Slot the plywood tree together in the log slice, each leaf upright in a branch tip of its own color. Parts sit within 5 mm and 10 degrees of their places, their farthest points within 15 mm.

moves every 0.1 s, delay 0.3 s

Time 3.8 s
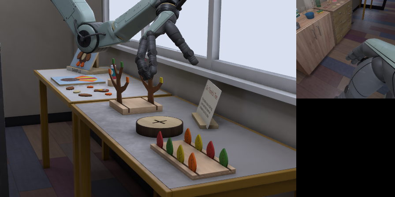C512 R513542549539583459417513446115t519487648i527625649m505626650r484626645e451532635

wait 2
Ri501500500m501500500r500488501
Ri502500500m502500500r500451492
Ri503500500m502500500r502430465
Rm502500500r503442438
Rr503474446
hold
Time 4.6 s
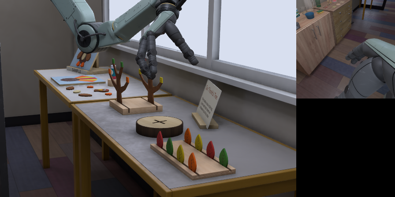C512 R513542549539583459417513446115t519487648i529625649m507626650r483574634e451532635

Rr500500492
hold
B498500497
B492500489
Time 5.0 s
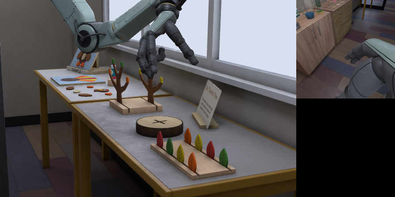C512 R513542549539583459417513446115t519487647i530625649m508626650r486548581e451532635

B484500477
R497499498 B477501466
B471501457
R496499498 B465502451
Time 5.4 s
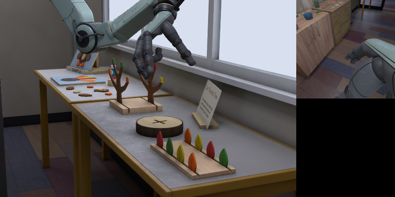C512 R507542544537583458415512449115t519487647i530625649m508626650r486548580e447532632

B461502445
B459502441
B458502440
B458502440
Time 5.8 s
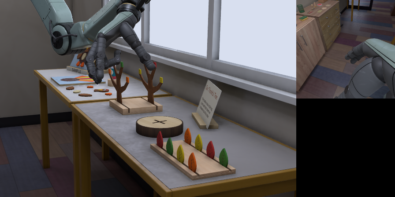C512 R472542521530583453408513463115t519487647i530625649m508626650r486548580e427532618

B460502442
B463502447
B468502454
B474501463
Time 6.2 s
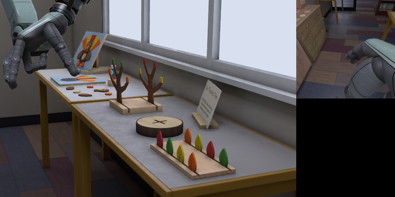C512 R420542501520583448402513482115t519487647i530625649m508626650r486548580e399532605

B481501474
R503500501 B489501484
R504501501 B496501494
hold
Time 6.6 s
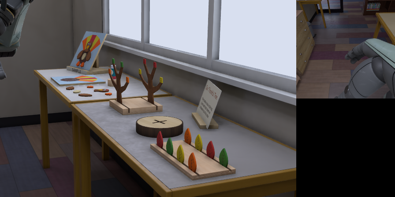C512 R394542495516583446401513492115t519487647i530625649m508626650r486548580e380532600

hold
hold
R499499500
R499499500
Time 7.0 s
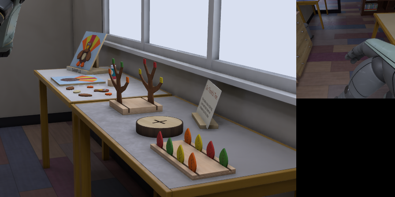C512 R393542494515583446401513493115t519487647i530625649m508626650r486548580e379532600

hold
hold
R509500507500498500500t500502501i500495501m500498500 B500500500
R517500514500496500500t500505501i500492501m500494500
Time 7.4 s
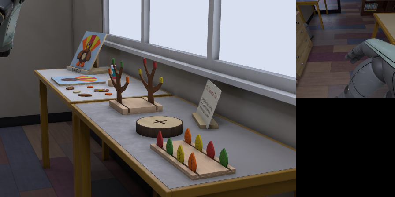C512 R392542494515583446401513493115t519487647i530625649m508626650r486548580e379532600

R525500522500494501500t500508501i500490500m500491500
R531499529501492501500t500510501i500490500m500490500
R536499534501490502500t500509501i500490500m500490500
R537500537501489502500t500506500i500490500m500490500
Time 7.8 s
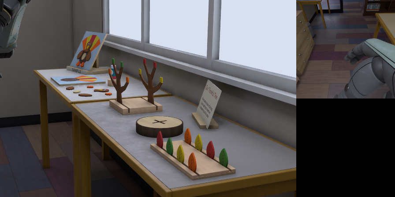C512 R401542502518583447402512486105t519493648i530614650m508618650r486548580e381534603

R537499539501488503500t500504499i500490500m500489500
R536499540502487503500t500503498i500490500m500489500
R534498541502486504500t500506499i500490500m500489500
R533498542502485504500t500509500i500489500m500489500
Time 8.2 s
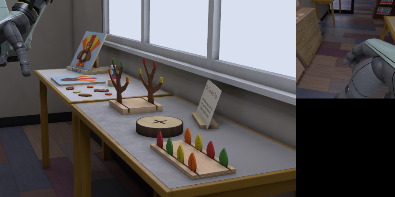C512 R416542516523584451405509471084t520502649i530603650m508606650r486548580e385538613

R533499543502484504500t500510500i500489500m500489500
R531499543502484505500t500511500i500489500m500490500
R530498544501484505500t500511500i500495500m500495500
R529498545501483505500t500511500i500497500m500495500
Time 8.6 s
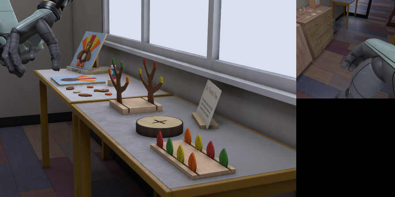C512 R431541535527587459413504451061t520511649i530589650m508592650r486548580e387542624

R528499545501482505500t500511500m500495500
R527499545501482505500t500502500i500497500m500498500r500500499
R525498544501482505500t500510498i500493498m500493498r500501497
R524498544501482504500t500502500i501500500m500499500r500501500
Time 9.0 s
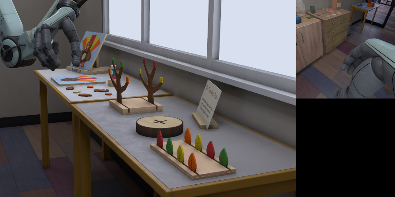C512 R446540558530590468431497428038t520526649i530583650m508583650r486548580e388545634

R523499544500482504500t500501500i500501500r500500501
R522499543500482504500t500507499i500499500m500498500r500500499
R521499543500481504500t500501500i500501500m500501500r500499500
R520499543499481503500
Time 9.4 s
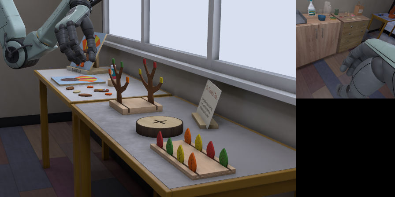C512 R455540576531592475450493413033t520529648i531581650m508581650r486549579e388547642

R519499543499482503500r500500501
R518499543499482503500
R518499543498481502500i500501500
R518500543498481501500
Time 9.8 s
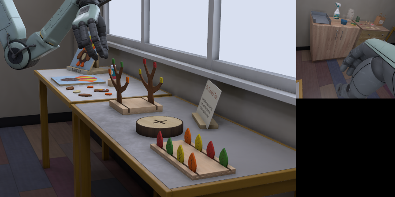C512 R464539595531593482477489403032t520531648i531581650m508582650r487548579e387548650

R517500542498482501500
R516500543498482501500
R516500543498481501500
R515500543498481501500
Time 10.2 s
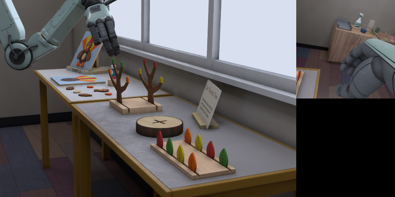C512 R473539617532594488508485402033t520530648i531582650m508582650r486548579e385549656

R514500543498482500500
R514501543498482500500
R514501544498481500500
R513501545498481500500
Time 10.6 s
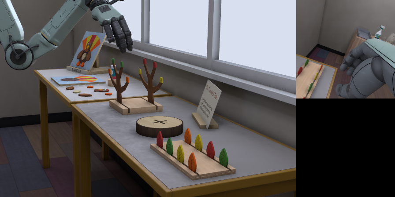C512 R479539634533594493532481407033t520530648i531582650m508582650r486548579e382550660

R513501545498481500500
R513501545498482500500
R513501546498482499500
R513502547498481499500
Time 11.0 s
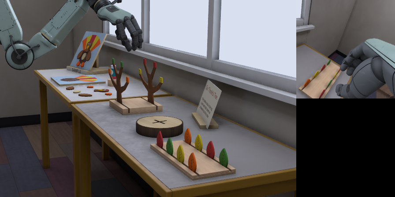C512 R485540654534594498558478421033t520530648i531582650m508582650r486548579e381550664

R512502547497481499500
R511502547497482499500
R511503549498482500500
R512504550498481500500
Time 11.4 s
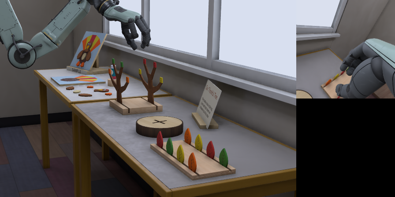C512 R491540678534594504579474445033t520530648i531582650m508582650r486548579e382550668

R512504552497481500500
R510505553496482500500
R510505553495483501500
R510506553494483502500
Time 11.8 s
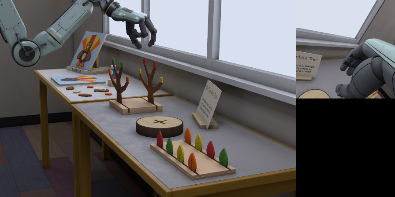C512 R495542698532594508590472467033t520530648i531582650m508582650r486548580e384548673

R509507554493484503500
R508507550494485503500
R505504530497491502500
R502501510
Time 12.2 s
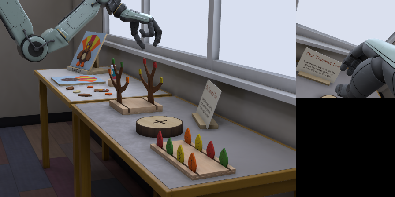C512 R499545722527596506596473493033t520530648i531582650m508582650r486548579e390544681

hold
R500500498500500500500
hold
R501501504500499500500
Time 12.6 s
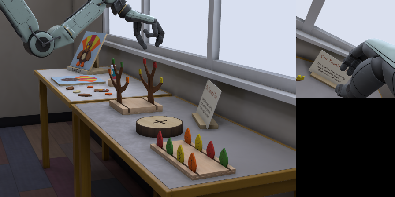C512 R500546730525597505597475502033t520530648i531582650m508582650r486548580e393542684

R503505523497494501500
R505508544493489503500
R505511554492487504500
R504513555493487503500
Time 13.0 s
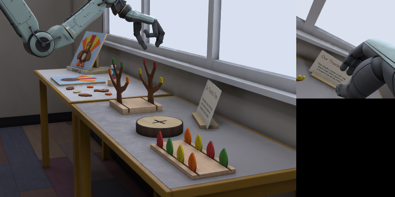C512 R501547734524597504597476506033t520530648i531582650m508582650r486548580e394541686

R502515554493488502500
R500517553494489502500
R498520551496490502500
R497522548497492502500
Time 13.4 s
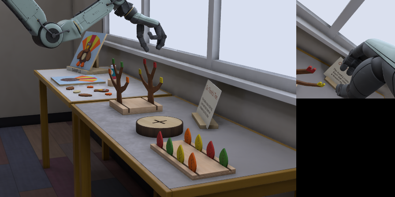C512 R503553757519598496595483527033t520530648i531582650m508582650r486548580e401532698

R496524542498496501500
R495523534
R495521524
R496518514
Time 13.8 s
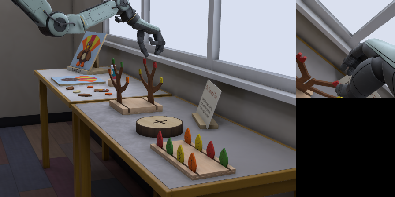C512 R501564780516598491592489539033t520530648i531582650m508582650r486548580e404522709

R498510507
hold
R500500499
R499501499
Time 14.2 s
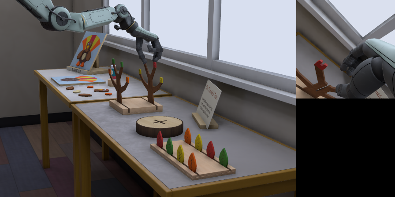C512 R500570786516598491592488539033t520530648i531582650m508582650r486548580e404519714

hold
hold
R500506500500499500500t500503500i500497500m500497500
R500512500t500504500i500496500m500495500
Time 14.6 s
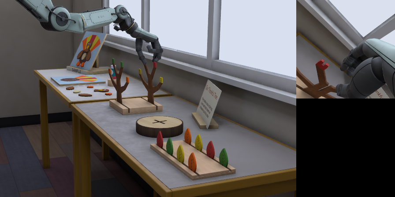C512 R500570786516598492591488538033t520530648i531582650m508582650r486548580e404520713

R500518500t500504500i500496500
R501520501t500504500i500496500m500495500
R500522501t500503500i500496500m500495500
R500521500t500503500i500496500m500495500
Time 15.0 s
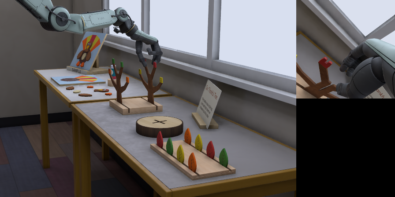C512 R500575786516598492591488539026t520534648i531579650m508578650r486548580e404519713

R500518500t500503500i500496500m500495500
R500514500t500503500i500496500m500495500
R500509500t499504500i500496500m500495500
R500505500t499504500i500495500m500495500
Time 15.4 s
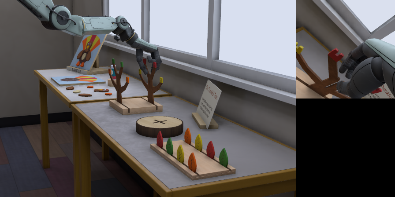C512 R500584786516598492591488539016t520537648i531574650m508572650r486548580e405518714

Rt500504500i500495500m500495500
Rt500504500i500495500m500495500
Rt500504500i500495500
Rt500501500m500499500
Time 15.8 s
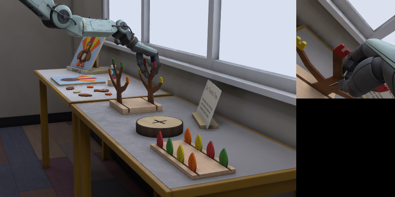C512 R500587786517598492591488539006t519542648i531568650m508565650r486548580e405517715

R500498500t501508497i499497498m500496497r500500499
R500494500t502516494i498495497m499492495r500500496
R500486500t502522492i498492496m499490494
R500478498t502520493r500500496
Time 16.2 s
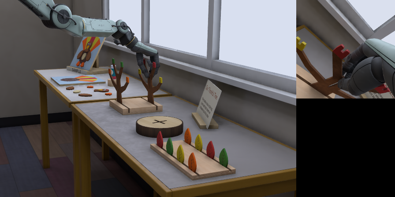C512 R500587786516598492591488539002t519543649i531564650m508564650r486549579e405517715

R501472490m499490495r500500497
R502470480500499500500r500500497
R503472469500498500500r500501497
R504475461499497501500
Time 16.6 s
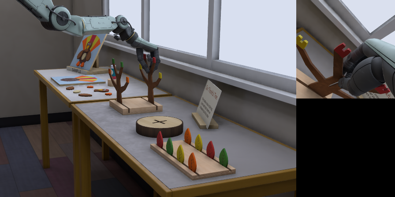C512 R500578785517598492591488539000t519545648i531564649m508563649r487549574e403521712

R505479455499497501500r500501497
R505482454500497501500
R505487452499497501500r500501497
R505490451499497501500
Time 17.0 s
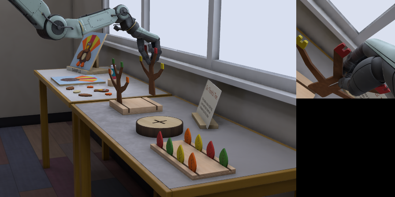C512 R502567769517598493589488543000t519545648i531564649m507563649r486550571e401529702

R505493451499497501500
R506495450499497501500r500501499
R506498450499496501500
R505500450499496501500
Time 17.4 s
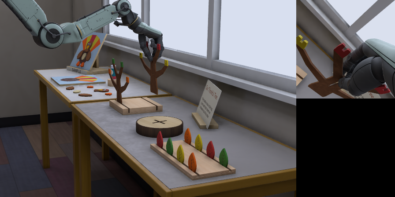C512 R504562745516598493587489548000t519545648i531564649m507563649r486551568e400536690

R505502451499497501500
R505504451500497501500
R505507451500497501500
R505511452499497501500
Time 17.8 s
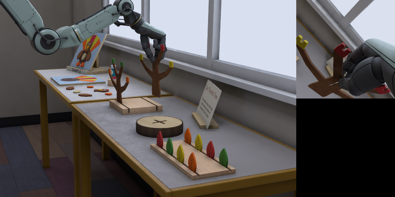C512 R506562726516598493585490552000t519545648i531564649m507563649r486551567e399540679

R505512456499498501500
R504514461499498501500
R503515468
R502515475499499500500
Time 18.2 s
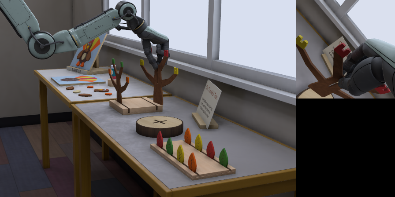C512 R508566705515599494582491556000t519545648i531564649m507563649r486551567e399542669

R501514484
R501512490
R500506496
R500501499500500500500
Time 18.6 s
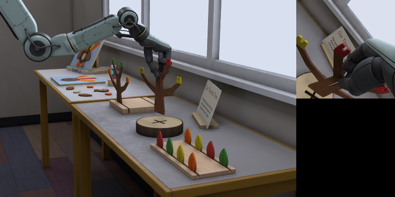C512 R509574693515599493581492558000t519545648i531564649m507563649r486551567e397543665

hold
hold
R501503500500499500500
R501507500500497501500
R501508500500497501500
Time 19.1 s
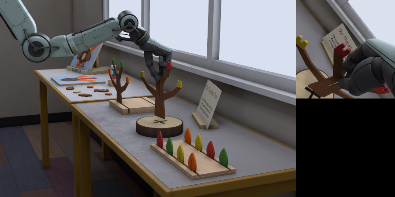C512 R509575692515599493581492558000t519545648i531564649m507563649r486551567e397544664

R501506500500498500500
R500503501
hold
hold
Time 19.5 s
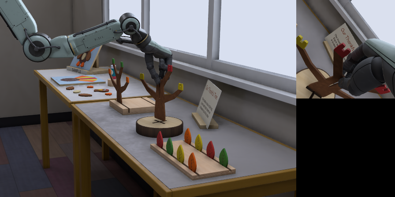C512 R510578692514599494579493561000t519545648i531564649m507563649r486551567e397543664

hold
R500500499499500500500
R499500499
hold
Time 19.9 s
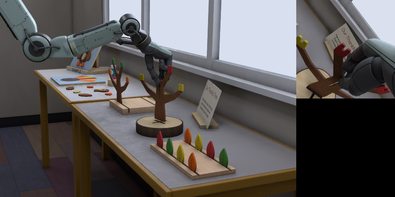C512 R509578692514599493579493561000t519545648i531564649m507563649r486551567e397543664

hold
hold
R500501500500499501500
R500503501
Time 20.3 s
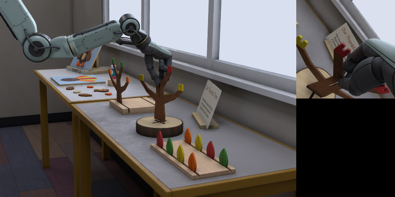C512 R509578692514599493579493561000t519545648i531564649m507563649r486551567e397543664

R500504500t501519493
R500505500
R500505500
R500505500
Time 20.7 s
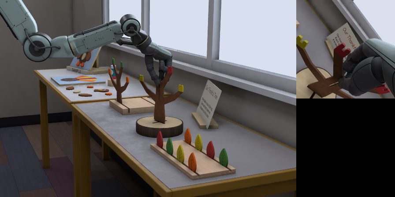C512 R509580692513599493578494562000t519545648i531564649m507563649r486551567e398543664

R500505500
R500506500
R500506500
R499506500
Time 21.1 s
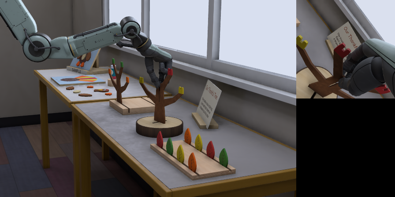C512 R509581692514599493578494562000t519545648i531564649m507563649r486551567e397543664

R500505500
R500505500
R500505500
R500506500
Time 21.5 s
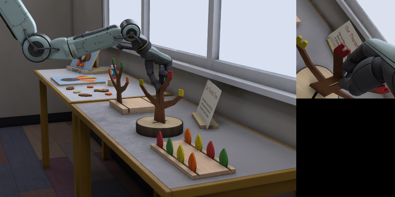C512 R509584692513599493578494562000t519545648i531564649m507563649r486551567e397544664

R500506500
R499508499
R499510499
R500512500
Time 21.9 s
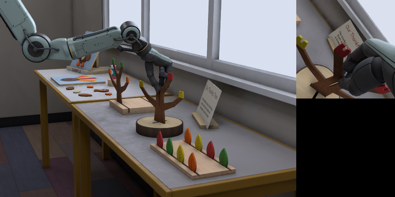C512 R509585693514599493578493562000t519545648i531564649m507563649r486551567e397544664

R500513500
R501501500500500501500t503519493
R500501499
hold
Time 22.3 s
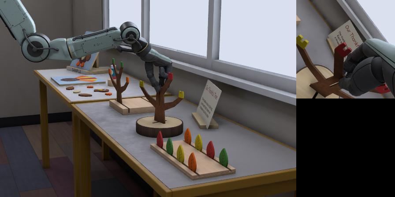C512 R510585693515599493578493562000t519545648i531564649m507563649r486551567e397544664

hold
hold
hold
R499502500t502515495i498494498m500492497
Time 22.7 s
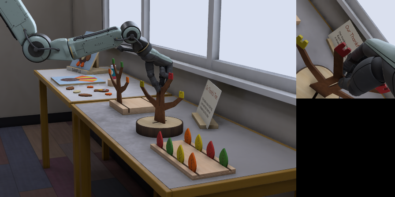C512 R510585693514599493578493562000t519545648i531564649m507563649r486551567e397544664

R499501500499500501500t500505499i499498499m500497499
R499500500t500499500i501500500m499500500
R500498500i501501500m500501500
R500489500i500501500
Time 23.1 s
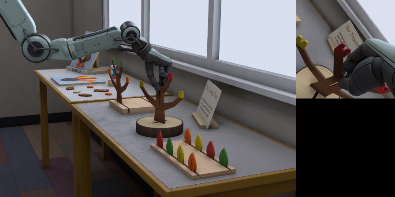C512 R509585692514599493578494562000t519545648i530565649m508564650r486551567e397544664

R500477500t500500499m500501500
R499465503501501499500t500498499i500503499m500503499
R496460508t500493500i500508500m500509500r500499503
R490461518502502499500t500490501i500511501m500513500r500499506
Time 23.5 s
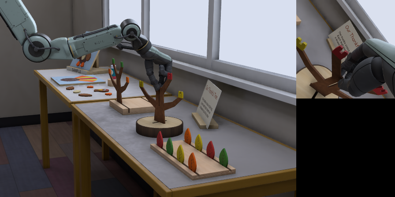C512 R509580692513599492578494562003t519543648i531566649m508565650r486551567e398543664

R485465528504502498500t500488501i500513501m500513500r500499506
R481472536505502497500t501492500r500499507
R479477540506503496500t501497500m501504500r500499506
R477482541506503495500r500499505
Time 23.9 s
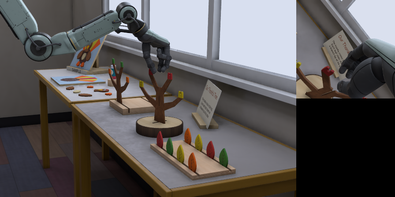C512 R505563700516599496580490559025t519533648i531577650m507578650r486550573e397543667

R476486542506502494500
R476490543506503495500r500499501
R477493544505503496500
R477495545504503497500
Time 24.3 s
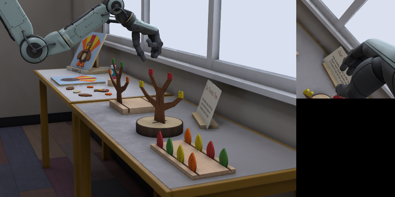C512 R494554721524597504581477554033t520530648i531582650m508582649r487549579e389547672

R477498545503504499500
R477500545502504502500
R478502545501503504500
R478505546500503505500
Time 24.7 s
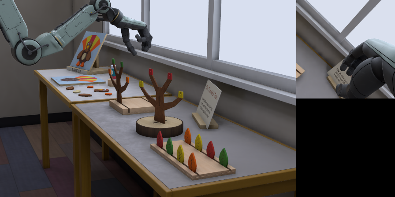C512 R486552738528596508583472548032t520530648i531582650m508582649r487548579e382548678

R478507546499504506500
R478510545499503507500
R479513543499503507500
R480516541499503506500
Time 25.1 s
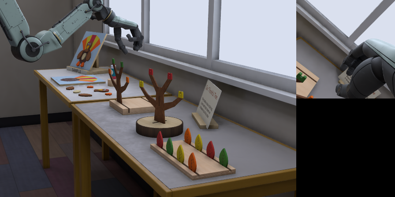C512 R476554759522597506587478543032t520530648i531582650m508582649r487548579e382546688

R481519539500502505500
R483521533500502504500
R487520526
R491517518501500501500
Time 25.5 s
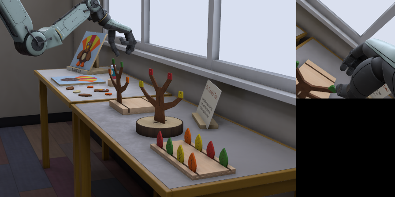C512 R466562777512599504591487540032t520530648i531582650m508582649r487548579e382542698

R494515510
R497509504501500500500
hold
R500500500
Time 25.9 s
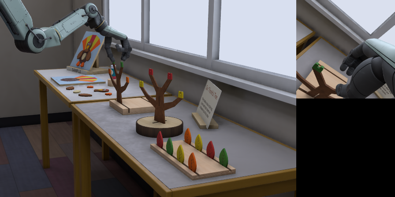C512 R462570786510599504592489538032t520530648i531582650m508582649r487548579e381540702

hold
R500501500t500501500i500499500m500499500
R501505499t500504500i500495500m500496500
R501511499
R501516500500501499500t500504500i500495500m500496500
R501519500t500503500i500495500m500496500
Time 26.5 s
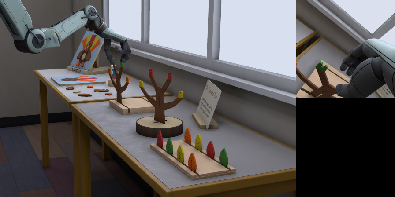C512 R462571786510599504592489538030t520532648i531581650m508580649r487548579e380541701

R500521500t500503500i500495500m500496500
R500520500t499503500i500495500m500496500
R500517500t499503500i500495500m500496500
R500513499t500503500i500495500m500496500
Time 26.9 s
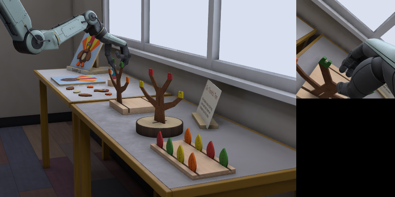C512 R462578786511599504592488538020t520536648i531575650m508575650r487548579e379542700

R500509499t500504500i500495500m500495500
R500505500t500504500i500495500m500495500
R500502500t500504500i500494500m500495500
Rt500504500m500495500
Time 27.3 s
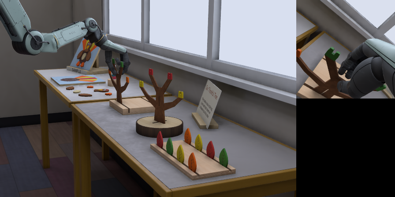C512 R462585786511599504592488538011t519539648i531568650m508570650r487548579e379542699

Rt500499500i499498499m500498500
Rt501507498i498496498m499498499r500500499
Rt502516495i498493497m499495497r500500497
Rt502522492i498490496m499492495r500500496
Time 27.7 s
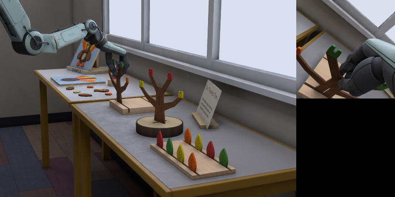C512 R462586786511599504592488537003t519542649i532564651m508565650r487548579e379542699

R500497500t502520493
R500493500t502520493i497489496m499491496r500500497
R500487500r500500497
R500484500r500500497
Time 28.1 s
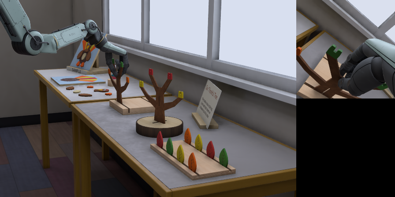C512 R462586786511599504592488537000t520545648i531563650m508564649r487548576e379542699

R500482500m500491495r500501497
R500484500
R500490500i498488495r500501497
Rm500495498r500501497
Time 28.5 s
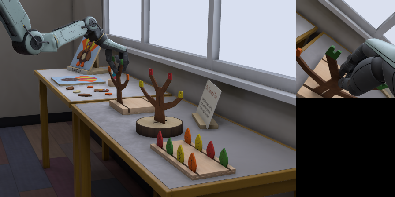C512 R462580786511599504592488537000t519545648i530563650m507564649r487549572e379542700

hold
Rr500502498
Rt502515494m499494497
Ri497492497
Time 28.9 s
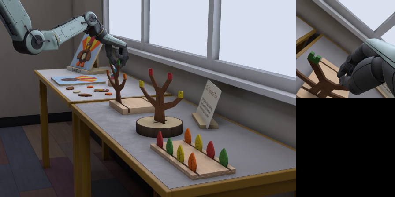C512 R462577786511599504592488537000t520551647i531560649m508560647r487550569e380541700

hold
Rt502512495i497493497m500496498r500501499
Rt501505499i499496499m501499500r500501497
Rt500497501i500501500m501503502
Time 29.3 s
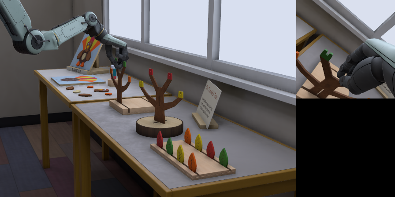C512 R462577786511599504592488537000t520551646i531560649m507559647r486552567e380541700

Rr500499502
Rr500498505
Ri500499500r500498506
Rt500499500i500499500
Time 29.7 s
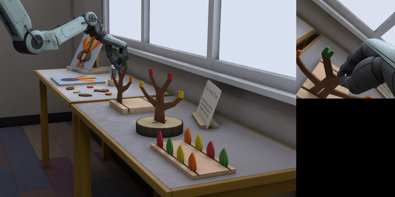C512 R462577786511599504592488537000t520548647i531561650m508562649r487552565e380541700

R501500501500500501500t500494501i500506501m500507501r500499504
R502500502t500487501i500514501m500515501r500499506
R504500503499500502500t500485501i500516501m500517500r500499507
R505500503498500503500i500513499r500499506
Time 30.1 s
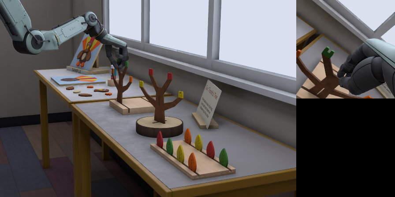C512 R462577786511599504592488537000t520547648i531561650m508563649r487550571e380541701

R506499504498500504500i500508499
R506500505499499505500m500502500
R506500505499499504500
R505500504499500503500
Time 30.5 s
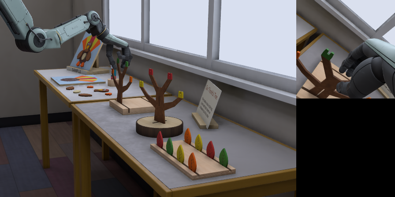C512 R464577788506600502592493538029t519532649i531579650m508581650r487548580e383538704

R504500503499500503500
R503500502499500502500
R502500501
hold
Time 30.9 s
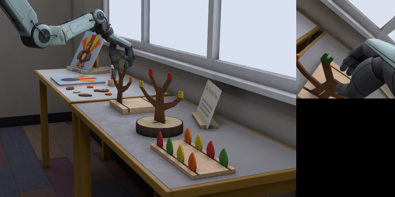C512 R466578790501600501592499538031t520531649i531581650m508581650r487548580e387535707

hold
R500506500500500501500t500502500m500499500
R499513500t500506500i500496500m500496500
R499516500m500495500
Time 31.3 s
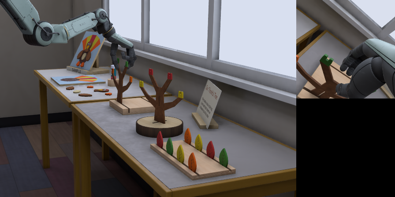C512 R467578790500600500592500538031t520531649i531581650m508581650r487548580e388534708

R499517500t500505500i500496500m500495500
R499513500t500504500i500495500m500495500
R498509499t500504500m500495500
R499504499t500504500i500495500m500495500
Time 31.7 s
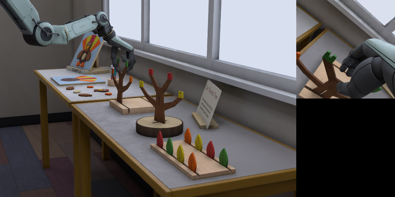C512 R467583790499600500592501538022t520536649i531578650m508577650r487548580e388534707

Rt500504500i500495500m500495500
Rt500505500i500495500m500495500
R500500500t500505500i500495500m500495500
Rt499500500i500495500m500495500
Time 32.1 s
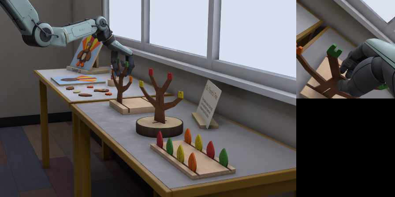C512 R466587790499600500592501538010t520542649i531571650m508570650r487548580e387535707

Ri500495500m500495500
Rt500502500m500499500
Rt501512497i499497499m500497498r500500499
Rt502520493i498495497m499495496r500500496
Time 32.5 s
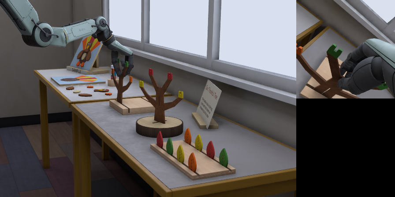C512 R466587790499600500592501538004t520543649i531566650m508565650r487548580e387535707

Rt502524491i498491496m499491495
R500497500i498491496m499490495r500500496
R501494500t502521492r500500497
R501489500r500500497
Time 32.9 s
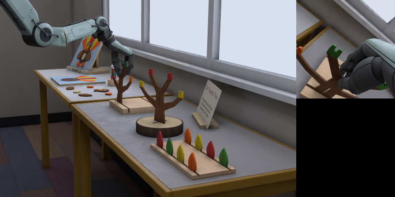C512 R466587790499600500592501538000t520546649i530565650m508565650r487548577e387535707

R500484500r500501497
R499481500
R500483500r500501497
R500490500
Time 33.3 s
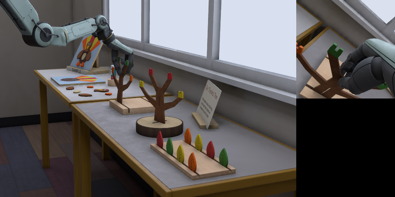C512 R466582790499600500592501538000t520546649i530565650m509565650r487549573e387535707

R500496500r500501497
hold
hold
R502493495500502500500r500502499
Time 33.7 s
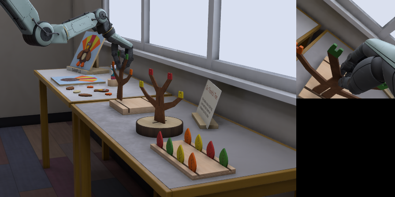C512 R466578790499600500592501538000t520546649i530565650m509565650r487550569e388534708

R506486490500503500500
R510480485500505500500
R514477480500507499500
R519474474500509499500
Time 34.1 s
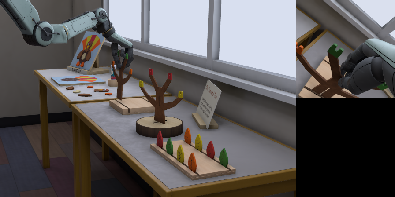C512 R467576789499600500593501537000t520546649i530565650m509565650r487552568e388534707

R523473470500512500500
R525472468500514500500
R526473467499515499500
R527475466499516499500
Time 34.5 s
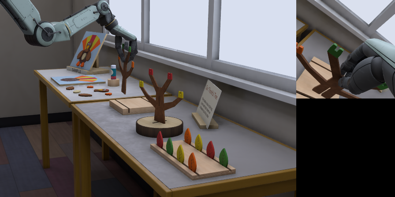C512 R474565779500600500597500525000t520546649i530565650m509565650r487552568e392534705

R527477466500517499500
R527478465499517499500
R526479464499518499500
R526480465499518499500
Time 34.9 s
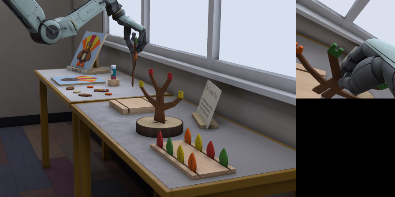C512 R487553762501600501600499499000t520546649i530565650m509565650r487552568e398530704

R525481465499518499500
R525482464499518499500
R524483463499517499500
R523484461499517499500
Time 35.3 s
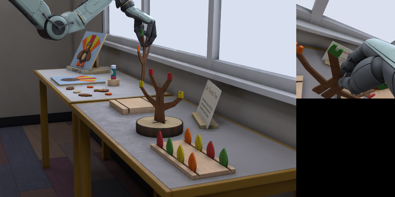C512 R497545748502600500597498475000t520546649i530565650m509565650r487552568e406525703

R523485459498518499500
R521487458498517499500
R519488457499516499500
R515492454499516499500
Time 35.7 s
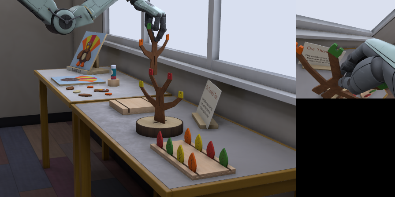C512 R509537729503600497584496447000t520546649i530565650m509565650r487552568e414519701

R511495453499515499500
R503500455499512499500
R496505460499510499500
R490509468499508500500
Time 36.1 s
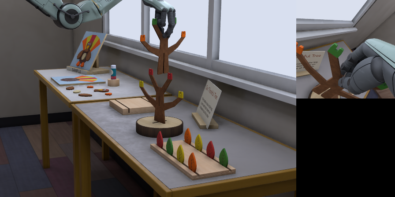C512 R515534711504600496571494430000t520546649i530565650m509565650r487552568e421516695

R487510477499506500500
R487510485499504500500
R490508490499503500500
R494504495
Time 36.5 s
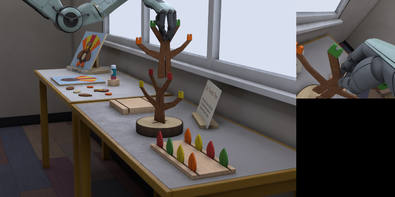C512 R512537694504600495559493420000t520546649i530565650m509565650r487552568e418522689

hold
hold
hold
R501503501
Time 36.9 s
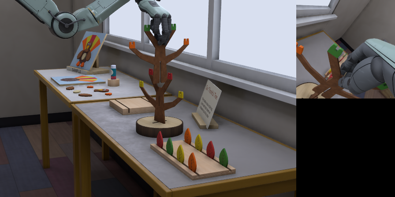C512 R509539691504600494557493418000t520546649i530565650m509565650r487552568e416525687

R501508501
R501515501
R501520500
R500523500
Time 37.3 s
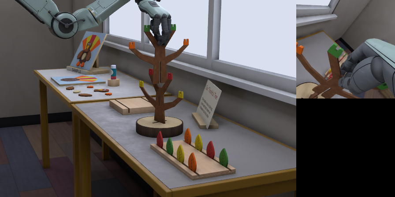C512 R510540692504600494557493418000t520546649i530565650m509565650r487552568e416525687

R499524500
R499526500
R500526500
R500525500
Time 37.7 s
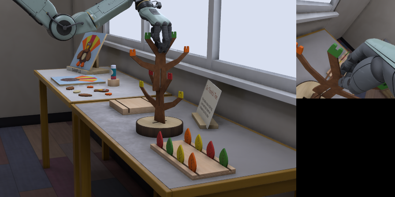C512 R510550692504600494557493418000t520546648i530565650m509565650r487552568e413527686

R500525500
R500524500
R500524499
R500524499
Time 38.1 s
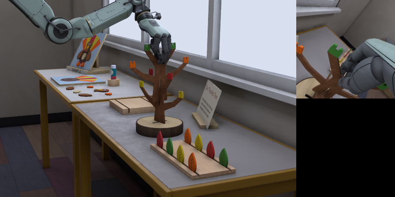C512 R510562692504600494557493418000t520546648i530565650m509565650r487552568e411530685

R500524500
R500522500
R500517500
R500510500
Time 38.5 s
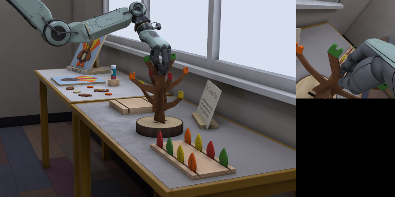C512 R510572692504600494557493418000t520546648i530565650m509565650r487552568e409532684

hold
Rt502520492m499489494
hold
hold
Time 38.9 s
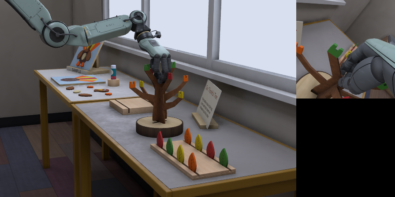C512 R510577692504600494557493418000t520546648i530565650m509565650r487552568e408532684

R500501500
R500504499501500500500
R500505499
R500506500
R500506500
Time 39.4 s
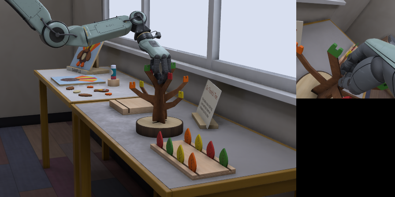C512 R510578692504600494557493418000t520546648i530565650m509565649r487552568e408533684

R500506500
R500507500
R499507500
R499508499
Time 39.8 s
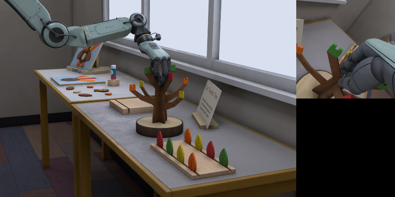C512 R510580692504600494557493418000t520546648i530565650m509565649r487552568e408533684

R501501500500500500500
R500501500500500501500
hold
hold
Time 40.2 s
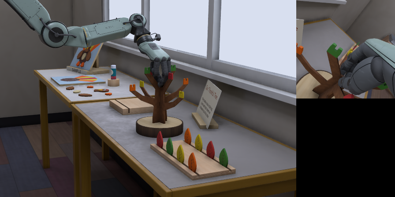C512 R510580692505600495557493418000t520546648i530565650m509564649r487552568e408533684

hold
hold
Rt502517494i499493497m498491495
R500501500500500501500t501507498i500497499m499496498
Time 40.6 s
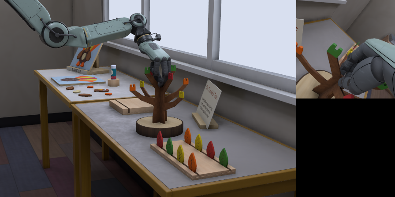C512 R510580692504600495557493418000t520546648i530565650m509565649r487552568e408533684

Rt500499500i499500500m501500500
Ri499500500m501500500
Rt500499500i500501500m500501500
Rt499499500
Rt499497500i500502500m500503500
Rt499495500i500504500m501505500
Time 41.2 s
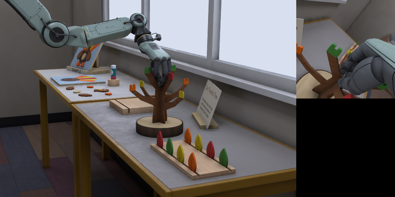C512 R510580692504600495557494418003t520545648i531567650m509566650r487552568e408533684

Rt499494500m501506500
Rt498494500m501506500
Rt498495500
R500500500t498495500m500503500
R499498500
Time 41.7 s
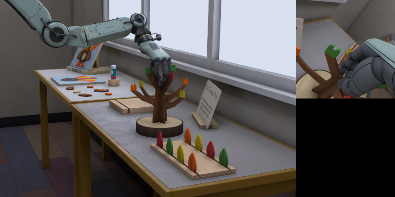C512 R510580692503600495557494418009t521542648i531570650m510571649r487552568e408532684

R500495500t498495501i500503500m499503501r500497506
R500492500499500500500t500498501i500502500r500496512
R500490500t501504500i500498500m499498500r500497509
R500490500t502511498i499495499m499495499r500500502
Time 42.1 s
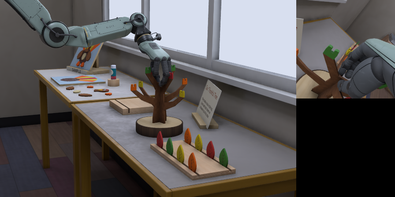C512 R510579692503600495557494418016t519538648i531571650m509573649r487550571e408533684

R500493500t500500501i500501500m500500501r500500502
Rt499498501m500501501
Rt499496501
hold
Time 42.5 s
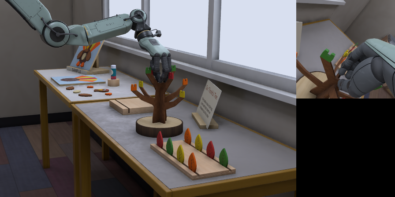C512 R510575692503600494557493418009t520542648i530570649m508572650r487548578e409532684

Rt500501500m500499500
Rt500505500i500496500m500495500
R500499499m500495500
Rt500505500i500496500m500494500
R500500499t500504500i500496500m500494500
Rt500504500i500496500m500495500
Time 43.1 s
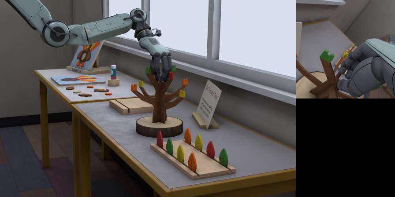C512 R510575692503600494557493418008t519543649i531570650m508569650r487548579e409532684

Rt500504500i500495500
R500501500t500502499i500499500m500498499
R500502500t501511496i499495498m499494497r500500498
R500504500t502522491i498490496m499489494r500500496
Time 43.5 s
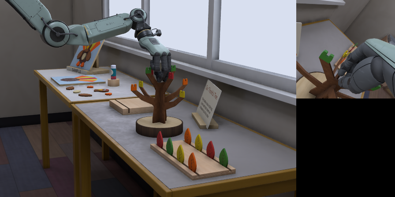C512 R510575691503600494557493418000t520548649i531564650m508562650r487548579e409532684

R500506500t503527488i497487495m499487493
R499508500t502519493i498491497m499490495r500500496
R499508500t501513495i498494497m498492496r500500497
R499508500t500508497i499497498m498495498r500500497
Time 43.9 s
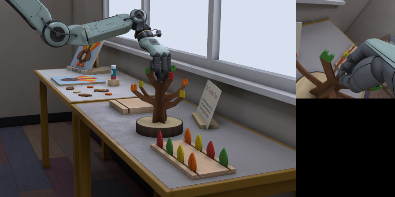C512 R510577691503600494557493418000t520553647i531562649m509561649r487548576e409532684

R499508500t500503499i499499499m499497499r500501497
R499508500
R500508500r500501500
R499507500t500504498
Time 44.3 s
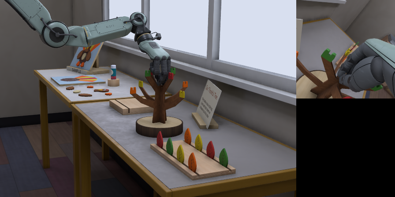C512 R510580691503600494557493418000t520552648i531563649m508561650r487549572e408533684

R499506500499500500500t500505498i499496499m500495498
R500504500t500506498r500500501
R500501500t501507498
R499498500t501508497i499495498m499494497
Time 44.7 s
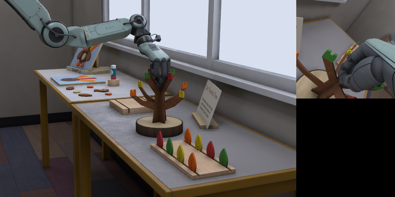C512 R510581691504600494557493418000t520552647i531564649m508561650r487550572e408533684

R499496500t501509497
R500496500t501510497i499494498
Rt501512496m500495497
Rm500494497
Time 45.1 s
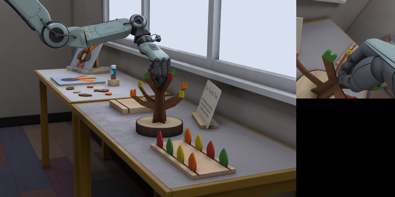C512 R510580691504600493557492418000t520552647i530563649m508560650r487550573e408533684

Rt501513495i498493497m500494496
R500499500t501514494r500500499
R500491500t501508496i499497498m499498497r500500501
R500480500t500495499i500506500m500507499r500499504
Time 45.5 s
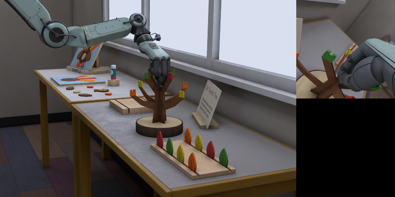C512 R510580691504600493557492418000t520553648i531563649m508560649r487550573e408533684

R500468500t499484501i502513500m500516501r500499507
R500461500t499482502i501511501m500513502r500499506
R500461500t499488502i500508501m500509502
R500465500m500503500
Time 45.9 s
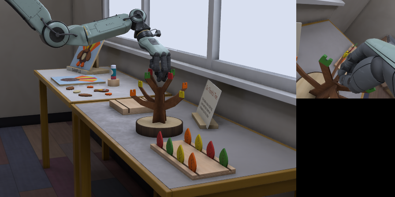C512 R510571691504600493557492418001t520548647i531569649m508568649r487548577e409532684

R500473500
R500480500
R500489500
R500496500
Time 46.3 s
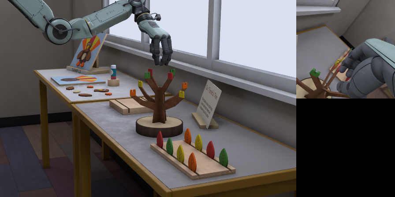C512 R510556691504600493557492418022t519536649i531576650m508577650r487548580e412529685

hold
hold
hold
B501500497
B504500491
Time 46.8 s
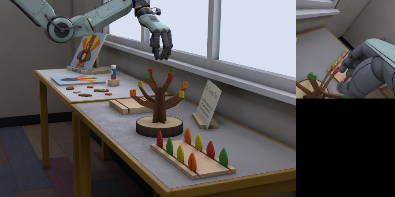C512 R510553691504600493557492418022t519536649i531576650m508577650r487548580e412528686

B507500483
B510500476
R502501498 B513500469
R501500498 B516499462
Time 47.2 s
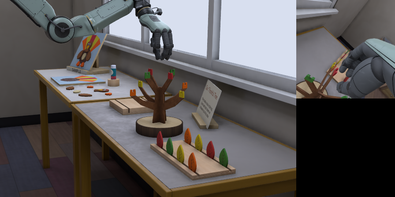C512 R511553687504600493555492417022t519536649i531576650m508577650r487548580e415528683

R500500498 B519499456
B521499452
B523499447
B525499442
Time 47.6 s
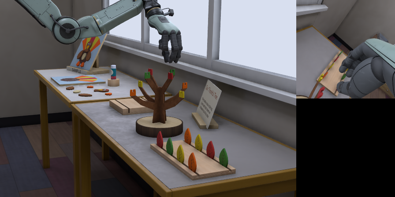C512 R520553664503600493545492411022t519536649i531576650m508577650r487548580e423528672

R500500499 B526498438
B527498436
B528498436
B529498435
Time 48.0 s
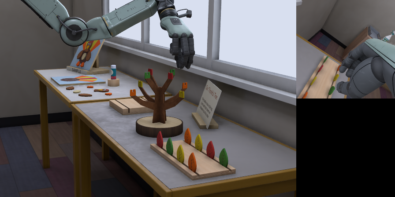C512 R528553627501600492529492404022t519536649i531576650m508577650r487548580e434528652

B528498434
B528498435
B527498437
B526498440
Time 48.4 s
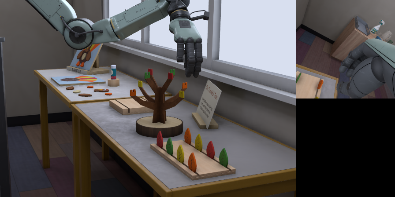C512 R529553578499600492506492400022t519536649i531576650m508577650r487548580e442528627

B525498443
B523499447
B521499452
B519499456
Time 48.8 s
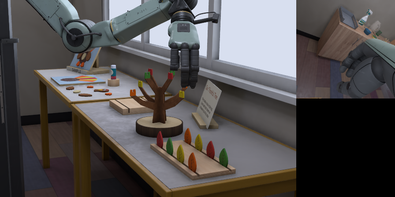C512 R522553544498600493489492401022t519536649i531576650m508577650r487548580e445528603

B516499461
B513499468
R500499501 B511499474
R500499502 B508499482
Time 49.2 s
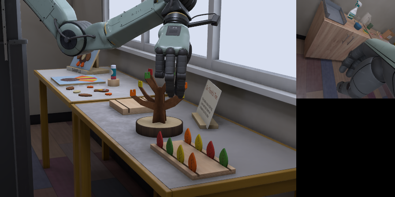C512 R512553516497600493476493403022t519536649i531576650m508577650r487548580e444528586

B504499489
R501500502
hold
hold
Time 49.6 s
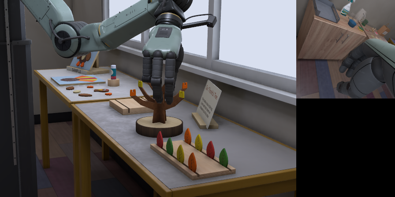C512 R507553505497600493471493405022t519536649i531576650m508577650r487548580e443528579

hold
hold
R500491502500499500500 B500500500
R501483508500498500500
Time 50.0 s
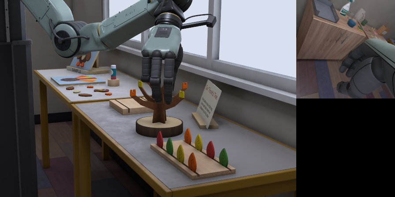C512 R507553506497600493470492405022t519536649i531576650m508577650r487548580e443528579

R504481522499494499500
R506486535499489498500
R508494545498486497500
R508502549498484497500
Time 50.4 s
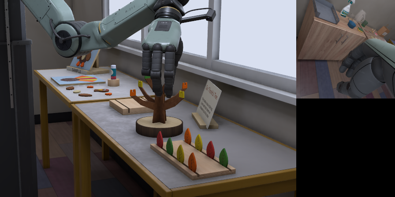C512 R508547512499600492477492403022t519536649i531576650m508577650r487548580e443529581

R508508547498483497500
R508510543498482496500
R506511540498482495500
R505512537498482495500
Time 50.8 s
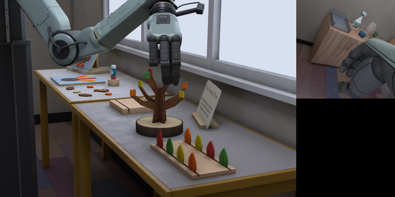C512 R512547530505599489498489401022t519536649i531576650m508577650r487548580e436538592

R505513535499483495500
R506513534499483495500
R506513533499482495500
R505514531500482496500
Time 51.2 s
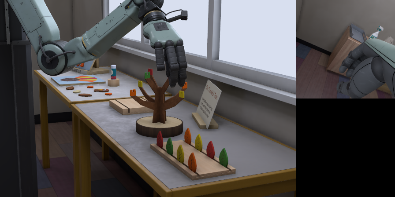C512 R515553549516598488527484405022t519536649i531576650m508577650r487548580e424546601

R505514531501482496500
R505514530501482495500
R505514529501482496500
R505514529502482496500
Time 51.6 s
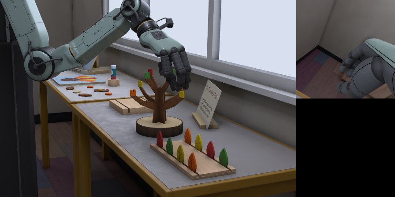C512 R518558562524597493548482414022t519536649i531577650m508577650r487548580e413551606

R505514529503482497500
R505515528503482498500
R506515528503482498500
R506516528503482499500
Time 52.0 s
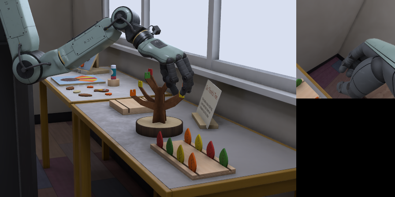C512 R521564575530595502569480430022t519536649i531576650m508577650r487548580e404554608

R507516528503482500500
R507516528503482500500
R507517528503481501500
R507517528503481502500
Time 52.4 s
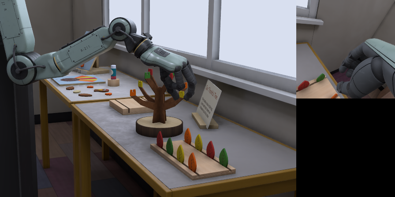C512 R524572590528595515587481454022t519536649i531577650m508577650r487548580e400554608

R507517529503482502500
R507518530503482502500
R508519531502482503500
R509520533502482503500
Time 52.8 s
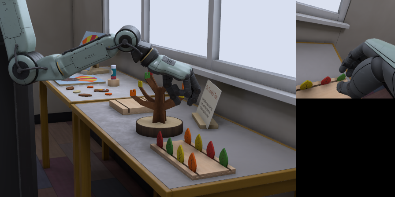C512 R526578602521595524596484476022t519536649i531576650m508577650r487548580e403554608

R509521534502482503500
R509523535502482503500
R509525538502482503500
R509527539501482502500
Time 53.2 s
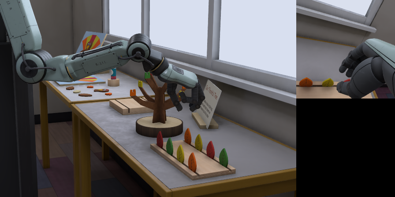C512 R529587617510595530599489502022t519536649i531577650m508577650r487548580e410552608

R509526536501485501500
R508524531501489501500
R505521522501492501500
R503517513501495501500
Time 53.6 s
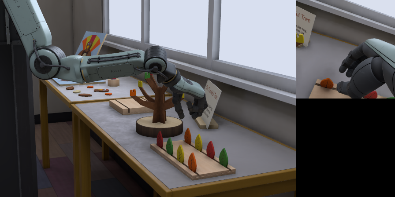C512 R533599634498594533596492528022t519536649i531577650m508577650r487548580e420548609

R501509505
R500503501
hold
hold
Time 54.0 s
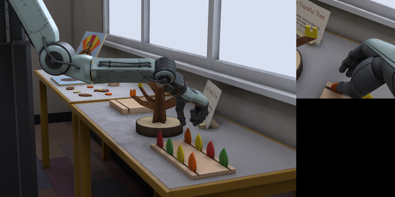C512 R534606640494594534593493536022t519536649i531576650m508577650r487548580e426546610

R500509500t500505500i500495500m500497500
R500518501500501499500t500506500i500494500m500495500
R499522501t500506500i500494500
R499522500t500505500i499494500m500495500
R500517499t500505500i500494500m500495500
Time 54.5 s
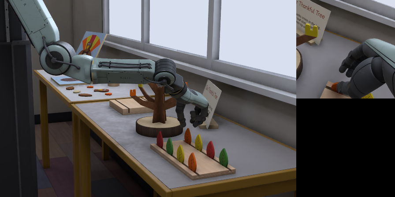C512 R534609641494594534593493535018t519538649i531574650m508575650r487548580e426546610

R500511500t500505500i500493500m500495500
R500505500t500505500i500494500m500495500
Rt500500499i499498499m500495500
R500498500t500503499i499497499m500499500
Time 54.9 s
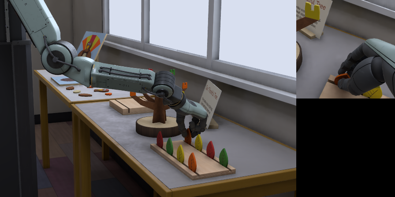C512 R534617641495594534593492535004t519544649i531567651m508569650r487548580e427545610

R500494500t501513496i498492497m500497498r500500498
R498486501t502523492i498488496m499493495r500500496
R494478503500499500500t503528489i497485494m499488494
R487472508500498500500m499488494r500500496
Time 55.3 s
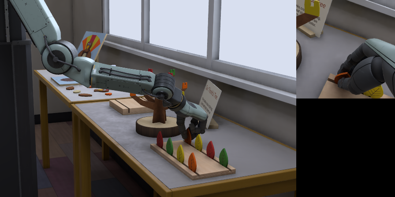C512 R534617641495594534593492535001t519545649i531564651m508566650r487548579e427546610

R479469512501497500500r500500497
R473466515501496499500r500500497
R471465516501495499500t504527489r500501497
R469465517501495500500
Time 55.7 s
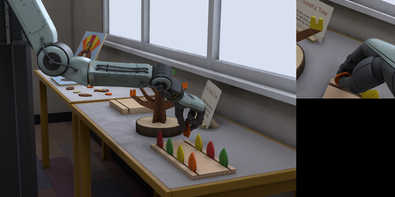C512 R530607643495594534593492536000t519546649i532563650m508566650r487548575e419549611

R468466518501495500500r500501497
R467467519501494500500
R467468519501493500500r500501497
R466470519501494500500
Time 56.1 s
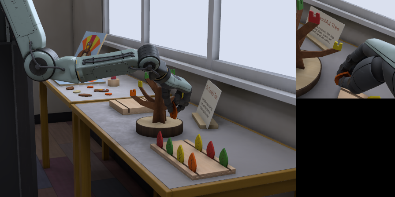C512 R517591650495594534590490542000t519546649i532563650m508566650r487549571e408553613

R465472521501494500500
R465474522501494500500r500502499
R466477522502495500500
R470485520502496500500
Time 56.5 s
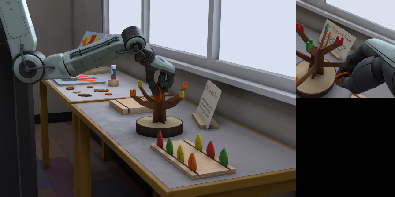C512 R502577659493594534586488550000t519546649i532563650m508566650r487550568e399554614

R474492518501497500500
R480499515
R487503511
R494504506
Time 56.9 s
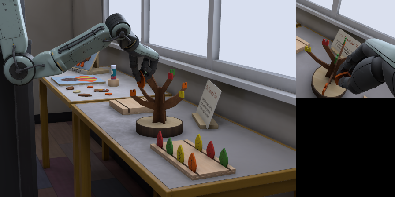C512 R486569669492593535582487555000t519546649i532563650m508566650r487552567e391556614

R498501502501499500500
R500500500
Rt505527489m499487493
R500501500500501501500
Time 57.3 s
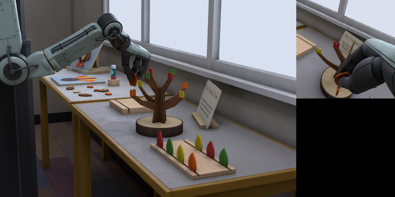C512 R483570672492593535582487556000t519546649i532563650m508566650r487552567e388556614

R500504500499506502500
R500507500498510502500
R499509500499508501500
R499509500
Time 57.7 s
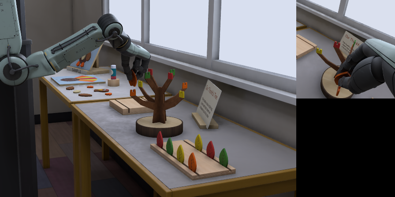C512 R483571672491593535584488553000t519546649i533563650m509566650r487552567e388556614

R497507498501501499500
R496505497502500497500
R494506496502500496500
R494507496502500497500
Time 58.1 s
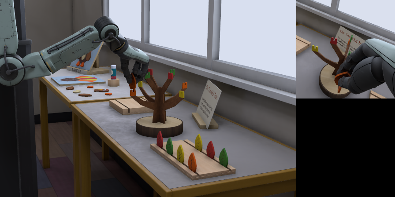C512 R483574672493593535588489547000t519546649i533563650m509566650r487552567e384556613

R497507498
R500506500
hold
hold
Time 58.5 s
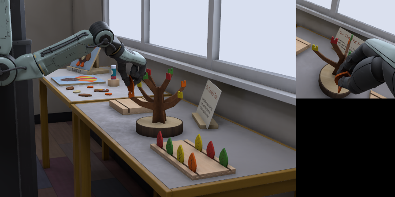C512 R480576670497592538587483546000t520546649i533563651m509566649r487552567e378556612

hold
R500509500500499500500
R501513500501499501500
R501513500501499500500t505527489i495486494
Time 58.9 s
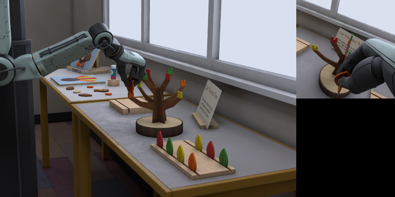C512 R481576670498592538587483546000t520546649i533563651m509566649r487552567e378556612

R501512500501499499500
R500512499501500499500
R500511499501500498500
R500508499501500499500
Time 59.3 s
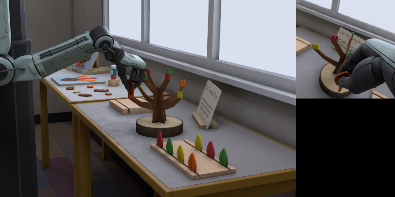C512 R481580670498592540586482547000t520546649i532563651m509566649r487552567e378556611

R500507500
R501504502499500501500
R502500504498500502500
R505497506497500504500
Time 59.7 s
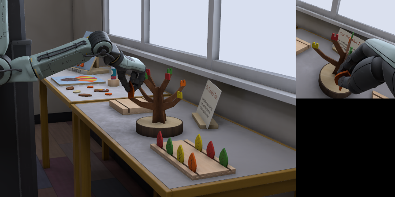C512 R481581670499591542586479546000t520547649i532564651m509566649r487552567e376556611

R508494507496500505500
R506495505
hold
hold
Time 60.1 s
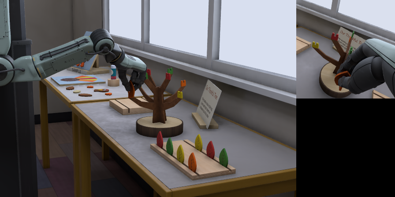C512 R482579671496592539587485547000t520546649i532564651m509566649r487552567e382556612

R500500500500500500500
R500500500t504520493i496488496m498491496
Rt501507498i499496499m499497499
Rt500499500i501500500m501500500
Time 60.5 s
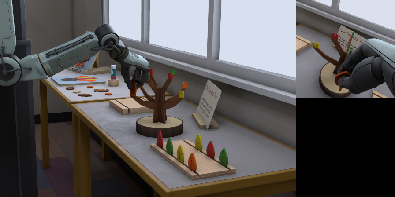C512 R483579672494593537587487547000t520547649i532564651m509566649r487552567e383556613

Ri500501500m501501500
hold
Rt500500499i499501499m500501499
Rt500498499i500505500m500503499
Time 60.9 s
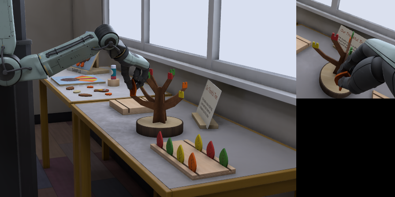C512 R483579672494593537587487547003t520544649i532565651m509567650r487552567e383556613

Rt500494500i501511500m500507500r500498503
Rt500491500i500512499m499510500r500497507
Ri499507499r500497508
Rm499503500r500499507
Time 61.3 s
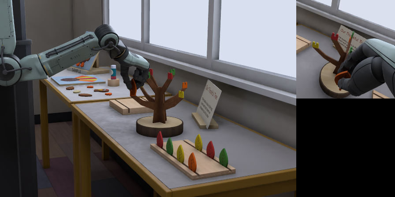C512 R483579672494593537587487547010t520542648i532571651m509571649r487552568e383556613

Rt500499500i499500500r500500505
Rr500500504
R500499500i500499500
R500496500
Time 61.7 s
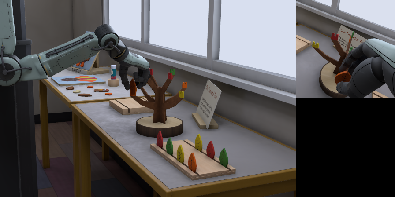C512 R483579672494593537587487547024t520535648i531578650m508578649r487549577e383556613

R500488499
R503480497
R514480489
R525487479500501501500
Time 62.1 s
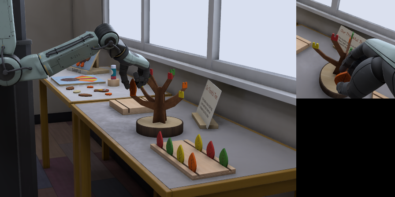C512 R483576672494593537587487547023t520535648i531577650m508577649r487549580e384556613

R534497472499502501500
R537507469499502501500
R537513469499502501500
R536516469499503501500
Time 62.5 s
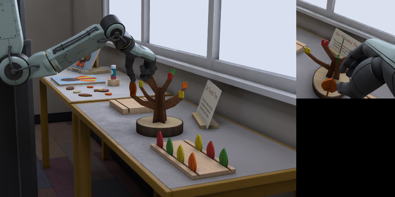C512 R495571662494593537588488546023t520535648i531577650m508577649r487549580e393555614

R535518470499503500500
R535520470499503500500
R534522471499503500500
R533523471498503500500
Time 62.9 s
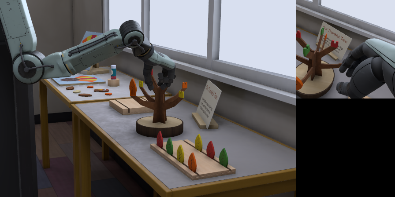C512 R511579648493593536590490543023t520535648i531577650m508577649r487549580e405553612

R533525472498503500500
R533526472499503501500
R531527473499503500500
R530527475498503500500
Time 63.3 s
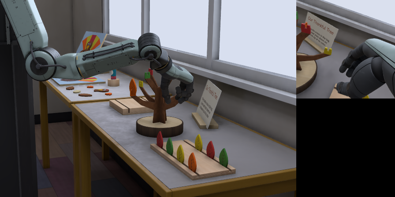C512 R526589636493593536592492539023t520535648i531577650m508577649r487549580e417550609

R526525479
R521522483499502499500
R514519487
R508516493
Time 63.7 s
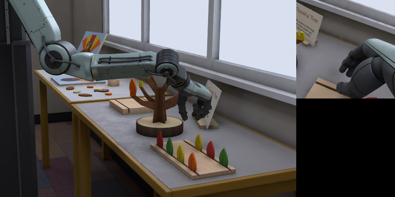C512 R537599626493593535593493537023t520535648i531577650m508577649r487549580e430543604

R504509497
hold
hold
hold
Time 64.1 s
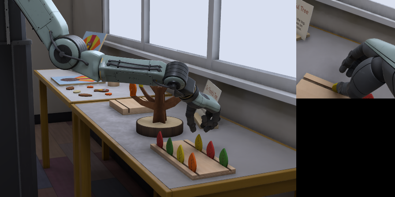C512 R542606622494594535593493536023t520535648i531577650m508577649r487549580e436540602

hold
R499510501500500501500t500501500i500498500
R499519501t500504500i500495500m500496500
R500522500t500504500i500495500
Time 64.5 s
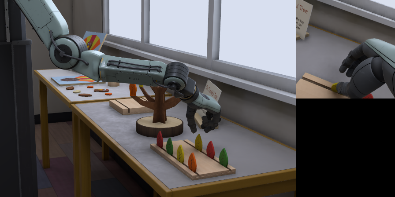C512 R542606622495594534593492536023t520535648i531577650m508577649r487549580e435540602

R500521500t500504500i500495500m500496500
R500516500t500504500i500495500m500496500
R499511500t500504500i500494500m500496500
R500505500t500504500i500494500m500496500
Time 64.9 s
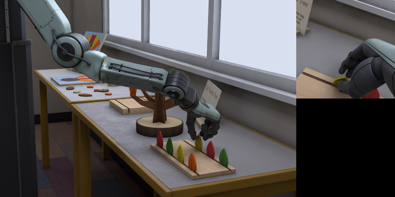C512 R541616622493594535593493536013t520540648i531571650m508573649r487549580e439538602

Rt500504500i500494499m500496500
Rt500504500m500496500
Rt500499500i499499500m500496500
R500497500m500496501
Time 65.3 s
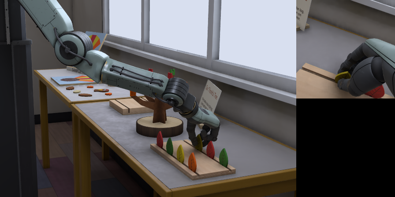C512 R542618622494594535593493536004t520543649i531564650m508568649r487549580e440537602

R500493500t500502499m500501500
R499485502500502500500t501513497i499495498m500498498r500500498
R498477506500504500500t502522493i498490496m500494496r500500496
R496474511500508500500t503526490i497487494m499489494
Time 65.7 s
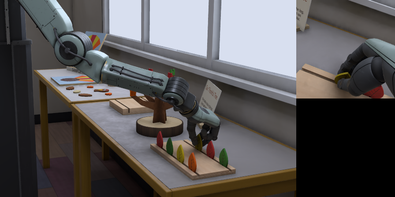C512 R542617622494594535593493536004t520542649i530564650m508565650r487549580e439538602

R495474515500512501500r500500496
R494475516500515501500m499488494r500500497
R494475517500517501500r500500497
R494476517500518501500r500501497
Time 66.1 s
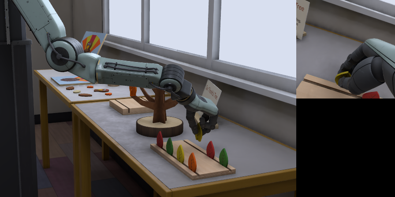C512 R540604627498594535598494521000t519546648i530564650m508566649r487549575e429544606

R494477516500518500500
R494479515501518500500r500501497
R495480515501518501500
R496481516500518501500r500501497
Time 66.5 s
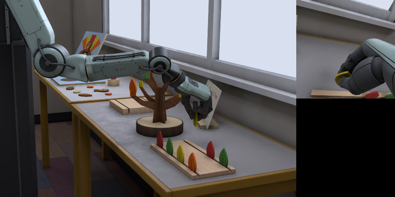C512 R538595634506594534600494497000t520546648i530564650m508566649r487550571e418549612

R495481516500518501500
R495481516501518501500
R495481516501518501500
R494482517500518501500
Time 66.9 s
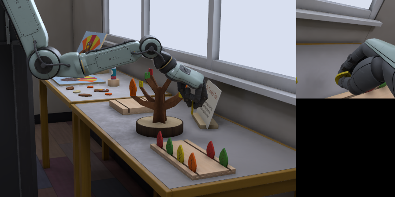C512 R536585641516594531594495466000t520546648i530564650m508566649r487551568e414551616

R494482518500518501500
R494481520501518501500
R494481522501518501500
R493483525500517501500
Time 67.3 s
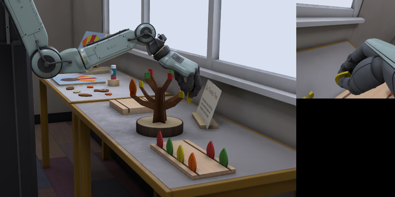C512 R534577648523594527581496441000t520546648i530564650m508566649r487551568e414550622

R491485528500516501500
R491492527500514501500
R493499523500510501500
R495503516501506501500
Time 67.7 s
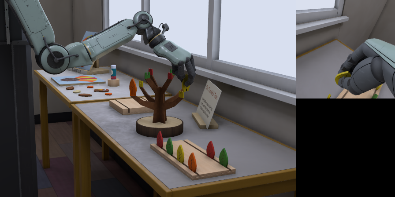C512 R531570658529593521565497424000t520546648i530564650m508566649r487551568e418547630

hold
R500500500500500501500
R500499499
R500500500
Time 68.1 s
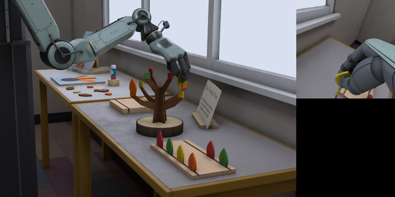C512 R529570665531593519556498417000t520546648i530564650m508566649r487551568e420546635

R500503501500501501500
R500507501500504501500
R501509501500505501500
R500509501
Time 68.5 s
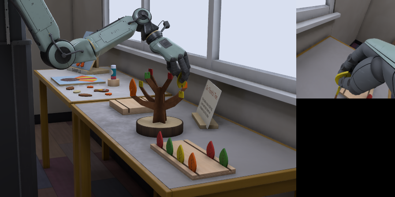C512 R529571665529594518556498417000t520546648i530564650m508566649r487551568e421545636

R501508499501500501500t502523491i498487495r499501499
R502507496503500502500
R504506494503500502500
R505507494503500502500
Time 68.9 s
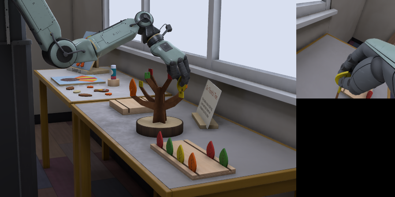C512 R529574665529594518553500415000t520546648i530564650m508566649r486551568e422545636

R503506496503500502500
R501506498
R500506499
hold
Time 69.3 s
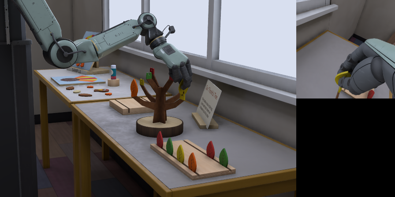C512 R531576663526594522552506415000t520546648i531564650m508565649r486552567e423545635

hold
R499511501500500500500
R498515502501501499500
R497515501
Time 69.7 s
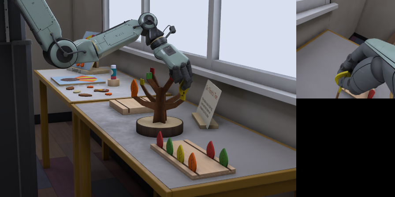C512 R531576662526594523552506415000t520546648i531564650m508565649r486552567e423545634

R498513501
R498515500
R498516500499500501500t502525490m499490495
R499510500
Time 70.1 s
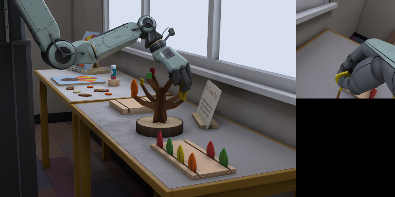C512 R530579663528593523552506415000t520546648i531563650m508565649r486552567e422545634

R498508500
R499504501499500500500
R499499504498500500500
R497496507496500498500
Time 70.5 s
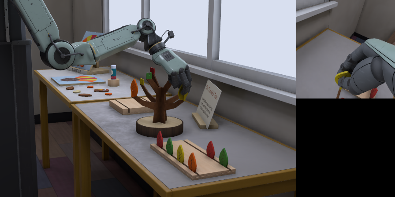C512 R530581663529593523552505414000t520546648i531564650m509565649r486552567e421546634

R494494509495500497500
R495495507496500497500
hold
R500500500
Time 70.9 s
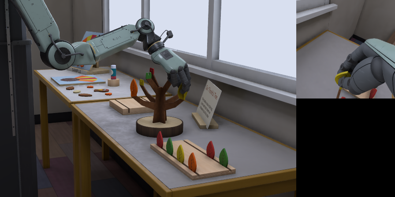C512 R529579665531593518551500414000t520546648i531564650m509566649r486552567e420546635

hold
hold
hold
Rt502521492i497489496m498491496
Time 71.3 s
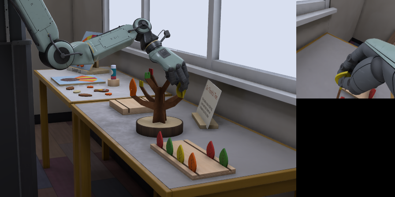C512 R529579665532593517551498414000t520546648i531564650m509566649r486552567e419546636

Rt501509497i499495498m499496498
Rt500499500i500500499m501500500
Ri500501500m501501500
hold
Rt500500499i500501500m500501500
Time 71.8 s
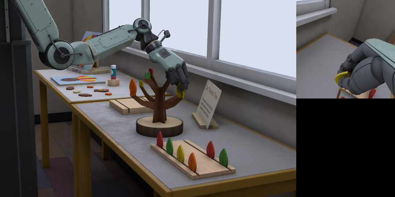C512 R529579665532593517551498414001t520545649i532564650m508566649r486552567e419546636

Rt500498500i500502500m500502500
Rt500494500i500507500m500506500r500499502
Rt500491500i499511500m499511500r501497507
Rt500493500m499508500r501497508
Rt500497500m499503500r501498508
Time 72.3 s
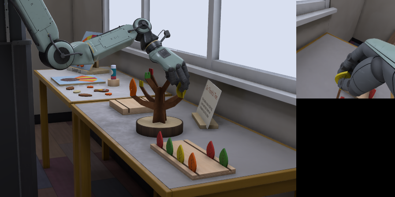C512 R529579665532593517551498414006t520543648i532567650m509569649r486552567e419546636

Ri500501500r500500506
hold
R500499500
R500497500r500500501
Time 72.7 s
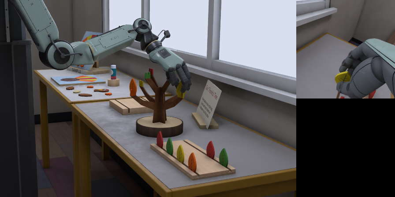C512 R529579665532593517551498414023t520535648i531577650m508577649r487548576e419546636

R500489500
R500480499500499500500
R499474490498495501500
R499472479495490502500
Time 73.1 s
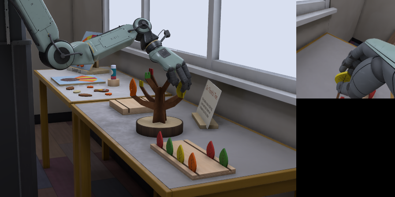C512 R528578665532593517551498414022t520535648i531577650m508577649r487549579e420546636

R498482470493487501500
R498495465492486500500
R497504465491486498500
R497508468491486497500
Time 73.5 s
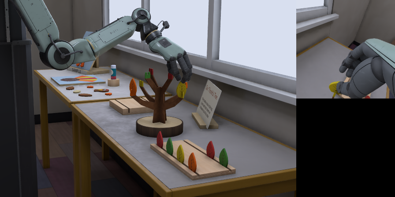C512 R528566657529595515562493422022t520535648i531577650m508577649r487549579e419547632

R497510471491485497500
R497511473492485497500
R498513473492485497500
R498514474492485497500
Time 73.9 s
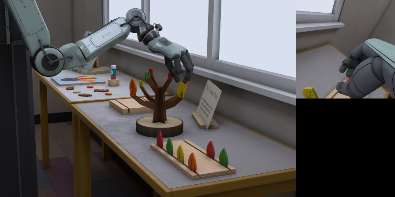C512 R527569643529595508578482440022t520535648i531577650m508577649r487549579e409552623

R498515475492485498500
R498514476493485500500
R498514477493485502500
R499515477492485503500
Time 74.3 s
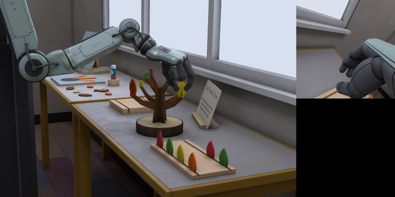C512 R526574632530595504588474460022t520535648i531577650m508577649r487549579e400554617

R499516478491486504500
R499516479491486504500
R499515480491487505500
R499516480490487506500
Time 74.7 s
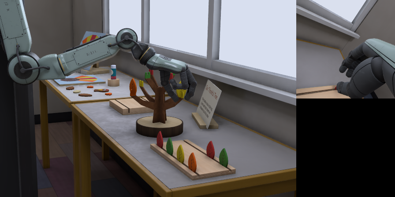C512 R525581622526596499595474484022t520535648i531577650m508577649r487549579e398555614

R499517480489487505500
R499517480489487505500
R499519479489487505500
R499521477490487504500
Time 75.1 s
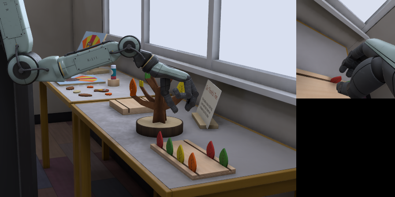C512 R525588613520597490598481508022t520535648i531577650m508577649r487549579e400554612

R498523476490488502500
R498524476491489500500
R497522481494492500500
R498517487497495500500
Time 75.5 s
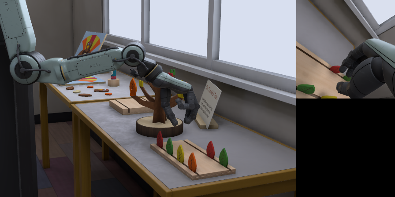C512 R524597602517596478595490529022t520535648i531577650m508577649r487549579e402554610

R499510493
hold
hold
R500500501
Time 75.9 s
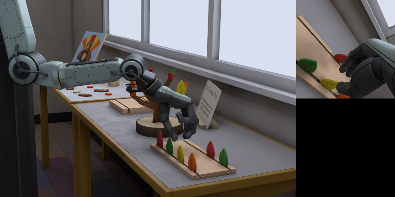C512 R523606594520594472591493540022t520535648i531577650m508577649r487549579e402554609

Ri500498500
R500507500t500504501i500495500m500497501
R500516500499500499500i500494500m500496501
R500522500t500505500i500494500m500495500
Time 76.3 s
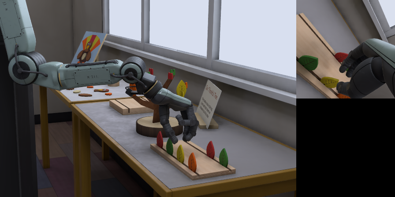C512 R523606595519594472591493540022t520535648i531577650m508577649r487549579e402554609

R500522500t499506500i500494500m500494500
R500517500t499506500i500494500m500495500
R500512500t500505500i500493500m500495500
R500506500t500506499m500494499
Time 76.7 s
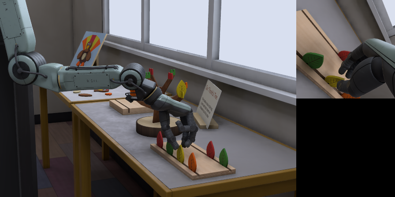C512 R523614594520594472591493540012t520540649i531570650m508572650r487549579e402554609

Rt500501499i499498499
Rt501506498i499495498m500499499
Rt502516495i498491497m500496497r500500498
R500498500t503525491i497488495m499492495r500500496
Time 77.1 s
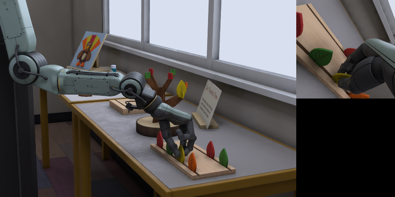C512 R523618594520594472591492540002t519544649i531564651m508565650r487549579e402554609

R500495500t504527489i496486494m499489494
R498486502500499500500r500500496
R496478505500498500500r500500497
R491470512500495500500t504525490r500500497
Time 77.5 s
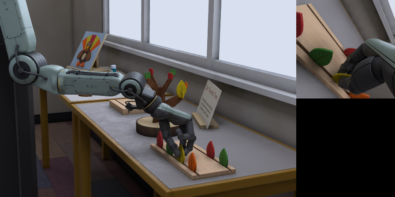C512 R523617594520594472591492540000t519546649i531564650m508566649r487549576e402554609

R484465519500491501500m499489495r500501497
R481462524500488501500
R480461528500486501500r500501497
R480461531500484501500
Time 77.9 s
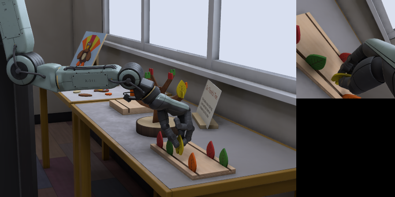C512 R520606598522594473589492546000t519546648i530564650m508566649r487549573e397555610

R480463533500483501500r500501497
R480466535500482501500
R481469536500482501500
R483471535501481501500
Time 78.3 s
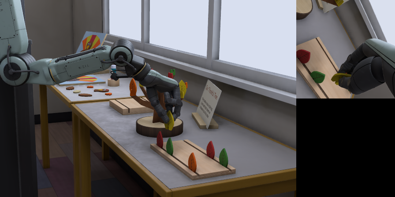C512 R512589611527594477577493564000t519546648i530564650m507566649r487550569e393555611

R484473535501481501500
R485476535500481501500
R485478536500481501500
R486479537500481501500
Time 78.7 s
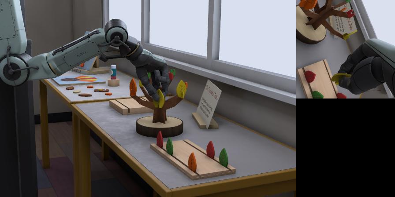C512 R504576627532594485556494583000t519546648i530564650m507566649r487551568e394555612

R487480537500482501500
R488482538500482501500
R488484539500481501500
R488486540500481501500
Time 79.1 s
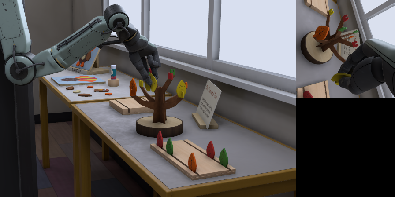C512 R497565646535594495528495596000t519546648i530564650m507566649r487551568e399555613

R489487542501481501500
R490489543501481501500
R491491544500481501500
R492494547500481500500
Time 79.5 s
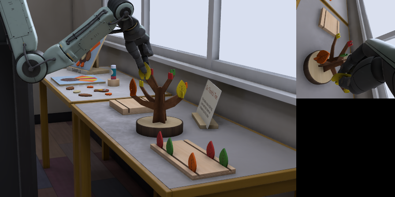C512 R492559661535594502504496600000t519546648i530564650m507566649r487551568e407553617

R493497549500482500500
R494502551500482501500
R496506552500482501500
R499511550501484500500
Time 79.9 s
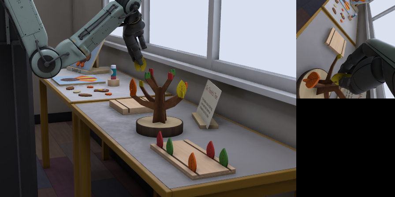C512 R488556681532594511475497597000t519546648i530564650m507566649r487551568e416549625

R501516548501485500500
R504520542501488500500
R506521534501491500500
R506519524501493499500
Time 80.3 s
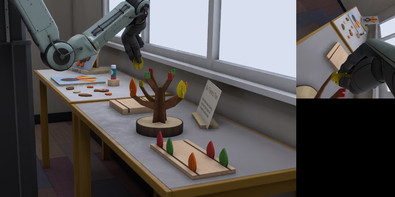C512 R487560704528594518451497587000t519546648i530564650m507566649r487551568e424544635

R505515516501495499500
R503509508
hold
hold
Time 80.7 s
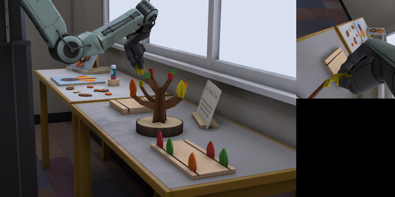C512 R489568718525594522440497580000t519546648i530564650m507566649r487551568e428541641

R500500500
hold
R500502499500501501500
R501506497501504502500
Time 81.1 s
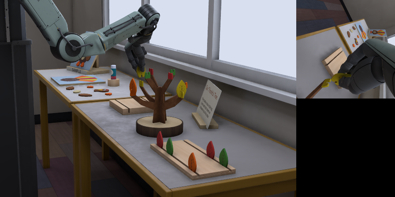C512 R489570719525594523439497579000t519546648i530564650m507566649r487551568e428540641

R501509496502506502500
R500509498
R499508501
R497507504498500499500
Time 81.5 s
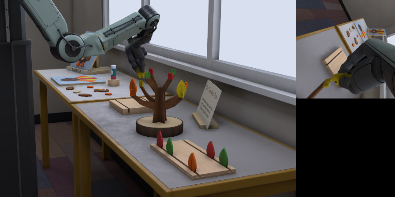C512 R490572719524594523442495582000t519546648i530564650m507566649r487551568e427542640

R495506506497500497500
R495506506496500497500
R496506505497500498500
R498506503
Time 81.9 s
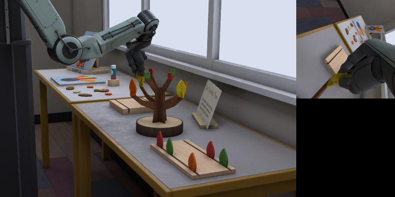C512 R489575719525594521444496583000t518546648i530564650m507566649r487551568e425542640

R500505500
hold
R501505499499500500500
hold
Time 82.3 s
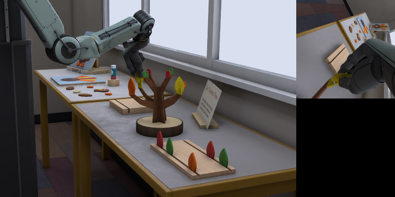C512 R487576721528594519444500583000t518546648i530564650m507566649r487551568e424542641

hold
R501508499500501501500
R501512499
R501513499499501501500
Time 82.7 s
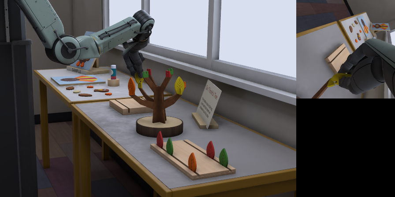C512 R487577721528594518444501583000t518546648i530564650m507566649r487551568e424542641

R501512499
R500513498
R500515498499500500500
R500511499
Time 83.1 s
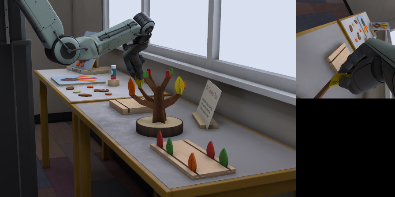C512 R488579721528594518445500583000t518546648i530563650m507566649r487551568e424543641

R500506499
R501503499500500501500
R503500498501500502500
R506497494503500504500
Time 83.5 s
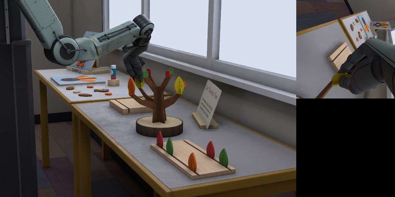C512 R488581721529594518445501583000t518546648i530563650m507566649r487551568e423543640

R507494491505500504500
R505495493504500503500
hold
hold
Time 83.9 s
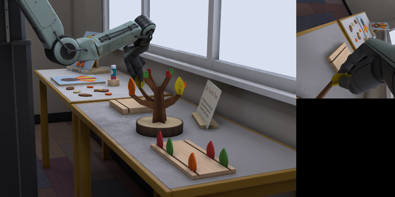C512 R489580719525594521445496583000t518546648i530564650m507566649r487551568e425543639

hold
hold
hold
Rt503521493i498488496m500491496r500501500
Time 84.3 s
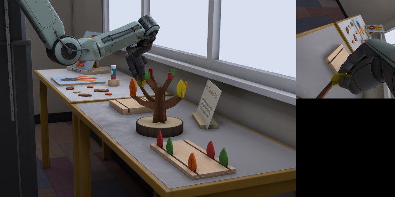C512 R490579718524594523445493583000t518546648i530564650m507566649r487551568e425543639

Rt501508498i499496499m500496499
Rt500499500i499500500m499500500r500499500
Ri499501500m499500500r500499500
Rt500500499i500501499m500501499
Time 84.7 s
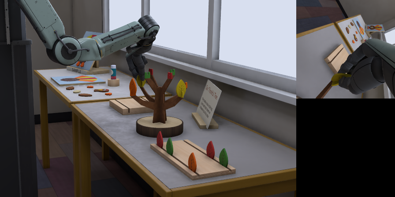C512 R490579718524594523445493583001t518545649i531564651m508566650r487551568e425543639

Rt500500499m500501499
Rt500498500i500503500m500503500
Rt501494500i500509500m500507500r500499503
Rt501491500i500511499m501510500r500499506
Rt501493500i500508499m501507500r500499508
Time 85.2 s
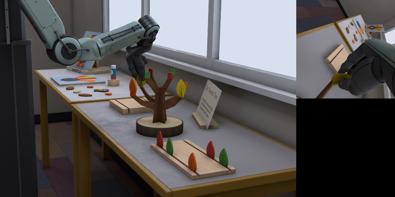C512 R490579718524594523445493583004t518544648i530566650m507568649r487550568e425543639

Ri500504500r500499507
Rt500499500r500499505
Rr500500503
R500499500r500500502
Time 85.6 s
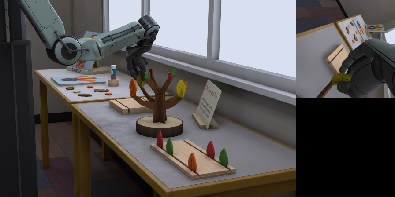C512 R490579718524594523445493583022t519535648i530577649m508577649r487549575e425543639

R500497500
R500488500
R500478499500501500500
R501468494500504500500
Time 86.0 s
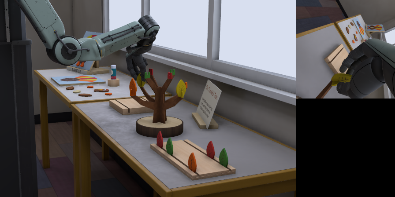C512 R490579718524594523445493583023t519535648i530577650m508577649r487548579e425543639

R504463486500507500500
R508468472500509500500
R511477460500511500500
R513488454500513500500
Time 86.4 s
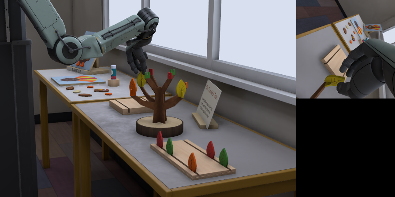C512 R491565715525594522450493586023t519535648i530577650m508577649r487548579e426542638

R514496451499514500500
R514502450499515500500
R514505451500516500500
R514508452500517500500
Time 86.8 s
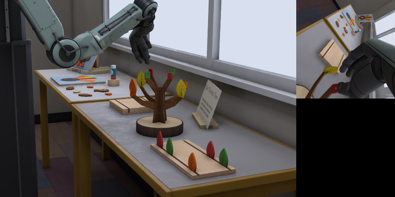C512 R495559699529594518464493593023t519535648i530577650m508577649r487548579e424545630

R514510452499517500500
R514511454499517500500
R513512456499518500500
R513513456499518499500
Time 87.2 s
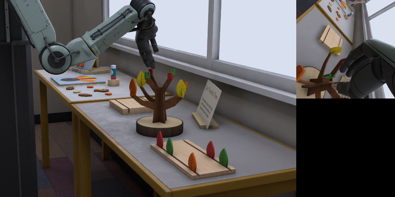C512 R502561677532594511488493599023t519535648i530577650m508577649r487548579e418549621

R512513457500518499500
R512514458500518500500
R513515459499517500500
R513516459499517499500
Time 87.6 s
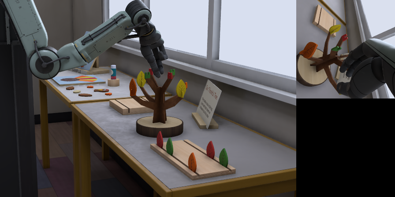C512 R508567654534594501519492598023t519535648i530577650m508577649r487548579e411552615

R513516459499518499500
R512517458499518500500
R512518458499518500500
R514519457499518499500
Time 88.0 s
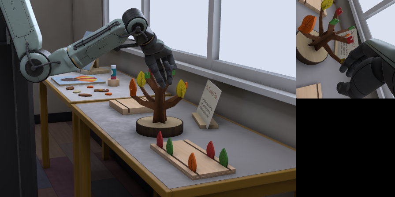C512 R513573638533594493541492591023t519535648i530577650m508577649r487548579e406553612

R514520456499517499500
R514521456499517499500
R514521456499517499500
R514522456499516500500
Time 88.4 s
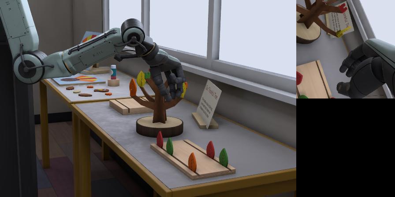C512 R519580618530594484564493577023t519535648i530577650m508577649r487548579e404553610

R514523457499515500500
R514524457499513499500
R513525459499512499500
R511523464499510499500
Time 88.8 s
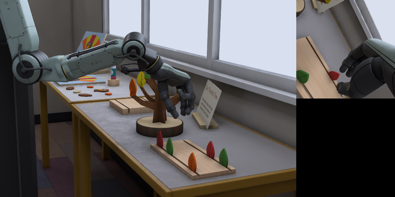C512 R524590598525594477581493558023t519535648i530577650m508577649r487548579e406553607

R509521470499508500500
R506519479499505500500
R505516488499503499500
R503510494
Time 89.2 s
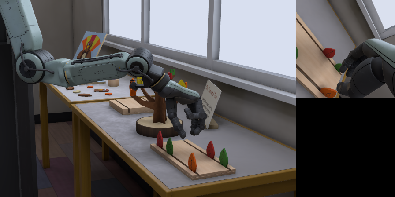C512 R529600581521594473589493544023t519535648i530577650m508577649r487548579e411551603

hold
hold
hold
R499509501t500501500i500499500m500499500
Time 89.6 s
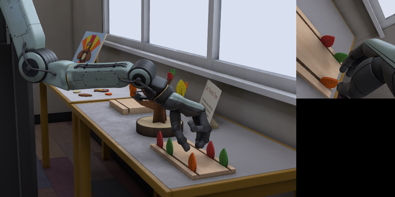C512 R531606576520594471591493540023t519535648i530577650m508577649r487548579e412551602

R499519501t500504500i500495500m500496500
R499523500
R500521500t500504500i500495500m500496500
R500517500501500500500t500504500i500495500m500496500
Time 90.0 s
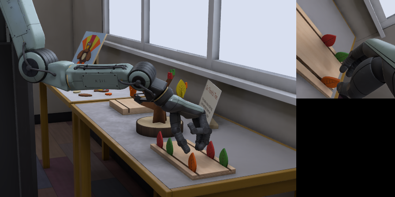C512 R531610576520594471591493540021t519536648i530576650m508576650r487548579e412551603

R500511500t500504500i500495500m500496500
Rt500504500i500495500m500496500
R500500500t500504500i500495500m500496500
Rt500504500i500494500m500496500
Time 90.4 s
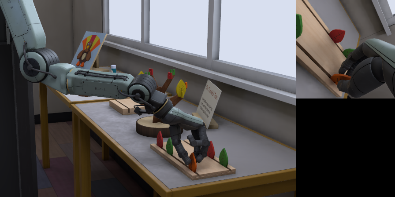C512 R531618576520594472591493540009t519541649i530569650m508571650r487548579e413551602

Rt500504500m500495500
R500497500t500499500i500499499m500498500
R500494501t501510497i499495498m500497498r500500499
R500485503t502520493i498491496m499494496r500500497
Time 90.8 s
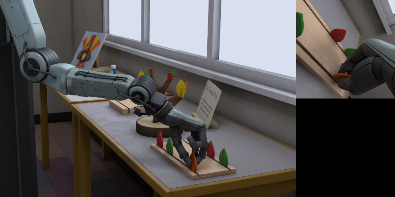C512 R531618576520594472591492540002t519544649i531564651m508566650r487548579e413551602

R500478508t503527489i497487495m499490494r500500496
R501471518499499500500t503525490
R502468529500498501500i497487495m499489495r500500497
R503467537500498501500r500500497
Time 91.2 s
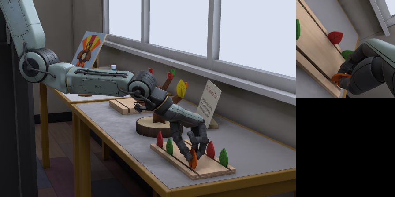C512 R531610579521594472591492541000t519546648i531564650m508566649r487548576e412551603

R504468541r500500497
R504470543500498501500r500501497
R504471544500497501500
R504473544500497500500r500501497
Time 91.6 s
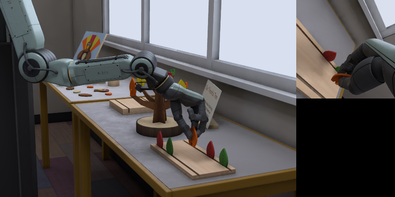C512 R532596595521594472590493543000t519546648i531563650m507565649r487549572e411552607

R504474545500497500500
R504475546500497501500r500501498
R504476547500497501500
R503477548500497501500i497487494r500502499
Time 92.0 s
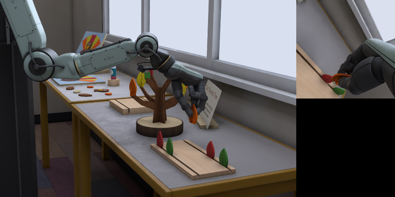C512 R534585613521594472588494546000t519546648i531563650m507565649r487550569e413551612

R503478548500497501500
R503479548500497500500
R503480549500497500500
R503481549501497501500
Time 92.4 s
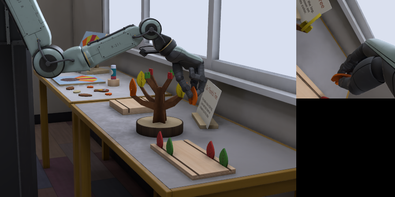C512 R536574636521594472586495551000t519546648i531563650m507565649r487552568e419549618

R503483550501497501500
R503485550500497501500
R502487551500497500500
R501489552500497500500
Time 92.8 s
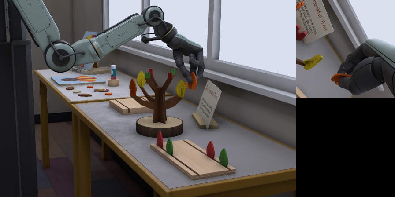C512 R537567656522594473584496554000t519546648i531563650m507565649r487552568e426545627

R501491552500497500500
R501494552500497500500
R500498552500497500500
R498504551500498500500
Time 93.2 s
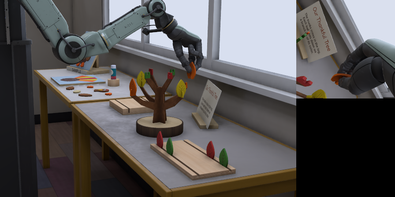C512 R538562679522594473582497557000t519546648i531563650m507565649r487552568e432539637

R497509549500498500500
R497513541
R497515532501498500500
R497515523
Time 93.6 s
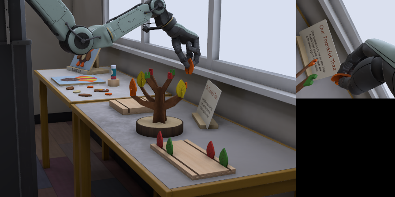C512 R537564704522594473580498560000t519546648i531563650m507565649r487552568e435533649

R497512514
R498507507
hold
R500500499
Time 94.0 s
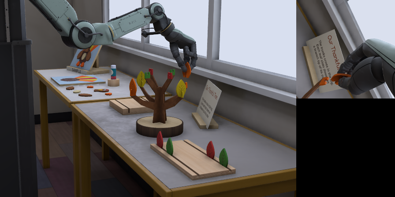C512 R536569713523594474579498561000t519546648i531563650m507565649r487552568e435530654

hold
hold
hold
R499505499500505498500
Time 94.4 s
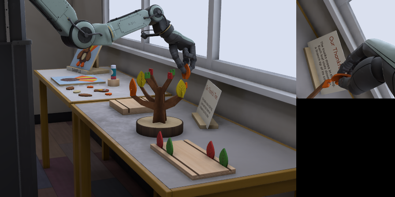C512 R536570713523594474579498561000t519546648i531563650m507565649r487552568e435530654

R498509499500508496500
R497510500499506497500
R499508500
R503507501499500501500
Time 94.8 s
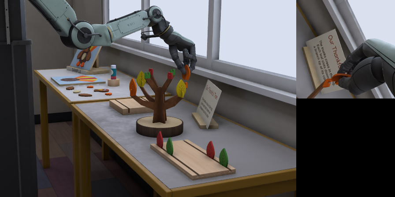C512 R536572713524593473583496556000t519546648i531563650m507565649r487552568e434531654

R505506503498500503500
R506505504498500504500
R505506504498500503500
R502506502
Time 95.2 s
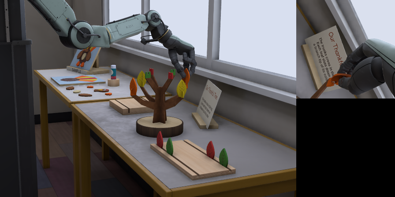C512 R537575714521593470584499555000t519546648i531563650m507565649r487552568e435529656

R500505501
R499505499t505525490i496487495m500489494
R499505499500500501500
hold
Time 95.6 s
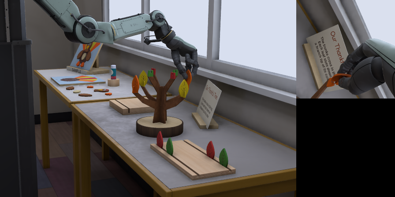C512 R538576715520593468584501554000t519546648i531563650m507566649r487552568e438526658

hold
R499509498501499501500
R499513498502499502500
R499514498
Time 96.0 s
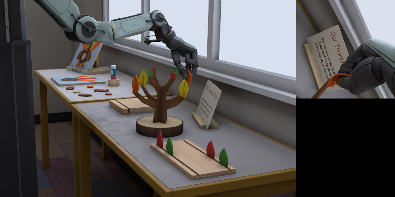C512 R538576715519593469584501554000t519546648i531563650m509565649r487552568e438526658

R499513499
R498513499
R498513500
R499510500500500501500
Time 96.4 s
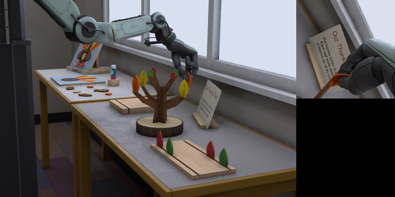C512 R538580715518594470583501555000t519546648i531563650m509565649r487552568e438526657

hold
R498503498
R497499496501500499500
R495496494503500497500
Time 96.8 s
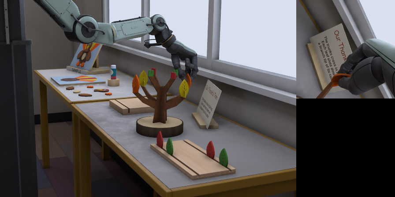C512 R538581715518594470583501555000t519546648i531563650m509565649r487552568e438526658

R492493493504500495500
R493495495i497486494m498490496
R497498498
hold
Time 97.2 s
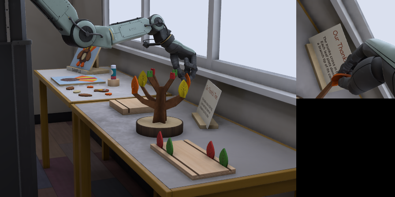C512 R536579712523594474583495555000t520546648i531563650m509565649r487552568e434532654

hold
hold
hold
Rt503519493i497489496m500492496
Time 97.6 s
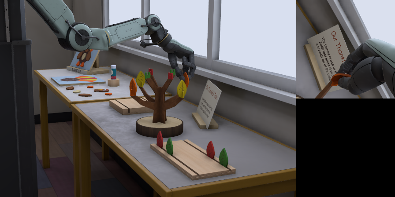C512 R536579712523594474583495555000t519546648i531563650m508565650r487552568e433532653

Rt501507498i499496499m500497499
Rt500499500i500501500m499500500
Rm499501500
Rm500501500
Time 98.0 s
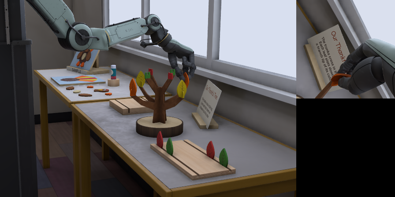C512 R536578712523594474583495555000t519545649i531563651m508565650r487552568e433532653

Rt500500499i500501500m500501500
Rt500498500i500503500m500503500
Rt500493500i500509500m500508500r500499503
Rt501490500i500514500m501510500r500499506
Rt501493500i499509500m501507500r500499506
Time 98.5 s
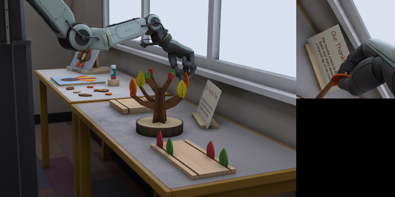C512 R536579712523594474583495555005t519543648i531566650m507568650r487552568e433532653

Rt500498500r500499506
Rr500498505
Rr500498505
R500499500
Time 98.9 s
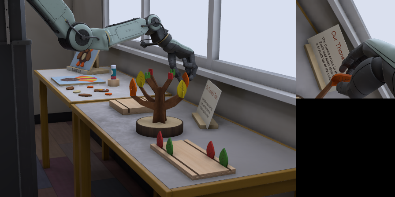C512 R536579712523594474583495555024t520534649i531577650m508577650r487550575e433532653

R500496500
R500487500
R502477497501500500500
R507470488503500500500
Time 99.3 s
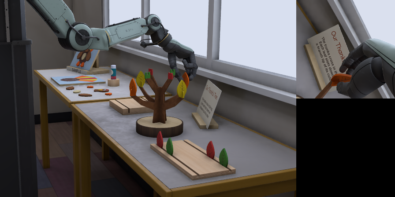C512 R536577712523594474583495555023t519535649i531577650m508577650r487548580e433532653

R512468476504501500500
R509474462507501499500
R502482452509501498500
R495491446510501497500
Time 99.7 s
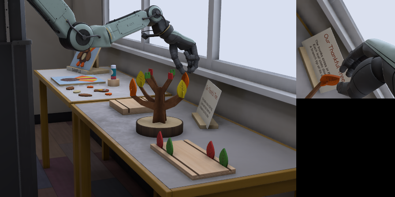C512 R538566707523595478584493554023t519535649i531577650m508577650r487548580e435533651

R491497445511501497500
R488504446512501497500
R487509447512502497500
R486513448511502499500
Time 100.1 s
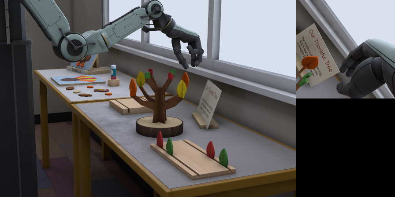C512 R537561686527596492583481552023t519535649i530577650m508577650r487548580e427542635

R485515449510502501500
R484518451510502504500
R483521453509502508500
R483524456507502510500
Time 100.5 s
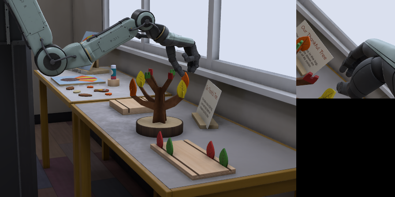C512 R531565663529595509584470545023t519535649i530577650m508577650r487548580e414551621

R482527459506501512500
R482531462506501513500
R481535466505501513500
R481538471504501512500
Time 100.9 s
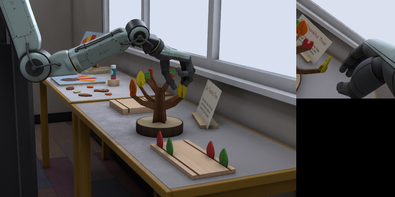C512 R522577642514597521589478539023t519535649i530577650m508577650r487548580e406553613

R481540478504501510500
R483539486504501507500
R486535493503501504500
R490527497501501503500
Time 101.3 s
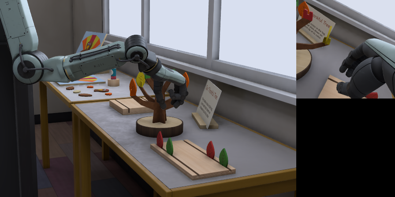C512 R512595631498596529592490537023t519535649i530577650m508577650r487548580e403554610

R494520500501501502500
R497511500
R499504500
hold
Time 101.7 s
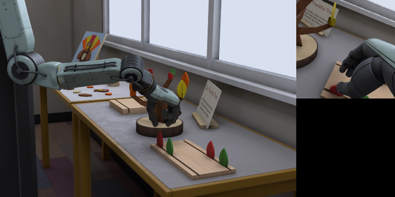C512 R509605630495595532593493536023t519535649i530577650m508577650r487548580e400554610

hold
R501509500t500501500i500497500m500498500
R501518500t500505500i500494500m500495500
R500522501i500493500m500495500
R500521500t500504500i500493499m500495500
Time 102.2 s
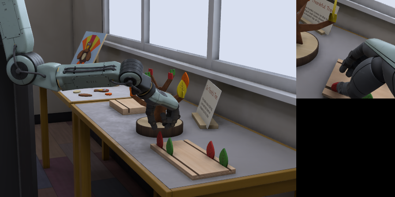C512 R509606630495595532593493535023t519535649i530577650m508577650r487548580e400554610

R500516500499500499500t500504500i500493499m500495500
R500510500t500504500i500494500m500495500
R499505500t500504500i500496500m500495500
Rt500504500i500496500m500495500
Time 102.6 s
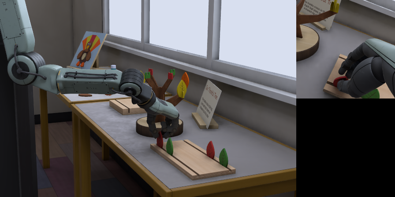C512 R509616630496595531593493535009t519541649i531568650m508570650r487548580e401554610

Rt500499500i500499500m500495500
Rt501509497i499495498m499497498r500500499
R500498500t502519493i498491496m499494495r500500496
R500494500t503526490i497488495m499491494
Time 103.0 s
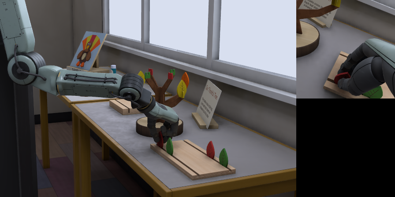C512 R509617630496595531593492536003t520543649i531564651m508565650r487548580e401554610

R501485502500501500500r500500496
R501477506500503500500i497488495m499490495r500500497
R502471512500507501500r500500497
R504467518500512501500r500500497
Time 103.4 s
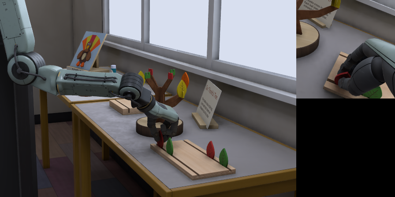C512 R509614631496595531593492535000t519545648i531564650m508565649r487548576e400554610

R504466520500515501500t503523491i497487495r500501497
R503468519500517501500
R504470518500517501500r500501497
R504472517501517501500
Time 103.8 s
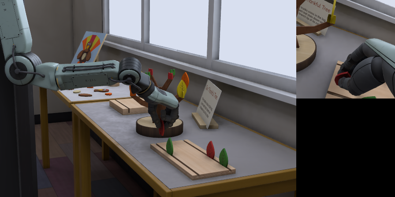C512 R510602636499595531597494522000t519545648i531564650m508565649r487549572e396555612

R503474516501517501500
R503475516500517501500r499502499
R503476516500517501500
R503476517501517501500
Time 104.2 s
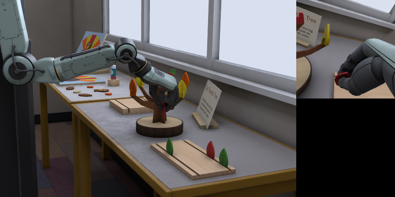C512 R512588645507595531600495492000t519545648i531563650m508565649r487550569e395555614

R504476517501517502500
R504477516500517502500
R504477517500517501500
R503476518501516501500
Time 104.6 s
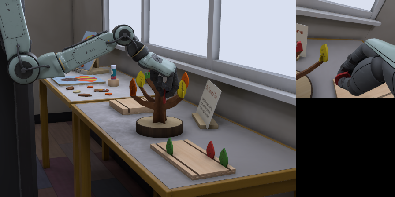C512 R514578651513595529595497470000t519545648i531563650m508565649r486552568e399554618

R503476519501516501500
R504476521500517502500
R505475523500517502500
R505475525501516501500
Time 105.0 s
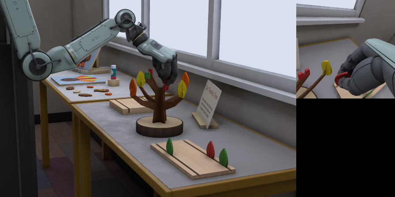C512 R515568658518595526584498446000t519545648i531563650m508565649r486552568e408552625

R505478527501514501500
R505483527500512501500
R505493523500509501500
R504500518501505501500
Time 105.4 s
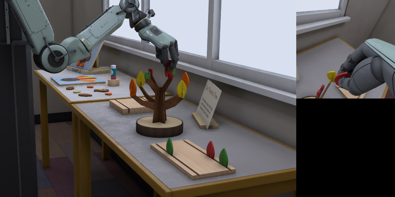C512 R518557669523595522568500426000t519545648i531563650m508565649r486552568e419546637

R501502509
R500501502500500500500i497487494m500491496r500500499
R499500500500500500500
hold
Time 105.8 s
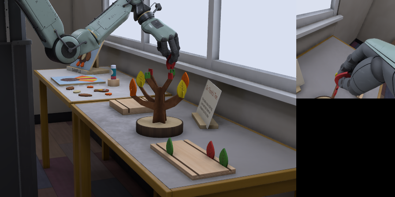C512 R520554678524595519558502419000t519545648i531563650m508565649r486552568e424542644

R500501500
R501505499501503499500
R501508499502505498500
R500509499502504498500
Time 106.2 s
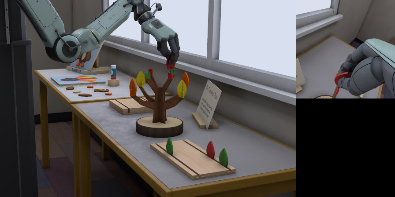C512 R519554678524595519558502419000t519545648i531563650m509565649r486552567e424542644

R499509500
R499508501
R499508501
R498510502498500499500
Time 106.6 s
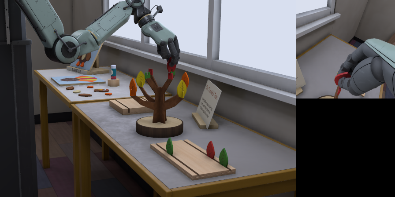C512 R520558678527594520554502416000t519545648i531563650m509565649r486552567e422543643

R498511503497500498500
R498511502497500499500
R498512502498500499500
R498512501498499499500
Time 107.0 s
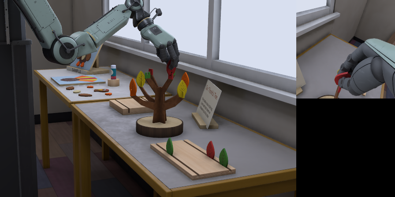C512 R519560678529594519554500416000t519545648i531563650m509565649r486552567e421543643

R498509501
hold
R500504500
R501501500499500500500
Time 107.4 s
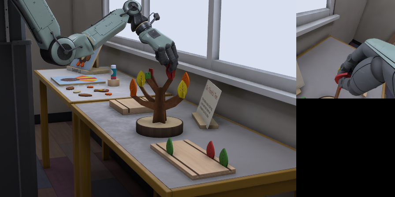C512 R519563679532594516554496416000t519545648i531563650m509565649r486552567e419544643

R501499501
hold
hold
hold
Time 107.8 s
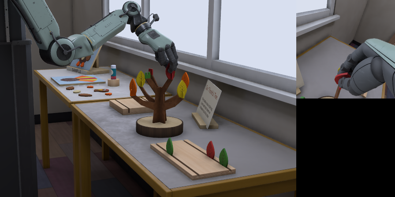C512 R519563679532594515554495416000t519545648i530563650m509565649r486552567e419544643

Rt502518494i498491497m499493497
Rt501506498i499497499m500497499
Rt500499500i500500499m500501500
Ri500501500
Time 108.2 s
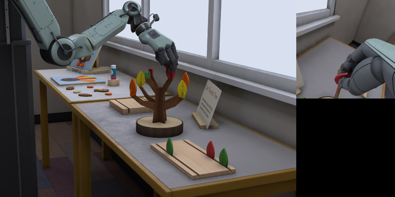C512 R519563679532594515554495416000t519545648i531563650m509565649r486552567e419544643

Ri500501500m500501500
Rt500500499i500501500m500501500
Rt500498500i500503500m500503500
Rt500493500i500509500m500508500r500499504
Rt501491500i500511500m500509500r500499506
Rt501494500r500499506
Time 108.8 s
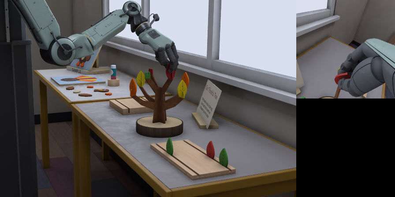C512 R519563679532594515554495416005t519542648i531565650m509568650r486552567e419544643

Rt500498500r500499506
Rm499501500r501499506
R500499500r501498505
hold
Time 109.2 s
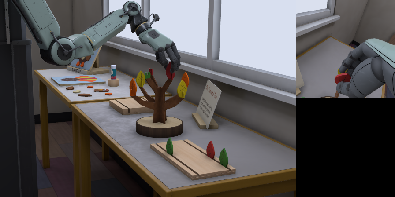C512 R519563679532594515554495416023t520535648i531576650m509576650r486550574e419544643

R500496500
R500486500
R500477497499499500500
R499476485497494501500
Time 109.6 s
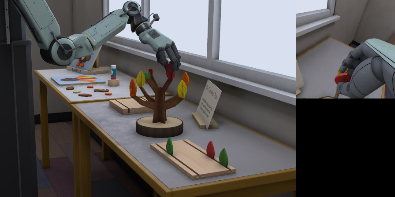C512 R519562679532594515554495416023t519535648i531576650m508577650r487548579e419544643

R499481473495489502500
R498497466493486500500
R498513464492484498500
R498522466491484497500
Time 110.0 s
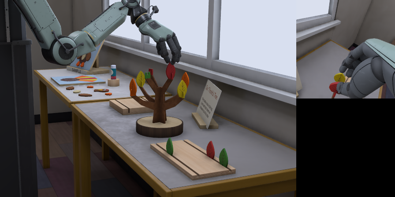C512 R519553671529595513564491423023t519535648i531576650m508577650r487548579e420544641

R498522470492484496500
R498522473492484496500
R498522475492484497500
R498523475493483498500
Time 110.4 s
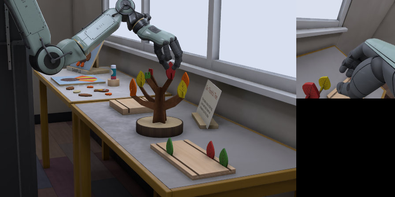C512 R518561657530595509580480443023t519535648i531576650m508577650r487548579e409551628

R499522476493483499500
R499522477492484500500
R499521478492485502500
R499521478491485504500
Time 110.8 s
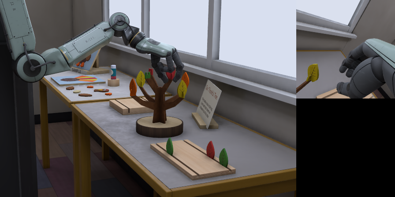C512 R517570647530595506590474465023t519535648i531576650m508577650r487548579e397555619

R500521479491485505500
R500521480490485505500
R500521480490486505500
R500521480489487505500
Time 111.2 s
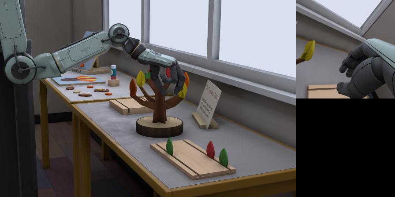C512 R517581636523597498597477494023t519535648i531576650m508577650r487548579e393555615

R500521480488487505500
R499524479488487504500
R498526477489486503500
R498527475490487502500
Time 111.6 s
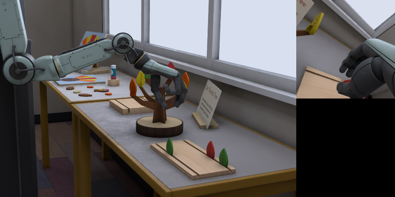C512 R517590626517597485597485518023t519535648i531576650m508577650r487548579e394555614

R498527475491489501500
R498523481494492500500
R499518488497495499500
R500510494498498499500
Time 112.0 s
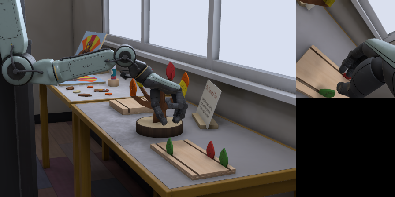C512 R516601616518595476593492536023t519535648i531576650m508577650r487548579e393555613

R500503498499500500500
hold
hold
R500508500t500501500i500499500m500499500
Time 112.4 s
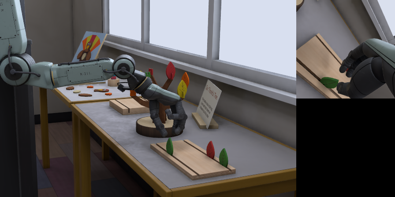C512 R516606613520594473591492540023t519535648i531576650m508577650r487548579e393555612

R500518500t500504500i500496500m500496500
R500522500m500496500
R500521500t500504500i500496500m500495500
R500516500t500503500i500496500m500495500
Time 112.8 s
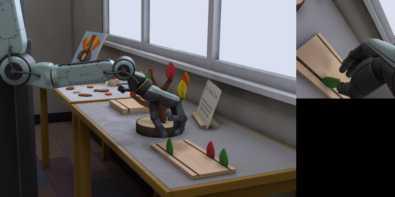C512 R516610613519594473591493540020t519536648i531575650m508575650r487548579e393555612

R499511500t500503500i500496500m500495500
Rt500503500i500495500m500495500
Rt500503500i500495500m500495500
R500500500t500503500i500495500m500495500
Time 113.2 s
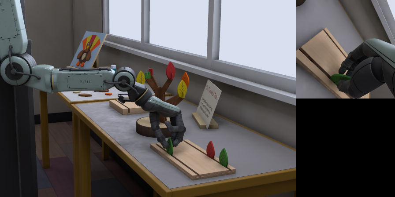C512 R516617613520594473591492540010t519541648i531570650m508569650r487548579e393555612

R500500500t500504500i500495500m500496500
R500497500t500504499i499498499m500499499
R500494500t501514495i498495497m500495496r500501497
R500485503t503523491i497491495m499491494r500500496
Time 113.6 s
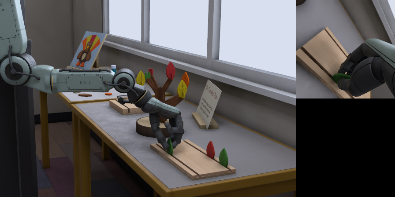C512 R516617613520594473591492540002t519543649i531564650m508564650r487548579e393555612

R498476507500499500500t503523490i498489495m499489494
R495469515500498500500t503522492i498488496r500500497
R492464524501498500500m499489495r500500497
R491461530501497499500r500500497
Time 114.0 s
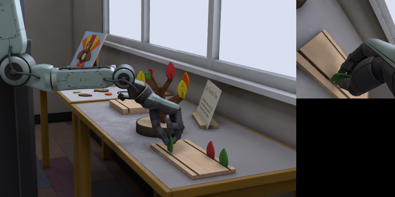C512 R515611614520594473591492541000t520546648i530565649m508564649r487548576e392555612

R490461532501496499500t503522491r500501497
R489461534501496499500r500501497
R489461535501496499500
R489462537501495499500r500501497
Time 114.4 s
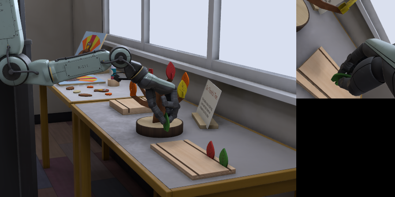C512 R511592629523594476589490545000t519545648i531564650m508564649r487549571e389556613

R489463538501495499500
R489465538501495499500
R489465539501495499500r499502499
R489466540501496499500
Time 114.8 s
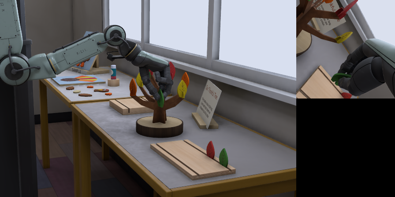C512 R507577643526594478585488550000t520545648i531564650m508564649r487550568e390556615

R488468541501496499500
R488471542502495500500
R488474542502496500500
R489480538501497500500
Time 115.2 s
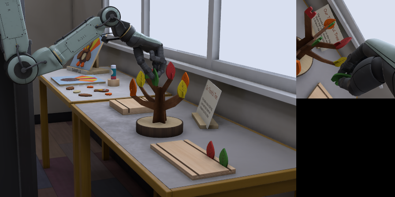C512 R502563660530593480582485556000t520545648i531564650m508564649r486552567e395555619

R491488534
R494497526501498500500
R496502519
R498502510
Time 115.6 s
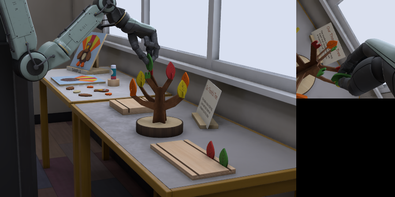C512 R497554679531594483579484559000t520545648i531564650m508564649r486552567e401553626

R499501503
hold
hold
R499505499501498499500
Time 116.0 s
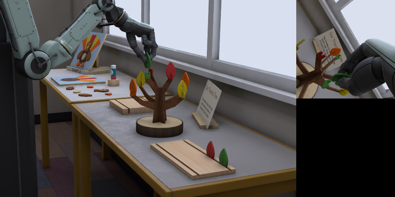C512 R496554683531594484578484560000t520545648i531564650m508564649r486552567e401553627

R498509498501497499500
R498510498
R500509500500499500500
R501508501
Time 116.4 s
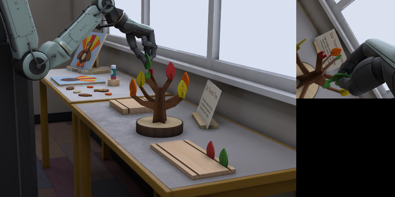C512 R495557682533593486577483562000t520545648i531564650m508564649r486552567e399554625

R501508501
R502511501499500502500
R502512501498500503500
R502513502498500503500
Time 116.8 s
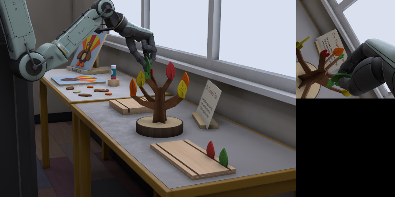C512 R496559683533593486576482562000t519546648i531564650m508564649r486552567e398554624

R502512503498500503500
R501512503498500502500
R500510502t503520492m499487493
R500509500499500501500
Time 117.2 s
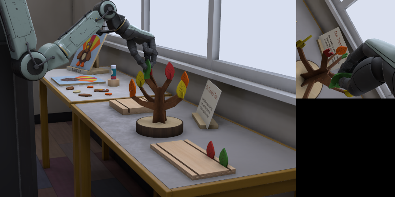C512 R496562684529594483577487563000t519546647i531564650m508565650r486552567e399554626

R500507499
R501505499499500502500
R501503499
R501502499
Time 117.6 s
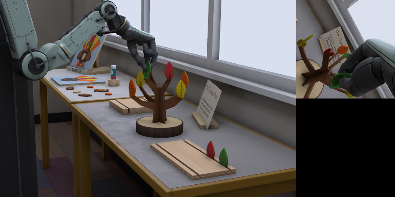C512 R496563684529594482577488563000t518546647i531564650m507565650r486552567e400553626

hold
hold
R500501500t503516494i498491496m500491495
R500500500499500501500t501505499i499497499m500497499
R502500501496501504500t500499500i500501500m499500500
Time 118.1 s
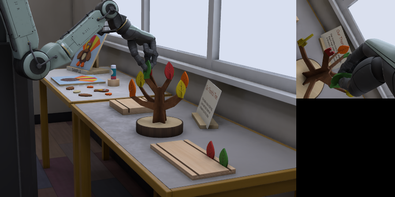C512 R496562684528594482577489563000t519546647i531564650m507565650r486552567e400553626

R503499501492502507500m500501500
R503499502491503509500i500501500
R503498502491503509500t500500499i500501500m500501500
Rt500498500i500503500m500503500
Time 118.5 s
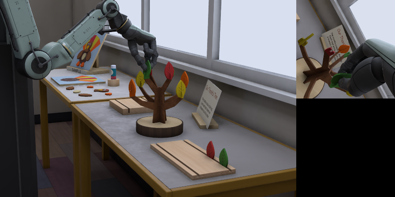C512 R496562684524594478578495563003t519544648i531565650m507566650r486552567e405552630

R500499500499500502500t500494500i500507499m500507499r500498503
Rt500494501i500507500r501497507
R499499500500500500500t501496501m501504500r501497508
Rt501500501r500499507
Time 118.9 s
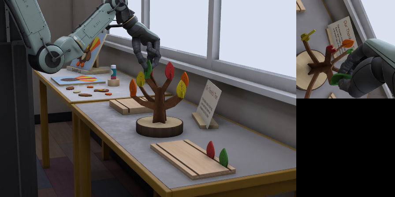C512 R497562684514594467579509560006t519542647i531567650m507568650r486552567e411549635

Ri500498500m501499501r500500506
Rt500505500i500495500m500496500r500500504
R500501500t500505500i500495500m500495500
Rt500505500i500495500m500494500
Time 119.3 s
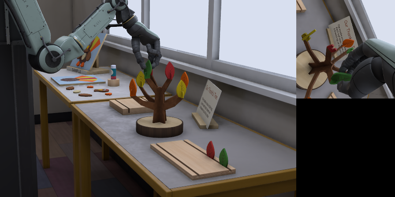C512 R497562684513594467579510560017t519538648i531573650m508574650r487549577e411549635

Rt500504500i500494500m500495500
Rt500504500i500494500m500495500
Rt500502500m500499499
Rt501511496i499495497m499495497r500500499
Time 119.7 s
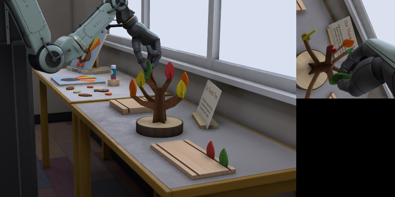C512 R497562684514594467579509560004t519544649i531567650m508567650r487549580e411549635

Rt503523491i497490495m499490495r500500496
Rt504531486i496486493m499486493
Rt504529487r500500496
Ri497484494m498486493r500500497
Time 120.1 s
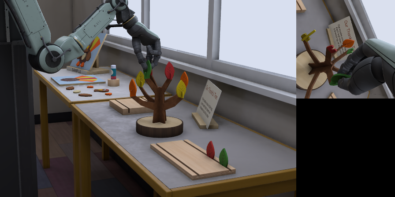C512 R497562684514594467579509560000t520546648i531565650m508565649r487549578e411549635

Rr500500497
Rr500500497
Ri497485493r500501497
hold
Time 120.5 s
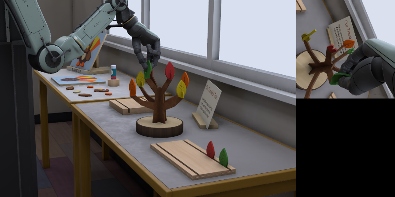C512 R497562684514594467579509560000t520547648i530565650m508565649r487549574e411549635

Rr500501497
hold
hold
R498501498504500496500r500502498
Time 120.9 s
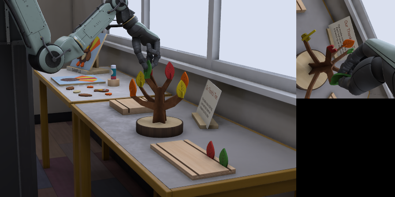C512 R497562684514594468579509560000t519546648i531564650m507565649r487550570e411549635

R497503497507500492500
R496504497508500490500
R496506497508500491500
R498508499505499495500
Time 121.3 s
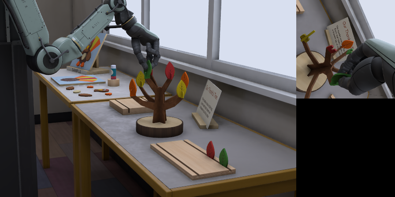C512 R497562684519594472580501561000t519547648i531564650m507565649r487552567e407551632

R500509502
R502507502500500501500
R501505500
R501502499499500501500
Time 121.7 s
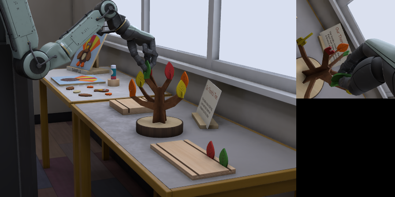C512 R496563684528594480579490561000t519547648i531564650m507565649r487552567e400553627

R501500498499500501500
R501499499
hold
hold
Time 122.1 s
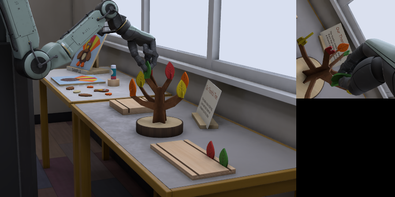C512 R496563683527594479579491561000t519547648i531564650m507565650r487552567e401553627

hold
Rt502515495i498492497m500493497
Rt499500500i500499500m500499500
Rt500499500i500501500m500501500
hold
Rt500500499i500501499m500501499
hold
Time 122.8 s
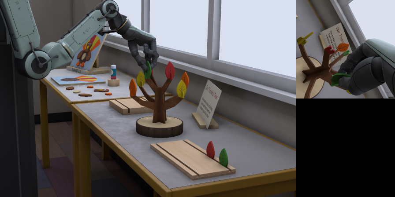C512 R496563683527594479579491561002t519545648i531565650m508566650r487552567e401553628

Rt500496500i500505500m500505500r500500501
Rt500491500i500511500m500510500r500498505
Rr500499506
Rt500495500r500499506
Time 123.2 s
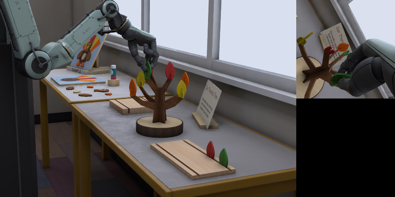C512 R496563683527594479579491561005t519544648i531567649m508568650r487552567e401553628

Rr500499506
Rt501500501m501500500r500499505
Rr500499504
R500499500
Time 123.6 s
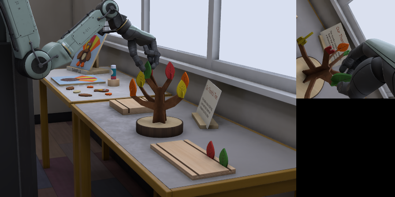C512 R496563683527594479579491561023t519535648i531577650m508577650r487550575e401553628

R500492500r500499502
R500482500
R505479492
R513483480500501500500
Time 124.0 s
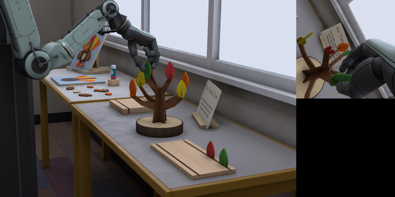C512 R496562683527594479579491561023t520535649i531577650m508577650r487549579e402553628

R521493469500502501500
R525505462499503501500
R527513460499503500500
R526518461500503499500
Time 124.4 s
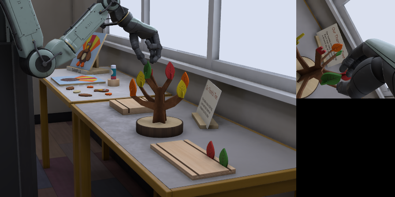C512 R500555678526594479580491560023t520535649i531577650m509577650r487548580e406552628

R526520462500504499500
R525521462499504499500
R525522463499504499500
R525524463499504500500
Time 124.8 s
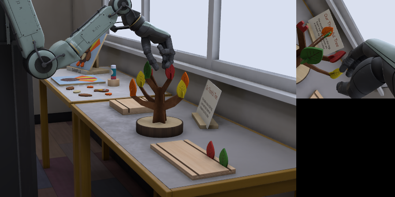C512 R513562658524594477583492555023t520535649i531577650m509577650r487548580e408552623

R525525464499504500500
R524525464499504499500
R524526464499504499500
R524527465499503499500
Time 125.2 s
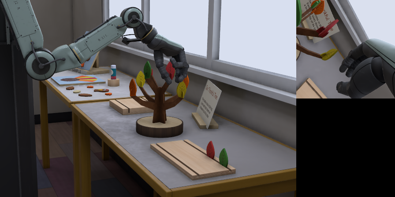C512 R523571643523594475586493551023t520535649i531577650m509577650r487548580e410552619

R524527466500503499500
R523529466500504499500
R523529467499503499500
R522529468499503499500
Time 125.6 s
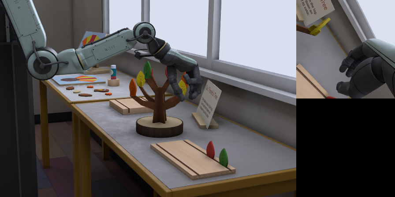C512 R535585625521594473589493546023t520535649i531577650m509577650r487548580e414551615

R520528471
R517526476500502499500
R513522482
R508518488
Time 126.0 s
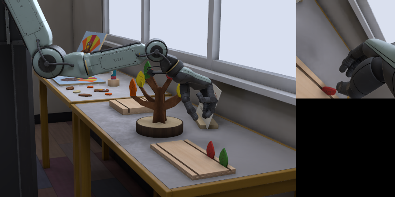C512 R543596612520594471591493542023t520535649i531577650m509577650r487548580e421548612

R505512494499500499500
hold
hold
hold
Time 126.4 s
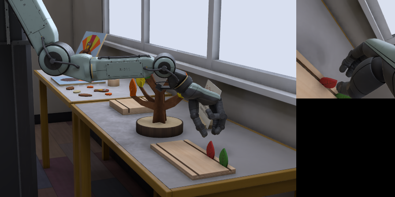C512 R549606605520593471591493541023t520535649i531577650m509577650r487548580e425546610

hold
R500509501t500504500i499498500m500497500
R500519501t500505500i499496500m500495500
R500523501t500505500
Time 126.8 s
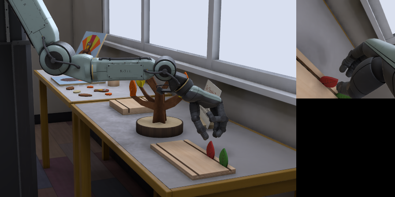C512 R549606605521593470591492541023t520535649i531577650m509577650r487548580e425546610

R500521501t500505500i500496500m500495500
R499516500t500504500i500496500m500495500
R500510500t499505500i500496500m500495500
R500505500t499505500i500496500m500495500
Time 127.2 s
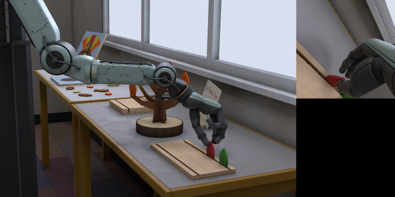C512 R549614605521593470591493540013t520541649i530574650m508572650r487548580e427546610

Rt500505500i500496500m500495500
Rt500500499i500496500m499500500
Rt500499499i500496500
R500498500m500501499
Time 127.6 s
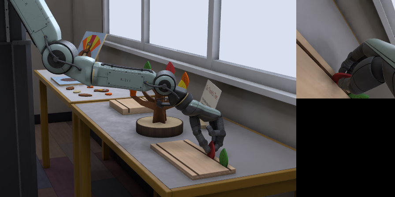C512 R549618605521593470591492541003t519545649i530568650m509567650r487548580e427545610

R500493500t501512497i499498499m500494498r500500498
R499485502500499500500t503522493i499494497m500489496r500500496
R497477505500498500500t503528489i498490495m499487494
R493468513500494501500t503525490i498488495r500500496
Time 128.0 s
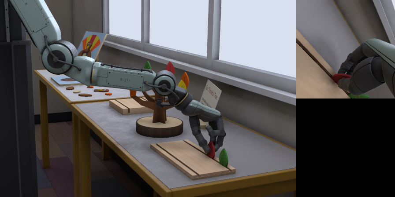C512 R549616605521593470591493541002t519545649i530565650m508567650r487548580e427546610

R489463520500490501500r500500497
R487460525500487501500r500500497
R485459527500484501500r500501497
R485460527500483501500
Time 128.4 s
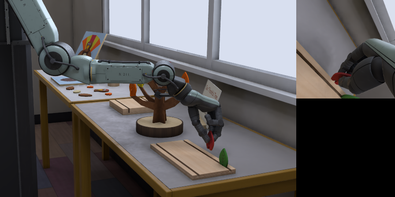C512 R547605609522593472588493547000t520547648i531566649m509566650r487548575e423548611

R486462527500482501500m498487493r500501497
R486465527500482502500
R486467527500482502500r500501497
R486470527499482501500
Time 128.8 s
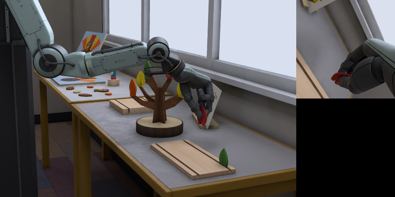C512 R540586623529593478572494569000t520547648i531566649m508566650r487549571e420549612

R486471526499482501500
R486472526500482501500r500502499
R487474526500482502500
R487475527500482502500
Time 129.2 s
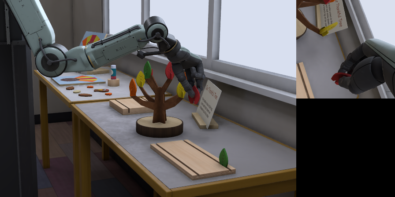C512 R534574633533593484554496584000t519547648i531566649m507565650r487550568e422548613

R487476527500482501500
R485478528499481501500
R485478528499481501500
R485479529500482501500
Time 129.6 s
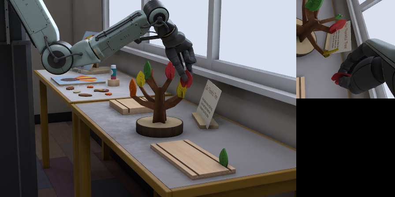C512 R527561647535593493526497596000t519547648i531566649m507565650r487552567e427545615

R485480531500482501500
R484482532499482500500
R483483534499482500500
R482486536500482501500
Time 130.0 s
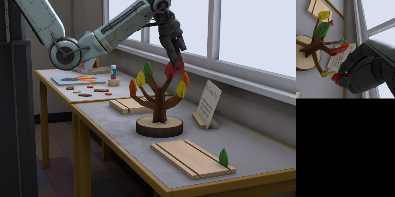C512 R521553658536593501502498600000t519547648i531566649m507565650r487552567e433542619

R482488537500482501500
R480493540499482500500
R479497542499482500500
R479504543500483500500
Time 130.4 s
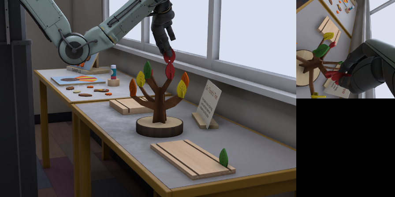C512 R514546674534593509475500597000t519547648i531566649m507565650r487552567e438538626

R479510542500485500500
R482516535500488500500
R486518527500490500500
R490517519501493500500
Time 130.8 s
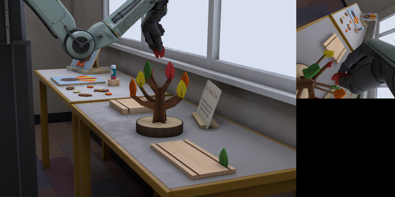C512 R505546693532593516450502587000t519547648i531566649m507565650r487552567e438536635

R493513513501496500500
R496507506
R499502502
hold
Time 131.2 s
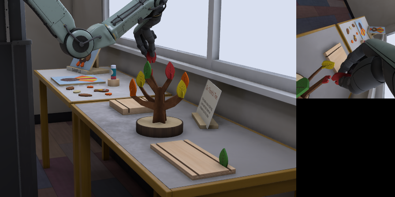C512 R499554704529593520439502579000t519547648i531566649m507565650r487552567e435537638

Rt502524491i497488495
R500500500500499500500
R500503499500498501500
R499507498500497501500
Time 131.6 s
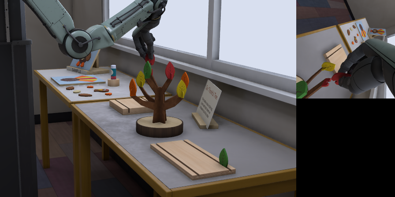C512 R498555705529593521439502579000t519547648i531566649m507565650r487552567e435537638

R500509497
R500509498
R501508499
R501508499
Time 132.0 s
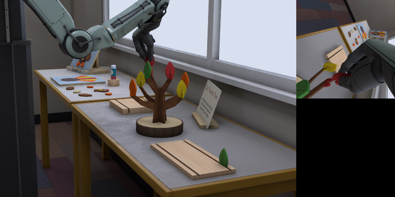C512 R498557705528594522436501577000t519547649i530566649m507565650r487552567e435537638

R501510498501500501500
R502513497502500502500
R503514497502500503500
R502514497501500503500
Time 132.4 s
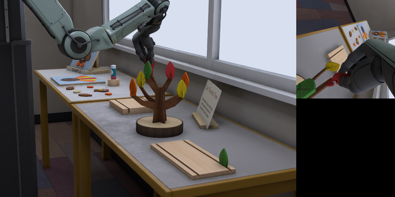C512 R498559705528593523436500577000t519547649i530566649m507565649r487552567e435538637

R501513498500500502500
R501512498t504527489i498490496m500489496
R501511498
R502510499
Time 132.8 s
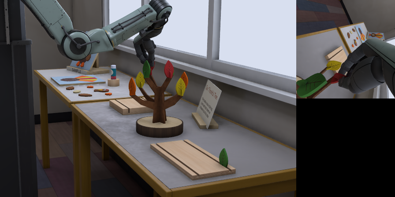C512 R499562704525593527436496576000t519546649i530565649m507564648r487552567e435538636

R502508500499500502500
R502506500
R502506499
hold
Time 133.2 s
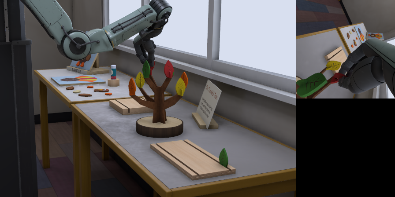C512 R499562704524593527435495576000t519546649i529566649m508564649r487552567e435538636

hold
R501503499t502514495i500495498m500494497
R501501500500500501500t499500500i500499500m500499500
R502500500505500503500t500499500i500501500m500501500
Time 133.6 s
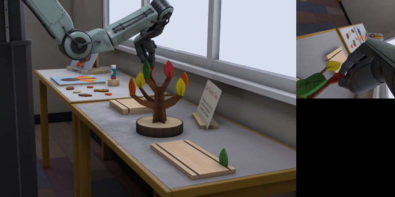C512 R499562704524593527435494576000t519546649i529566649m508564649r487552567e436538636

R502499499509499506500
R502499498510498507500t500501499i500501500m500502500
R502499498511498507500t500500499i500502500
R502499499511499508500t500496499i500505500m500505500r500500501
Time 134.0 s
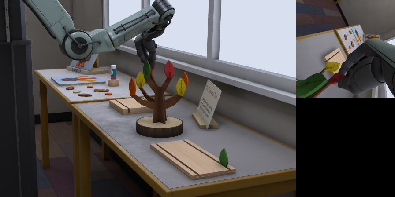C512 R499561704518592535435484574004t519543649i530567649m508566649r487552567e436537634

R502499499510499507500t500493499i500506500m500506500r500498505
R501500499506499504500m500505501r500499506
R500500500t500498501i501502501m500503501r500499506
Rt500501501r500499506
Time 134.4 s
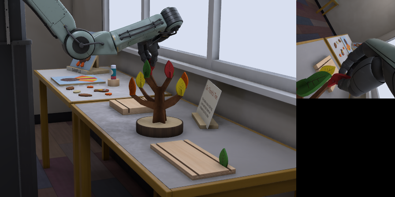C512 R500561704508587548436467570012t519540648i530572649m508570649r487552569e439536631

Rr500498505
Rr500498504
Rt500502500i500497500m500497500
Ri500494500m500495500
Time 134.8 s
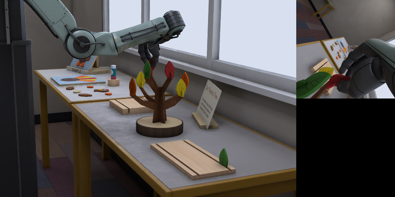C512 R500561704507587550436465569017t519538649i531574650m508573650r487549578e439536631

R499501500i500494500m500495500
Ri500493500m500494500
Ri500493500m500494500
R500500500t500503499i500496499m500497499
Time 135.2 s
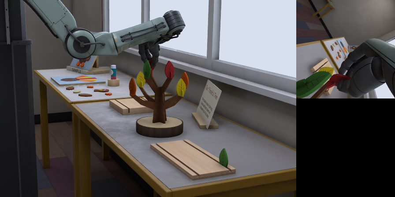C512 R500561704507587550436466569011t519539649i531569650m508569650r487548579e439536631

Rt501511497i499496498m500497498r500500499
Rt502522493i498493496m499494496r500500497
Rt503530488i497488494m499489493r500500496
Rt503529488i497487494m499488493
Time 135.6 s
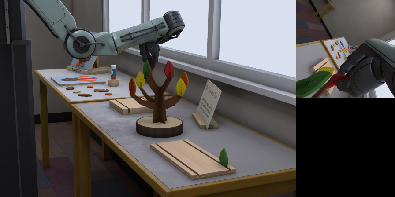C512 R500561704507587550436466569002t520542648i531563650m508563649r487548579e439536631

Rt503529488i496486494m499487493r500500497
Rr500500497
Rr500500497
Rr500501497
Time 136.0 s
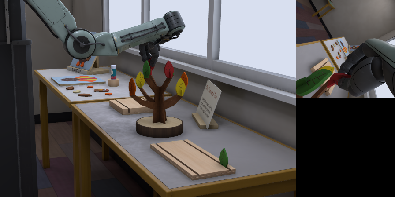C512 R500561704507587550436466569000t519544648i530563649m508563648r487548575e439536631

Rr500501497
hold
Rr500501497
hold
hold
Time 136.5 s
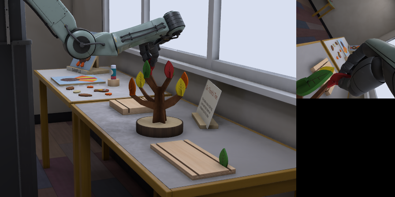C512 R500561704507587550436466569000t519544648i529563649m508563649r487550569e439536631

Rr499502499
hold
hold
R499498500
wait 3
R499502500500503500500
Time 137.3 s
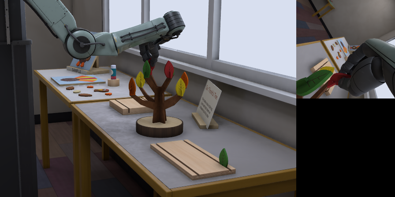C512 R500561704507587550436466569000t519544648i529563649m508563649r486552567e439536631

R498504500499507500500
R496504501496505497500
R496505503492502494500
R497506504489500493500
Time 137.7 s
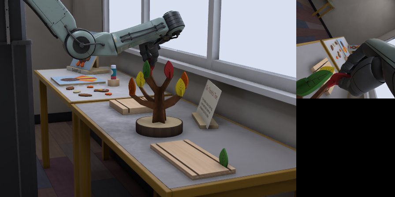C512 R500561705509587549439466571000t519545648i529563649m508563649r486552567e437538631

R497507504488500492500
R498507503487500492500
R498508501487500492500
R500509498
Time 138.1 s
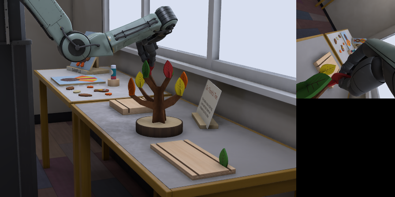C512 R499562706520591537438483577000t519544648i529563649m508562648r486552567e434539633

R501510496
hold
R502509497499500501500t504530487m499489495
R502507499500500501500
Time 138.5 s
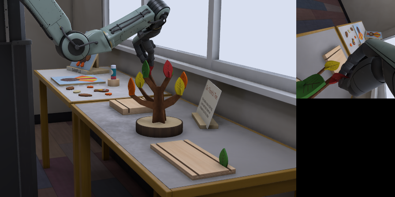C512 R498562706527592527437495578000t519544648i529563649m508562648r486552567e433539636

R502505500
hold
R501505499
hold
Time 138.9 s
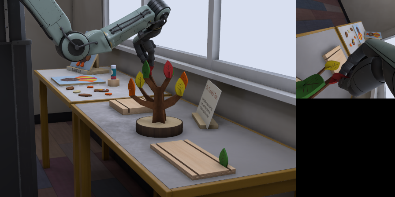C512 R499562705526592528437494578000t519544648i529563649m507561648r486552567e434539635

hold
R500502499t502516495i500493497m500495497
R500500499500500501500t500501500i500499500m500499500
R501499498506499505500t500499500i500501500m500501500
R502498497512498508500
R503498496514498510500t500501499i499501500m500501500
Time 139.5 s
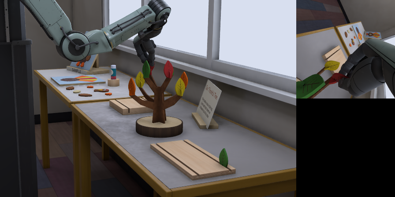C512 R499561705525592528437493578001t519543649i529563650m507562648r486552567e434539635

R503498497513498510500t500500499i499502500m500501500
R502499498508499506500t500497499i500505500m500506500r500500501
Rt500496500i501508500m500509501r500498505
Ri502507500m501508501r500499506
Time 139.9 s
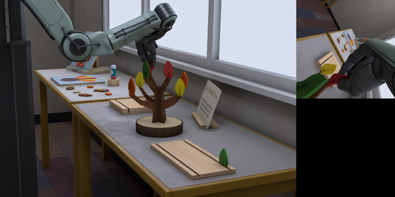C512 R499561705513589544437473573004t519541649i528564650m507563648r486552567e437538631

Rm501504501r500499506
Rr501499506
Rt500501500r501499505
R500501500m500501500r500498504
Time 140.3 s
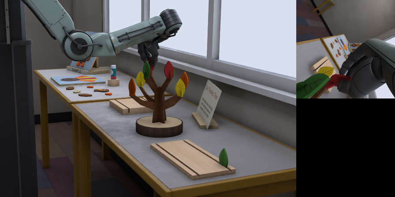C512 R499560705510587548438468572017t519537648i530573649m508572649r486551573e437538631

R500502500
hold
R500500500r500500501
hold
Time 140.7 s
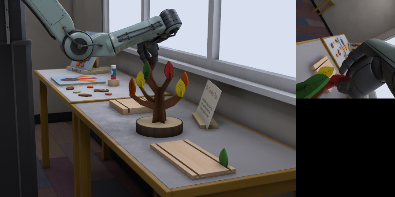C512 R499561705510587548438468572017t519538648i530573650m508573649r486548579e437538631

hold
Rt501503500i501498500m500498500
Rt501505500i501497500m500496500
R500500500t501500500i500496500
Rt500498500i500496500m500496500
Ri500496500m500496500
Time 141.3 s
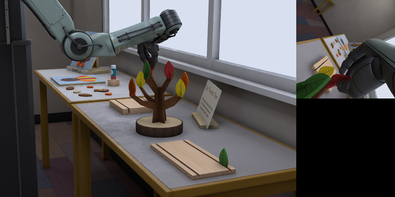C512 R499561705510587548438468572013t520539649i531572650m508572649r486548580e437538631

Ri500496500m500496500
Ri500496500m500496500
Ri500496500m500496500
Rt500504500i500499500m500499500
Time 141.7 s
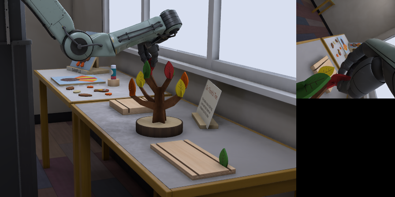C512 R500561705510587548438468572010t520538649i531567650m508567649r486548580e437538631

Rt501514497i499495498m500496498r500500498
Rt500501500i500498500m500498500r501500500
Rt501510497i499495498m500496498r500500499
Rt502520492i497490496m499491495r500500497
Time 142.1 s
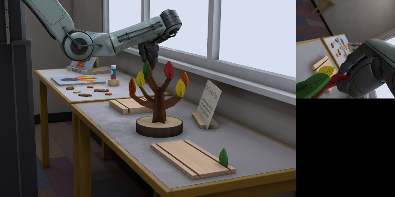C512 R500561705510587548438468572003t520541648i531563649m508563649r486548579e437538631

Rt503530488i496487494m499488493
Rr500500496
Ri497486494m499487493r500500497
Rr500500497
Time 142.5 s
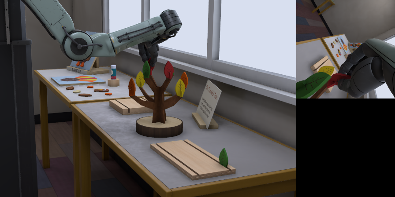C512 R500561705510587548438468572000t520543648i530562649m508561648r486548576e437538631

R499500500r500501497
Rm496488494r500501497
R500500500
Rr500501497
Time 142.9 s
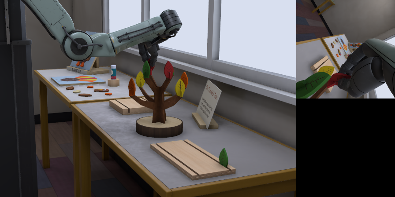C512 R499561705510587548438468572000t520543648i530561649m511561648r486549572e437538631

hold
hold
R499503500500502500500r500502498
R499505501499504500500
R498506502495503497500
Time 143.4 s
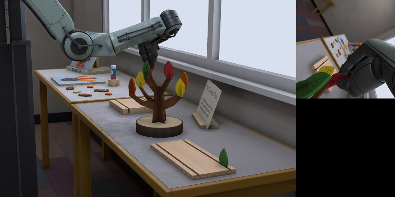C512 R500561705510587548438468572000t520543648i530561649m508561649r486550569e437538631

R497507503492501495500
R497508504490500494500
R498509504489500493500
R498509503488500492500
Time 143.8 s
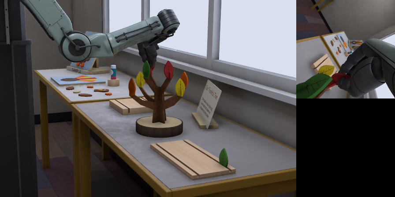C512 R499561705515589544440473575000t519543648i530562649m508561649r486552567e435539632

R499509501488501493500
R500510498
R502512497498500500500
R503511497
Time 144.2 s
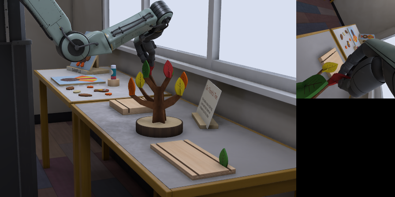C512 R498562706525592530438492578000t519543648i529562649m508560648r486552567e433539636

R502508498
R502505499
R502503500500500501500
hold
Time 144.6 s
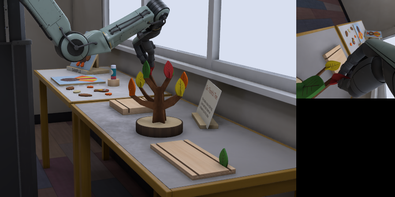C512 R499562705527592527438495578000t519542648i529561649m508560648r486552567e433539636

hold
hold
hold
R500502500t502520493i499491496m499493496
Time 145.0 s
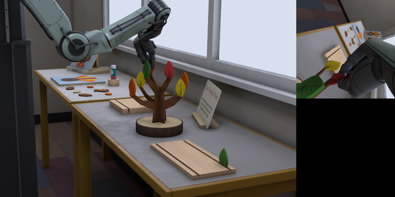C512 R499562705526592528438494578000t520542648i529561649m508560648r486552567e433539635

R500500500500500501500t500505499i500498499m500498499
R501500498505500504500t500499500i500501500m500501500
R503499496510500506500
R503499495512500507500i499501500m500501500
R502499496512499507500t500500499i499501500
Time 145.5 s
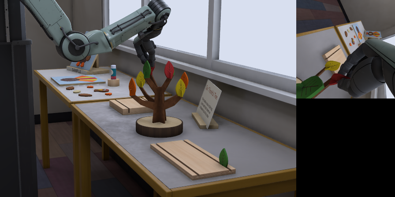C512 R499562705524592530438490578002t520541649i530562649m508561648r486552567e434539635

R502499498507499505500t500497499i500504500m500503499
Rt500495500i501509500m500510500r500498505
Rm500511501r500497507
R499501500t500499501i501506501m501507502r500497508
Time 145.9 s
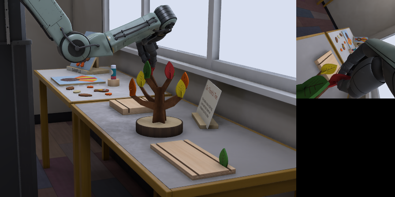C512 R500562704516588544439473575005t520539648i529563649m508563648r486552567e435539631

Rt500502500r500499507
Rt500503500r500500505
Rt500504500i500497500m500498500r500500504
Rt500504500i500494500m500495500
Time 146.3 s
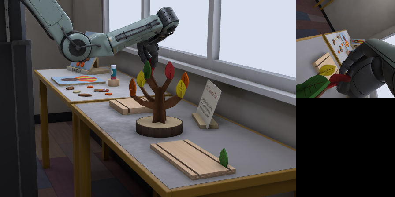C512 R500561704515588544439473575018t519536649i530573650m508573649r486549575e435539631

Rt500504500i500494500
R499500500t500504500i500494500m500495500
Rt500504500i500494500m500495500
Rt500499500m500495500
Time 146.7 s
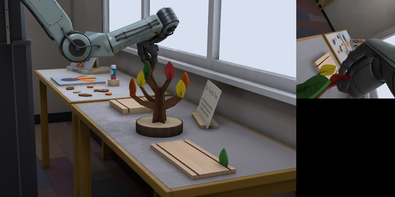C512 R500562704515588544439473575009t520540648i531568650m508569650r486548580e435539631

R500500500t500501500i500498499m500499500
Rt501513496i498494497m499496497r500500498
Rt503525491i497490495m499491494r500500496
Rt504531487i496486494m499488493
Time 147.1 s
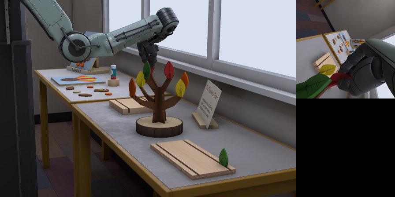C512 R500562704515588544439473575004t519541649i531563651m509564650r486548580e435539631

Rr500500496
Ri497485494m498488494r500500497
Rr500500497
Rr500501497
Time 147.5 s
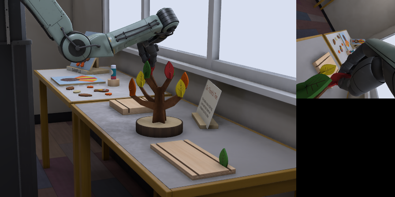C512 R500562704515588544439473575000t519545648i529563650m509564649r487549576e435539631

R500500500
Rr500501497
hold
Rt504529488r500501497
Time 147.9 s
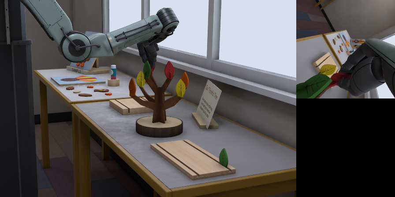C512 R500562704515588544439473575000t519545648i529563650m507563649r486550570e435539631

hold
R499501502497500498500
R498502504490501495500r500501499
R496503506485501493500
R496505507484501493500
R498506504489501496500
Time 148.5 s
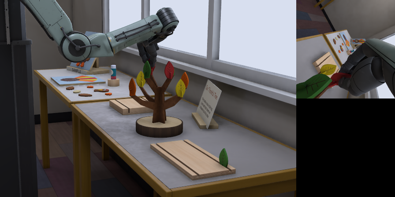C512 R500562705517590541439477576000t519545648i529563650m507563649r486551568e435539633

R501506499497501501500
R503507495502501503500
R503509494503500502500
R501509496501500502500
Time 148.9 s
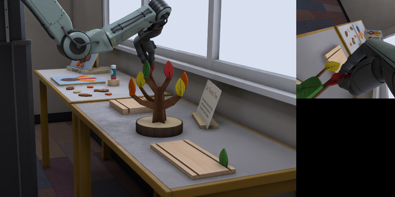C512 R499562707525594524439496579000t519545648i529563650m507563648r486552568e435538637

R500508499
R501506500
R501503500500500501500
R501502499
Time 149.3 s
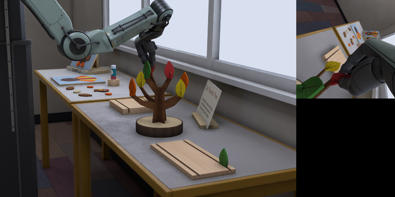C512 R499563705522593528440491579000t519545648i529563650m507563648r486552568e435538636

R501502499
hold
hold
R500505501495500498500
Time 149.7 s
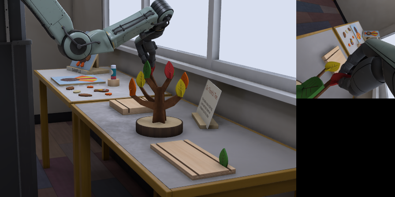C512 R499562705522594528440491579000t519545648i529563650m507563648r486552568e435538636

R499507501490501496500t503528488i498484493
R498510500
R499512498
R501510497i496487494
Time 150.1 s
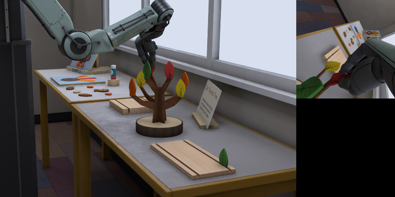C512 R499563705524594523440496580000t519545648i529563650m507563648r486552568e435537637

R502506498
R502503499500500501500
R502500500
R502499500500500501500
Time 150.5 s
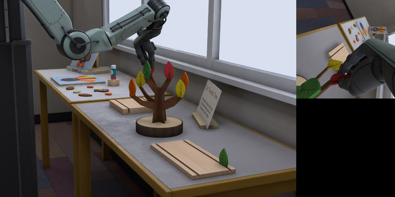C512 R499563705526595520440500580000t518544648i531562649m507563648r486552568e434538638

hold
hold
hold
Rt501515495i498493497m500494497
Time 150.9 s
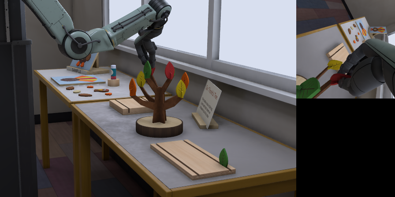C512 R500563705525595520440499580000t519544648i531562650m507563649r486552568e435537638

Rt500501500i500499500m500499500
Rt500499500i500501500m500501500
hold
Rt500500499i500501499m500501499
Ri500501500m500501500
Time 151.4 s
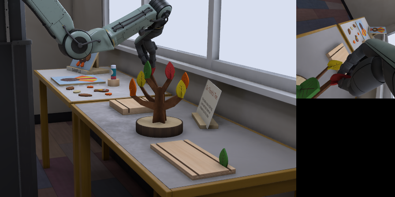C512 R500563705525595520440499580002t519542649i531563650m507564649r486552568e435537638

Rt500496500i500506500m500506500r500500501
Rt501492500i500512500m500510501r500498505
Rt501492500i500511500m500510501r500499506
Rt501496501r500499506
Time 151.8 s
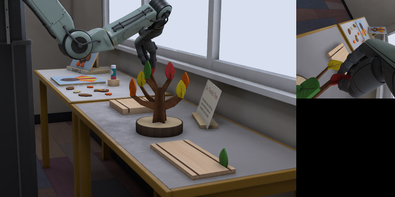C512 R500563705525595520440499580006t518541648i531565650m507567649r486552568e435537638

Rt500500501m501502500r500499506
Ri500501500r500499505
Rr500499504
R499498500
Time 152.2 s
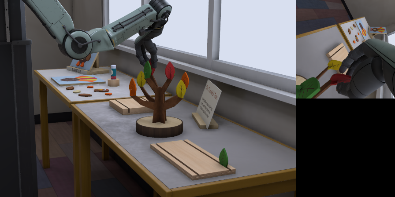C512 R500563705525595520440499580023t519534649i531576650m508577650r487549577e435537638

R499491500
R500481500
R502471496500503500500m500501500
R506464488500507500500
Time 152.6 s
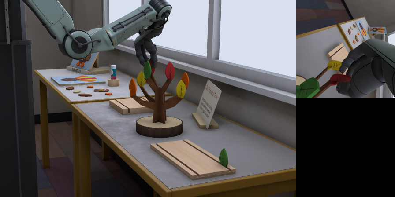C512 R500560705525595520440499580023t519535649i531577650m508576649r487549579e435537638

R511467475501510500500
R518478462501513500500
R522493455501515500500
R523504453500516500500
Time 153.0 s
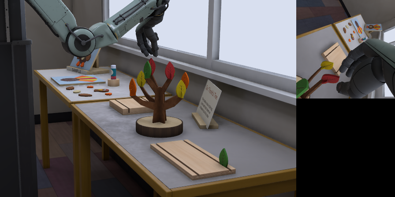C512 R503546697528595518450498587023t519535649i531577650m508577649r487549579e439535636

R522510454500517500500
R520514456500518500500
R520516458500519499500
R519517460500519499500
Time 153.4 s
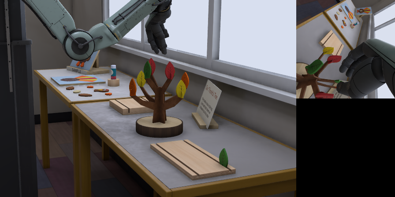C512 R512548679530595512470497595023t519535649i531577650m508577649r487549579e438538626

R518517462501518499500
R518518463500518499500
R517519464500518499500
R517519465500519499500
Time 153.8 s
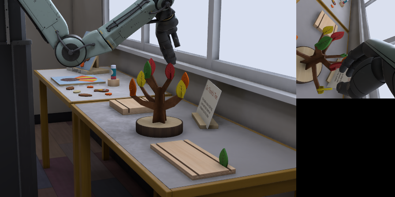C512 R521555661533594504498496600023t519535649i531577650m508577649r487549579e433542619

R517520466500519499500
R517520466500518498500
R517521466500518498500
R517522467500518499500
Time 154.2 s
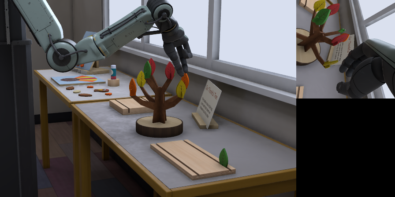C512 R529563644533594496526495596023t519535649i531577650m508577649r487549579e428545614

R517522466499519499500
R517523465499519499500
R518525464500518498500
R518526464500518498500
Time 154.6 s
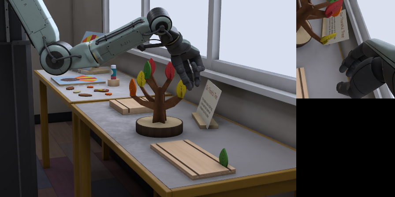C512 R536573629532594487552494585023t519535649i531577650m508577649r487549579e425546611

R519527462499518499500
R520528462499518499500
R521530461499517498500
R520531462499516498500
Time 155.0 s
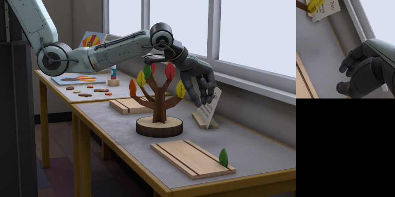C512 R545585609527594477576494565023t519535649i531577650m508577649r487549579e425546608

R518529465499513498500
R515526470499510499500
R512522477499508499500
R508520485499505499500
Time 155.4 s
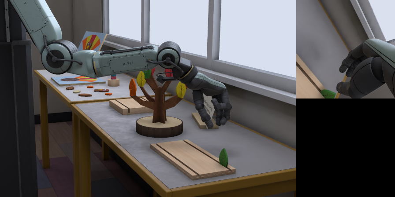C512 R552597595523593472587493548023t519535649i531577650m508577649r487549579e430544605

R505514492
hold
hold
hold
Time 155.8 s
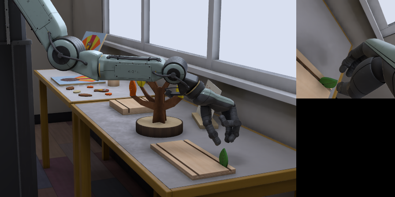C512 R556606586521593469591493541023t519535649i531577650m508577649r487549579e434541603

hold
hold
R500510500500501500500t500503499i500499500m500499500
R501519500501501500500t500507499i500496500m500496500
R501522500
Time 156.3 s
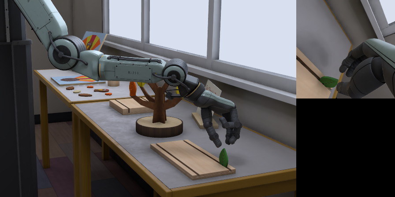C512 R556606587522593469591492541023t519535649i531577650m508577649r487549579e434541603

R500521500t500504500i500496500m500496500
R499518500t500503500i500496500m500496500
R500511500i500496500m500496500
Rt500503500i500496500m500495500
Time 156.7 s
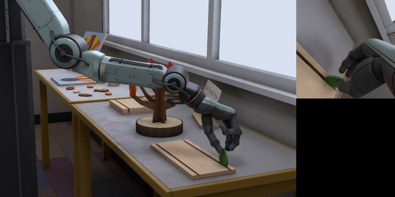C512 R557614587521593470591492540013t519541648i531573650m508574650r487549579e437539602

R499501500t500503500i500496500m500495500
Rt500503500i500496500m500495500
Rt500499500i499495500m500495500
R500498500t501500500i499499500m500499500
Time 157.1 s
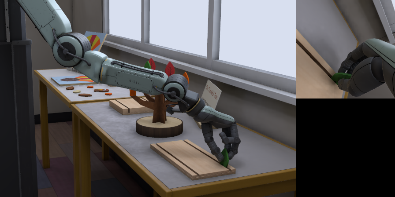C512 R557618587521593470591492540005t519544648i531568650m508568650r487549579e438539602

R500494501t501510497i499497498m499497498r500500499
R499485503t502521493i498494497m499494496r500500496
R498477507t503526490i498490496m499490495
R496470516500499501500i498489496m499489495r500500496
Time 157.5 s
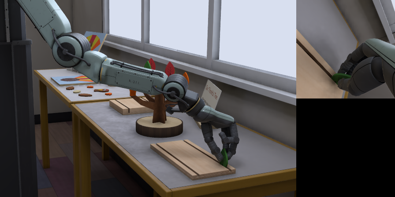C512 R556617587521593470591492540003t520543649i531565650m508565650r487549579e437539602

R493467526i498488495m499489494r500500497
R491466534499498501500t502523491r500500497
R489467538r500501497
R489467540500498501500
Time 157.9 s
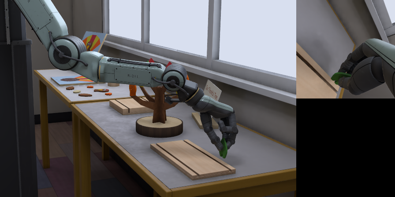C512 R555604593521593470591493541000t520547648i531565650m508565650r487549574e432543606

R489468541500497501500r500501497
R489470541500497501500
R489471542500497502500r500501497
R489472543500497502500
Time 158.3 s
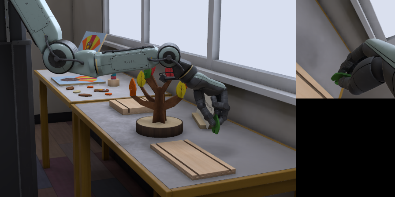C512 R550590611522593470589494545000t519546648i531565649m508565649r487550571e427546612

R489472544500497502500
R488473544499497502500
R488473544499497501500
R488474545500497501500
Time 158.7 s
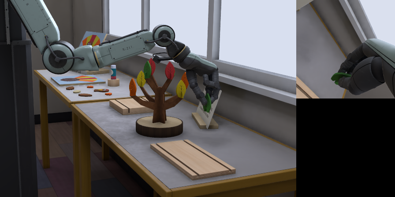C512 R545577629521593470587496548000t519546648i531565649m508565649r486551568e426546618

R488476545500497502500
R487477545500496502500
R487478546500496501500
R487479547500497501500
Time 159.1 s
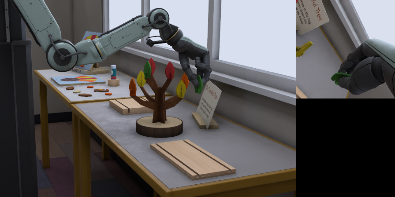C512 R540567647521593470585497552000t519546648i531565649m508565649r486551568e427544625

R486481547499498501500
R486482547499497501500
R486485548500497501500
R486489547500498501500
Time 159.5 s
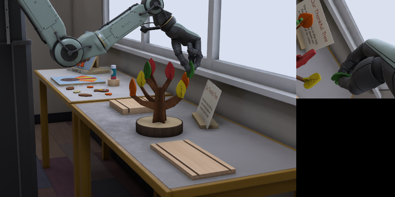C512 R533557670521593470583499556000t519546648i531565649m508565649r486551568e430542634

R486493546500498501500
R487498541500498501500
R489504534
R492507524
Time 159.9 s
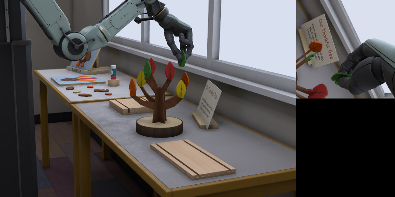C512 R528552688521593470581501559000t519546648i531565649m508565649r486551568e431538645

R494508516501499500500
R496506507
R499502502
R500500500
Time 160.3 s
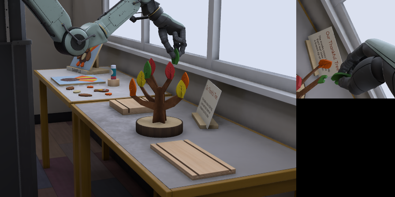C512 R524554702521593470580502560000t519546648i531565649m508565649r486551568e429536650

hold
hold
R499504499499498500500t501523491i498489496m499489495r500501499
R499508499499497499500
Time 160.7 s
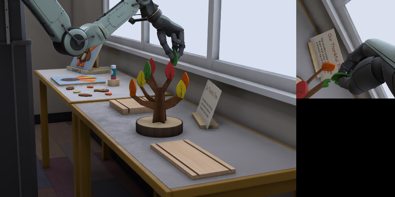C512 R523555703521593471580501561000t519546648i531565649m508565649r486551568e429536650

R499509499
R499508499
R499508499
R499508499
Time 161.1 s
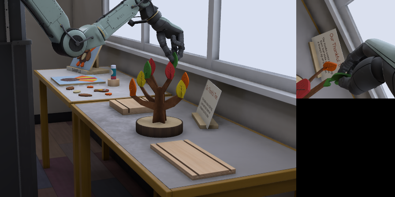C512 R523558703522593471578501563000t519546648i532565650m508565650r486552567e428538649

R498510499501500499500
R497513498502500498500
R497514498501500498500
R497514499501500498500
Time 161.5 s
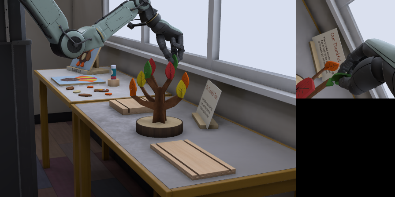C512 R523560703524593472578499563000t519546648i531564649m508565650r486552567e426539648

R496515500
R497514500501500500500
hold
R499506499
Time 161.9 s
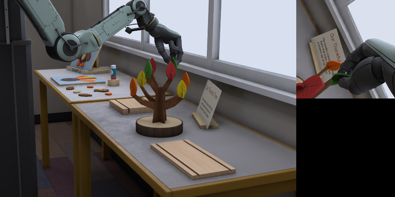C512 R522563703527593474578495563000t519546648i531564649m508565649r486552567e423541645

R500502498
R500499498500500500500
R501499498
R500499499
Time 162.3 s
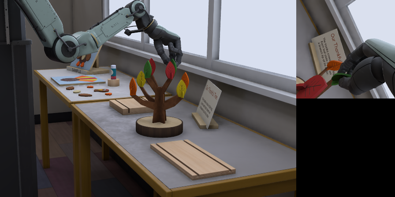C512 R521564703527593474578494563000t519546648i531564649m508565649r486552567e423542645

hold
hold
hold
hold
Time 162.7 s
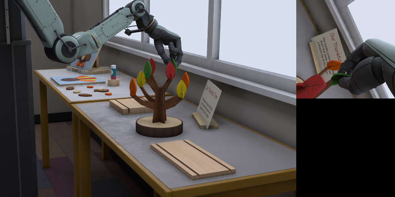C512 R522563702528593474578494562000t519546648i531564649m508565650r486552567e422542645

hold
R500499501
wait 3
Rt501512496i498495498m500494497
Rt500501500i500499500m500499500
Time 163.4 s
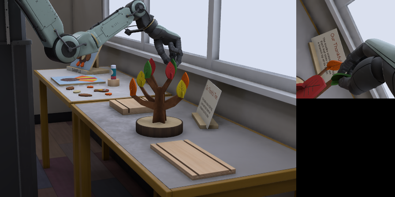C512 R522563703528593474578494562000t519545648i531564650m508565650r486552567e422542645

Rt500499500i500501500m500501500
hold
Rt500500499i500501499m500501499
Ri500501500m500501500
Rt500496500i500505500m500505500r500500501
Rt500491500i500509500m500509500r500498506
Rt500489500i500512500m500511500r500496508
Ri500510501m500509500r500497508
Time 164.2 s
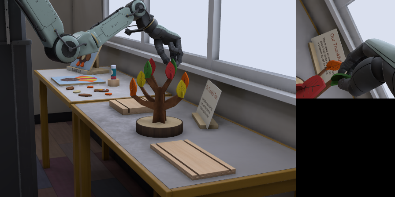C512 R522563703528593475578494562005t519543648i531566649m508567650r486552567e423542645

Rr500499506
Ri499502500r500501504
R500499499r500501503
R500498499
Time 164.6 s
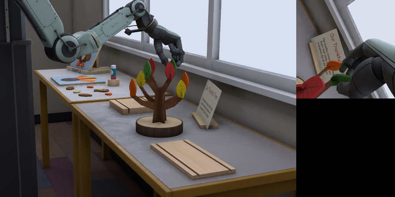C512 R522563703528593475578494562028t519532648i531579650m508579650r487548576e423542645

R500493500r500500501
R499485500
R497477499
R495470497
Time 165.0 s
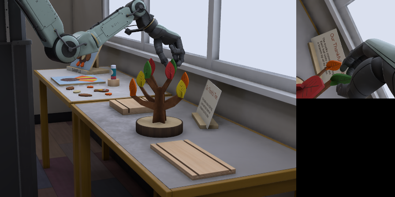C512 R522563702528593474578494563030t519532648i530580650m508581650r487549579e423542645

R488468493
R479471487
R475477484
R477481485
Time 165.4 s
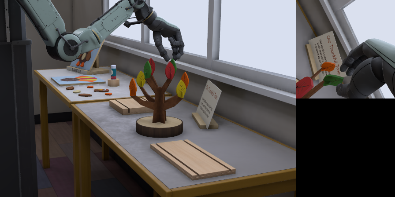C512 R520551702528593475578494563030t519532648i530580650m508581650r487549580e424540646

R481485488
R486489491
R492492494
hold
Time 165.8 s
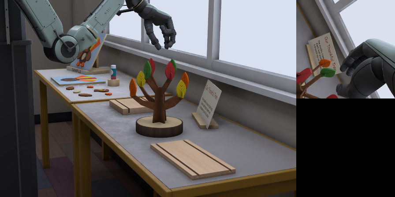C512 R509541695528593475578493563030t519531648i530580650m508581650r487549580e421543645

hold
R500500500
hold
hold
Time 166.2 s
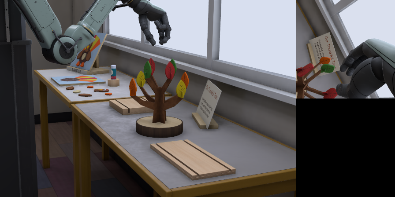C512 R507539693528593475578494563030t519531648i530580650m508581650r487549580e421543644

hold
hold
hold
hold
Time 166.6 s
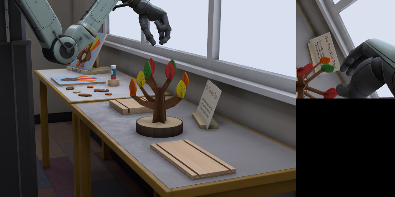C512 R507539693528593475578494563030t519532648i530580650m508581650r487549580e421543645

hold
hold
hold
hold
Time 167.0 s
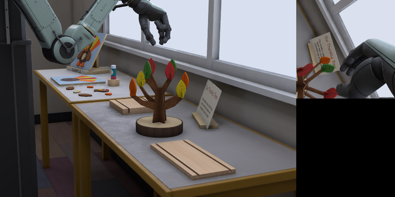C512 R507539693528593474578494562030t519532648i530580650m508581650r487549580e421543645

done
